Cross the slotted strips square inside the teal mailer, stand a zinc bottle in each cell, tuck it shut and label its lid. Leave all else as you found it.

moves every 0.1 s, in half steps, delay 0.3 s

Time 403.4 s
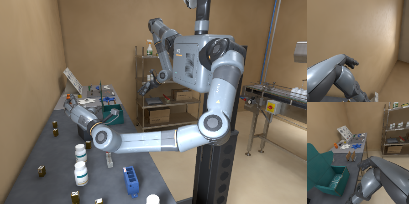C518 R478590571435571475477513596096t517487622i529606624m506607625r482607621e503475586 L430562429481491598590540521096t517513622i529394624m506393625r482393621e546566378

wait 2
Lr501511502
Lr504542495
Lr505563468
Lr504551450
Lr501523457
hold
Lr500501493
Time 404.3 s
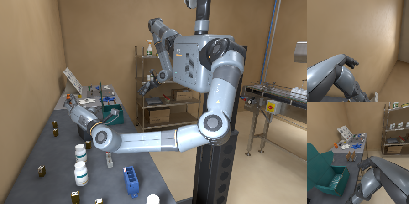C518 R478590570435571475477513596096t517487622i529606624m506607625r482607621e503475586 L430563429481491598590540521096t517513622i529394624m506393625r487450603e546566378

Lr500500495
Lr500499496
Rr501490501
Rr504458495
Rr505437468
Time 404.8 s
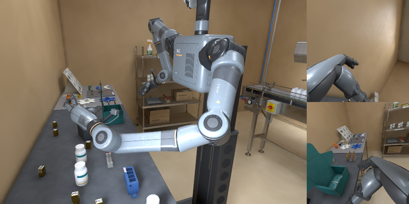C518 R478590570435571475477513596096t517487622i529606624m506607625r482607621e503475586 L430563429481491598590539521096t517513622i529394624m506393625r487461568e546566378

Rr503449449
Rr501478455
Rr500497477
Rr500500492
hold
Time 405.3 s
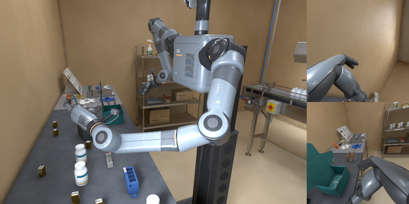C518 R478590570435571475477513596096t517487622i529606624m506607625r487540581e503475586 L430563429481491598590539521096t517513622i529394624m506393625r487460567e546566378

Rt500506502i499494501m500494500 L504500499496496498500t500494502i499506501m500506500
Rt500511502i499489501m500488500 L512500495489488494500t500489502i499511501m500512500
Rt500512502i499488501m500488500 L517502493485480489500t500488501i499512501m500512500
Rt500512500i499488500m500488500 L519502491481476487500t500488500i499512500m500512500
Rt500509500i499489500m500488500 L522502491478476487500t500490500i499511500m500512500
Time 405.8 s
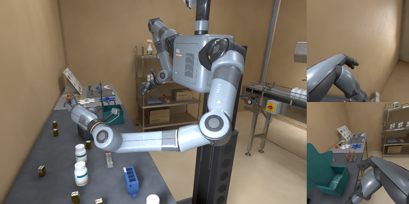C518 R478590571435571475477513596096t517490623i529602625m506603625r487540567e503475586 L430563429479494598590539522096t517510623i529398625m506397625r487460567e547566378

Rt500509499i499489500m500488500 L520502493478476487500t500488500i499511500m500512500
Rt500511500i499489500m500488500 L519502491478474487500t500487500i499511500m500512500
Rt500511500i499488500m500488500 L517502493478474487500t500489500i499512500m500512500
Rt500511500i499488500m500488500 L519502494478474487500t500490500i499512500m500512500
Rt500509500i499494500m500495500 L520500493478474487500t500491500i499506500m500505500
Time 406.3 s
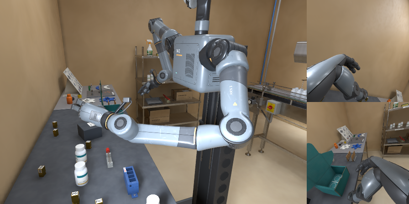C518 R479590570435571475477513596059t517508624i527583625m506583625r487540567e503475586 L435564426458515590587534535058t517491624i527417625m506417625r487460567e561567375

Rt500509500i500495500m500495500 L522502494480476486500t500492500i500505500m500505500
Rt500502499i500496499m500497499r500500499 L519502494480476486500t500498499i500504499m500503499
Rt501510497i499491498m500491498r500500497 L519504494478474487500t501490497i499508498m500509498r500500498
Rt499500500i500499500m500499500r500501500 L519504494478474487500t500498500i500501500m500501500r500500499
Rt500507499i500498500m500498500r500500499 L519502494478474487500t500493499i500503500m500502500r500500499e504498499
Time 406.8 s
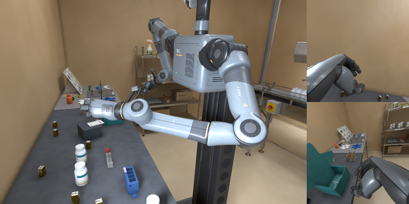C518 R479590571435571475477513596031t517523624i526569625m506571625r487540567e503475586 L440565423442538572581531549030t517476624i526431625m506430625r487460567e571568375

Rt499498501i500504501m500502501r500500501 L520504493480474486500t499503501i500497501m500497501r500500501
Rt500501500i500501500m500499500 L522504491480474486500
Rt500498501i500503500m500501500r500500501 L523504493478476487500
Ri500501500m500501500 L523504493478476487500
L523504493477474486500
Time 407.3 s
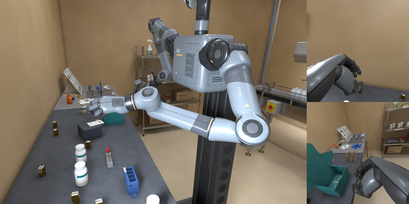C518 R478590571435571475477513596023t517527623i525566624m506567624r487540566e503475586 L445567420433558546571533562022t517472623i525434624m506433624r487460566e574568376

L525504492478474484500
L526506490480474486500
L528506489478474487500e478510511
L531506486477474486500
L533506487480474486500
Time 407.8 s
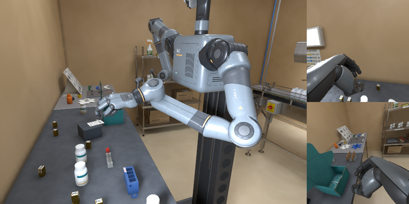C518 R478590571435571475477513596026t517526624i525568624m506568624r487540566e503475586 L452568417434573517560538571026t517474623i525432625m506432624r487460566e571571379

L536506487480474486500
L536504487480476486500
L535504488482480489500
L523502493488486492500
L510502496
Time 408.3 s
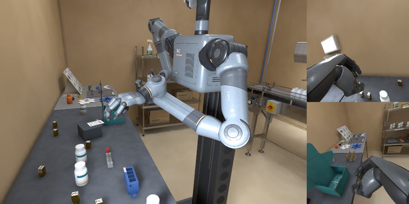C518 R478590570435571475477513596026t517526624i525568624m506568624r487540566e503475586 L461570412443581486547546575026t517474623i525432625m506432624r487460566e566574383

hold
hold
hold
B500500502
B500500508
B500500517
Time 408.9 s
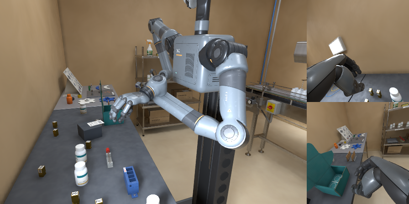C518 R478590570435571475477513596026t517526624i525568624m506568624r487540566e503475586 L465571411448582475543550576026t517474623i525432625m506432624r487460566e565575385

B500500527
L500500497 B500500535
B500500542
R500500497 B500500548
R499500498 L502500499 B500500555
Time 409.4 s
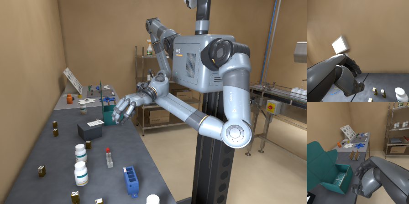C518 R474590566436571471471513595026t517526624i525568624m506568624r487540566e499475584 L470571405450582473538550578026t517474623i525432625m506432624r487460566e569575385

B500500561
R499498498 L502500499 B500500567
B500500571
B500500575
R502500499 L502500499 B500500579
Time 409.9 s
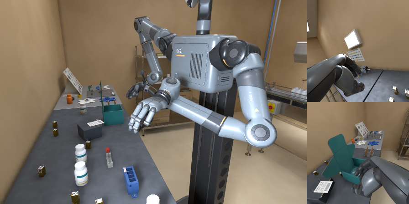C518 R459590545443571459453513587026t517526624i525568624m506568624r487540566e481475569 L487571387456582463522550584026t517474623i525432625m506432624r487460566e587575387

B500500581
B500500583
B500500583
B500500584
B500500583
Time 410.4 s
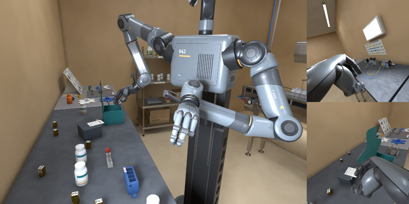C518 R445590511458571444430513570026t517526624i525568624m506568624r487540566e460475541 L518571368469582452497550587026t517474623i525432625m506432624r487460566e614575397

B500500581
B500500577
B500500573
B500500569
B500500565
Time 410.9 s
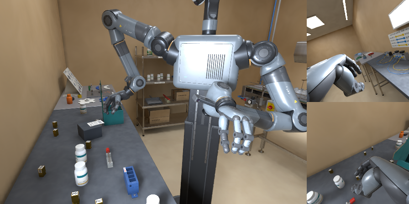C518 R443590473477571434412513545026t517526624i525568624m506568624r487540566e447475506 L556571359485582445471549582026t517474623i525432625m506432624r487460566e638575416

B500500559
B500500552
L498500501 B500500544
R500500503 B500500537
L497500500 B500500529
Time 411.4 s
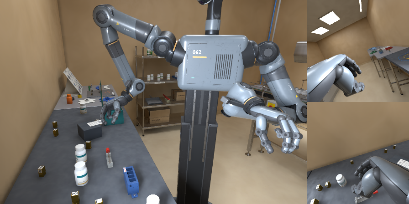C518 R449590443494571430403513522026t517526624i525568624m506568624r487540566e445475475 L586571360499582443451549572026t517474623i525432625m506432624r487460566e653575436

R498500501 B500500522
R498500501 B500500513
hold
B497500500
B491500499
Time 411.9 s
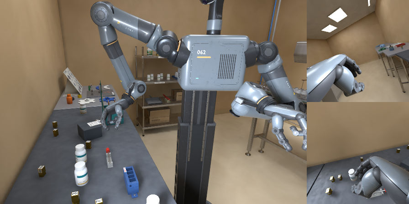C518 R454590429502571430401513511026t517526624i525568624m506568624r487540566e447475459 L600571363506582443443550566026t517474623i525432625m506432624r487460566e658575448

B485500500
L500496506 B479500500
B472500500
B466500500
B461500500
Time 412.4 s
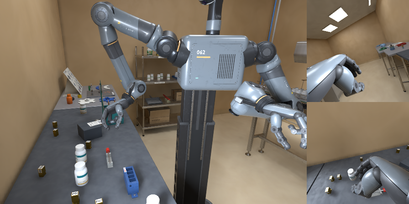C518 R454590433502572430401513510026t517526624i525568624m506568624r487540566e448475461 L601571367506582443443549566026t517474623i525432625m506432624r487460566e658575452

B456500500
B451500500
B447500500
B443500500
B439500500
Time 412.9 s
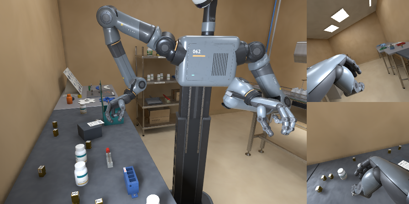C518 R454590454502571430401513510026t517526624i525568624m506568624r487540566e447475480 L600571388506582443443549566026t517474623i525432625m506432624r487460566e657575471

B435500500
B432500500
B430500500
B429500500
B428500500
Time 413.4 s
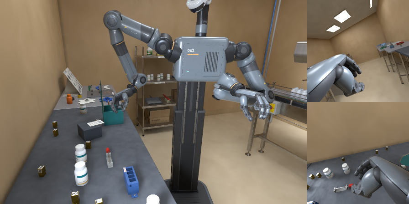C518 R454590487502571430401513510026t517526624i525568624m506568624r487540566e447475512 L600571421506582443443549566026t517474623i525432625m506432624r487460566e657575503

B427500500
B427500500
B427500500
B428500500
B429500500
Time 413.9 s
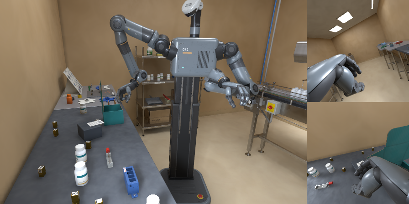C518 R453590526502571430401513510026t517526624i525568624m506568624r487540566e446475551 L599571461506582443443550566026t517474623i525432625m506432624r487460566e656575542

R500500500 B432500499
B435500499
B438500500
B441500500
B444500500
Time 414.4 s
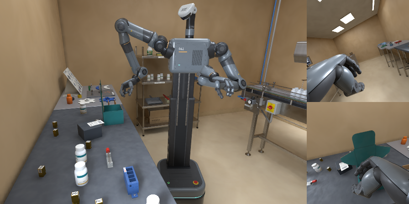C518 R452590566502571430401513510026t517526624i525568624m506568624r487540566e446475590 L599571499506582443443550566026t517474623i525432625m506432624r487460566e656575581

B449500500
B454500500
B459500500
B465500500
B471500500
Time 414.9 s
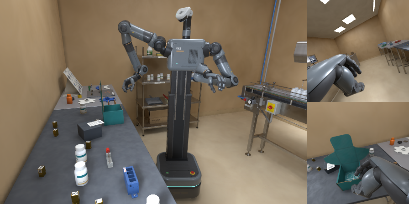C518 R452590596502571430401513510026t517526624i525568624m506568624r487540566e445475622 L598570530506582443443550566026t517474623i525432625m506432624r487460566e655575612

B476500500
B482500500
B489500500
hold
B499500497
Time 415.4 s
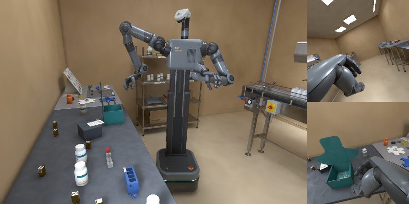C518 R452590613502571430401513510026t517526624i525568624m506568624r487540566e445475640 L598571547506582443443550566026t517474623i525432625m506432624r487460566e655575630

B500500491
B500500481
B500500472
L497498505 B500500464
R498500504 B500500458
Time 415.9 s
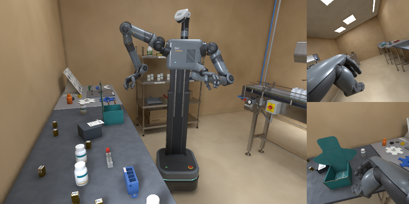C518 R451590616501571430402513512026t517526624i525568624m506568624r487540566e445475644 L596571547505582443444549567026t517474623i525432625m506432624r487460566e655575633

R498500501 L499500498 B500500451
B500500445
L499500498 B500500439
B500500434
R500500503 B500500428
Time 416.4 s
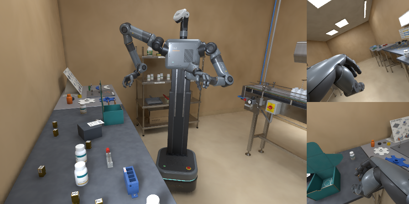C518 R444590634490571431405513527026t517526624i525568624m506568624r487540566e443475661 L577571544496582443455550574026t517474623i525432625m506432624r487460566e649575620

B500500424
B500500421
L500500500 B500500419
B500500417
B500500416
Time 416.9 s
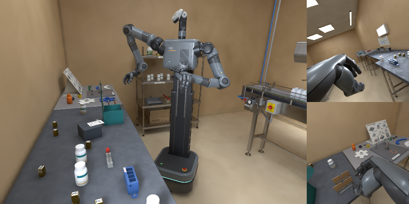C518 R440590667472571436415513551026t517526624i525568624m506568624r487540566e445475692 L544571545481582446476550583026t517474623i525432625m506432624r487460566e634575600

B500500416
B500500417
B500500419
B500500422
B500500425
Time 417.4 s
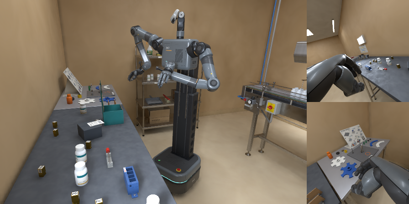C518 R445590705454571447435513575026t517526624i525568624m506568624r487540566e458475727 L507571557466582454503550587026t517474623i525432625m506432624r487460566e609575582

B500500429
B500500434
B500500440
L502500499 B500500446
B500500453
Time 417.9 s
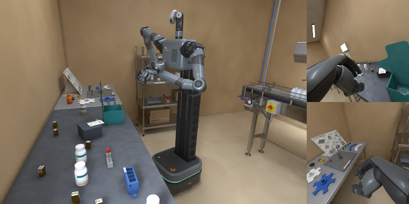C518 R461590737441571462458513590026t517526624i525568624m506568624r487540566e479475755 L478571578454582466527550583026t517474623i525432625m506432624r487460566e583575573

B500500460
L502500499 B500500467
R499500498 B500500474
B500500483
L500500497 B500500491
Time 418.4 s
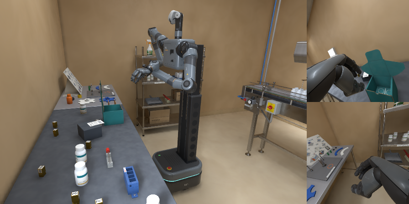C518 R475590755435571474475513596026t517526624i525568624m506568624r487540566e498475770 L463571595449582475542550576026t517474623i525432625m506432624r487460566e564575571

R499498498
hold
hold
hold
hold
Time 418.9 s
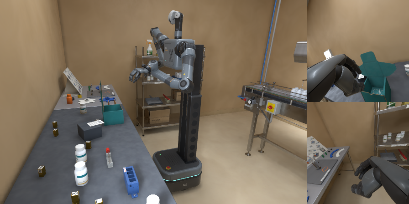C518 R479590759434571477480513597026t517526624i525568624m506568624r487540566e504475774 L460571599447582477545550574026t517474623i525432625m506432624r487460566e559575571

hold
R501498502
R502494506503500500500
R505492512
R507488517506498500500
R509486522506498500500
R510482526508496501500e483482483
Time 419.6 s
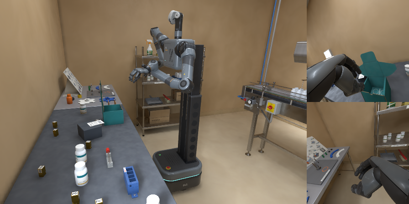C518 R479589759434571477480512597026t517526624i525568624m506568624r487540566e504474773 L460571599447582477545550574026t517474623i525432625m506432624r487460566e559575571

R509476529508496501500e480478477
R511472530510496499500e480476475
R513470533510494499500e478476472
R515466532511492498500e474476467 L500500500
R515462532511490498500e470476463
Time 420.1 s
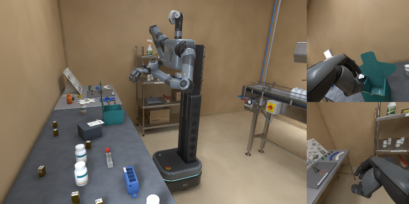C518 R481585766434573480477506597026t517526624i525568624m506568624r487540566e501470769 L460571599447582477545550574026t517474623i525432625m506432624r487460566e559575571

R514460531511488498500e466478461
R511456528512488495500e459480453
R510454523512486492500e454482445
R509454519509484489500e450490440
R509454513508482488500e446498436
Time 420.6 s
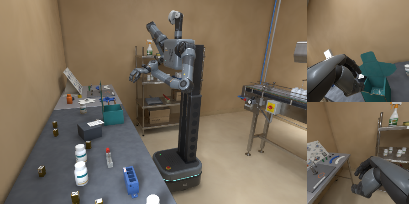C518 R485575775437576483469496595026t517526624i525568624m506568624r487540566e493463760 L460571599447582477545550574026t517474623i525432625m506432624r487460566e558575571

R507456508505480485500e442506431
R507458502503480482500e438518427
R507462496501480477500e438528424
R506466489500478473500e439540421
R507470483498478470500e439554418
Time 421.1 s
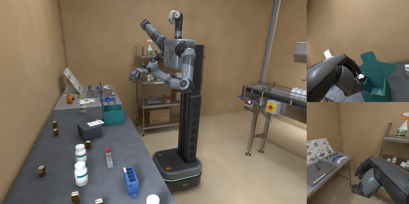C518 R488563779448583480454493588026t517526624i525568624m506568624r487540566e479461743 L460571599447582477545550574026t517474623i525432625m506432624r487460566e559575571

R507476478494480466500e440568417
R510482472491482460500e445582416
R513488467492486454500e456594414
R516492464491488450500e466608416
R521494463491492444500e478622418
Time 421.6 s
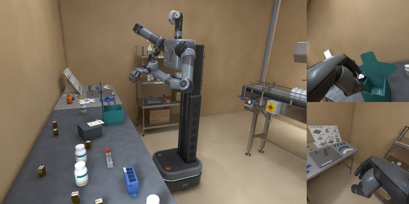C518 R491554775477593471437509578026t517526624i525568624m506568624r487540566e462473721 L460571599447582477545550574026t517474623i525432625m506432624r487460566e558575571

R525498470494496441500e489632424
R521498482500502442500e505638439
R514494501508506448500e517638461
R500492521516506457500e525632486
R485492540523502469500e530622503
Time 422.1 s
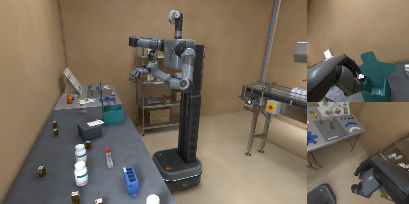C518 R498552766526590464444544570025t517526624i525568624m506568624r487540566e454504698 L460571599448582477545550574026t517474623i525432625m506432624r487460566e559575571

R468490555531498478500e536614519
R455488564534494484500e539608532
R445492562532488485500e546602540
R437498555531484486500e554596543
R435508547527482485500e562592547
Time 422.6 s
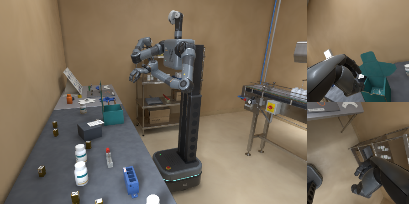C518 R497549773556579477465548580025t517526624i525568624m506568624r487540566e461539694 L460571599448582477545550574026t517474623i525432625m506432624r487460566e559575571

R435522538524480485500e571586547
R434536528519480486500e576578547
R432550520519480491500e582570548
R426562509517478504500e588562548
R410570491511478522500e590552548
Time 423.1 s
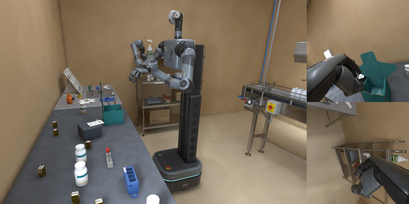C518 R481550788569572507459532586025t517526624i525568624m506568624r487540566e477565706 L460571599448582477545549574026t517474623i525432625m506432624r487460566e559575571

R396572463502478541500e583538547
R385564430490478552500e570526537 L502500499
R378550394476478558500e549516526
R373530356463476561500e530508516
R373504316452474561500e509504508
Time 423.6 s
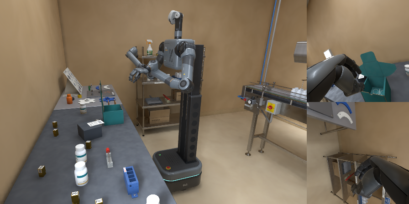C518 R458568788559576528441516579025t517526624i525568624m506568624r487540566e500581719 L460571599447582477545550574026t517474623i525432625m506432624r487460566e559575571

R381472277440470556500e487496498
R400440244433466551500e468490488
R428408227432460544500e456486483
R462390230436454533500e447480485
R495390252443448526500e448476492
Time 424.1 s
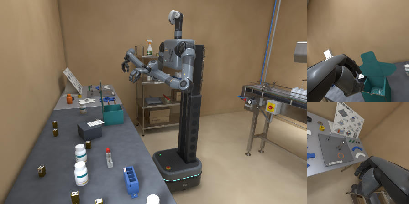C518 R424575744510600502420506560025t517526624i525568624m506568624r487540566e506583722 L460571599448582477545550574026t517474623i525432625m506432624r487460566e559575571

R518410287453446520500e456478507
R528440326464446513500e463478525 L500500503
R527474367473450508500e473478542
R518506405480454504500e485480556
R508528440483460502500e493480565
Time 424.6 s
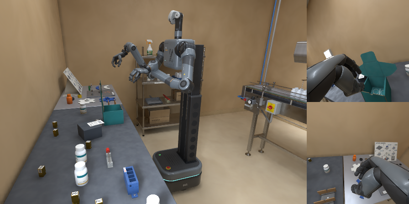C518 R415552675496587451402505519026t517526624i525568624m506568624r487540566e494578721 L460571599448582477545549574026t517474623i525432625m506432624r487460566e559575571

R499538466486468502500e501480568
R495540486486476502500e504478565
R492540499487482501500e507478563
R488538508489486502500e505476557 L502500499
R486534512489490502500e505476551
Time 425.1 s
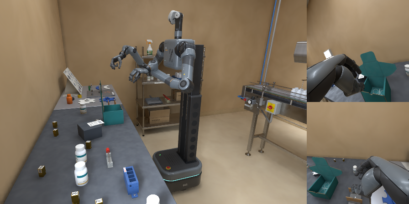C518 R420555651516578439402504480026t517526624i525568624m506568624r487540566e490572735 L460571599447582477545550574026t517474623i525432625m506432624r487460566e559575571

R486532515489494499500e507478544
R487530519490496498500e509478540
R489526521492498499500e508478536
R489522521493500501500e508480530
R490518519494500500500e507484526
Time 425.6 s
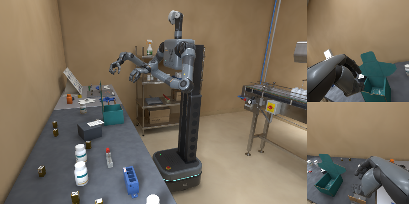C518 R418566653524571433405502468026t517526624i525568624m506568624r487540566e492567750 L460571599447582477545550574026t517474623i525432625m506432624r487460566e559575570

R492514515494502500500e504486520
R493512514494502500500e505488517
R495510512e503490513
R497506508497500500500e502494509
R498504504e501496504
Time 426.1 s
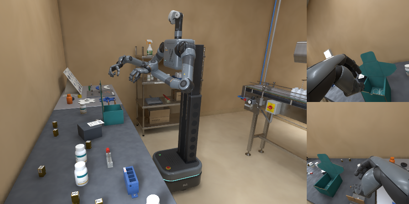C518 R415572658524566429405500468026t517526624i525568624m506568624r487540566e494562758 L460571599448582477545550574026t517474623i525432625m506432624r487460566e559575570

hold
hold
hold
R500502500 L500504500
R500516500e500518500 L500516500e500518500
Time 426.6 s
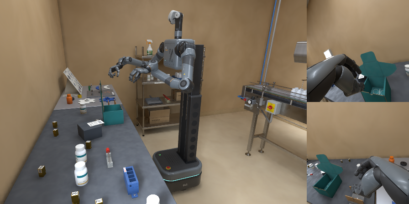C518 R414574660524564427405500468026t517526624i525568624m506568624r487540566e495560760 L460571599447582477545550574026t517474623i525432625m506432624r487460566e559575570

R500534500e500536500 L500534500e500536500
R500546500e500544500 L500546500e500544500
R499548498e502544499 L500550500e503542500
R500548500e502542499 L500548500e503542500
R500542500e500542500 L500542500e500542500
R500538500e498540501 L500536500e498542501
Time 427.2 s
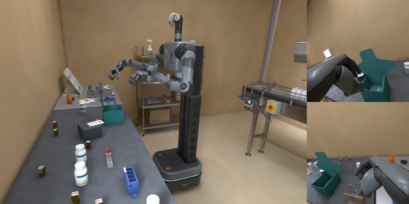C518 R414580660524564427405500468026t517526624i525568624m506568624r487540566e495566760 L460577599448582477545550574026t517474623i525432625m506432624r487460566e559581571

R500528500e497538503 L500528500e494540500
Re498522501 Le494524500
hold
hold
L503502500
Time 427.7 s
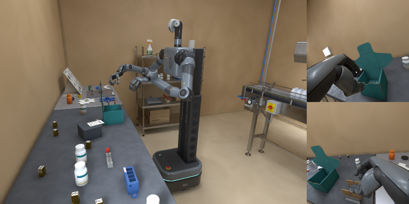C518 R414591660524564427405500468026t517526624i525568624m506568624r487540566e495577760 L460589599447582477545550574026t517474623i525432625m506432624r487460566e559592571

hold
R499508496 L496502501
R496542480 L475508511501508492500
R492576464500502500500 L453516522502514485500
R490594455 L431524531503520479500
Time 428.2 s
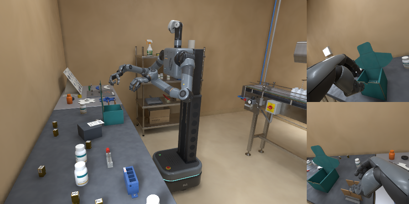C518 R414591660524564427405500468026t517526624i525568624m506568624r487540566e495578760 L460589599447582477545550574026t517474623i525432625m506432624r487460566e559593571

R490590455 L420528536503524476500
R495556473 L417528539503524476500e428490515
L420528539503524476500e427484516
L419528542504526475500e428482521
L419528542504526475500e426478525
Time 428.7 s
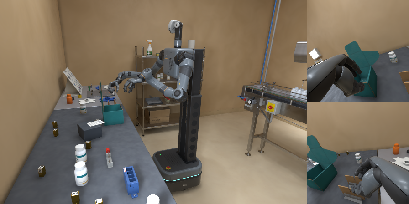C518 R412610651524564427405500469026t517526624i525568624m506568624r487540566e494585751 L447594606458589485562541567026t517474623i525432625m506432624r487460566e547594574

L418528540503524476500
L417528539503524476500
L417528539504526475500
R500500500 L420528539504524475500
L430524535503522479500e433450532
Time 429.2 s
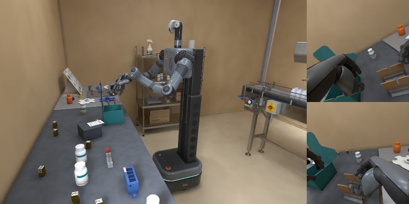C518 R412612650524564427405500469026t517526624i525568624m506568624r487540566e494586750 L425602617478597495583522551026t517474623i525432625m506432624r487460566e527588581

L442520527502518485500e442446516
L465510515503510492500e464464505
hold
hold
hold
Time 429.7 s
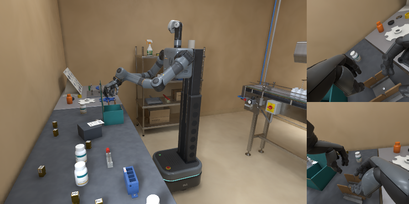C518 R412612650524564427405500469026t517526624i525568624m506568624r487540566e494586750 L406609628499600499595501533026t517474623i525432625m506432624r487460566e508576590

hold
hold
L497502500
R498500501
hold
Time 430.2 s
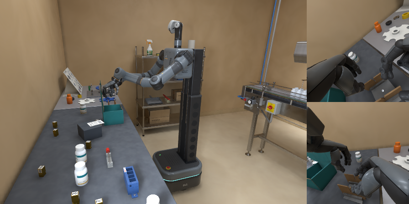C518 R412612650524564427405500469026t517526624i525568624m506568624r487540566e494586750 L405610628500600501595500531026t517474623i525432625m506432624r487460566e506574589

hold
R501500502 L501500502
hold
R500510500 L500510500
R497524497 L500524500
R498538494 L502536499
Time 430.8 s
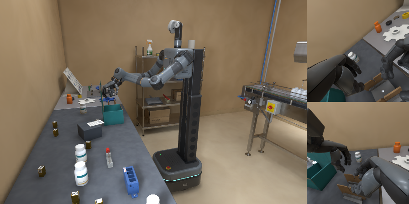C518 R412612650524564427405500469026t517526624i525568624m506568624r487540566e494586750 L404610628500600500595500531026t517474623i525432625m506432624r487460566e506574590

R498546494 L500542497
R499546496 L500544497500502500500
R499540498 L502540499
R500532500 L503532500
R500526500 L501524502
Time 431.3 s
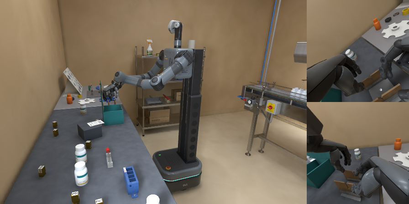C518 R411621650524564427405500469026t517526624i525568624m506568624r487540566e494587748 L404618628500600500595500531026t517474623i525432625m506432624r487460566e507576591

R500520500 L500516500
L500508500
hold
hold
hold
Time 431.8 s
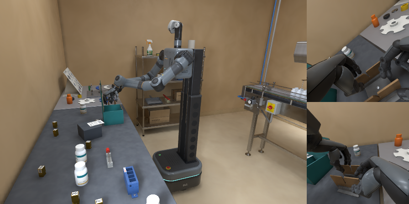C518 R411628649524564427405500469026t517526624i525568624m506568624r487540566e495589746 L404625628500600500595500530026t517474623i525432625m506432624r487460566e509578592

hold
hold
L502498499
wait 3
Rt500505500i500496500m500496500 Lt500495500i500505500m500505500
hold
Rt500505500i500496500m500496500 Li499506500m500505500
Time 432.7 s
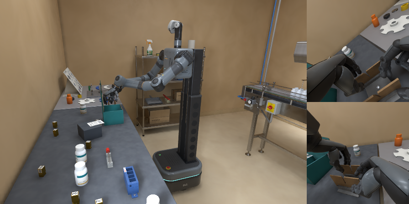C518 R411628649524564427405500469026t517526624i525568624m506568624r487540566e495589746 L405625628500600500595500530026t517474623i525432625m506432624r487460566e509578592

Rt500504500i500495500m500496500 Lt500497500i499506500m500505500
Rt500504500m500496500 Lt500497500i499506500m500505500
Rt500504500i500495500m500496500 Lt500497500i499506500m500505500
Rt500504500i500495500m500496500 Lt500497500i499506500m500505500
Rt500504500i500495500m500496500 Lt500496500i499506499m500505500
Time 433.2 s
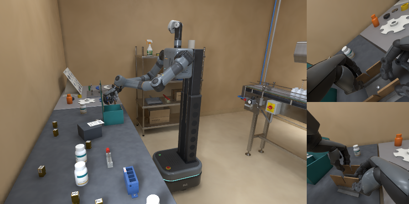C518 R411628649524564427405500469013t517532624i525562625m506562624r487540566e495589746 L405625628500600500595500530013t517469623i525440625m506439625r487460566e509578592

Rt500505500i500495500m500495500 Lm500505500
Rt500505500i500495500m500495500 Lt500496500i500502500m500505500
Rt499500500i500498500m500495500 Lt500498499i500502499m500501499
Rt500504499i500497499m500500499 Lt501492497i500505498m500503498r500500498
Rt501511496i500495498m500498498r500500498 L500500500t502486495i499508497m500505496r500500497
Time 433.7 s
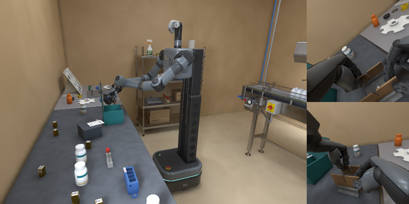C518 R411628649523564427405500469001t517538624i524555625m506555624r487540566e495589746 L405625628500600500595500530002t517465624i524447625m506446625r487460566e509578592

Rt502517494i499493497m500496497r500500497 Lt502486495
Rt502516494i499492497m500494497 Li499509497m500506497r500500497
Rt502516494i499491496r500500497 Lr500500497
Rr500500497
Rr500500497 Lr500500497
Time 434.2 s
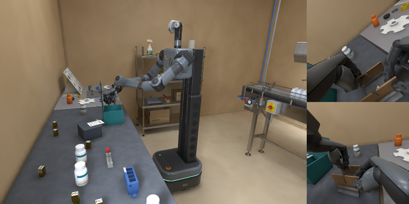C518 R411628649524564427405500469000t517539623i524554625m506554624r487540564e495589746 L405625628500600500595500530000t517463623i524448625m506448624r487460564e509578592

Rr500500497
R500494500 L500494500
R500484500r500501497 L500486500m500505498r500499498
R500476500 L500476500
R502468499 L500468500
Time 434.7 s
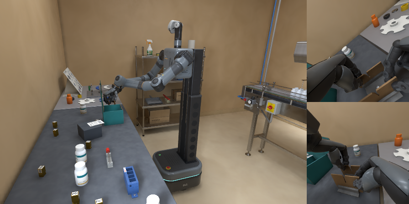C518 R411628649524564427405500469000t517540623i524554625m506554624r487540560e495589746 L405625628500600500595500531000t517463623i524448625m506448624r487460559e509578592

R501464507497500497500r500501499 L504460499501500504500r500499499
R501464523491500489500 L507454496505504512500e513500470
R505460536484500482500 L512446492510506518500
R510450539480500477500 L515434490514508525500
R515440538478502474500 L516428488516510531500
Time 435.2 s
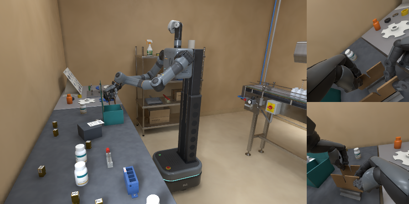C518 R411620650525563426405501469000t517540623i524554625m506554624r487542557e494587748 L405617628497600501595502530000t517463623i524448625m506448624r487458557e509577590

R518438532476500473500 L515428490516510531500
R523438523475500471500 L513432491516510531500
R524438516475500471500 L512436492518510530500
R528440507476500473500 L512442492518510530500e542512469
R530440501475500474500 L512444492516512531500
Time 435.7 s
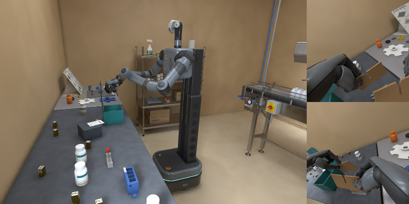C518 R415605660535540415406516469000t517540623i524554625m506554624r487542557e497583756 L408598625473595516594523524000t517463623i524448625m506448624r487458557e519581579

R532440494475500474500 L510448494516510531500
R532442488476500473500 L509452495516510531500
R531446484476500473500 L509456498516510531500
R528448478473502473500 L506458498516510531500
R529452472473502473500 L506464498518510530500
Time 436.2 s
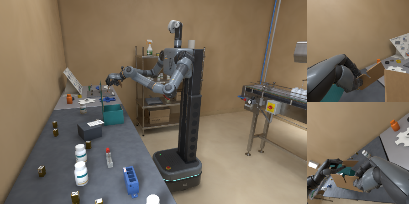C518 R423587660541509409412532464000t517540623i524554625m506554624r487542557e502583759 L410582624450580534587545520000t517463623i524448625m506448624r487458557e530585572

R525456468476500473500 L504466499518510530500
R521460466476500473500 L504468499518510532500
R518466463475500474500 L504472502518510532500
R513472460475502474500 L503478503516510531500
R507476457476502473500e497514476 L500480503516510531500
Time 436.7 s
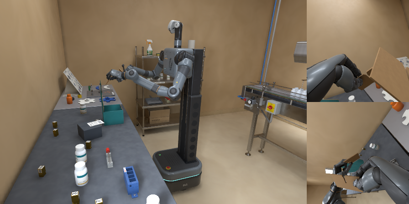C518 R430573653538478410422544456000t517540623i524554625m506554624r487542557e506586758 L412570624435556550573565521000t517463623i524448625m506448624r487458557e538590574

R499484456476500473500e492516470 L498484504518510530500
R490492455476500473500 L498486507518510530500
R483500454476502473500 L498490504517510528500
R476506455476502473500 L498492504513508523500
R472512458479502476500 L498494504509504516500
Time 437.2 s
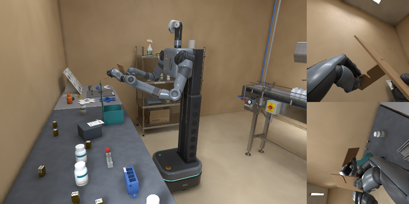C518 R432566642529449419434551445000t517540623i524554625m506554624r487542557e506591751 L412563625428527564554580527000t517463623i524448625m506448624r487458557e542596583

R471514467483502480500 L500498503505502509500
R479512479488500486500 Lt501487496i499509496m500504498r500499499
hold
R499502498
hold
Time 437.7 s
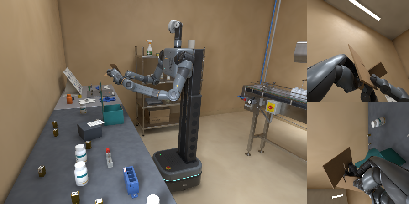C518 R424567631514429431444552436000t517540623i524554625m506554624r487542557e504597736 L411562626428510569542585532000t517463623i524448625m506448624r487458557e540598590

hold
R500498500
R502500499500502500500
R503504492496508498500
R508506488495512497500
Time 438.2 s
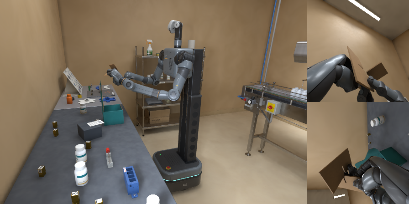C518 R424568631513429431445552435000t517540623i524554625m506554624r487542557e504598734 L411561627428510569542585532000t516463623i524449625m506447624r486457556e540598590

R500506494495512497500
R491508505496508498500
R482508516499504498500
R476508524
R470508532
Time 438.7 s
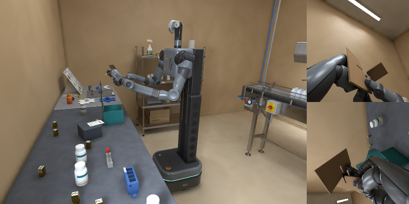C518 R424569630507426433441551438000t517540623i524554625m506554624r487542557e507599732 L411561626428510569542585532000t516463623i524449625m506447624r486457556e540598590

R467508535
R467508535
R467508532
R474506525
R485504516t504515495i499491497r500501500
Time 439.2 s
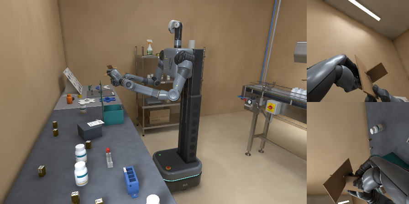C518 R416571637506426433440551438000t517540623i524554624m506554624r487542557e507599731 L411562626428510569542585532000t516463623i524448625m506447624r486457556e540598590

R494502508
hold
hold
hold
hold
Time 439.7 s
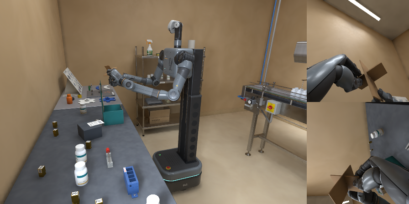C518 R412572642506426433441551438000t517540624i524554625m506554624r486543557e505599731 L411562627428510569542585532000t516463623i524448625m506447624r486457556e540598590

Rt501508497i500495498m500497499
Rt500500499i500499500m500499500
Rt500499500i500501500m500501500
Rt500499500i500502500m500502500
Rt500499500i500503500m500503500
Rt500498500i500503500m500503500
Rt500492500i501508500m500508500r500499504
Rt500492500i501508500r500499505 Lt503487496i499510496
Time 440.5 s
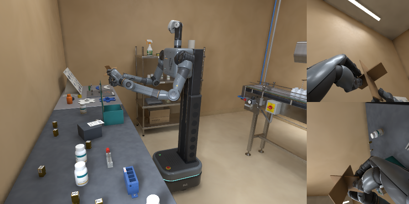C518 R412572642506426433440551438002t517537624i524556625m506556624r486543557e505599731 L411561626428510569542585532000t516463623i524448625m506447624r486457556e540598590

Rr500499505
Rm500503501r500499505
Rr500499504
Rm500501500r500499504
hold
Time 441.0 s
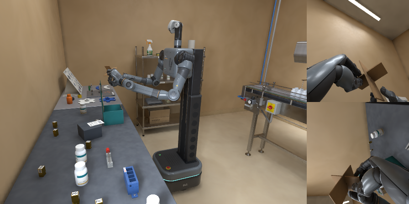C518 R412572642506426433441551438019t517529624i525565625m506564624r487542562e505599731 L411562626428510569542585532000t517463623i524449625m506447624r486457556e540598590

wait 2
R499518514
R498536531
R495542539505502506500
R495536537512504511500 L502500499499500498500
R497520524520506517500 L502504490496498493500
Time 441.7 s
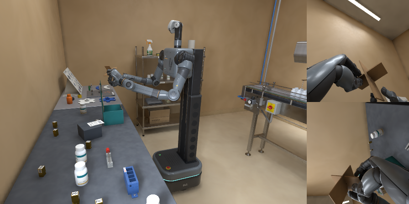C518 R411574643506426433440551438020t517529624i525566625m506565624r487541567e505599731 L411561626428510569542585532000t517463623i524449625m506447624r486457556e540598590

R497504508526506520500 L506510479494496487500
R497494500528508523500 L510514470490494482500
R499492498528508523500 L513516467487492479500
R500492500528508523500 L512518465486492478500
R500492500528508523500 L511518467487492477500
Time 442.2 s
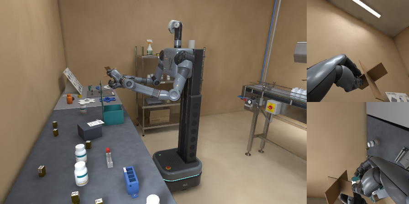C518 R410581650511437423432552448020t517529624i525566625m506565624r487541567e506598735 L412563624428516568546583530000t517463623i524449625m506447624r486457556e541598587

R497492500528508523500e485476540 L512518468487492477500
R497492500528508523500 L513518467487492479500
R499492498528510523500 L514518464487492479500
R500492497527510522500 L514518464487492477500
R502492499527508522500 L512516465487492477500
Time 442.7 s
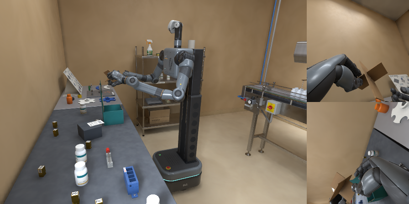C518 R410581649516463408418547467020t517529624i525566625m506565624r487541567e503593745 L415569615429538559561575525000t517463623i524449625m506447624r486457556e547593574

R500492500528508523500 L512516465487492477500
R499492498528508523500 L512516465487494477500e505448445
R500492497528508523500 L512516465487494479500e503444449
R500494497528508523500 L512516465487492479500
R500494497528508523500 L509516465487492477500
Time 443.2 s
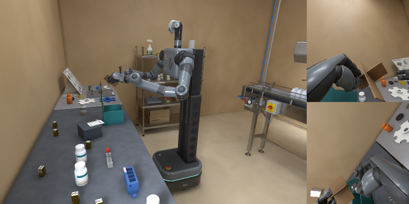C518 R410580649513492401407534485020t517529624i525566625m506565624r487541567e500587752 L419574605435559548574564522000t517463623i524449625m506447624r486457556e550584560

R500494497528510523500 L509516465487492477500
R500492497528510523500 L509516465486492478500
R500494497528508523500 L509516465487492477500
R500492497528508523500 L508514464487492477500
R500494494528508523500 L508514464489492478500
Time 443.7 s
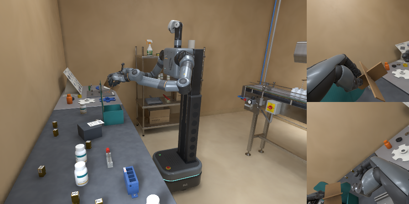C518 R409579648504521402401515499020t517529624i525566625m506565624r487541567e501589749 L422580595447577535584550520000t517463623i524449625m506447624r486457556e551570548

R500494494528508523500 L507514462487492479500
R502494496527508522500 L505516463486494478500
R502494496527508522500 L505516463487494477500
R502494496528508523500 L502514463487492477500
R502494493528508523500 L501514465487492477500
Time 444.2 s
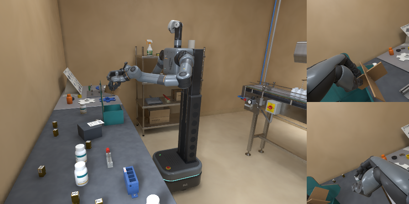C518 R409578648489546412401493508020t517529624i525566625m506565624r487541567e501592745 L425585585462590522592534522000t517463623i524449625m506447624r486457556e549559543

R502496493528508523500 L500514463487492477500
R500496494528508523500e491500492 L500514463486492478500
R502496496528508523500 L500516463486492478500
R502496496528508523500 L498516464489492478500e471482504
R502496493527508522500 L496514469490494480500
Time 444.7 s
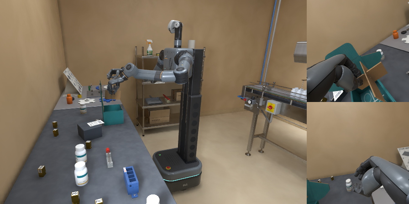C518 R409577647471563428405469510020t517529624i525566625m506565624r487541567e499593741 L426590574481598509595516525000t517463623i524448625m506447624r486457556e543552542

R502496493527508522500 L496510474491494484500
R502498493528508523500 L498506486495496491500
R502498493528508523500
R503498495526506520500e486494496 Lt502487495m500503498
R503500497519506515500 L500500500
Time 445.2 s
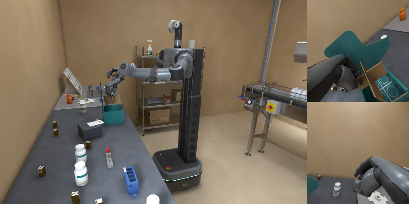C518 R408576646452571449415447506020t517529624i525566625m506565624r487541567e497593738 L426594565500600498595500531000t517463623i524448625m506447624r486457556e536549543

R502498499511502509500
hold
R500500500500500500500
hold
L501502502498500501500
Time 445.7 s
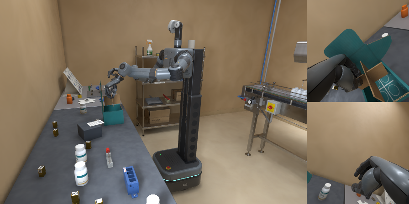C518 R408576645438571467425434498020t517529624i525566625m506565624r487541567e494592737 L426594564501600497595500531000t517462623i524448625m506447624r486457556e535548543

L503514500498496510500
L503530500498492515500
R500500500 L503548500499494511500
L501564502500498506500
L498574501497500503500
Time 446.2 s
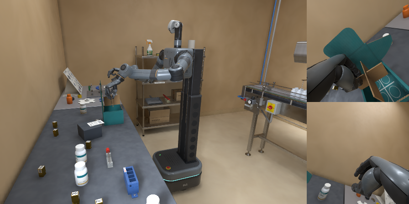C518 R408576645438571467425434498020t517529624i525566625m506565624r487541567e494592737 L426596564497600496594504533000t517462623i524448625m506447624r486457556e536550543

L498576501494500500500
L500570503e493526514
L500562503
L501546502
L503534500
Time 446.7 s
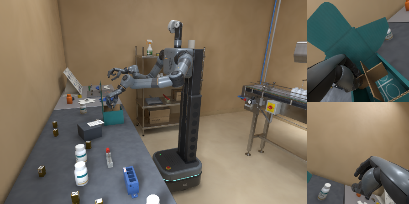C518 R408576645438571467425434498020t517529624i525566625m506565624r487541567e494592737 L425614564493600493593508535000t517462623i524448625m506447624r486457556e538559546

L502526499
L500520500
L499510498
hold
hold
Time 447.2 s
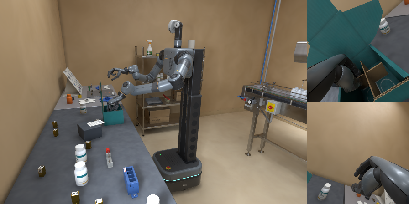C518 R408576645438571467425434498020t517529624i525566625m506565624r487541567e494592737 L426625565493600493593509535000t517462623i524448625m506447624r486457556e538564549

hold
Lt501494498i500505498m500502499
Lt499500500i500501500m500501500
Lt500501500i500499500m500499500
Lt500501500i500498500m500498500
Lt501501500i500497500m500497500
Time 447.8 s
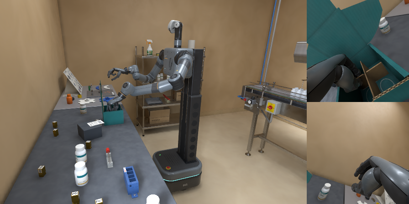C518 R408576645438571467425434498020t517529624i525566625m506565624r487541567e494592737 L425626564493600493593509535000t516463623i524449625m506446624r486457556e537564549

Lt500502500i500497500m500497500
Lt500506500i501491500m500493500r500502504
Lt500505500r500503506
Lt500502500r500502507
Lr500501506
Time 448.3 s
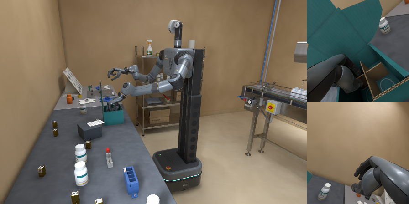C518 R408576645438571467425434498020t517529624i525566625m506565624r487541567e494592737 L425626564493600493593509535005t516465623i524445625m506443625r486457556e537564549

Lt500500501r500500504
Lr500500503
hold
hold
L501478502
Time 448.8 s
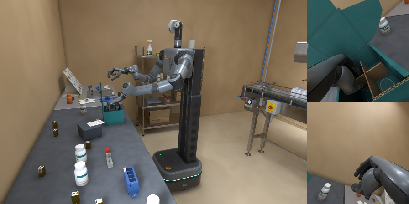C518 R408576645438571467425434498020t517529624i525566625m506565624r487541567e494592737 L425626564493600493593509535016t516469623i525437625m506437625r487460565e537564549

L501452502
L504430502
L508422503501500502500e508462479
L515426505499498508500
L519440507500496518500
L519460507500496527500
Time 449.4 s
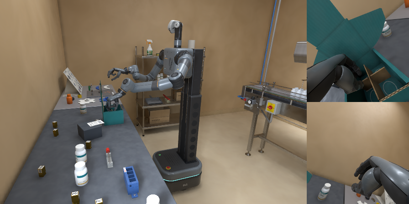C518 R408576645438571467425434498020t517529624i525566625m506565624r487541567e494592737 L426617565493600493593509535016t516469624i525437625m506437625r487460567e538561547

L515474505499496533500
L514480507499496535500
L515482508500496537500
L515484508502494536500
L514484509502494536500e540532510
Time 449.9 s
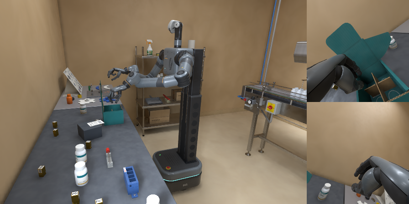C518 R408576645438571467425434498020t517529624i525566625m506565624r487541567e494592737 L430602566474596493589527538016t516469624i525437625m506437625r487460567e548558543

L512484508499496535500
L512484508499496535500
L512488508499496533500
L511492506500496527500
L505496503500498516500
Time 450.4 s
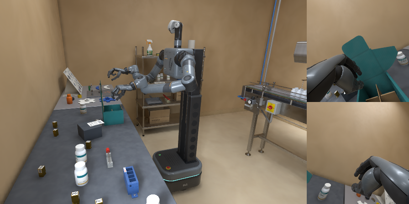C518 R408576645438571467425434498020t517529624i525566625m506565624r487541567e494593736 L432596568445583491573554542016t516469624i525437625m506437625r487460567e559566545

hold
hold
hold
hold
Lt500501500i500498500
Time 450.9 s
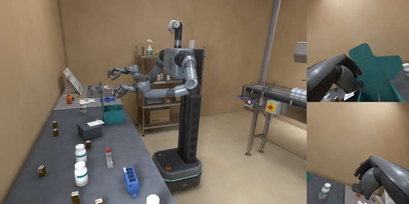C518 R408576645438571467425434498020t517529624i525566625m506565624r487541567e494592736 L434593569430571490561567544016t516469624i525437625m506437625r487460567e565573549

Lt500510501i501487502m500507494
Lt500525501i502473502m500518477
Lt501534499i504465499m500519461
Lt501533497i503474498m500508463
Li502484497m500502478
Lm500501491
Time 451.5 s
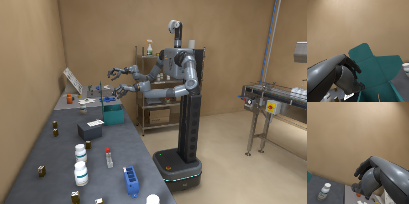C518 R408576645438571467425434498020t517529624i525566625m506565624r487541567e494592736 L434593569430571490561567544028t516480625i526423627m506447616r487460567e565573549

Lt500503499m500500495
hold
Rt500498500i500502500m500499500
Rt500490502i501511502m500493496
Rt499476502i502524502m500480477
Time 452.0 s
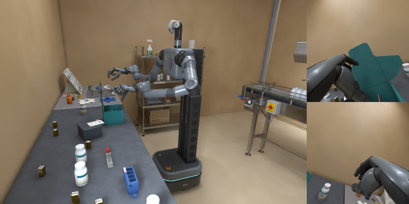C518 R408576645438571467425434498020t517529624i525566625m506565624r487541567e494593736 L434593569430571490561567544070t517512622i529395624m506457577r487460567e565573549

Rt500468500i503533499m500479460
Rt501469496i503526497m500489461
Rt501480496i502516496m500499475
Rm500501490
Rm500500496
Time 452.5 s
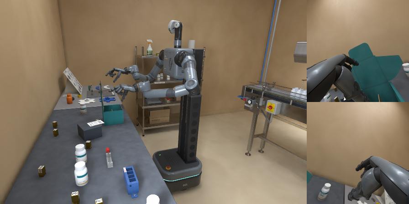C518 R408576645438571467425434498051t516501625i528595626m506543592r487541567e494593736 L434593569430571490561566543071t517513622i529396624m506456575r487460567e565573549

Ri500501500
hold
B500500501
B500500506
B500500514
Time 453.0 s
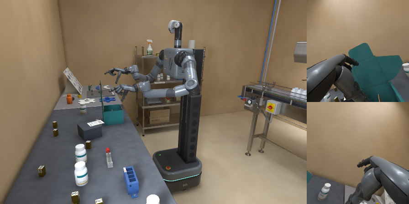C518 R408576645438571467425434498072t517487622i529606623m506544575r487541567e494592736 L434593569430571490561566543071t517513622i529396624m506456575r487460567e565573549

B500500522
R500500497 L503500497 B500500529
B500500534
B500500540
R502498499 B500500546
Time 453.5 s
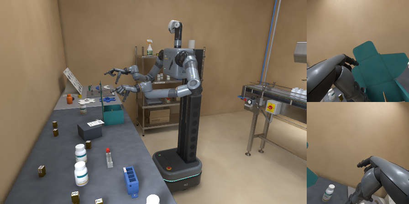C518 R409576639439571464425434495071t517487622i529606624m506544575r487541567e492592734 L438593564431571486559566546071t517513622i529396624m506456575r487460567e569573549

L502498499 B500500552
R502500499 B500500557
L502500499 B500500561
R502500499 B500500566
B500500571
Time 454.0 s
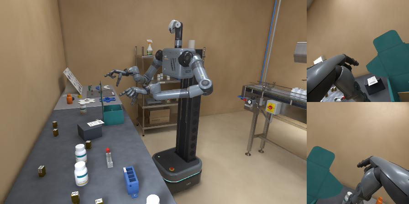C518 R417576612446571454427434482071t517487622i529606624m506544575r487541567e482593721 L458593543434571475550567555071t517513622i529396624m506456575r487460567e588573552

B500500575
L503500500 B500500577
B500500580
B500500582
B500500584
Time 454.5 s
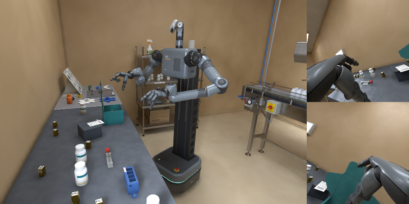C518 R436576576460571442434434464071t517487622i529606624m506544575r487541567e471593699 L494593520443571459534566567071t517513622i529396624m506456575r487460567e617573561

B500500585
B500500586
B500500586
B500500585
R501500502 B500500584
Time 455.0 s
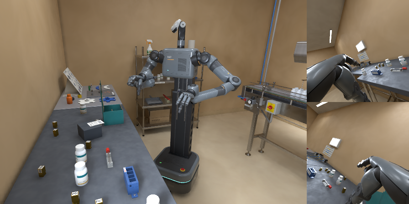C518 R471576541480571432449434446071t517487622i529606624m506544575r487541567e466593669 L543594506458571443512566574071t517513622i529396624m506456575r487460567e647573583

B500500582
B500500579
B500500576
B500500573
B500500570
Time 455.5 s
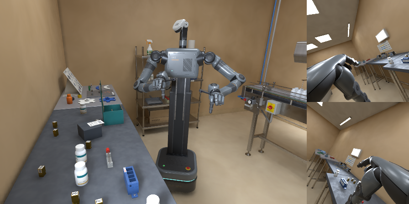C518 R515576519502571430468434432071t517487622i529606624m506544575r487541567e471593639 L595594508478571433488566574071t517513622i529396624m506456575r487460567e669573613

B500500565
B500500560
B500500555
R497500500 B500500549
L499500498 B500500543
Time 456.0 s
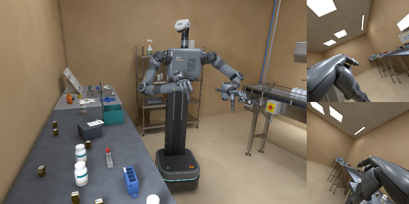C518 R556576511520571432487434426071t517487622i529606624m506544575r487541567e482593615 L636594521496571429469566568071t517513622i529396624m506456575r487460567e680573643

B500500537
L497498500 B500500532
R497498500 L497498500 B500500525
B500500518
R497500500 L497500497 B500500511
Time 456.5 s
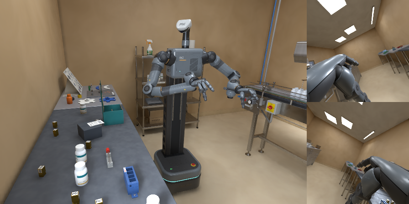C518 R582576512531571437499434425071t517487622i529606624m506544575r487541567e493593601 L659594535508571430458566562071t517513622i529396624m506456575r487460567e683573665

hold
B504500497
B511500489
B520500479
R499504493 B529499469
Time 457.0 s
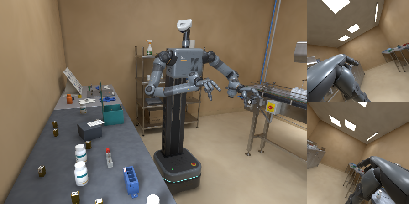C518 R590576513534571438503434425071t517487622i529606624m506544575r487541567e497593597 L665593540512571430455566560071t517513622i529396624m506456575r487460567e682573671

L499504493 B537499461
B545498455
L496502495 B551498450
B557497445
R497502497 B561497441
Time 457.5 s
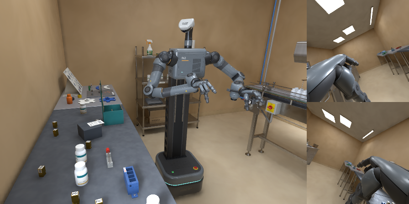C518 R578576497528571435496434425071t517487622i529606624m506544575r487541567e494593591 L656593517505571429462567564071t517513622i529396624m506456575r487460567e686573650

B565496436
L497500497 B568496433
B570495432
B570495433
B569495434
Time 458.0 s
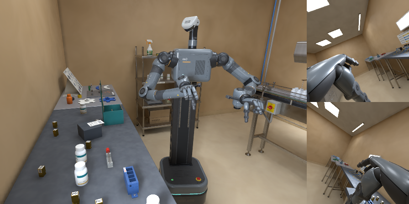C518 R547576466513571431479434428071t517487622i529606624m506544575r487541567e487593577 L627593468489571430477566571071t517513622i529396624m506456575r487460567e686573593

B567496437
B564496439
B560496442
B555497446
B550497453
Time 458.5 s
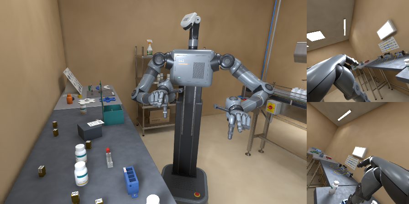C518 R504576440495571430462434436071t517487622i529606624m506544575r487541567e474593563 L582594421471571435496566575071t517513622i529396624m506456575r487460567e671573527

B543498460
B535498467
R504496505 L504498505 B527499476
B518499483
R505496503 L507496505 B509499492
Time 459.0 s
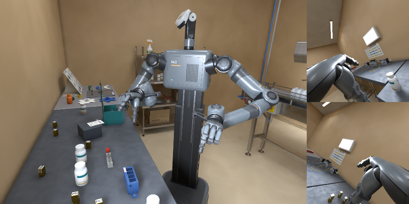C518 R469577429482571432450434444071t517487622i529606624m506544575r487541567e462593555 L542594395460571442510566574071t517513622i529396624m506456575r487460567e648573480

hold
hold
hold
hold
R497502497
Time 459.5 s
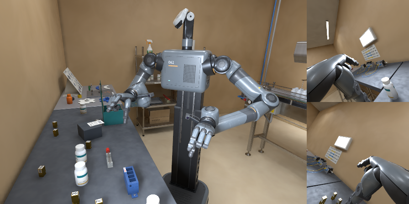C518 R461576427479571433448434446071t517487622i529606624m506544575r487541567e459593552 L533594390458571444513566574071t517513622i529396624m506456575r487460567e641573468

hold
hold
hold
hold
hold
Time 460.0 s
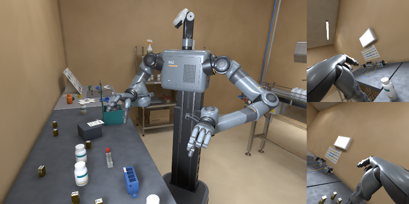C518 R461576427479571433448434446071t517487622i529606624m506544575r487541567e459593552 L533594390457571444513566574071t517513622i529396624m506456575r487460567e640573468

hold
hold
hold
hold
hold
hold
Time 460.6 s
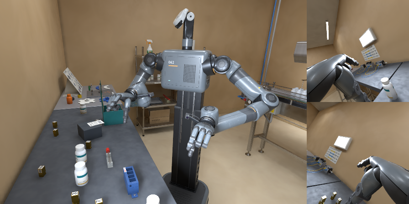C518 R461576427479571433448434447071t517487622i529606624m506544575r487541567e459593552 L533593391457571444513567574071t517513622i529396624m506456575r487460567e640573468

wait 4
R496502498502500499500t500501500i500499500 L497500497t500497501i500501500
R481514490506504495500t500506502i500494502 L484506485509498498500t500488502i500506501
R462528480512508489500t500511502i499489501 L468512472517494495500t500483502i499511501
R448542471518510484500t500514502i499485501 L453516462524492495500t500486501i499509500
R437548465523512480500t500511500 L443520454527492492500t500490500i500506499
R434550465521512479500t500509499i499491499 L442520452529492491500t500497500i500506499e423492445
R436550466521512479500t500509500i500496500 L443520454530492492500t500495499i499509499e423486448
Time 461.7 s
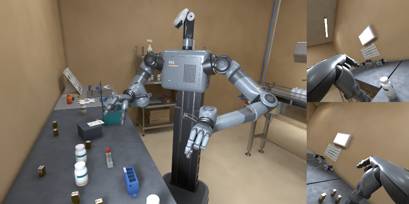C518 R457579425480575437444438445062t517493624i528599625m506544575r487541567e459592550 L529595388459575447512562578056t517502624i528404626m506456575r487460567e636574465

R435550469523514480500t500505500i500495500 L445518455529492493500t500497500i500499500m500500499e418484455
R435548469523514480500t500502500i500498500 L443518454529492493500t500490499i500504500m500500497r500500498
R436550466523512480500t500505500i500493500m500500499r500500499 L445518452530492492500t500499500m500501500r500500501
R436550466521512482500t500502500i500498500m500500501r500499500 L445520455527492492500t500499500i500506500m500501500r500500499
R442544471520512483500t500504500i500494500m500500499r500500499 L450518459523492493500t500503500i500501500m500500501r500500501
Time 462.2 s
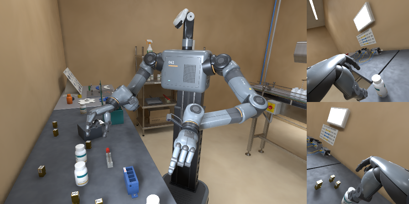C518 R440593417490589455427463442039t517509624i527585625m506544575r487541567e457588538 L514601376468589467510538592039t517491624i527415625m506456575r487460567e615572451

R453534477515510487500t499499500i500501500m500500501r500500501 L460514466520494496500
R474516488508506493500i500502500 L479506482513496497500
hold
R503496503500500500500
Re493496501
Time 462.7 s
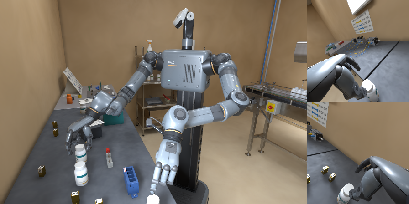C518 R424606409502596473417487446033t517512624i526579625m506544575r487540566e457580524 L500607365476596488506513599036t517489624i527418625m506456574r487460566e590566445

R500500500m500500499
hold
hold
hold
R503498500
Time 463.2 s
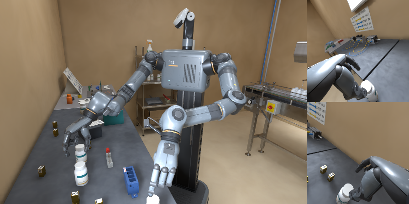C518 R423607409503597475416488447036t517510624i527582625m506544575r487540567e456579523 L500606364477597490505511599036t517490623i527418625m506456575r487460567e588566445

R503498500
hold
hold
R501536502 L500536500
R503570503 L501570502
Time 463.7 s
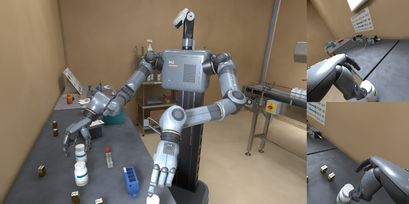C518 R423607409503597474416488447036t517510624i527582625m506544575r487540567e457579523 L500607364477597490505512599036t517490623i527418625m506456575r487460567e588566445

R504574502 L501574502
R503556500 L498556501e491512508
R501532502 L500532500
hold
hold
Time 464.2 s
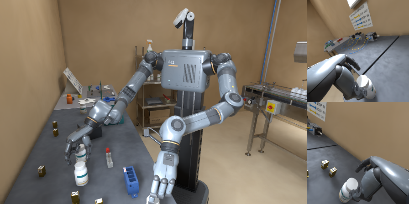C518 R424618409503597475416488447036t516510624i527582625m506544575r487540567e459581524 L500618364477597490505511599036t517490623i527418625m506456575r487460567e586569447

L501498502
Rt501502500i500497500 Lt500497500i500502500
Rt500507500i499492500 Lt499492500i499508500
Rt500511500i499488500 Lt500488500i499511500
Rt500510500i500495500 Lt500497500i500505500
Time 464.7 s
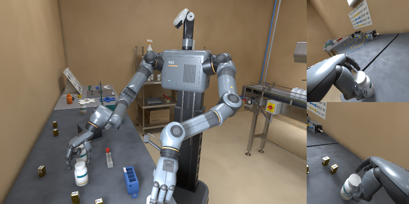C518 R424622409503597474416488447036t516510624i527582625m506544575r487540567e460582524 L500622364477597490505512599036t517490623i527418625m506456575r487460567e586570447

Rt500503500i499495500 Lt501495500i500505499r500500499
Ri500495499r500500499 Lt501489498i499512497m500500497r500500497
Rt501507498i499487497m500500498r500500497 Lt501480496i498519495
Rt502517496i499482495m500500497 Lm500500497r500500497
Rt502519496i499483495m500500497r500500497 Lt502480496i498518495m500500497r500500497
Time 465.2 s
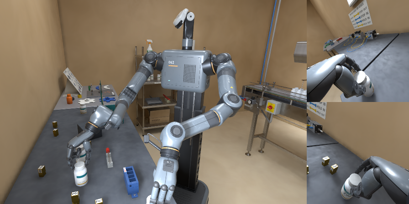C518 R424622409503597474416488447023t517519624i526573625m506544575r487540567e460582524 L500622364477597490505511599024t517481624i526427625m506456575r487460567e586570447

Rt503521496i499481495m500500497r500500497 Lm500500497r500500497
Rm500500497r500500497 Lt504481496m500500497r500500497
Rt504519496i499482495m500500497r500500497 Lt505483496i499516496m500500497r500500497
Rt504517497i499483496m500500497r500500497 Lt505484496i499515496m500500497
R500496500t504514497i499486496m500500497 L500496500t504485497i499514497m500500497r500499498
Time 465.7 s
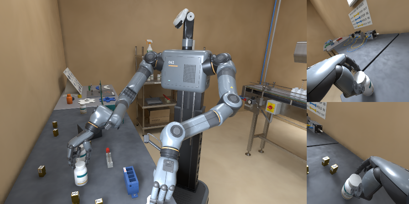C518 R424622409503597474416488447021t515519623i526569624m506544571r487540563e460582524 L500622364477597490505511599019t515478623i526430624m506456570r487460562e586570447

R500476500t504513498i499487497m500500497r500501497 L500480500t503486497i499514497m500500497r500499498
R498452504t503512498i499488497m500500497 L500462503m500499498
R499438523t503511498i499489497 L501446510i499513497r500499499
R498434547i499490497m500501498r500501499 L506438519t502487498m500499499
R497438566e471508555 L509436535i499512497r500499499
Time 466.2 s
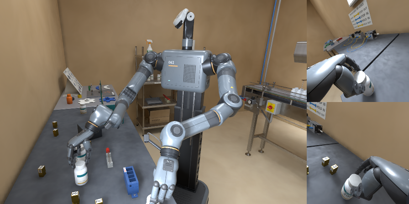C518 R424620409503597475416488447021t516519623i526569625m506544566r487541559e459582524 L500620364477597490505511599020t516479623i526429625m506456565r487459558e586569447

R498442579t502513498i499489497r500501499 L512442550t502488498
R497446585t503516498i499486497 L513444558e543498497
R497448585t503517497i499485496 L515446559e540496497
R496448583 L515446556t503488498e534496499
R496448583t503515497i499485496 L515446556e528496502
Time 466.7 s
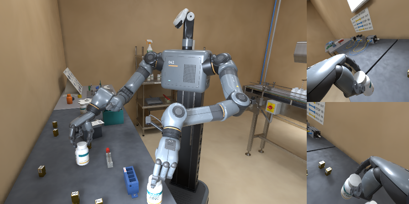C518 R424603422502597474416488447022t516518623i526569625m506545563r486542557e454584535 L501605371477597490505512599021t516479624i526429625m506455563r486458556e594568446

R496448586t503514498i499486497 L515446556e524496500
R496448586t503513498i499487497 L513446558e521496500
R497448585t502512498 L513446558e517494498
R498448582i499489497 L515446556
R498454574t502511498 L514452549
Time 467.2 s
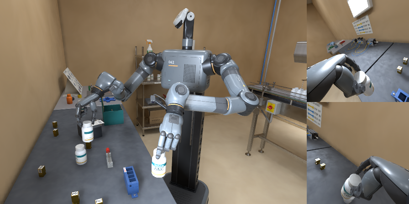C518 R423589445502597474416488447022t516519624i526570625m506545563r486543556e450586552 L506590387477597489505512599021t517479624i526429625m506455563r486458556e603567445

R497462561t502510498i499490497 L510460539
R498480534i499490498 L506478522
R499494511t503513498i499489497
Rt503515498i499487497 L499502498
Ri499486496
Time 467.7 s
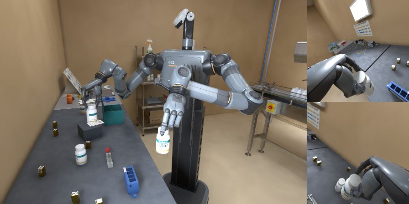C518 R422576465503597474416488446022t516518623i526569625m506545563r486543556e449585565 L509576401477597489505512599021t517479624i526429625m506455563r486458556e606566445

hold
Rt503514498
Ri499487497 L500498503
L501498502
hold
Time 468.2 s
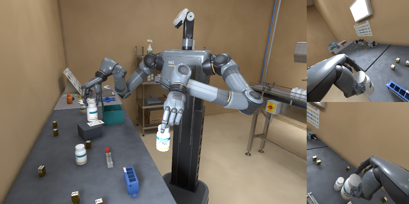C518 R422575466503597475416488446022t516519624i526569625m506545563r486543556e449585565 L510576401477597490505512599021t517479624i526429625m506455563r486458556e606566445

Rt503513498i499488497
Rt503512498
Ri499489497
Rt502511498 B497500501
B489500506
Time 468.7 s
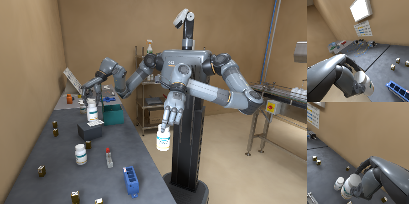C518 R422575466503597475416488446022t516519624i526570625m506545563r486543556e449585565 L510576402477597490505512599021t517479624i526429625m506455563r486458556e606566445

Rt502512498 B477500511
Rt502514498i499488497 B466500512
Rt503515498i499487497 B455500511
B447500516
Rt503514498 B441500522
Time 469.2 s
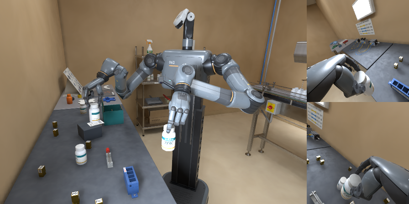C518 R427576464504597475419489443022t516518624i526569625m506545563r486543556e450585565 L517576403478597489501511599021t517479624i526429625m506455563r486458556e613566451

B437500525
R502500499t502512498i499488497 B435500528
Rt502511498i499489497 B437500529
Rt502510498 L501498502 B440500529
R499500498 B445501527
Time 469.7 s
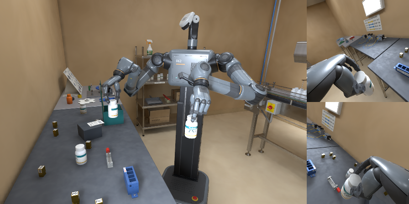C518 R448575481506597475424488436022t516519624i526570625m506545563r486543556e461585582 L543576428479597487492511599021t517479624i526429625m506455563r486458556e633566484

Rt502512498 B452501525
Rt503515498i499488497 B462501522
Rt503516497i499486496 B473501518
R498502494 L498504494 B485501510
B495502503
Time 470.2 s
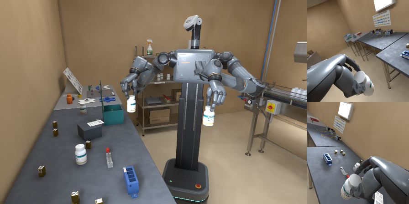C518 R469575499508597476431488428022t516518623i526569625m506545563r486543556e471585601 L569575457480597484481512598021t517479624i526429625m506455563r486458556e652566521

Rt503514498i499487497 B500502495
B501502486
B500502474
R498498507 L498496504 B500502464
Rt502513498i499488497 B500502456
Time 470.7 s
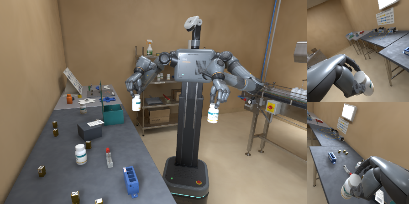C518 R473575503509597476433488426022t516519623i526569625m506545563r486543556e473585606 L574576464480597484479512597021t517479624i526429625m506455563r486458556e656566531

Rt502512498 B500502449
L497502500 B500502442
R500500500i499489497 B500502436
B500502431
B500502426
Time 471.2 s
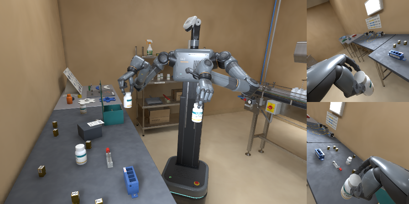C518 R457575520506597475424488436022t516519624i526569625m506545563r486543556e472585621 L552575466478597487492512599021t517479624i526429625m506455563r486458556e643566521

Rt503513498 B500502422
R500500503 L498498501 B501502419
B501502418
Ri499488497 B501502418
B501502419
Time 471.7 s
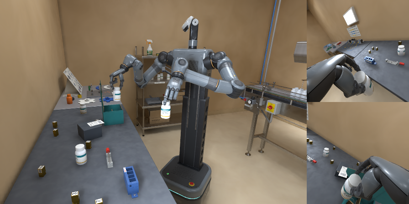C518 R435575556499597474410488459022t516519624i526570625m506545563r486543556e476585650 L513576480476597493519511598021t517479624i526429625m506455563r486458556e614566508

B501502422
B501502424
B501502428
B501502434
B501502441
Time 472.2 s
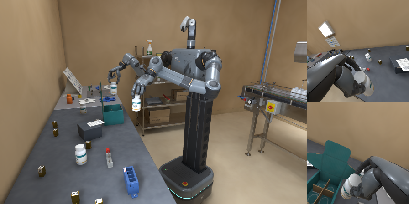C518 R422575603492597476401488488022t516519624i526570625m506545563r486543556e490585681 L473576507475597501547511587021t517479624i526429625m506455563r486458556e579566504

B502502448
R500498497 B502502455
L502500496 B502502462
R500500497 B501502470
B501502480
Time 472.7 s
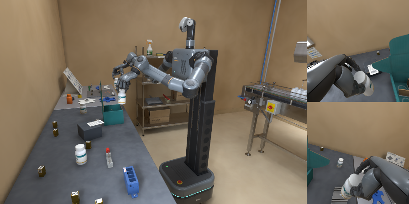C518 R423575642486597478401488512022t516519624i526570625m506545563r486543556e507585701 L449575536476597507567512574021t517479624i526429625m506455563r486458556e551566508

Lt501487497 B501502489
R502498496 L502500496
hold
hold
Lt503486497
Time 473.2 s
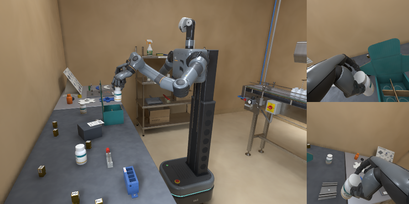C518 R425575657484597480403488522022t516519624i526570625m506545563r486543556e514585708 L441575550477597509574512566021t517479624i526429625m506455563r486458556e539566511

Li499513497
hold
hold
hold
R498506470500504500500 L508500479 B500500500
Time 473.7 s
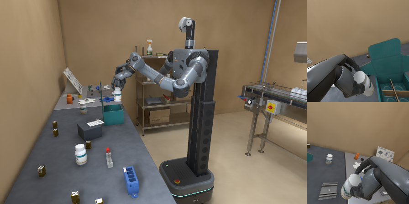C518 R425575657484597480403488522022t516519624i526570625m506545563r486543556e514585707 L441576549477597509574512566021t516479623i526429625m506455563r486458556e540566511

R493512440500508500500 L517498459
R490516416500510500500 L522500441
R489516400500512500500 L523500432
R490518397500514500500 L526500429
R487518400500514500500 L524500434e552488471
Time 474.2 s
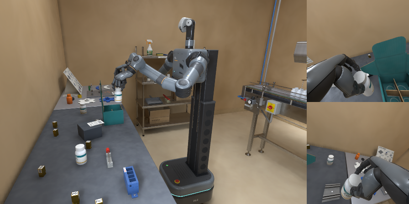C518 R424577649483597481404488526022t516519624i526570625m506545563r486543556e511585704 L443575544477597509574512566021t516479623i526429625m506455563r486458556e543566509

R488520401500512500500 L522498441
R488520401498512501500 L520498453
R488520401498512501500 L512500474
R488518401500512500500e468484421
R488518401500512500500e471480419
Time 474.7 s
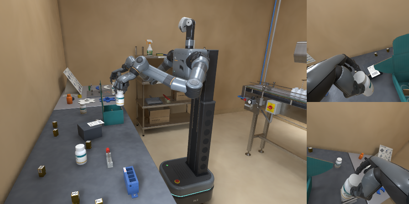C518 R421583621481597483408488537022t516519624i526570625m506545563r486543556e499585686 L449575526476597509574512567021t516479623i526429625m506455563r486458556e556564501

R488520401498512501500e479478415
R488520401498514501500e484474413
R489518403500512500500
R493514413500510500500 Lt504486497
R492512430498508501500
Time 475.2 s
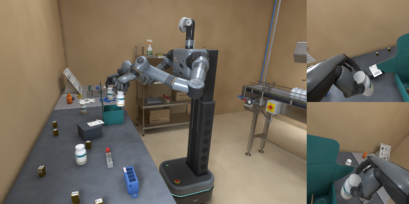C518 R417588594479597486413488548022t516519624i526570625m506545563r486543556e491581663 L450576524477597509574512566021t516479623i526429625m506455563r486458556e558564500

R495506461498506501500
R499502490
hold
hold
hold
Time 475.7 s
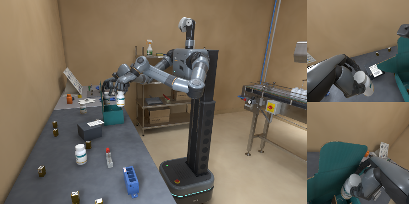C518 R415591576478597488418488556022t517519624i526570625m506545563r486543556e490574644 L450576523477597509574511567021t517479623i526429625m506455563r486458556e558564500

hold
L500500497
L500500497
hold
L500500500
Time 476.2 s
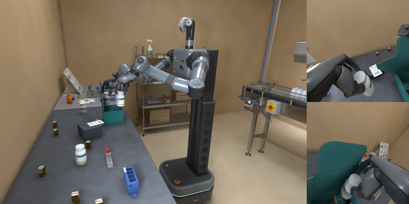C518 R415591576478597488418488555022t517519624i526570625m506545563r486543556e490574644 L450576524477597509574511566021t517479623i526429625m506455563r486458556e558564500

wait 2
R500520500499500498500
R498544501497500497500
R498564501497498497500
R500572500497498497500
R502576499
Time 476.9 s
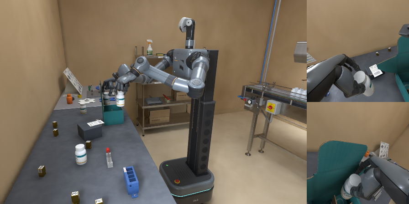C518 R415593577478597487418488556022t517519624i526570625m506545563r486543556e490574644 L450576523477597509574512567021t517479623i526429625m506455563r486458556e558564500

R503572497e511514504
R507562496e508510503
R507550499
R506536498t501513498
R503524497
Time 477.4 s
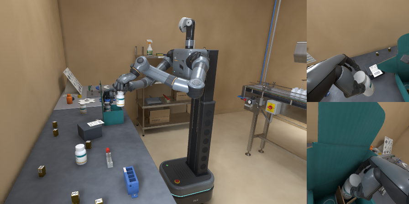C518 R415612576480597486417491555022t517519624i526570625m506545563r486543556e494579645 L450576523477597509574512566021t517479623i526429625m506455563r486458556e558564500

hold
R501502502
hold
Lt501486497
hold
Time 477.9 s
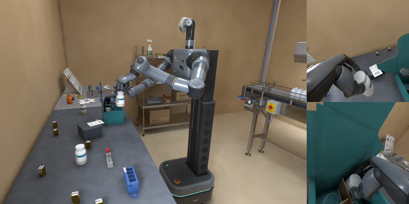C518 R416621576480597486417491555022t515519623i526569625m506545563r486543556e496580645 L450576523477597509574512566021t517479623i526429625m506455563r486458556e558563500

Rt502508499i499493498
Rt500501500i500499500
R500500500t500499500i500501500
Rt500498500i500501500
Rt500498500i500502500
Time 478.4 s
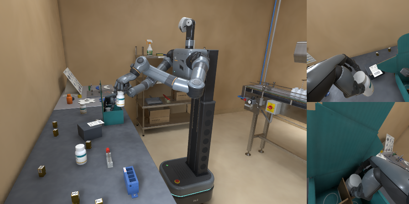C518 R416621576480597486417491555022t515519623i526570625m506545563r486543556e496581645 L450576523477597509574512566021t516479623i526429625m506455563r486458556e558564500

Rt500498500i500502500
Rt500497500i500503500
Rt500499500i500503500m500500501r500500501 Lt504487497i499512497
Rt501501500m500499505r500499505
Rm500500506
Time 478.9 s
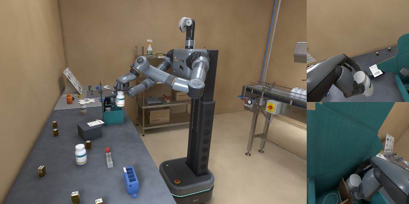C518 R416621576480597486417491555027t515516624i526573625m506545563r486543556e496581645 L450576523477597509574512566021t516479623i526429625m506455563r486458556e558563500

Rt502501500i500501500m500500506r500499505 Lt503485497i499514497
Rm500500506r500499505 Lt502484497i499515496
Rt501501500m500499505r500499505
hold
Rm500500502 Li499514497
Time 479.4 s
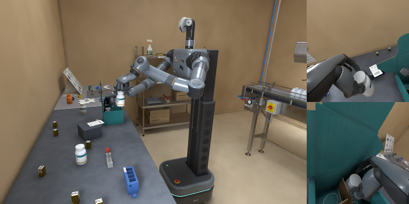C518 R416621576480597486417491555028t516516624i526576625m506544570r487541562e496581645 L450576523477597509574512566021t517479623i526429625m506455563r486458556e558563500

hold
hold
Lt503486497
R500492500 L495502507500498500500t503487498i499513497
R500472500 L483508520500492500500t503488498i499512497
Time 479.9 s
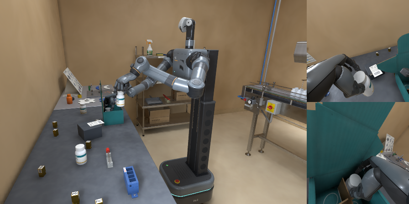C518 R416621576480597486417491555027t517516624i526576625m506544575r487540566e496581645 L450576523477597509574512566020t517478623i526429625m506455563r486458556e558563500

R505452503 L472514535500488500500
R518442508501498504500 L463518546500484500500
R522452516501492510500e498512537 L458522553498480501500
R520486523502484517500e496516559 L458522555498480501500
R511510530503480521500 L457520554500480500500
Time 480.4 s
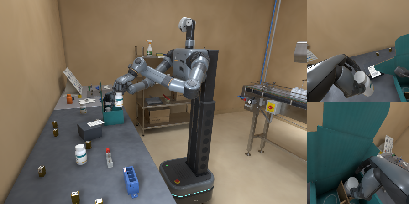C518 R417614576480597486417491555027t517516624i526576625m506544575r487540566e495580646 L445578528476597508569511571021t517479623i526429625m506455563r486458556e553565503

R503512540504476523500 L458522553500480500500
R500502548504476523500 L458522553500480500500
R498490555503476524500 L458522553498480501500e443496553
R496480562504476526500 L458520553498482501500
R495472571504478526500e509490604 L458520553500482500500
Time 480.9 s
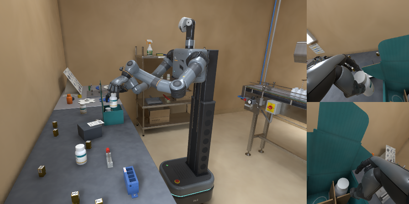C518 R420611584465592483412474539027t517516624i526576625m506544575r487540566e496585661 L434584542475597503554512583021t517479623i526429625m506455563r486458556e536568515

R495468573503478524500e511480607 L460520548500482500500
R498466576504476523500e518472609 L465518542500482503500
R499462578504476523500e526466608 L475512532500488503500
R502460581503478524500e531458605 L489504518500494500500
R502464578503478524500e535452597
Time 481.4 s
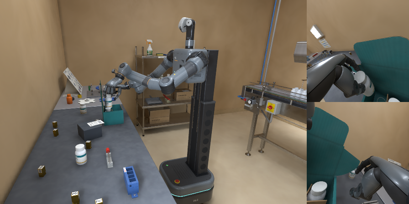C518 R418604602449583477414452519027t517516624i526576625m506544575r487540566e498584689 L422590556475597498539512591021t517479623i526429625m506455563r486458556e521567532

R501468568503480521500e534452582
R501476552502486514500e529462557
R500490527501492507500e515480527
hold
R499500498
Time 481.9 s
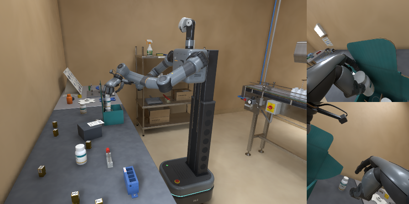C518 R418594622438572468424435501027t517516624i526576625m506544575r487540566e507573715 L420591559475597497534512593021t517479623i526429625m506455563r486458556e518566538

hold
L500508500t501487497
L501528502502500499500
L501548502503500497500
L500566500503500497500
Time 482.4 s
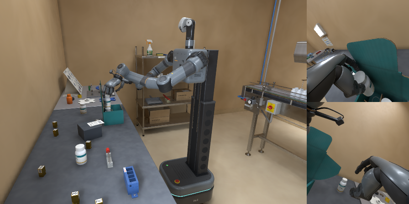C518 R418593624438571467425434499027t517516624i526576625m506544575r487540566e509570719 L420591559475597497535512593021t517479623i526429625m506455563r486458556e518566538

L500576500503502497500
L501576502i499513497
L503572503500500500500t503487498e508516509
L504560505e507512508
L505546506e505510509
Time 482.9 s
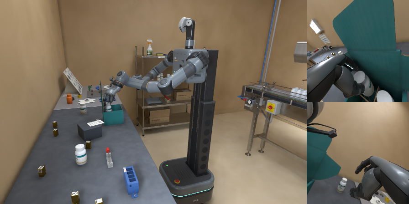C518 R418593624438571467425434499027t517516624i526576625m506544575r487540566e509570719 L420607559477597499536509593021t516479623i526429625m506455563r486458556e520570540

L504532505
L500518503
L501508502i499512497
hold
hold
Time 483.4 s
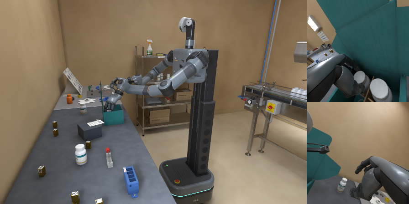C518 R418593624438571467425434499027t517516624i526576625m506544575r487540566e509570719 L421621561477597499535509593021t517479623i526429625m506455563r486458556e522573542

hold
Lt501493499i499507499
Lt500499500i500501500
Lt500501500i500499500
Lt500501500i500499500
Lt500502500i500498500
Lt500503500i500498500
Lt500503500i500497500
Li500498500m500501503r500501503
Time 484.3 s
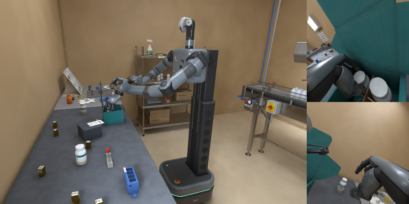C518 R418593624438571467425434499027t517516624i526576625m506544575r487540566e509570719 L421621561477597499535509593024t516481624i526427625m506455563r486458556e522574543

Lm500502507r500501505
Lm500502507r500501505
Lm500500507r500501506
Lm500499505r500501505
Lr500501504
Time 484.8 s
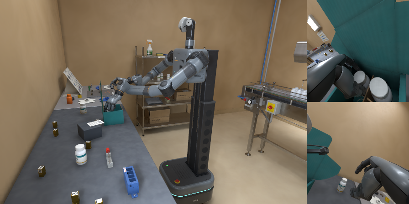C518 R418593624438571467425434499027t517516624i526576625m506544575r487540566e509570719 L421621561477597499535509593027t516484624i526424625m506457568r487459560e522574543

Lm500500502
Lr500500501
L500492500r500500501
L500472500
L506450498
L520434490
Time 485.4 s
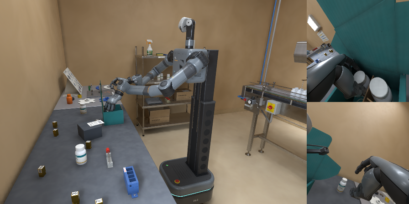C518 R418593624438571467425434499027t517516624i526576625m506544575r487540566e509570719 L421621561477597499535509593027t516484624i526424625m506456575r487460566e522574543

L533440474501502502500
L539466442504504502500e540506430
L541492413504506502500e555508420
L540502401504506502500e564506425
L538502400504506502500e565502432
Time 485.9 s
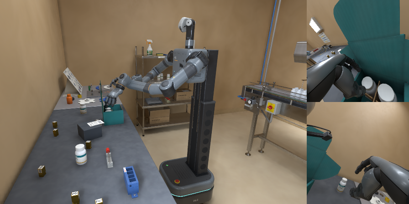C518 R418593624438571467425434499027t517516624i526576625m506544575r487540566e509570719 L424608559476597500536509593027t516484624i526424625m506456575r487460567e524573536

L535500403504504502500e565496438
L532498403504504502500e562492443
L529498400504504502500e560488450
L526500402e554486458
L520500416501502502500e540486467
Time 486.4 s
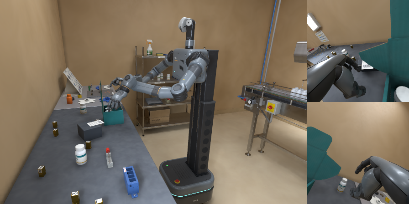C518 R418593624438571467425434499027t517516624i526576625m506544575r487540566e509570719 L435607533474597505540506591027t516484624i526424625m506456575r487460567e540574517

L513500438501502502500
L506498468
hold
hold
hold
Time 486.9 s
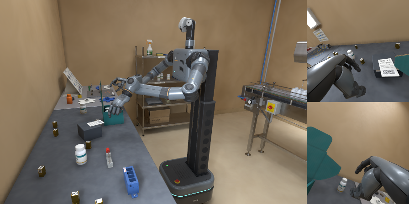C518 R418593624438571467425434499027t517516624i526576625m506544575r487540566e509570719 L441607510473596508543504590027t516484624i526424625m506456575r487460567e553571506

hold
hold
B506500500
B518500500
B532500500
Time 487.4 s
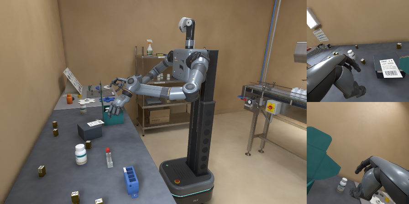C518 R418593624438571467425434499027t517516624i526576625m506544575r487540566e509570719 L441607509473596508543505590027t516484624i526424625m506456575r487460567e553571506

B544500500
B553500500
B558500500
B558500499
B553500499
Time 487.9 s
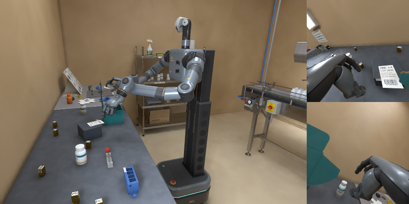C518 R407593620437570467426433499027t517516624i526576625m506544575r487540566e497570715 L430606505473596508543505590027t516484624i526424625m506456575r487460567e542571502

B545500500
B534500500
B520500500
hold
hold
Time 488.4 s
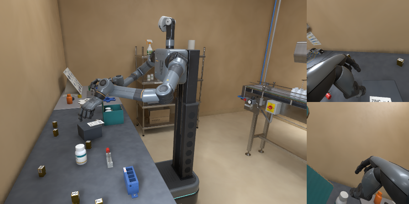C518 R377594611438571467425434499027t517516624i526576625m506544575r487540566e469570706 L401608496473596508543504590027t516484624i526424625m506456575r487460567e514571494

hold
hold
hold
R486508496502494490500 L503504476
R482510497505488482500 L514500453501502502500
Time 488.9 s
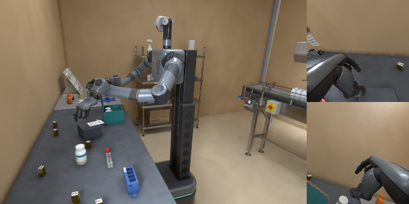C518 R374593610437571467425433499027t517516624i526576625m506544575r487540566e464570705 L397607495473596508543505590027t516484624i526424625m506456575r487460567e509571492

R477512499506484476500 L524498436503504503500
R475516496507482472500 L527498428504504502500
R470518497508480469500 L523500424
R468520496508480469500 L521500423504502502500e534476478
R469520498506480471500 L523500424
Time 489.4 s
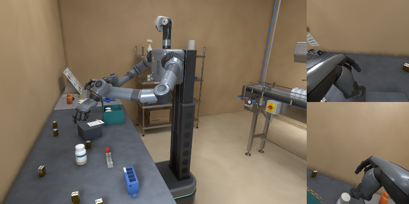C518 R370596609449578465419443491027t517516624i526576625m506544575r487540566e461565705 L399607486472596509544504590027t516484624i526424625m506456575r487460567e514569489

R470518497506482471500 L526498424501502502500
R472518498508482469500 L525500425503504503500
R470518499508482469500 L522500425503504503500
R470518497507482472500 L522500428503502500500
R472518495507484472500e452428449 L521500433503502500500
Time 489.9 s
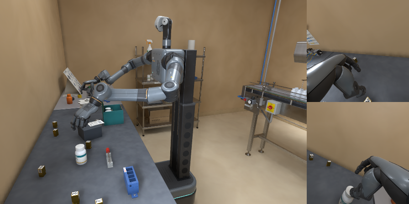C518 R363601608479591463409468472027t517516624i526576625m506544575r487540566e449550703 L405607466472595513546502589027t516484624i526424625m506456575r487460567e522564484

R473516497507486475500e454442442 L521500439501502502500
R476512497506486479500e467464447 L519500443501502502500
R487508498504490483500e477490462 L514498461
Re491498484 L505498485e502494496
L502500499500500500500
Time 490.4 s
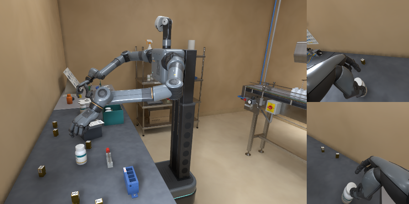C518 R356607608508594468410493457027t517516624i526576625m506544575r487540566e436532691 L411607447471594516549500587027t516484624i526424625m506456575r487460567e527560482

L498496501
L501500502
R500500497
R500508497t500497500i500503500 L500508500t500503500i500497500
R500538497t500494500i500506500 L501540502t501506500i501494500
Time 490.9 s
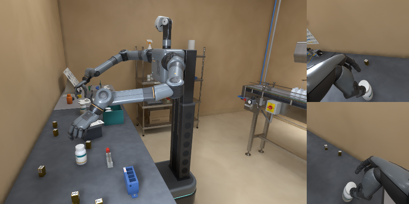C518 R355607607517594470412501453027t517516624i526576625m506544575r487540566e434531686 L413607442471594517549500587027t516484624i526424625m506456575r487460567e527558481

R499566498 L503568503
R499568498 L501570504t500503500
R499552498 L501554502
R500528500 L503528500
hold
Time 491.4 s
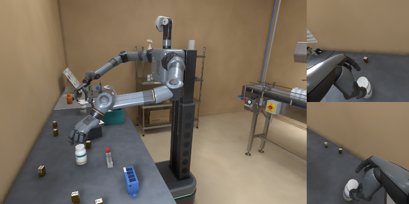C518 R355615607517594470412501452034t517512624i527581625m506544575r487540566e433535684 L413615442471594517549500587034t517488624i527419625m506456575r487460567e526562482

hold
hold
hold
R500500500
L498500501
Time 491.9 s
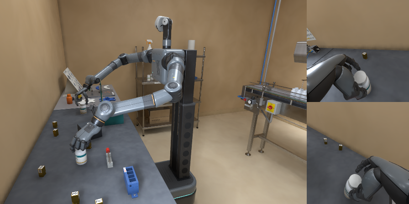C518 R355622607517594470412501453036t517511624i527582625m506544575r487540566e432539682 L413622442471594517549500587036t517489624i527418625m506456575r487460567e526565484

L498498501
hold
hold
Rt500502500i500499500 Lt500499500
Rt500508500i499494500 Lt500493500i499506500
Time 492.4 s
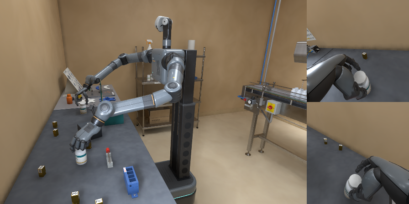C518 R355622607517594470412501453036t517511624i527582625m506544575r487540566e432539682 L413622442471594517549500587036t517489624i527418625m506456575r487460567e526565484

Rt500512500i499488500 Lt500488500i499511500
Rt500501500i500498500 Lt500489500i499512500
Rt501506499i500494499m500500499r500500499 Lt501495499i500505499r500500499
Rt501513497i499488497m500500497r500500497 Lt501489498i499511497m500500497r500500497
Rt501521496i498480495 Lt502482496i499517495
Rm500500497r500500497 Lt502482496i499517495m500500497r500500497
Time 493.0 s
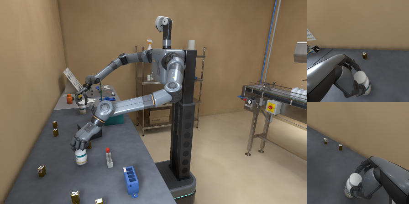C518 R354622607517594470412501453024t517519624i526574625m506544575r487540566e432539682 L413622442471594517549500587022t517480624i526427625m506456575r487460567e525565484

Rt503519496i499482495m500500497r500500497 Lt502481495i498518495m500500497r500500497
Rt504515497i499485496m500500497 Lt503481496m500500497r500500497
Rt503509499i499491499m500500497r500500497 Lm500500497r500500497
Rt503507499i499493499m500500497 Lt504482496m500500497r500500497
Rm500500497r500501497 Lt504483496i499517496m500500497
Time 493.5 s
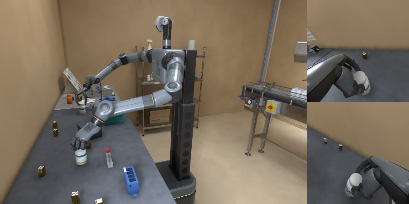C518 R355622607517594470412501453019t515522623i526572624m506544571r487541562e432539682 L413622442471594517549500587019t515478623i526429624m506456571r487460563e525565484

Ri499492498m500500497 Lt504484497i499516497m500500497r500499498
Rm500500497r500501498 Lt504485497i499515496m500500497
R500494500 L500494500t504487497i499514496m500499498r500499499
R500474500 L500474500t503488498i499512497m500499498r500499499
R500448500m500501499r500501499e503466513 L500448500t503489498r500499499
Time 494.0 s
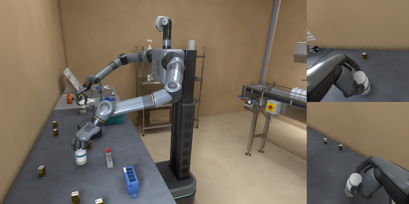C518 R354622607517594470412501453021t517521623i526572625m506544566r487541558e432539682 L413622442471594517549500587019t515478623i526429625m506456566r487460558e525565484

R501424502e505454517 L500424500t502488498r500499499
R501408502e507454520 L501410502r500499499
R500402500e509456519 L501402502e504476489
R498402501e509458516 L500402500e507456483
R498414501e509466513 L500414500e503450482
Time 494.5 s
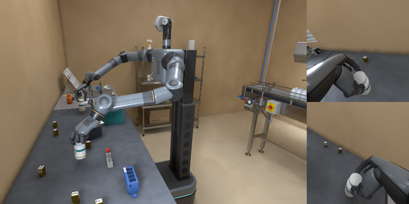C518 R354612607517594470412500453021t517521623i526572625m506545563r486543556e433533685 L413612442470594517549500587020t516479623i526429625m506455563r487458557e527561482

R500432500500498500500e507472508 L499430498e502464490
R502462499 L498464501
L500486500
hold
hold
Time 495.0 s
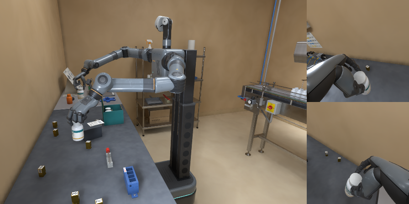C518 R354589607516594470412500452021t517521623i526572625m506545563r486543556e435523689 L413589442471594517549500587020t516479623i526429625m506455563r486457556e528550478

Lt503487497
hold
R501500502
L501502502
Lt503486498i499513497
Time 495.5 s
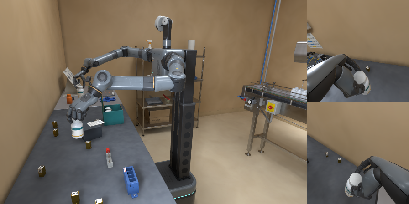C518 R354587607517594470412500452021t517521623i526572625m506545563r486543556e435522689 L413587442471594517549500587020t516479623i526429625m506455563r486457556e528550478

Lt503485497i499514496
hold
Lt503486497i499513497
B495500499
B483500499
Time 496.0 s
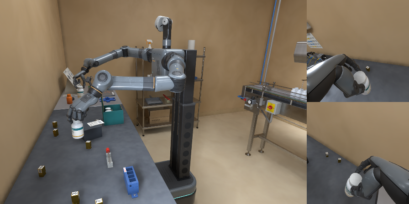C518 R354587607517594470412500452021t517521623i526572625m506545563r486543556e435522689 L413587443471594517549500587020t516478623i526429625m506455563r486457556e528550478

L504496502 B468500500
B455500500
B447500500
B445500500
B449500500
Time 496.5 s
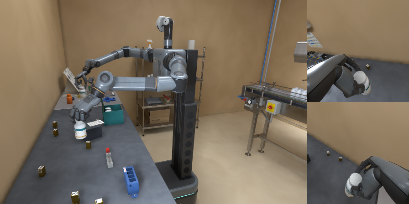C518 R359589609517594471412501452021t517521623i526572625m506545563r486543556e442522691 L417589444472594517549499587020t517478623i526429625m506455563r486457556e535550480

B458500500
B472500500
B488500500
hold
hold
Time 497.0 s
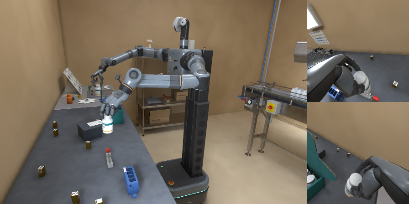C518 R389586618516594470412500452021t517521623i526572625m506545563r486543556e468522700 L447586454470594516549500587020t517478623i526429625m506455563r486457556e561550489

hold
hold
hold
R530498492500496500500
R557500480500490500500
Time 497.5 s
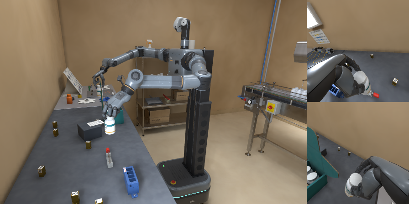C518 R389588618517594470412501452021t517521623i526572625m506545563r486543556e471522700 L448587454471594517549500587020t517478623i526429625m506455563r486457556e564550489

R572500464500484500500
R579498447500480500500t501510498i499490498
R573496431500478500500t501508499i499492499
R563498420500478500500e483496472
R558502417500478500500
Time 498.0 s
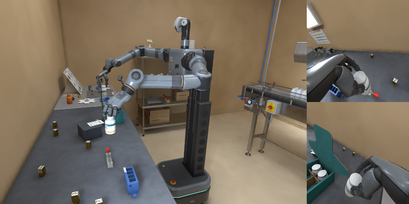C518 R400587614519594471416500446021t517521623i526572625m506545563r486543556e473521704 L448587454471594517549500587020t517478623i526429625m506455563r486457556e564550489

R556502416499478498500
R556504416499478498500
R558508417500478500500
R556510416498478501500e477512446
R552512417498478501500e478508442
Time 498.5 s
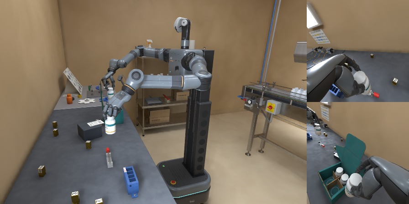C518 R418587593524594476428500430021t516521623i526572625m506545563r486543556e469521697 L448587454471594517549500587020t517478623i526429625m506455563r486457556e564550489

R539514423500482500500
R525512435500486500500
R512506463
R504500489
hold
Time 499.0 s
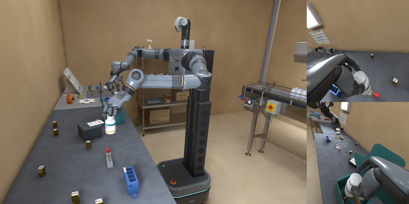C518 R432590571528594481444500417021t516521623i526572625m506545563r486543556e463525682 L448587454471594517549500587020t517478623i526429625m506455563r486457556e564550489

Rt502507499i499493499
hold
hold
R499500498
R499500498
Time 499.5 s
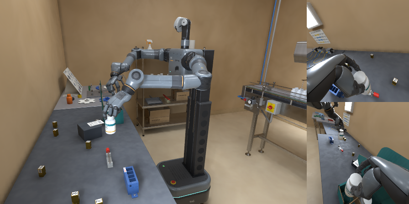C518 R433591566528594482446500416021t516521623i526572625m506545563r486543556e462526678 L448587454471594517549500587020t517478623i526429625m506455563r486457556e564550489

hold
hold
R500520500
R499544498
R500564497501500502500
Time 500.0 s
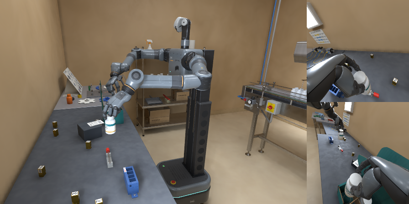C518 R433591566528594482446500416021t517521623i526572625m506545563r486543556e462526678 L448587454471594517549500587020t517478623i526429625m506455563r486457556e564550489

R499574498e497532481
R497576500e500534484
R496572501500500500500e500536482
R497564503
R495552504
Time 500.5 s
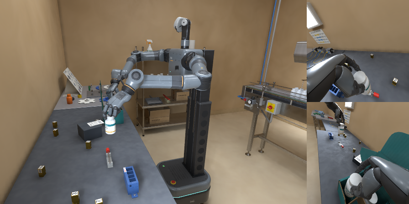C518 R433606565528594483446500416021t517521623i526572625m506545563r486543556e462532675 L448587454471594517549500587020t517478623i526429625m506455563r486457556e564550489

R495536504
R497522503
R498512501
hold
hold
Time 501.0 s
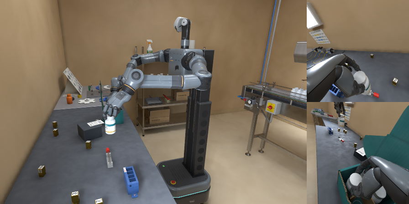C518 R432620566528594483446501416021t517521623i526572625m506545563r486543556e462540672 L448587454471594517549500587020t517478623i526429625m506455563r486457556e564550489

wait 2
Rt501505499i500495499
Rt500502500i500498500
Rt500499500i500501500
Rt500499500i500501500
Rt500498500i500502500
Rt500498500i500502500
Rt500498500i500502500
Rm500499502r500499502
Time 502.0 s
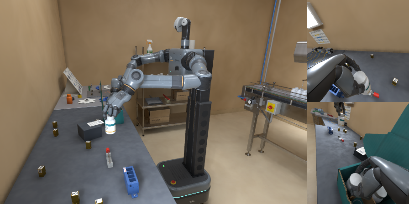C518 R431621566528594482446500416024t517519624i526574625m506545563r486543556e462541672 L448587454471594517549500587020t517478623i526429625m506455563r486457556e564550489

Rt500499500m500500506r500499505
Rm500500506r500499505
Rm500500506r500499505
Rm500500505r500499505
Rm500499505r500499505
R500496500 L500498506500502500500
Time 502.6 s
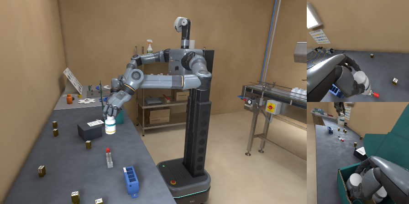C518 R431621566528594482446500416027t517517624i526576625m506545568r487542560e462541672 L448587454471594517549500587020t517478623i526429625m506455563r486457556e564550489

R500476500 L494496532500510500500
R504452502 L489494563500520500500
R522432510499502498500 L486492590500530500500
R546428519497504497500e503456546 L485490604500534500500
R569436527493508495500 L484492610500536500500
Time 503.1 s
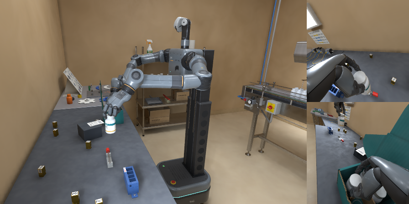C518 R431619566528594483446500416026t517517624i526576625m506544575r487540567e462540672 L448587457471594518552500585020t517478623i526429625m506455563r486457556e564550489

R583448537489512491500 L484494610500536500500
R578450549485516489500 L484494610503538500500e490500501
R560444562482520486500 L484496610503538500500e486500502
R525442574481524485500 L484496610500536500500
R489442581480524483500 L486500611500536500500
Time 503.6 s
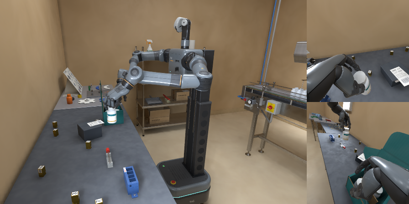C518 R445602571530592476441498419026t517517624i526576625m506544575r487540567e465533687 L444585484478594525576500566020t517478623i526429625m506455563r486457556e564551490

R457450578483522483500 L484502610500538500500
R434458571484520485500 L483504608500538500500
R418466561484520488500 L479504606503536500500
R409474554484520488500 L479506606503536500500
R403482548487518488500 L477508608500536500500
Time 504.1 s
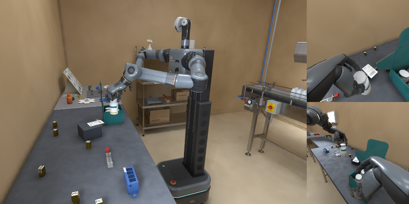C518 R448586590534582455425494434026t517517624i526576625m506544575r487540567e478527711 L441585515488594531594500535020t517478623i526429625m506455563r486457556e558553491

R401488542487518488500 L477510608500536500500
R400500537487518488500 L477510608502536499500
R398510529485520489500 L476512609501536502500t502487497e437508531
R400526519484520488500 L476512609501536502500
R404538509484520488500 L476514603500536500500
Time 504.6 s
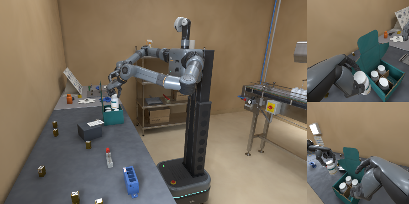C518 R424579603533571437414495450026t517517624i526576625m506544575r487540567e482522714 L435587544500594534600500501020t517478623i526429625m506455563r486457556e544558497

R420548503486518491500e474554461 L480514592500532500500
R441548499491516492500 L484510575501526502500
R469530498495510494500 L493504543501514502500t502486497
L499500514
L502498499500500500500
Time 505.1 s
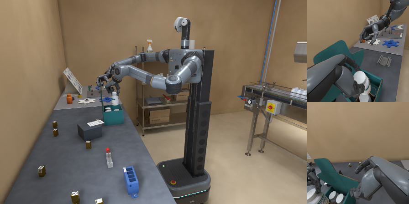C518 R398586608528557423406499466026t517517624i526576625m506544575r487540567e475537707 L430590573511594532595500468020t516478623i526429625m506455563r486457556e527560507

L503498497
hold
hold
L497500500
L499498498
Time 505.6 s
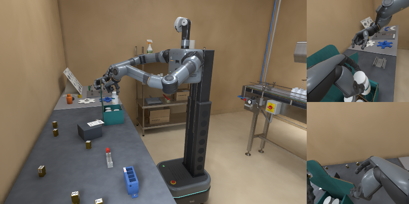C518 R394590607526554420405500470026t517517624i526576625m506544575r487540567e474540704 L429591578513594531593500462020t516478623i526429625m506455563r486457556e523560510

hold
hold
hold
L502518506499500498500
L504540510496500498500
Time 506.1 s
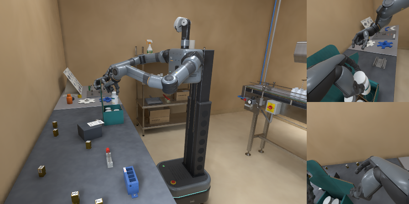C518 R394590607526554420405500470026t517517624i526576625m506544575r487540567e474540704 L428591578513594531593500462020t516478623i526429625m506455563r486457556e523560510

L502562509
L503574503t504486498
L500580497
L499578496
L499568496
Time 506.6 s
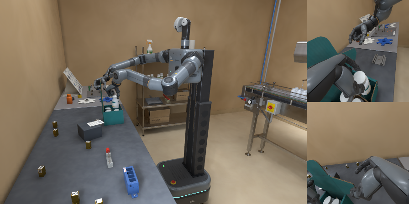C518 R394590607526554420405500470026t517517624i526576625m506544575r487540567e474540704 L429601579514595529593498462020t516478623i526429625m506455563r486457556e523563512

L499554493t503487497i499512497
L498538494t503488497
L499524496i499511498
L502512499t502488498
Lt502487497i499513497
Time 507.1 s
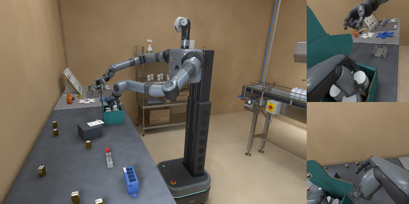C518 R394590607526555420405500470026t517517624i526576625m506544575r487540567e474540704 L428619578514595530593498462020t517478624i526429625m506455563r486457556e525570515

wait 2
Lt501490498i499510498
Lt501497500i500503500
Lt500501500i500499500
Li500499500
Lt500501500i500498500
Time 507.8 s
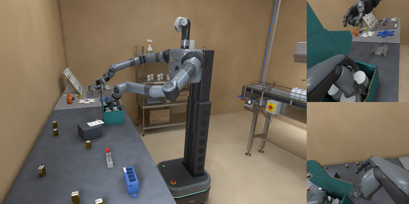C518 R394590607526554420405500470026t517517624i526576625m506544575r487540567e474540704 L428621578513595530593499462020t517478623i526429625m506455563r486457556e526571516

Lt500502500i500498500
Lt500503500i500497500
hold
Li500499500m500501504r500501504
Lm500500506r500501505
Lt500501500m500500506r500501505
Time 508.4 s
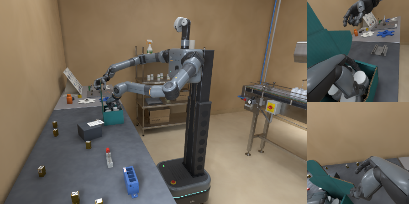C518 R394590607526554420405500470026t517517624i526576625m506544575r487540567e474540704 L428621578514595530593499462026t517482623i526424625m506455563r486457556e526571516

Lm500500506r500501505
Lm500500505r500501505
Lm500500504r500501504
hold
hold
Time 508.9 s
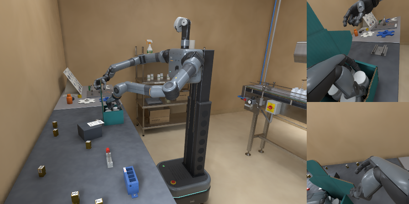C518 R394590607526554420405500470026t517517624i526576625m506544575r487540567e474540704 L428621578514595530593499462027t517483623i526424625m506456571r487459563e526571516

Lm500500501r500500501
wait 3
Re504514502
Re508530503
R502500499e511542504
R499498498498500501500e514550501
Re516556497
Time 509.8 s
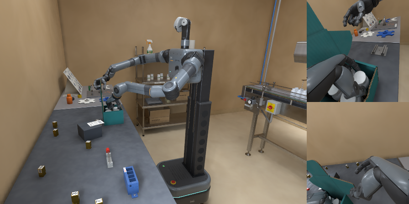C518 R394590607526555420405500470026t517517624i526576625m506544575r487540567e474541704 L428621578514595530593499462027t517483623i526424625m506456575r487460567e526571516

R500500500e519558494
Re519562488
Re520562483
Re520562477
R498500501e517552477
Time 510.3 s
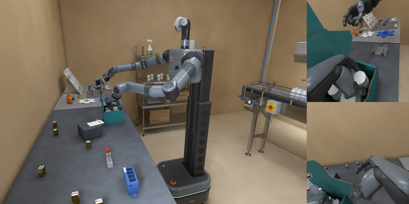C518 R394590607526554420405500469026t517517624i526576625m506544575r487540567e478555704 L428621578514595530593499462027t517483623i526424625m506456575r487460567e526571516

Re509528486
hold
hold
L501474502
L504448502e497476484
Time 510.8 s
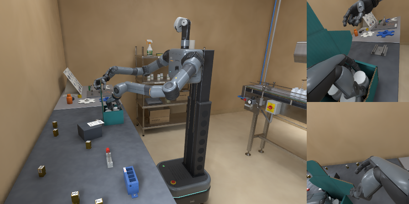C518 R394590607526554420405500469026t517517624i526576625m506544575r487540567e482568699 L428621578514595530593499462027t517483623i526424625m506456575r487460567e526571516

L511424504
L518412505
L515412505
L507426502
L500456500
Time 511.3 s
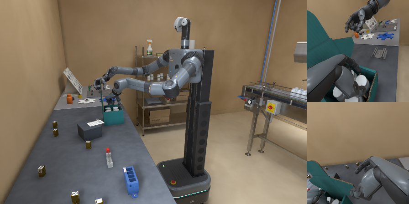C518 R394590607526554420405500469026t517517624i526576625m506544575r487540567e482568699 L429611578513595530593499462027t517483623i526424625m506456575r487460567e526567513

L500486500
hold
hold
hold
Lt500503501i500496501m500500504
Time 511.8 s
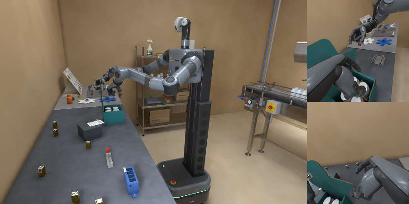C518 R394590607526554420405500469026t517517624i526576625m506544575r487540567e482568699 L431596579513595529593499462027t517483623i526424625m506456575r487460567e525562510

Lt500512501i501488501m500498520
Lt500520500i502478500m500477541
Lt501524498i502478498m500445543
Lt500519498m500447527
Li501491498m500461507
Lt500504499m500482500
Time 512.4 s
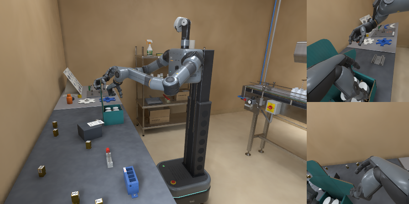C518 R394590607526554420405500469026t517517624i526576625m506544575r487540567e482568699 L431596579514595530593499462057t516498624i528406626m506445608r487460567e525562510

hold
hold
Rt500496500i500504500m500500504
Rt500488501i501514501m500502520
Rt500479501i502520501m500523541
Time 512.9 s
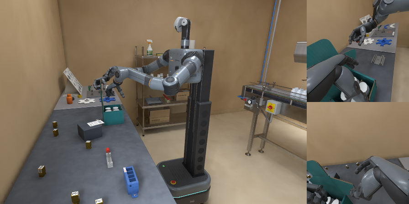C518 R394590607526554420405500469026t517517624i526576625m506544575r487540567e482568699 L431596579514595530593499462096t517513622i529394623m506393625r487460567e525562510

Rt500477499i502524498m500555543
Rt500482497m500553527
Ri501508497m500539507
Rm500518500
hold
Ri500501500
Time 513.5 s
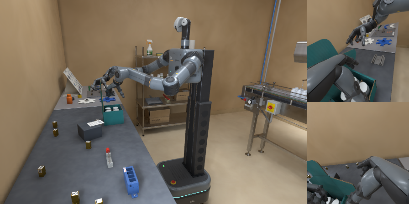C518 R394590607526554420405500469088t516491623i529603624m506589625r487540567e482568699 L431596579514595530593499462096t517513622i529394623m506393625r487460567e525562510

hold
hold
hold
hold
R505500503t501502501i500498501m500498500 L506492479506494500500t500497501i499507502m500503500
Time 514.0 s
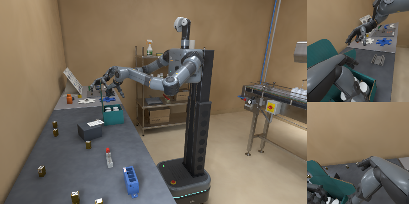C518 R394590607526554420405500469096t516487622i529607623m506607625r487540567e482568699 L431596579514595530593499462096t517513622i529394623m506393625r487460567e525562510

R508500506t500508502i499492502m500492500 L511484458513486499500t500492502i499513502m500509500
Rt500511502i499489501m500489500 L515480444518482500500t500489502i499515501m500512500
Rt500513501i499489500m500489500 L516478436521480500500t500490501i499510500m500511500
Ri499493499m500489500 L513478433521480500500t500489500i499509500m500511500
R500500500i499492499m500488500 L510478433520480498500t500490500i499510500m500511500
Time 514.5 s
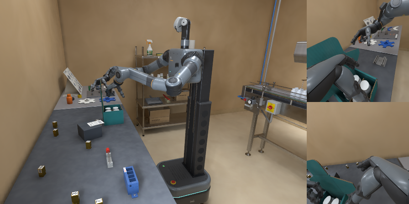C518 R394590608526554420405500469093t517491623i528600626m506601625r487540567e483568700 L433594573511593536595501469090t517508623i528404625m506399625r487460567e529563507

Ri499490500m500488500 L506478434520478498500t500490500i499510500m500512500
Rt500503498i499489500m500488500 L503480434521478500500t500489500i499509500m500512500
Rt500508500i499489500m500488500 L500482433521480500500t500490500i499511500m500512500
Rt500511500i499488500m500489500 L497482433521480500500t500491499i499506499m500511499
Rt500511500i499495500m500494500 L493486434521478500500t500491499i500505499m500506499
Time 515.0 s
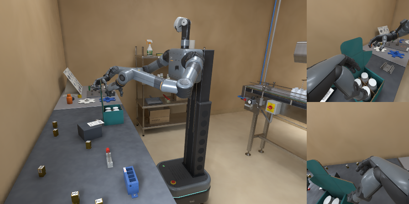C518 R395590608526554420405500469064t517503624i527584625m506583625r487540567e483568700 L435587556502583555599505489057t517492624i527420625m506417625r487460567e542563500

Rt500510500i500495500m500497500 L487490437521478500500t500500499i500504499m500502499e520498493
Rt500510500 L483496438521478500500t500495499i500506499m500504499r500500498
Rt500503499i500495499m500497499 L480502438521480500500t500498500i500501500m500501500r500500499
Rt500501500i500499500m500499500 L476514439521480500500t500497501r500500501
Rt500502500i500499500m500499500 L470524441521478500500t500498500i500499500m500501500r500500501
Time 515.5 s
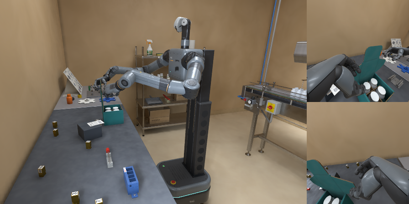C518 R395590608526554420405500469037t517518624i526572625m506571625r487540567e483568700 L432583538490571570599505510035t517481623i526430624m506429624r487460567e551564497

Rt500509499i500497499m500497499r500500498 L469532450518480500500t500491499i500504500m500505499r500500498
Rt500503500i500501500m500501500r500500501 L473532460514484501500t500499500i500499500m500499500r500500499
Rr500500501 L483520478m500498501r500500501
Rr500500501
L501500502500500500500r500500501
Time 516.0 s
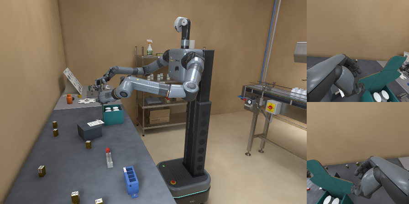C518 R395590608526554420405500469026t517525623i525568624m506568624r487540566e483568700 L424588523476556579596501528024t517474623i525433624m506433623r487460565e550567499

hold
R500502497 L500500503
R503512479501500502500 L496510520498498501500
R505522463 L490520538
R508526458 L489526545
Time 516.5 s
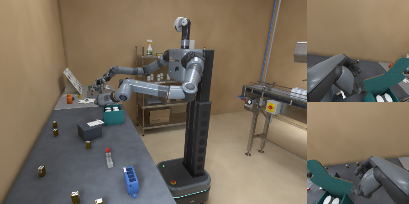C518 R395590608526554420405500469030t517524624i526570625m506570625r487540567e483568700 L423590522474554580595500530030t517476623i526430624m506430625r487460567e549569501

R508524464 L488524537499500498500
R507514478 L493514522
hold
hold
hold
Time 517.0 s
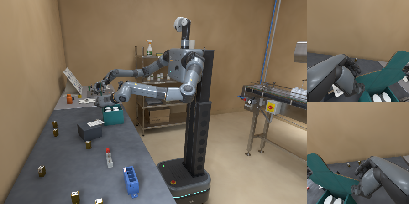C518 R396596599526555420405500469030t517524624i526570625m506570625r487540567e482571696 L420595531474555579595501531030t517476623i526430624m506430625r487460567e547572503

hold
hold
Rt500506500i500495500m500495500 Lt500496500i500503500m500505500
hold
Ri499495500m500495500 Lt500496500i500503500m500505500
Rt500505500i499495500m500495500 Lt500497501i500503501m500505500
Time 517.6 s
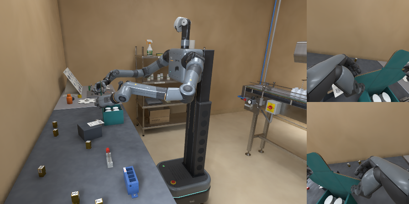C518 R397596599525555420405499469030t517524624i526570625m506570625r487540567e482571695 L420595531474555579595501531030t517476623i526430624m506430625r487460567e547572503

Rt500504500i499495500m500495500 Lt500497500i500503500m500505500
Rt500504500i499494500m500495500 Lt500496500i500504500m500505500
Rt500505500i499494500m500495500 Lt500495500i499505500m500505500
Rt500505500i499494500m500495500 Lm500505500
Rt500505500i499494500m500494500 Lt500495500i500505500m500506500
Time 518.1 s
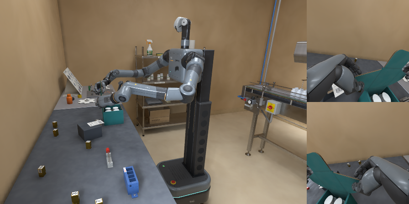C518 R397596599525555420405499469014t517532624i525562625m506562625r487540567e482571695 L420595531474555579595501531019t517471624i525435625m506438625r487460567e547572503

Rt500505500i499494500m500494500 Lt500495500i499506500m500506500
Rt500502500i500497500m500497500 Lt500495500i499506500
Rt500505498i500497498m500499498r500500499 Lt500495500i499506500m500501500
Rt501509496i500496497m500498497r500500497 Lt500498499i500501499m500503498
Rt501512495i500495497m500496497 Lt500494498i500502499m500505498r500500498
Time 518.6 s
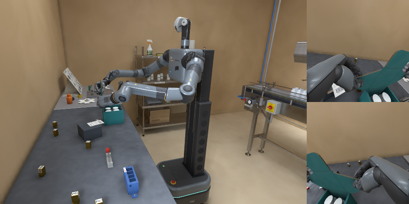C518 R397596599525555420405499469001t517537624i524554626m506555625r487540567e482571695 L420595531474555579595501531004t517464624i524442625m506446625r487460567e547572503

Rt501510496r500500497 Lt501490496i500503498m500507497r500500497
Rt501509497r500500497 Lt501489496i500504498r500500497
Ri499494498r500500497 Li500504498m500507496r500500497
Rr500500497 Lr500500497
Lr500500497
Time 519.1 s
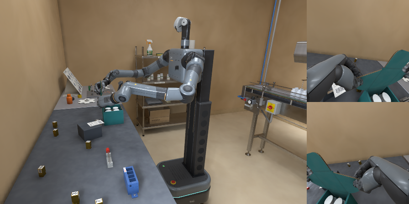C518 R397596599525555420405499469000t517539623i524554625m506554624r487540563e482571695 L420595531474555579595501531000t517462623i524446624m506447625r487460565e547572503

Rr500500497 Lm500507497r500500497
hold
R505500503502506499500t501508498m500497499r500501498 L507500502502494499500t501491497i500503499m500506497r500499497
R515500505502514496500i500495498 L515500505502484496500
R528500507501522492500t501507498r500501499 L525502510503478492500t501492498i500502500r500499498
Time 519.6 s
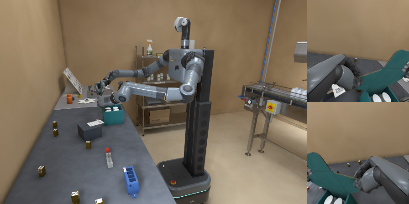C518 R397596599525555420405499469000t517539623i524554625m506554624r487540559e482571695 L420595531474555579595501531000t517462623i524446624m506447625r487460560e547572503

R537500505501528489500m500497499r500501499 L533502516505472490500m500506498r500499499
R538500501501532489500t501506498i500496499r500501499 L533502522508468491500t501492498r500499499
R537498497498532489500 L528502526509468492500i500501500
R537498491495532488500i500497499 L525502529509468492500t501492498
R536500487495532488500t502506498 L523502533509468492500m500506497
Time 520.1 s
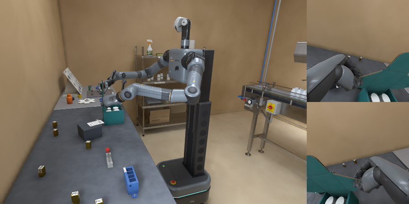C518 R402596600514555418401506487000t516539623i524553624m506555625r487542557e488574701 L425596533463555575587494548000t517463624i524447624m506446626r487458557e554574502

R536502484495532488500 L520504535510468494500e518552554
R534502481494532490500r500500501 L518504535512468495500r500500501
R533502479494534490500m500498499e541546453 L515506535512468495500
R531502475492534488500 L512506538512468495500
R530502474491532489500 L509506540513468497500m500505498
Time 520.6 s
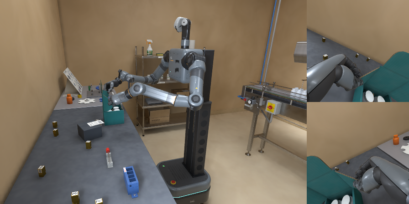C518 R411596599494552415403516517000t517538623i524554625m506555624r486542557e501588696 L432595540445552565568484571000t517463624i524446625m506448625r486458557e563588513

R529502472491530492500 L504506541514468498500
R525502470491532492500 L502506541514470498500
R523502466488532492500 L499506544513470499500
R519502464489528494500e519514446 L496506541511472501500i500500499e486516563
R516502464490524495500e499504466 L493506541511476501500e483508544
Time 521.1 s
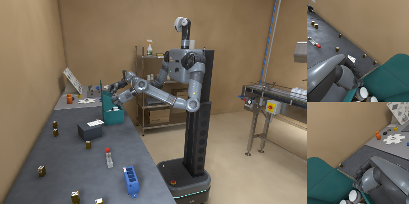C518 R418596593471547417414526544002t517537624i524554625m506556624r487542558e512599683 L434595548428547550543474586003t517465625i524446625m506446625r487458558e564599532

R512500471492518497500e490500480 L492504531508482501500e484504522
Lt501488496i500503499
hold
L497504505
hold
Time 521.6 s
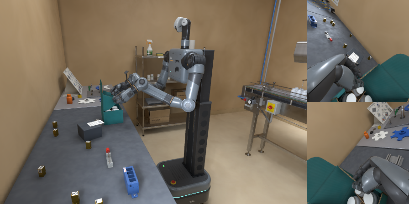C518 R421596587454543423428533561006t517534624i524555625m506558625r487542558e516602671 L433595555417543535522468592006t517467625i524445624m506445626r487458558e560603545

R503506495t501512497 L501506510501504502500
R510516496498498501500m500494498 L505514514501504504500t501487496
R519524497498500504500r500500499 L512522516502504506500r500500499
R524530497500502506500 L517530517502506506500
R526536499501504507500 L520536514501506507500
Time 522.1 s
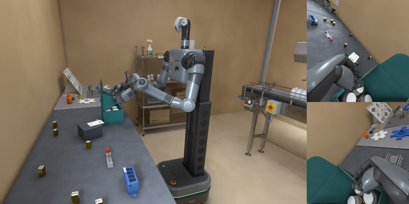C518 R422597587453543423428533561006t517534624i524555625m506558625r487542558e516602671 L434596556417543535523468592006t516468625i524446624m506445626r487458558e560603546

R523538499502508509500 L519540510502506509500
R520540498505510509500 L515540508504508507500
R517542498505512509500e521502500 L514542507504508507500e534498494
R514542498504510507500 L511540504502508506500t504486497i500501500m500511495
R510536499502508506500 L508536501502506506500
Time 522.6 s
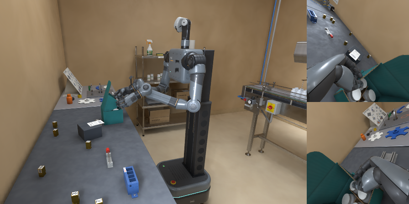C518 R427604588445539427430527567005t517535624i524556625m506556625r486542557e524604672 L438603559415536538528470591007t515468624i524447624m506443627r486458557e569604547

R506528498503506503500 L506526500501504504500
hold
R500508497 L500504500
hold
hold
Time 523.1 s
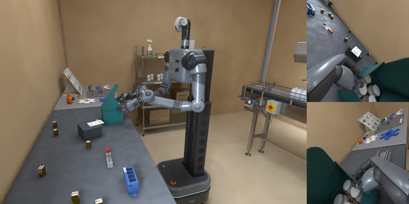C518 R430612589436537433435520573002t517536624i524556625m506555624r486542557e529604672 L441611559414531541533472590007t517468625i524447624m506443627r486458557e576604547

Rt501510497i499494498m500498499r500501500 Lt501493498i500501500m500506498
Lt501500500i500501500m500501500
Lt500501500i500499500m500499500
Lt500501500i500498500m500498500
Lt500502500i500497500m500497500
Lt500503500i500496500m500496500
Lt500505499i501490500m500488499r500501504
Lt500508499i501486501m500487498r500501505
Lt500511499i501484501m500481498r500501505
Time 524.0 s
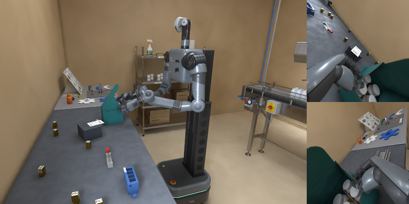C518 R430613589436538433435520573002t517537624i524556625m506555624r486543557e529604672 L441611560415531542533471590011t517471625i524445624m506442627r486458557e577604547

L500504497t500514499i502482500m500477498r500501505
Lt500516499i502482500m500472498r500501505
Lt500514499i501485499m500472498
Li501491500m500492501
L500498500t500504500m500503503r500500501
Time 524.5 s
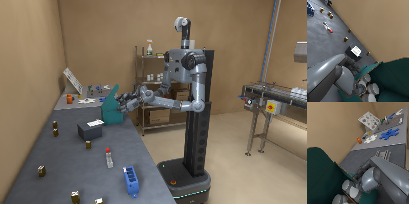C518 R430613589436538433435520573002t517537624i524555625m506555624r486543557e529604672 L441611560415531542534471590042t517483624i526425625m506426622r487459563e577604547

Lm500508503
hold
hold
L502500499
L506498498
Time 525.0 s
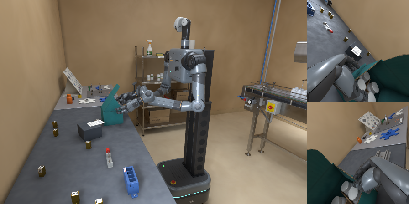C518 R430613588436538433435520573001t517537624i524555625m506555624r486543557e529604672 L441611560415531542533471590072t517497623i528410625m506408624r487460567e577604547

L512494495
L523484487500502500500
L541468477499502498500
L538456477490506495500e527484452
L514444488479514492500e492482433
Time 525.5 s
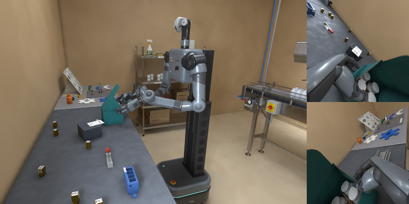C518 R430613588436538433435520573001t517537624i524555625m506555624r486543557e529604672 L442611559415531542533471590071t517497624i528410625m506410625r487460567e578603547

L493442498474520488500e462482432
L484444503473520487500e452482439
L485448508473520487500e447480446
L487448509473520487500e445476450
L488450511474520488500e443474454
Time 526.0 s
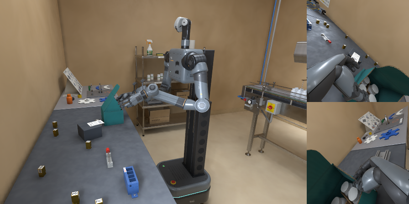C518 R430613588436538433435520573001t517538624i524555625m506555624r486543557e529604672 L448599555421542545540480589071t517497624i528410625m506410625r487460567e579600534

L488454511474520488500
L486456512473518487500
L485456516473518487500
L483460517473520487500
L483460517473520487500
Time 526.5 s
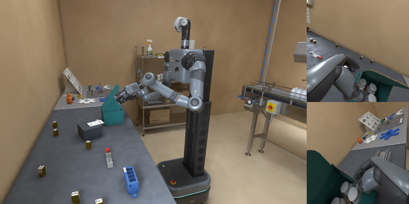C518 R430613588436538433435520573001t517538624i524555625m506555624r486543557e529604672 L446586558436562545555497583071t517497624i528410625m506410625r487460567e565593521

Rt503509497m500498500 L482460516473520487500
L479462518474520488500e433456484
L476466521474520488500
L473466521473520487500
L469468519473518487500
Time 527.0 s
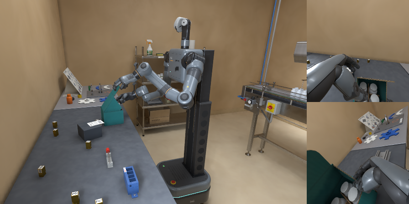C518 R430613588436538433435520573001t517538624i524555625m506555625r486543557e529604672 L442576562452580536570510571071t517497624i528410625m506410625r487460567e547585515

L466472522474518488500
L460476522474520488500
L456480520473520487500
L451492519473520487500
L443504520474520488500
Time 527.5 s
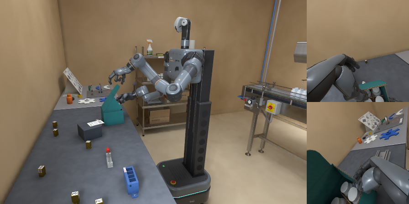C518 R430613588436538433435520573001t517538624i524555625m506555625r486543557e529604672 L435568568467592521583517553071t517497624i528410625m506410625r487460567e529572515

L441516517475518490500
L444528515478516493500
L458528510485512495500
hold
hold
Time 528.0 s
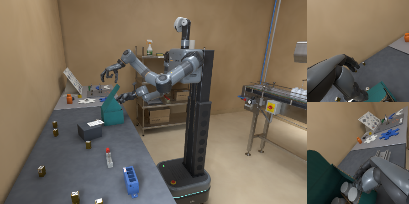C518 R430613588436538433435520573001t517538624i524555625m506555625r486543557e529604672 L421567572481598501593518532071t517497624i528410625m506410625r487460567e514560521

hold
hold
L511512501500502500500e509502489
L524522500502506499500
L534530499502508496500
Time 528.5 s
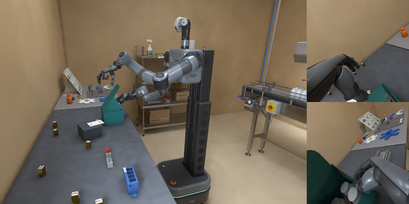C518 R430613588436538433435520573001t517538624i524555625m506555625r486543557e529604672 L416571573483598495595517526071t517497624i528410625m506410625r487460567e511558523

L537532500500506494500
L532538504502504487500
L525544507506502479500
L516550510506500476500
L511556506504500475500
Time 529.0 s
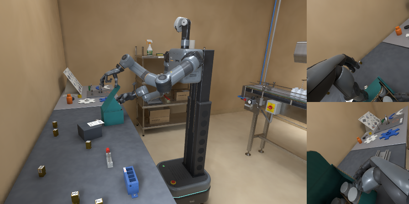C518 R430613588436538433435520573001t517538624i524554625m506555625r486543557e529604672 L422576573485599496596515522070t517496624i528410625m506410625r487460567e515562520

L504558502504500478500
L499554498504500486500
L493544498500500497500t500502500
L492530497498500507500t500502500
Rt502509497i500497499m500496498 L495516497498500510500
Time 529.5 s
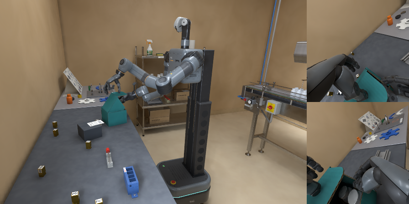C518 R430613588437538433435520573000t517538623i524553624m506556625r486543557e529604672 L427589575506600501598494521069t517495624i528410625m506410625r487460567e516565522

hold
Lt500499500
Lt500498500
Rt502507498i500498499m500497498
Rt501502500i500499500m500499500 Lt500497500
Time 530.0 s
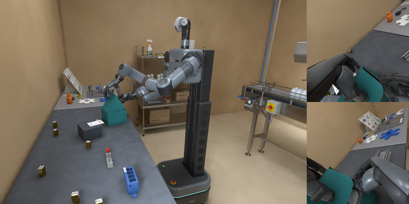C518 R430613588436538433435520573000t517538623i524553625m506556625r486543557e529604672 L426596574505600501598495521073t517499623i528410625m506410625r487460567e517567522

Rt500499500i500501500m500501500
R501498502t500499500i500501500m500501500
Rt500498500i500502500m500502500 Lt500497501
Rt500498500i500503500m500503500
Rt500495500i501507500m500506500r500499501 Lt500496501
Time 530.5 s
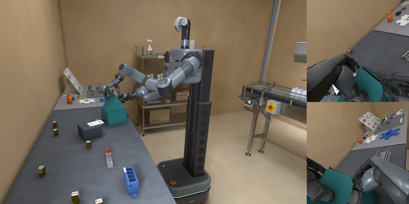C518 R430613588436538433435520573002t516537624i524554625m506556625r486543557e529604672 L426596574505600501598495521072t517498623i528410625m506410625r487460567e517567522

Ri501507500r500499505
hold
Rr500499505
Ri500501500r500499505 Lt500497500
Rr500499504
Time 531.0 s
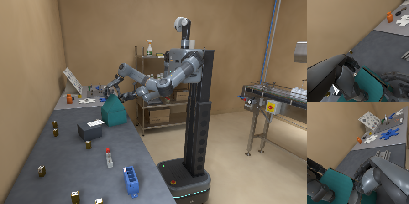C518 R430613589436538433435520573013t516532624i525560625m506562625r487542558e529604672 L426596574504600501598496521071t517497624i528410625m506410625r487460567e517567522

Rr500499503
hold
R501500502
R504496505
R509492511
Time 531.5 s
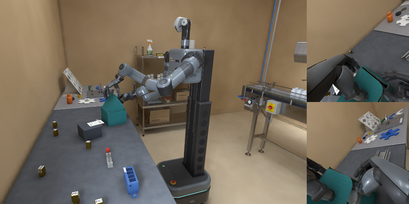C518 R430613589436538433435520573016t516531624i525563625m506563625r487541566e529604672 L426596574504600501598496521070t517496624i528410625m506410625r487460567e517567522

R521482527 Lt500498499
R530472543 L499502498500498500500
R513472558e522496547 L500506497502492496500
R490478567e509492550 L503510495502486493500t500498500e494496502
R478486562e503492543 L505514490502480490500
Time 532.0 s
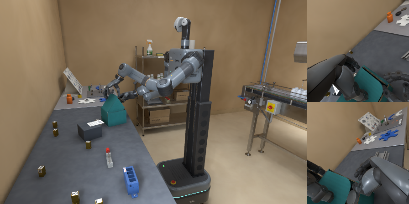C518 R433611591437538433435520573016t516531624i525563625m506563625r487540566e532604674 L426596574504600501598496521070t517496624i528410625m506410625r487460567e517567522

R475492551e501492534 L504518489502478487500t500499501
R484496527 L501522489503486492500
R495498507 L496522490500494497500t499499501
L498522494500498503500
L500520497498500507500
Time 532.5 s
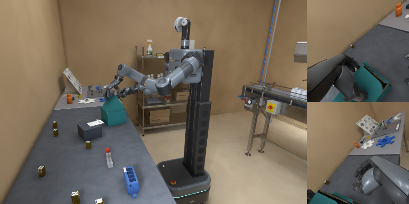C518 R431605607437538433435521573016t516531624i525563625m506563625r487540566e535602686 L427599573511599504593488534070t517496623i528410625m506410625r487460567e516567524

Li500501500
L500506500t499496500m500502500
Lt500493500i500503500m500504500r500500497
hold
Li500504500r500500497
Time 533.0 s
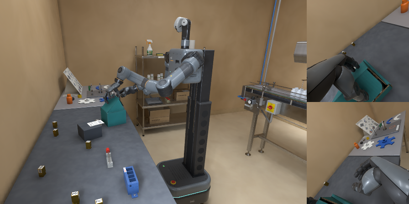C518 R431605608437538433435520573016t516531624i525563625m506563625r487540566e535602687 L427603572510599504592490537072t517498624i528409625m506410625r487460567e517569524

Lt500496500i500502500m500502499r500500497
Lt500497500m500501500r500500497
Lr500499498
L499506498498502501500t500494500i500504500m500503500r500499498
L499510498497502505500
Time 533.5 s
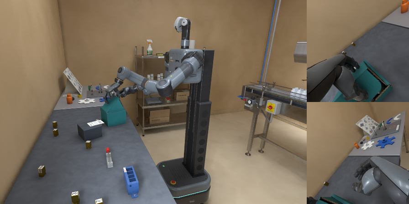C518 R431605608437538433435520573016t516531624i525563625m506563625r487540566e535602686 L426603572509599504592490537069t517496624i527410624m506411624r487460563e517569524

Lt500493501i500505501m500504500
Lt500495500i500503500m500502500r500499499
Lt500497500i500502500m500501500
Lt501498500i500501500r500500501
L502506499500502500500t501499500m500499500
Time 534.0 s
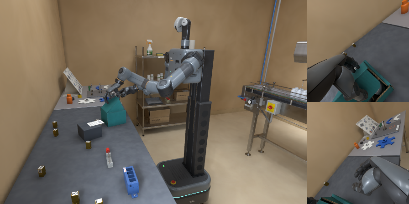C518 R431605608437538433435520573016t516531624i525563625m506563625r487540566e535602686 L426604572506600503593493537065t517494624i527412624m506413624r487459560e517569524

L507514502497500508500t501500500i500500501r500501503
L515522508492500521500
R500500500 L521528511487500527500t500499500r500501503
L523530511488502529500t500496500i500502500m500501500
L516524510492502521500t499492500i500505500m500504500r500500499
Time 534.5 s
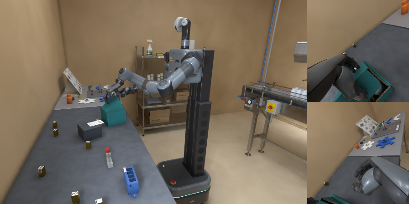C518 R431605608437538433435520573016t516531624i525563625m506563625r487540566e535602686 L426604572503600501593496537067t518495624i527412625m506413624r487459561e519570523

Lt499493500
Lr500499498
L501504502m500504500r500499498
Li500504500r500499498
Lt500497500i500503500m500503500
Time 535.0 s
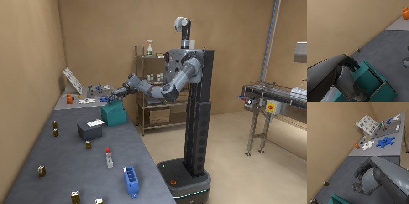C518 R431605608437538433435520573016t516531624i525563625m506563625r487540566e535602687 L430609574483598493591518536067t517494623i527411625m506411624r487459562e525575521

L508502503503502495500t500499500i500501500m500501500r500501500
L515502505503502492500t500501500i500499500m500499500r500501501
L518504508505502485500t500501500i500499500m500499500
L518508508507502481500t500501500i500499500m500499500r500500501
L515514508507502481500t500503500i500499500m500499500
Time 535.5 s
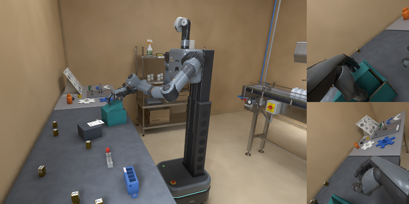C518 R431605608437538433435520573016t516531624i525563625m506563625r487540566e535602687 L430609574484599494592517536067t517494623i527411625m506411624r487458560e525575521

L510520505507500483500t500506500i500496500m500496500r500500501
L505520503505500490500t500511500i501491500m500491500r500500503e497498503
L504516502502500496500i501491500m500489500r500501504
L500512500t500506500i500496500m500490500r500501504
L500512500m500493500
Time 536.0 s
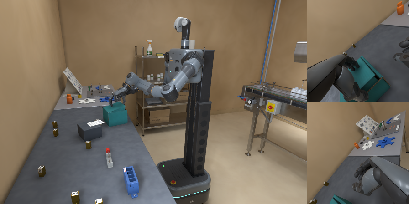C518 R431605608436538433435520573016t516531624i525563625m506563625r487540566e535602687 L434611576498600499593503536075t517498623i528407625m506406624r487459561e525576522

hold
hold
Lm500497501
hold
L497506500m500498501
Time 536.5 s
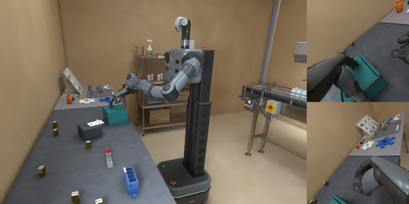C518 R431605608436538433435520573016t516531624i525563625m506563625r487540566e535602687 L435614576499600499593501536094t517508623i529399625m506397624r487460566e525576522

L497508500
L497512500m500498500
Lm500499500
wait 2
R493502495504492505500t501506500i500495500m500494500 L499492498t500494500i500505500m500504500
R489500491509482511500 L499470498t500489500i499511500m500510500
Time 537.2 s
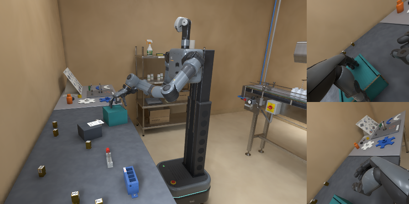C518 R431605608436538433435520573016t516531624i525563625m506563625r487540566e535602687 L435614576498600499593502536093t517508623i529399625m506397624r487460566e525576522

R488498486512476514500t500506500i500495500m500494499 L495450494t500488500i499511500m500512500
R490498485516472515500t500505500i499495500m500494499 L498444486498500504500t500490500i499511500m500512500
R490498485517470517500t500505500i500495500m500494500 L497462463493498514500t500488500i499511500m500512500
R490496485515470517500t500505500i499494500m500495500e465480539 L494484444490496522500t500487500i499511500m500512500e526492463
R488496484515470517500t500505498i500497499m500498499 L491498436489496523500t500489500i499511500m500512500e532494461
R487498482516470515500t501510497i500494498m500496498r500500498 L490504434489496523500t500491500i499511500m500512500e536496466
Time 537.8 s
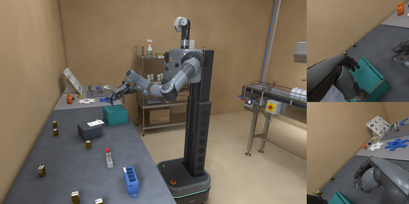C518 R429605605445539426422508562002t517538624i524557625m506556625r487540566e531600692 L435606574498600499593502536068t517495624i527412625m506409624r487460566e524574521

R487498482515470517500r500500497 L490506437489496523500t500492500i499506500m500507500
R490498485515470517500t501504499i500497499m500498499r500500497 L490506440489496523500t500498500i500504500m500505500
R490498485515470517500r500500497 L491508441490494525500t500497500m500503500
R490496482516472515500m500499500 L491510441490494525500t500497499i500503499
R488496481517472517500r500501498 L491514441487496525500t500498500i500501500
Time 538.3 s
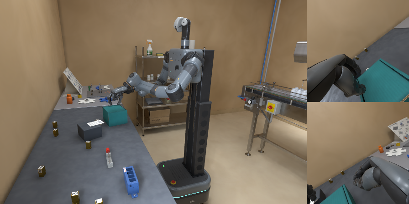C518 R426604601460543419408487538000t517543623i524553625m506551624r487540564e521594701 L431604558477597489589525538034t517479624i526429625m506428625r487460566e533573512

R487498482516470518500r500501499 L490514443487496525500e527500485
R488496484515470517500 L490516443490496525500e523500487
R488496484515470517500 L488516444490496525500e520502493
R488496484516470515500r500500501 L489518451490496522500
R488498484516470515500 L491516460490496516500
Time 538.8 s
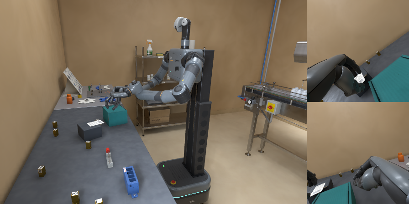C518 R423604596476550417405468508000t517542624i524553625m506551625r487541561e511588705 L428606541457587477578549538029t517476624i526431625m506431624r487460566e541573507

R487496482515472517500t500504499 L494508478495498510500
R488496481515472517500
R490496482516470515500i500498499 L500500500
R488496484516470515500t500503498
R487496482515472517500t501503498
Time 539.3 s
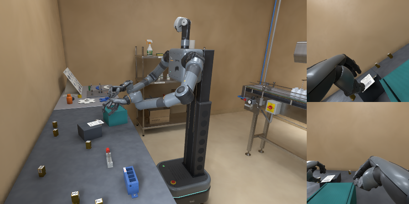C518 R421603591491559420414455477000t517542624i524553625m506551625r487541562e500582704 L425610530444577469568564536029t517476624i526431625m506431624r487460566e545574506

R488496481516472518500t501504499i500497499m500498499
R490496480517470517500
R490496482516470515500e462480472
R490496482516470515500i500497499
R490496480516472515500
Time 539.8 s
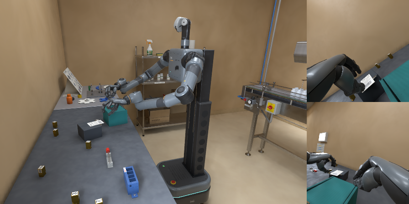C518 R418602586501570428432448449000t517542623i524553625m506551624r487541562e489575700 L425610530443577469567564536029t517476624i526431625m506431624r487460566e545575506

R490496482513476515500m500499499
R494498487511480512500
R496498493507488508500
hold
hold
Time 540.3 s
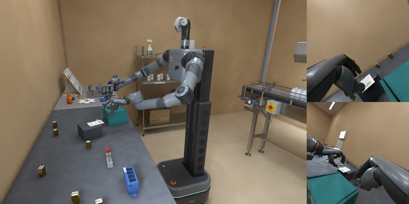C518 R415602582508580441456449426000t517542624i524553625m506551624r487541562e479570692 L425610530443577469567564536029t517476624i526431625m506431624r487460566e545575506

hold
Rr500500499 L497516497
L493534492
L491546492
L486546491
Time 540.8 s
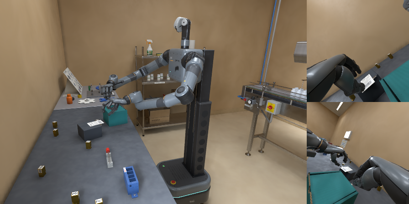C518 R415602581508582443462450422000t517542624i524553625m506551624r487541562e477568690 L425610530443576469567564536029t517476624i526431625m506431624r487460566e545575506

L482536486e484504512
L477522483e481498509
L477512483e484498506
L482506486
L491500492
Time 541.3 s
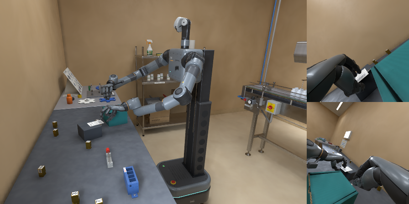C518 R415602581508582443462450422000t517542624i524553625m506551624r487541561e478568690 L421621527443576469567564536029t517476624i526431625m506431624r487460566e543577510

L497498497
hold
hold
Lt500494500i499506500m500505500
hold
Lt500495500i499506500m500505500
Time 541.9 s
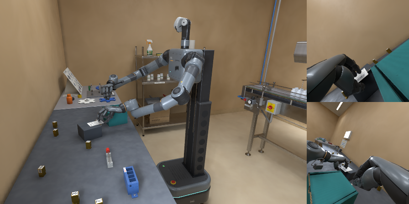C518 R415602581508582443462450422000t517542624i524553625m506551624r487541561e478568690 L418622524443577469567564536029t517476624i526431625m506431624r487460566e540577511

Lt500495500i499507500m500505500
Lt500495500i499506500m500505500
Lt500495500i499507500m500505500
Lt500494500i499507500m500505500
Ri500498499 Lt500494499i499506499m500505500
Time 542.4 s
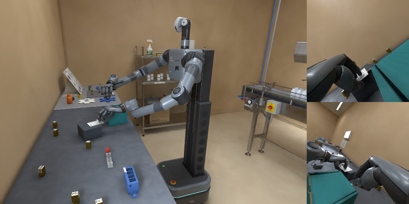C518 R415602581508582443462450422000t517542624i524553625m506551624r487541561e478568690 L418622524443577469567564536014t517469624i525440625m506438625r487460566e540577511

Lt500499499i500502499m500505500
Lm500505500
Lt500494499i500505499m500501499
Rt500503499 Lt501489498i499507499m500503498r500500499
Lr500500498
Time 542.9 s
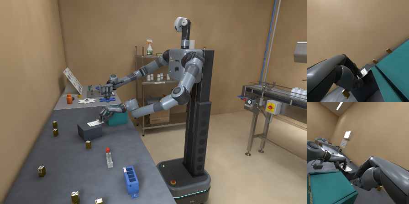C518 R415602581508582443462450422000t517542624i524554625m506551624r487541561e478568690 L418622524443576469567564536005t517466624i524445625m506444625r487460566e540577511

Lt501490497i500506498r500500497
Lr500500497
Ri500497500
Lt501490497r500499498
Ri500497499 Lt500495499i500503499m500501500r500499500
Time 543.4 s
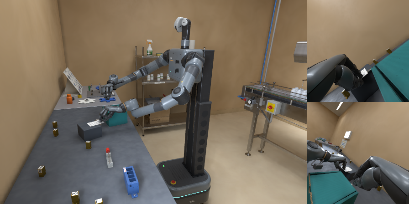C518 R415602581508582443462450422000t516542624i524554624m506551624r487541561e478568690 L418622524443576469567565536002t517465624i524447626m506445624r487460564e540577511

Rr500500501 Lt500501500i500501500m500500501r500500501
Li500499500m500499500
Lt500502500i500497500m500498500
Lt500502500i500497500m500497500
Lt500502499m500496500
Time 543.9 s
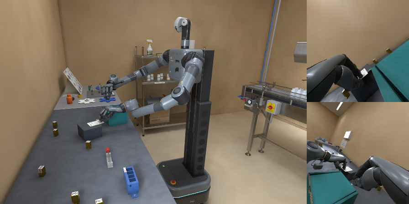C518 R415602581508582443462450422000t516542624i524553625m506551624r487541561e478568690 L418622524443576469567565536003t517466624i524447626m506446625r487459563e540577511

Lt500506499i501485500m500491500r500500502
Rr500500499 Lt500511498i502478498m500488500
Lt500508499i502483498r500500503
Lt500502500i501493499
hold
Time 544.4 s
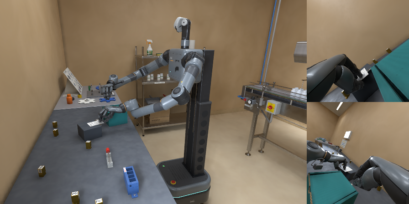C518 R415602581508582443462450422000t516542624i524553625m506551624r487541562e478568690 L418622524443577469567564536016t517472624i525441626m506438624r487460564e540577511

Li500502500
hold
Rt501504498i500497499 Li500501500
hold
Rt501504499
hold
L500502500
hold
L499504498
L497502497
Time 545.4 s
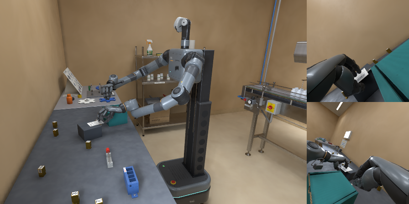C518 R415602581508582443462450422000t517542623i524553625m506551624r487541561e478568690 L418622524443577469567564536029t517476624i526431624m506431624r487460566e540577511

L495500494
L493500492
L491500492
L492498494
L496498495
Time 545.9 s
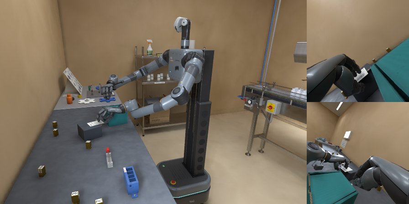C518 R415602581508582443462450422000t517542624i524553625m506551624r487541561e478568690 L417623523443577469567564536029t517476624i526431624m506431624r487460566e540577511

hold
hold
hold
Rt500503499 Lt500495500i500504500m500505500
hold
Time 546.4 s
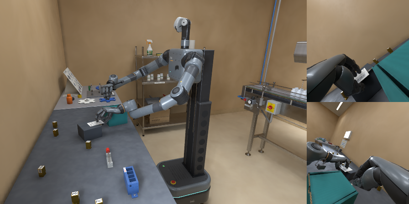C518 R415602581508582443462450422000t517542624i524553625m506551624r487541561e478568690 L415623522443577469567564536029t517476624i526431624m506431624r487460566e539577511

Lt500495500i500504500m500505500
Lt500496500i500504500m500505500
Lt500496500i500504500m500505500
Lt500496500i500504500m500505500
Lt500496500i500504500m500505500
Lt500496500i500504500m500505500
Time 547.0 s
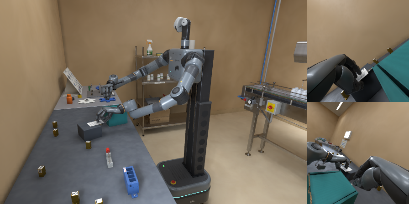C518 R415602581508582443462450422000t516542624i524553625m506551624r487541561e478568690 L415623522443577469567564536018t517470624i525436624m506437624r487460566e539577511

Lt500496500i500504500m500500499
Lt500496500i500505500m500499499
Lt500495500i500505500m500499500
Lt500495500i500500499
Lt500498499i500503499
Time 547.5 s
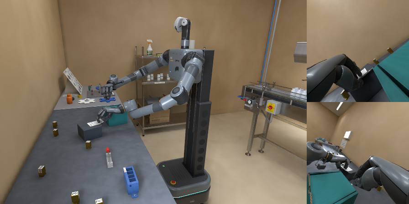C518 R415602581508582443462450422000t516542624i524553625m506551624r487541561e478568690 L415623522443576469567564536006t517464624i525442625m506442625r487460566e539577511

Lt501494498i499506498m500503499r500500499
Lt501490496i499510497m500505497r500500497
Lt501487495i499511497m500506497
Li499510496r500500497
Rt501504499 Li499511496r500500497
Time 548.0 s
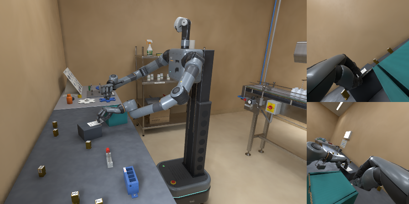C518 R415602581508582443462450422000t516542624i524553625m506551624r487541561e478568690 L415623522443576469567565536002t517460623i524442625m506442625r487460566e539577511

Lr500500497
Lr500500497
Lr500500497
L501500502
L503492503
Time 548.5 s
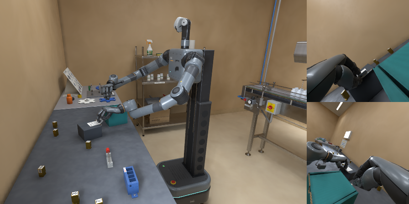C518 R415602581508582443462450422000t517542624i524553625m506551624r487541561e478568690 L415622522443576469567565536000t517457622i524443625m506445623r487460561e539577511

L505478506i499511496r500499498
L512464511
L515454511e508484482
L515448511t501494498i499507498r500498499
L515442517t501496499i500505498m500502499
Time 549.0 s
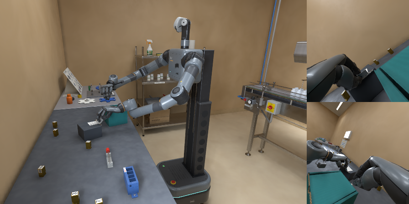C518 R415602581509582443462450422000t517542624i524553625m506551624r487541561e478568690 L416620522443577470567564536000t517456622i524445624m506445623r487459558e539576510

L518436527500502503500
L522444550497506508500
L523464575494508511500t502494498e500506503
L522482592493510514500t502493497i500506498m500503499e493514514
L521488596492512515500t501494498i500505498m500502499e492520521
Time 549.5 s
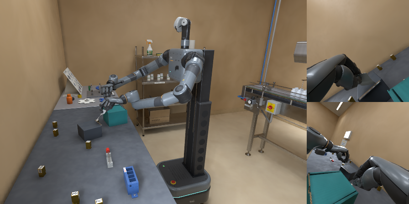C518 R415602581508582443462450422000t517542624i524553625m506551624r487541561e478568690 L420606527442576470567565536000t516457622i524446624m506445623r486457556e542573506

L522492598493512514500t502493498i500506498m500503499e490524528
Rt500503499 L526492597496508511500t501495498m500502499e487524530
L527492591497508508500i500505498
L523494578497506508500i500506498
L516496552497504505500
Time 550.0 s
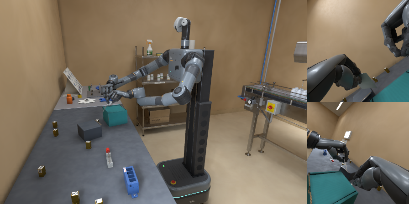C518 R415602581508582443462450422000t517542624i524553625m506551624r487541561e478568690 L426599550431566471561575525000t517457622i524446624m506445623r486457556e541577510

L507498523
L501500504
hold
hold
L500502500507494505500
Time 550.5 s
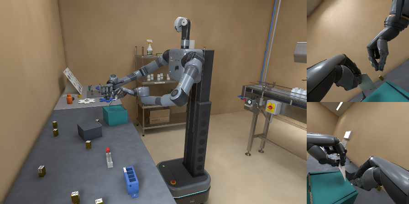C518 R415602581508582443462450422000t516542624i524553625m506551624r487541561e478568690 L431597568426561473558579521000t516457622i524447624m506445623r486457556e539581516

L501504502512486508500
L501508502515482511500
L501508502518480514500
L501508502519478513500
L498508501519478513500e488518537
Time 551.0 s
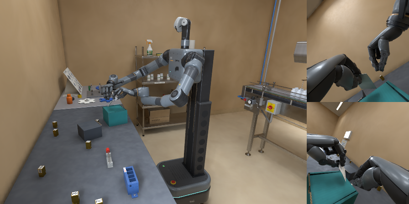C518 R415602581508582443462450422000t516542624i524553625m506551624r487541561e478568690 L431598568425561472554579527000t516457622i524447624m506445623r486457556e539583519

L498508501519478513500
L501508502519478513500
L501508502516480512500
L501506502514484509500
L500502500507490505500
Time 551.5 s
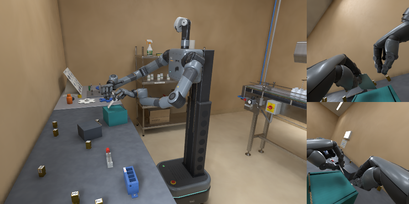C518 R415602581508582443462450422000t516542624i524553625m506551624r487541561e477568690 L431600568424557468537578550000t516457622i524447624m506445623r486457556e537589529

hold
hold
hold
L501506502
L503512503
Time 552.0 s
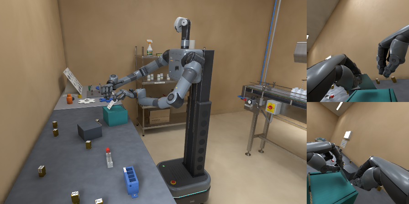C518 R415602581508582443462450422000t516542624i524553625m506551624r487541561e477568690 L431601568425555464525575562000t516457622i524447624m506445623r486457556e535592535

L505518503
R502500496 L508518503
R508508482t501504499 L508520503
R515516466 L508520503
R520522453 L508520503
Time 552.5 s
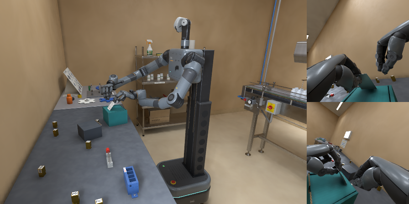C518 R415602581508582443462450422000t516542624i524553625m506551624r487541561e477568690 L432604568425555464525575561000t516457622i524447624m506445623r486457556e536592536

R522524446 L508520503
R522526446 L505518503
R520526453r500500501 L504514502
R516526470t500503499
R511522485 L501502502
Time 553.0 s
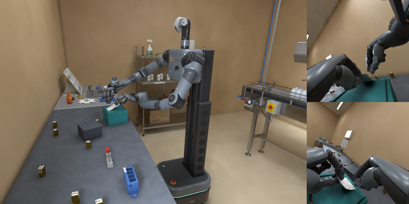C518 R419607570509582443462450422000t517542624i524553625m506551624r487541561e477571684 L434609569425555464525575562000t516457622i524447624m506445623r486457556e538593537

R506520492
R505516496 Lt502494499m500503499
R503508497
R502504499t501506498i500496499m500497499
hold
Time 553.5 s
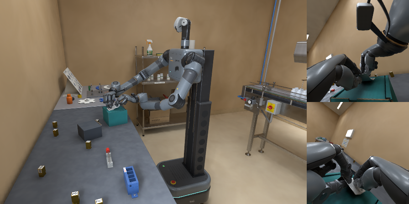C518 R422613563508582443462450422000t516542624i524553625m506551624r487541562e478575678 L434611570425555464525575561000t516457622i524447624m506445623r486457556e538594538

Rr500500498
Rt500502499i500498499m500499499
Rr500500499
Rr500500501
Rt500503499i500497499m500498499
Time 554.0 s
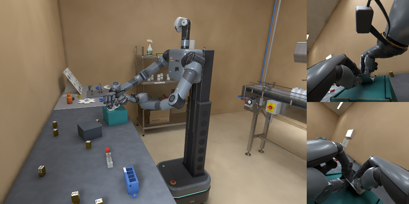C518 R423614563508582443462450422000t516543623i524553625m506551624r487541561e478575678 L434611570425555464525575562000t517457623i524447624m506445623r486457556e538594538

R500504500t500502499 Lt501497499i500503499m500501499
R500508500 L500498500t500501500i500499500m500499500
R500508500t501506498i500496499m500497499
Rt501511496i499493498m500494498r500500499 L500498500t500502500i500498500m500498500
Rt502514495i499491497m500493497r500501497 Lt500502500i500497500m500497500
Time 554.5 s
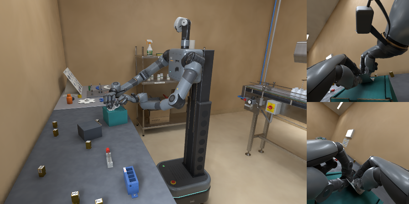C518 R423614563508582443462450422000t516543623i524554625m506551624r487541561e478575678 L434611570425555464525575561000t517457623i524446625m506445623r486457556e538594538

Lt500504500i500496500m500496500
Rt502514495r500501497 Lt501508500i500495500m500495501r500502504
Ri499491497 Lt501509500r500503506
L503500503t501508500i500497500m500499501r500502507
R500508500t502512496i499492497m500494498 L504502505t501505500r500501506
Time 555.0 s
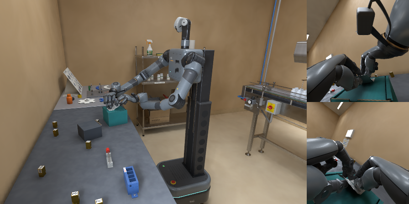C518 R423614563508582443462450422000t516544623i524553625m506551624r487542559e479576677 L434610569425555464525575562004t516462623i524442624m506441623r486457556e538594538

Rt502511496m500495498 L505500503r500500504
Rt502509496i499494497m500496498 L507500505t501500500r500500503
Rt502508497r500500501 L507500505
Rt502511496i499493497m500495498 L505500503t500499500
Rt502515495i499491497m500493497 L505500503t500498500
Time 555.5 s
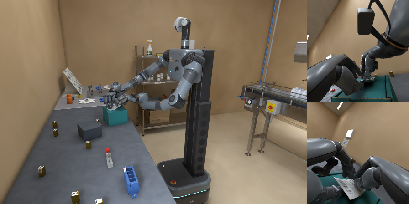C518 R423614563508582443462450422000t516544623i524553625m506550624r486543557e479576678 L435610570425555464525575561016t517471623i525439624m506439624r487460565e538594538

Rt502510497i499493498m500496499 L507500505t500497500
Rt501505498i500495498m500498499r500499501 L507500505
Rr500499502 L507500505t499497500
Rt501502499i500496498m500498499r500499503 L505500503e499496496
Rt501507498i499493498m500496499 L504502502
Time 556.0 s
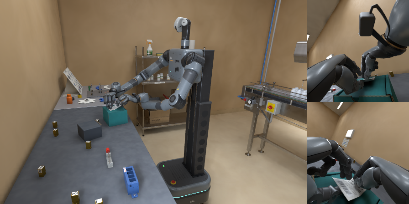C518 R423614563508582443462450422000t517545623i524554625m506551624r487543558e479576678 L437611571425555464525575562014t518469624i525439624m506439624r487460567e539594538

Rt501508497m500495498r500500501 L504502502
Rt501509497i499492497r500500499 L505502503
Rt501507498i499493498m500496499 L505500503
Rt501508497i499493497m500496498 L505500503
Rt501504499i500495498m500498499r500501498 L507500505
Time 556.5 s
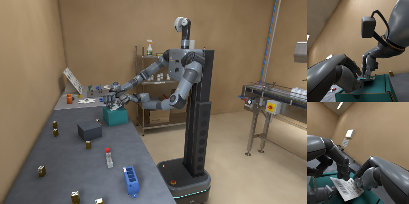C518 R423614563508582443462450422000t517544623i524554625m506551624r487541561e479575677 L438611572425555464525575561012t517467624i525439624m506439624r487460567e539594538

Rt500499500i500498499m500499500r500501500 L507500505
Rt500500499i500497499m500499500r500499502 L505500503
Rr500499503 L505502503t500501500
Rt500504498i500496498m500498499 L507502505
Rt500502499i500497499m500499499 L510500505
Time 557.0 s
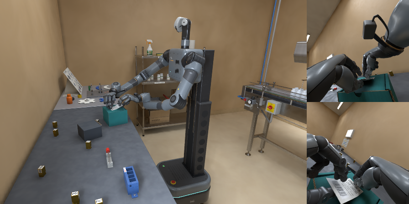C518 R423614563508582443462450422000t517544623i524554625m506551624r487542559e479575677 L440611573425555464525575562012t517467624i525439624m506439624r487460567e540595538

hold
Rm500499500r500500499 L503502500
L500502500
hold
hold
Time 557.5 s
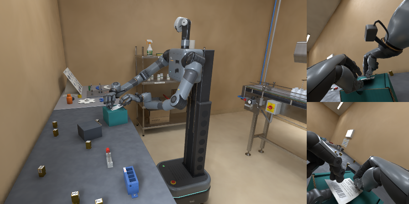C518 R423614563508582443462450422000t517543622i524554625m506551624r487541562e479576677 L442611574425555464525575562013t517468624i525439624m506439624r487460567e541595538

hold
hold
Ri500498499 L497502500
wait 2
R500498500 L499500498
R500488500
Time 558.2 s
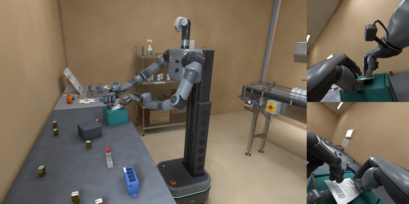C518 R423614563508582443462450422000t516543622i524553625m506551624r487541561e479576677 L442611574425555464525575562013t517468624i525439624m506439624r487460567e541595538

R504480502
R511478506 L500500497
R516484510 L500498494
R519490510 L500498494
R518494508 L499500496
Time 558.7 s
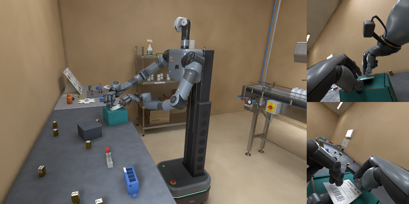C518 R423612563508582443462450422000t516543622i524554625m506551624r487541561e478574679 L441611574425555464525575562013t517468624i525439624m506439624r487460567e541595538

R515496508 L498500494
L499500493
L500500494
R502498499 L499500496
L499498496
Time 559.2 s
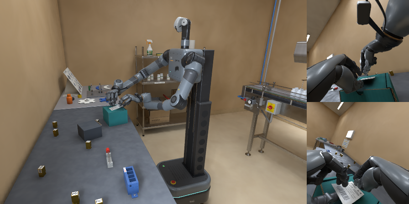C518 R427609566508582443462450422000t516543622i524554625m506551624r487541561e478572684 L441611572425555464525575562013t517468624i525439624m506439624r487460567e541595537

L499498496
L500500497
hold
L502500499
hold
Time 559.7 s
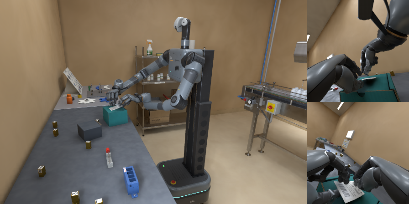C518 R428609566508582443462450422000t516543622i524554625m506551624r487541561e478572685 L441611571425555464525575562013t517468624i525439624m506439624r487460567e542595536

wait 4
L501500502
hold
hold
hold
R501510502
R504518502
R504522502
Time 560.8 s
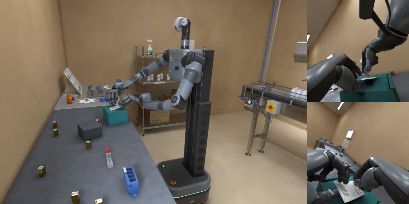C518 R428609566508582443462450422000t516543622i524554625m506551624r487541561e478572685 L441611571425555464525575562013t517468624i525439624m506439624r487460567e542595536

R503522503
R501518502
R500514500
Rt500505499i500496499m500498499
R501508502t501507498i500495499m500497499
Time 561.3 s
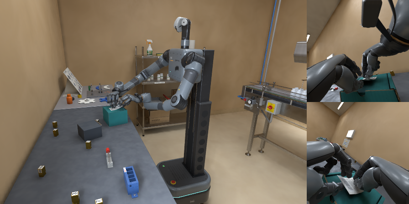C518 R428614566508582443462450422000t517543622i524554625m506551624r487541561e480575684 L441611571425555464525575562013t517468624i525439624m506439624r487460567e542595536

Rt501508497i500494498 L499500498
Rt501509497m500495498r500500499
Rt501510497i499493497
Rt502511496i499492497r500501498 L500500500
Rt502512496m500494497 L501500502
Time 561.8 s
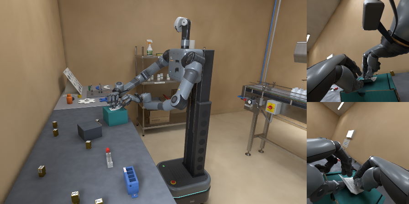C518 R428614566508582443462450422000t516544622i524553625m506551624r487541561e481576684 L441611571425555464525575562013t517468624i525439624m506439624r487460567e542595536

Rt502513496i499491497m500493497r500501498 L504500502
Rt502514495 L504500502
Rt502510496i499492497m500494497 L504502502
Rt501506498i499494498m500496499 L504502502
Rm500496498r500500501 L504500502
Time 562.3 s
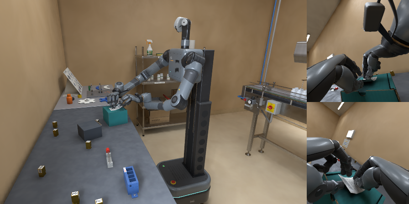C518 R429614566508582443462450422000t516545623i524553625m506551624r487542558e481576684 L442611571425555464525575562013t517468624i525439624m506439624r487460567e542595536

Rt502508497i499493497 L504500502
Rt501507497i499494497 L503500503
Rt501508497i499493497r500499501 L503500503
Rt502512495i499491497m500493497 L505500503
Rt502514495i499490497r500500499 L505500503
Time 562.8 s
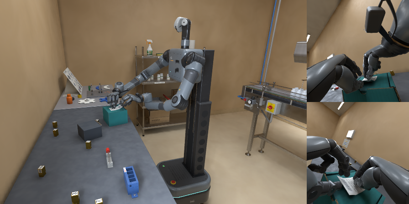C518 R429614567508582443462450422000t516544623i524553625m506551624r487542559e481576684 L443611572425555464525575562013t517468624i525439624m506439624r487460567e543595536

Rr500501498 L505500503
Rt502510496i499492496m500494497 L505500503
Rt502506498i499494498m500496499 L508500503
Rt502507497i499494497m500496498r500500501 L508502503
Rt502510496i499492497m500494497 L504502502
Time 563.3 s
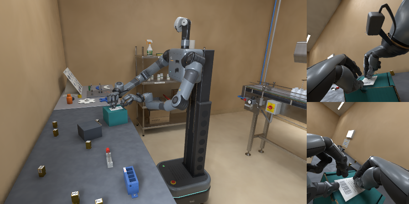C518 R429614566508582443462450422000t516545623i524553625m506551624r487542558e481576684 L445611573425555464525575562013t517468624i525439624m506439624r487460567e544596536

Rt501507497i499493497m500496498r500500499
Rt501502499i500496499m500498500r500501498
Rt500501499i500497499r500499500
Rm500499500r500499502 L501502502
Rt501505499i500496499m500497499r500499503 L515504508500502500500
Rt502511496i499493497m500495497 L527510516497506497500e510502494
Rt502515494i499491496m500493496r500500499 L526518514489512494500e510496481
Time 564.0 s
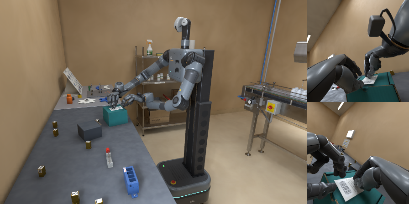C518 R429614567508582443462450422000t516543623i524553625m506551624r486543557e481576684 L446611573425555464525575562013t517468624i525439624m506439624r487460567e544596536

R502506499t502514495i499490496r500501498 L515526508482520489500
R500498494t502514495r500501498 L510530505478524484500
R496490490m500493497 L507528505478524484500
R480488483t502512495i499491496r500500499 L507528505480524486500
R467494478t502510496i499492497m500495498 L507528505480524486500
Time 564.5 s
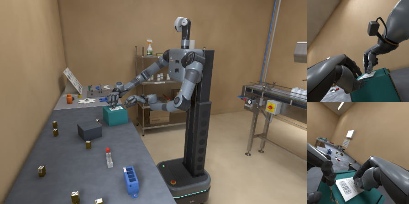C518 R429614566508582443462450422000t516545622i524553625m506551624r487542558e481576684 L451615576424556467534578553013t517468624i525439624m506439624r487460567e547595533

R473508484t502509497 L504528502481522485500
R490514495t501505499i500495499m500497499r500501498 L497526497484520488500
R508512506t501500500i500497499m500499500r500500501 L490518495491512492500
R522508513t500499499i500498499m500501500r500499503 L486508493
R531508518t500499500r500498506 L490504495
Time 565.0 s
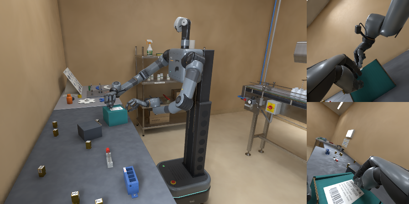C518 R423613562509582443462450422000t516545623i524553625m506550624r486542557e478575678 L453623578426560471554580527013t517468624i525439624m506439624r487460567e548592524

R537508521t500502499i500497499m500498499r500498505
R537508521t501506498i500495498m500495498r500499503e518510535 Lm500498501
R537508521t501507498i499494498r500501500 Le495496497
R537508521t501508498i499493498m500494498r500501498 L497500497500500500500
R536508519t502509497m500494497 Lm500497501
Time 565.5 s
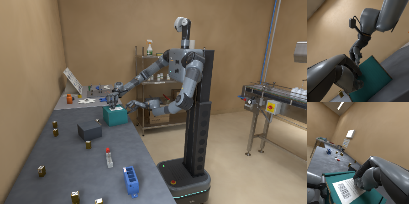C518 R429614566508582443462450422000t516544623i524554625m506553625r487541561e480576683 L451625577426561473558579521012t517468624i525439624m506440624r487460567e547590522

R534508518t502508497i499493497r500500498
R529508515t502506498i499494498m500495498r500500499
R516508510t502509497i499493497m500494497
Rt502510496i499492497m500493497r500500499 Lm500496502
R503506500t502507498i499493498m500495498r500501498
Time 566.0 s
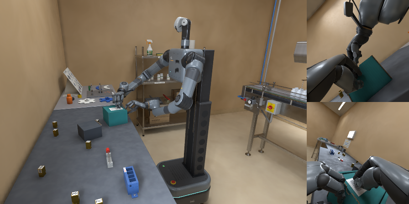C518 R438615571508582443462450423000t516545623i524553625m506552625r487542560e485576692 L451625577426561473558579520012t517468624i525439624m506440624r487460567e547590522

Rt501500500i500497499m500498499
Ri500497499r500500501 L496500498m500496501
Rt501502499r500499503
R501498502t501500499i500498499m500499499r500499504 L504496499t500505500i500495500m500491501
R501482502t500491501i501509501m500508500r500499504 L518488503t500510500i501490500m500483500
R498462513t501482501i502517500m500517500r500499505 L531474496t500513500i501487500m500481499
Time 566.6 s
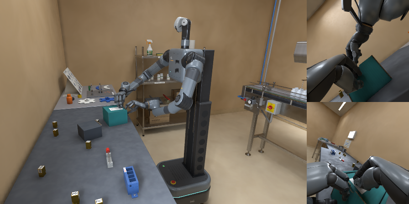C518 R440615572508582443462450422000t516544623i524554625m506552625r487542559e485576693 L451625577426561473558579521013t517468624i525439624m506440625r487460567e547590522

R492450539t501478501i502519499m500520500r500499505 L537452481m500491499
R486448563t500483500i501514499m500515500 L535434464m500499500
R482454580m500508500 L531426454m500504500e528462444
R480458587 L527424449e526454442
R479460588 L526422448e531450444
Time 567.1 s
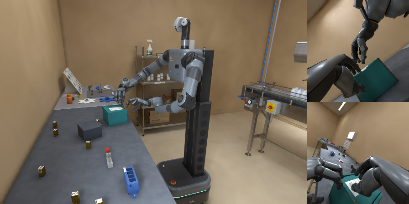C518 R439607577508582443462450422029t517525624i526570625m506570624r487540566e484571698 L458618574426562473558579521041t516481624i526426624m506421624r487460567e551588518

R479462582 L524426452e532450451
R483466571 L521436457e528454459
R490474552 L515454468
R493488525 L507480483
R497498505 L502496496
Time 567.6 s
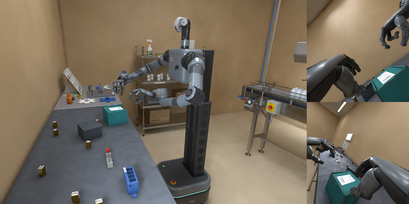C518 R433595600508582443462450422040t517519624i526575625m506575625r487540567e490563713 L465597561426562473558579521041t516482624i526425624m506425624r487460567e559576503

hold
hold
hold
hold
hold
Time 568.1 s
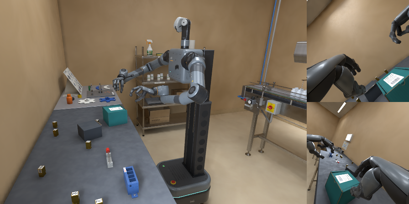C518 R432593605508582443462450422040t517519624i526575625m506575625r487540567e493560717 L467593557426562473558579521041t516482624i526425624m506425624r487460567e562571499

hold
hold
hold
L500500500
hold
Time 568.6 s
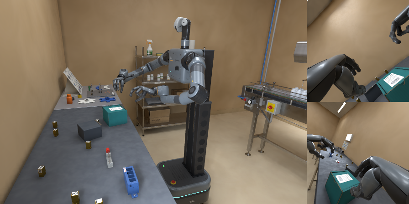C518 R432593605508582443462450422040t517519624i526575625m506575625r487540567e493560717 L467593558426562473558579521041t516482624i526425624m506425624r487460567e562571499

hold
hold
hold
hold
hold
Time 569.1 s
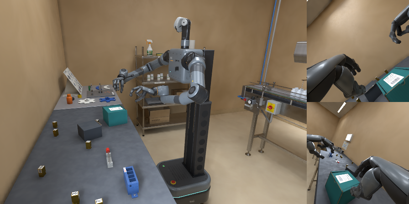C518 R432593605508582443462450422040t517519624i526575625m506575625r487540567e492560717 L467593558426562473558579521041t516482624i526425624m506425624r487460567e562571499

done
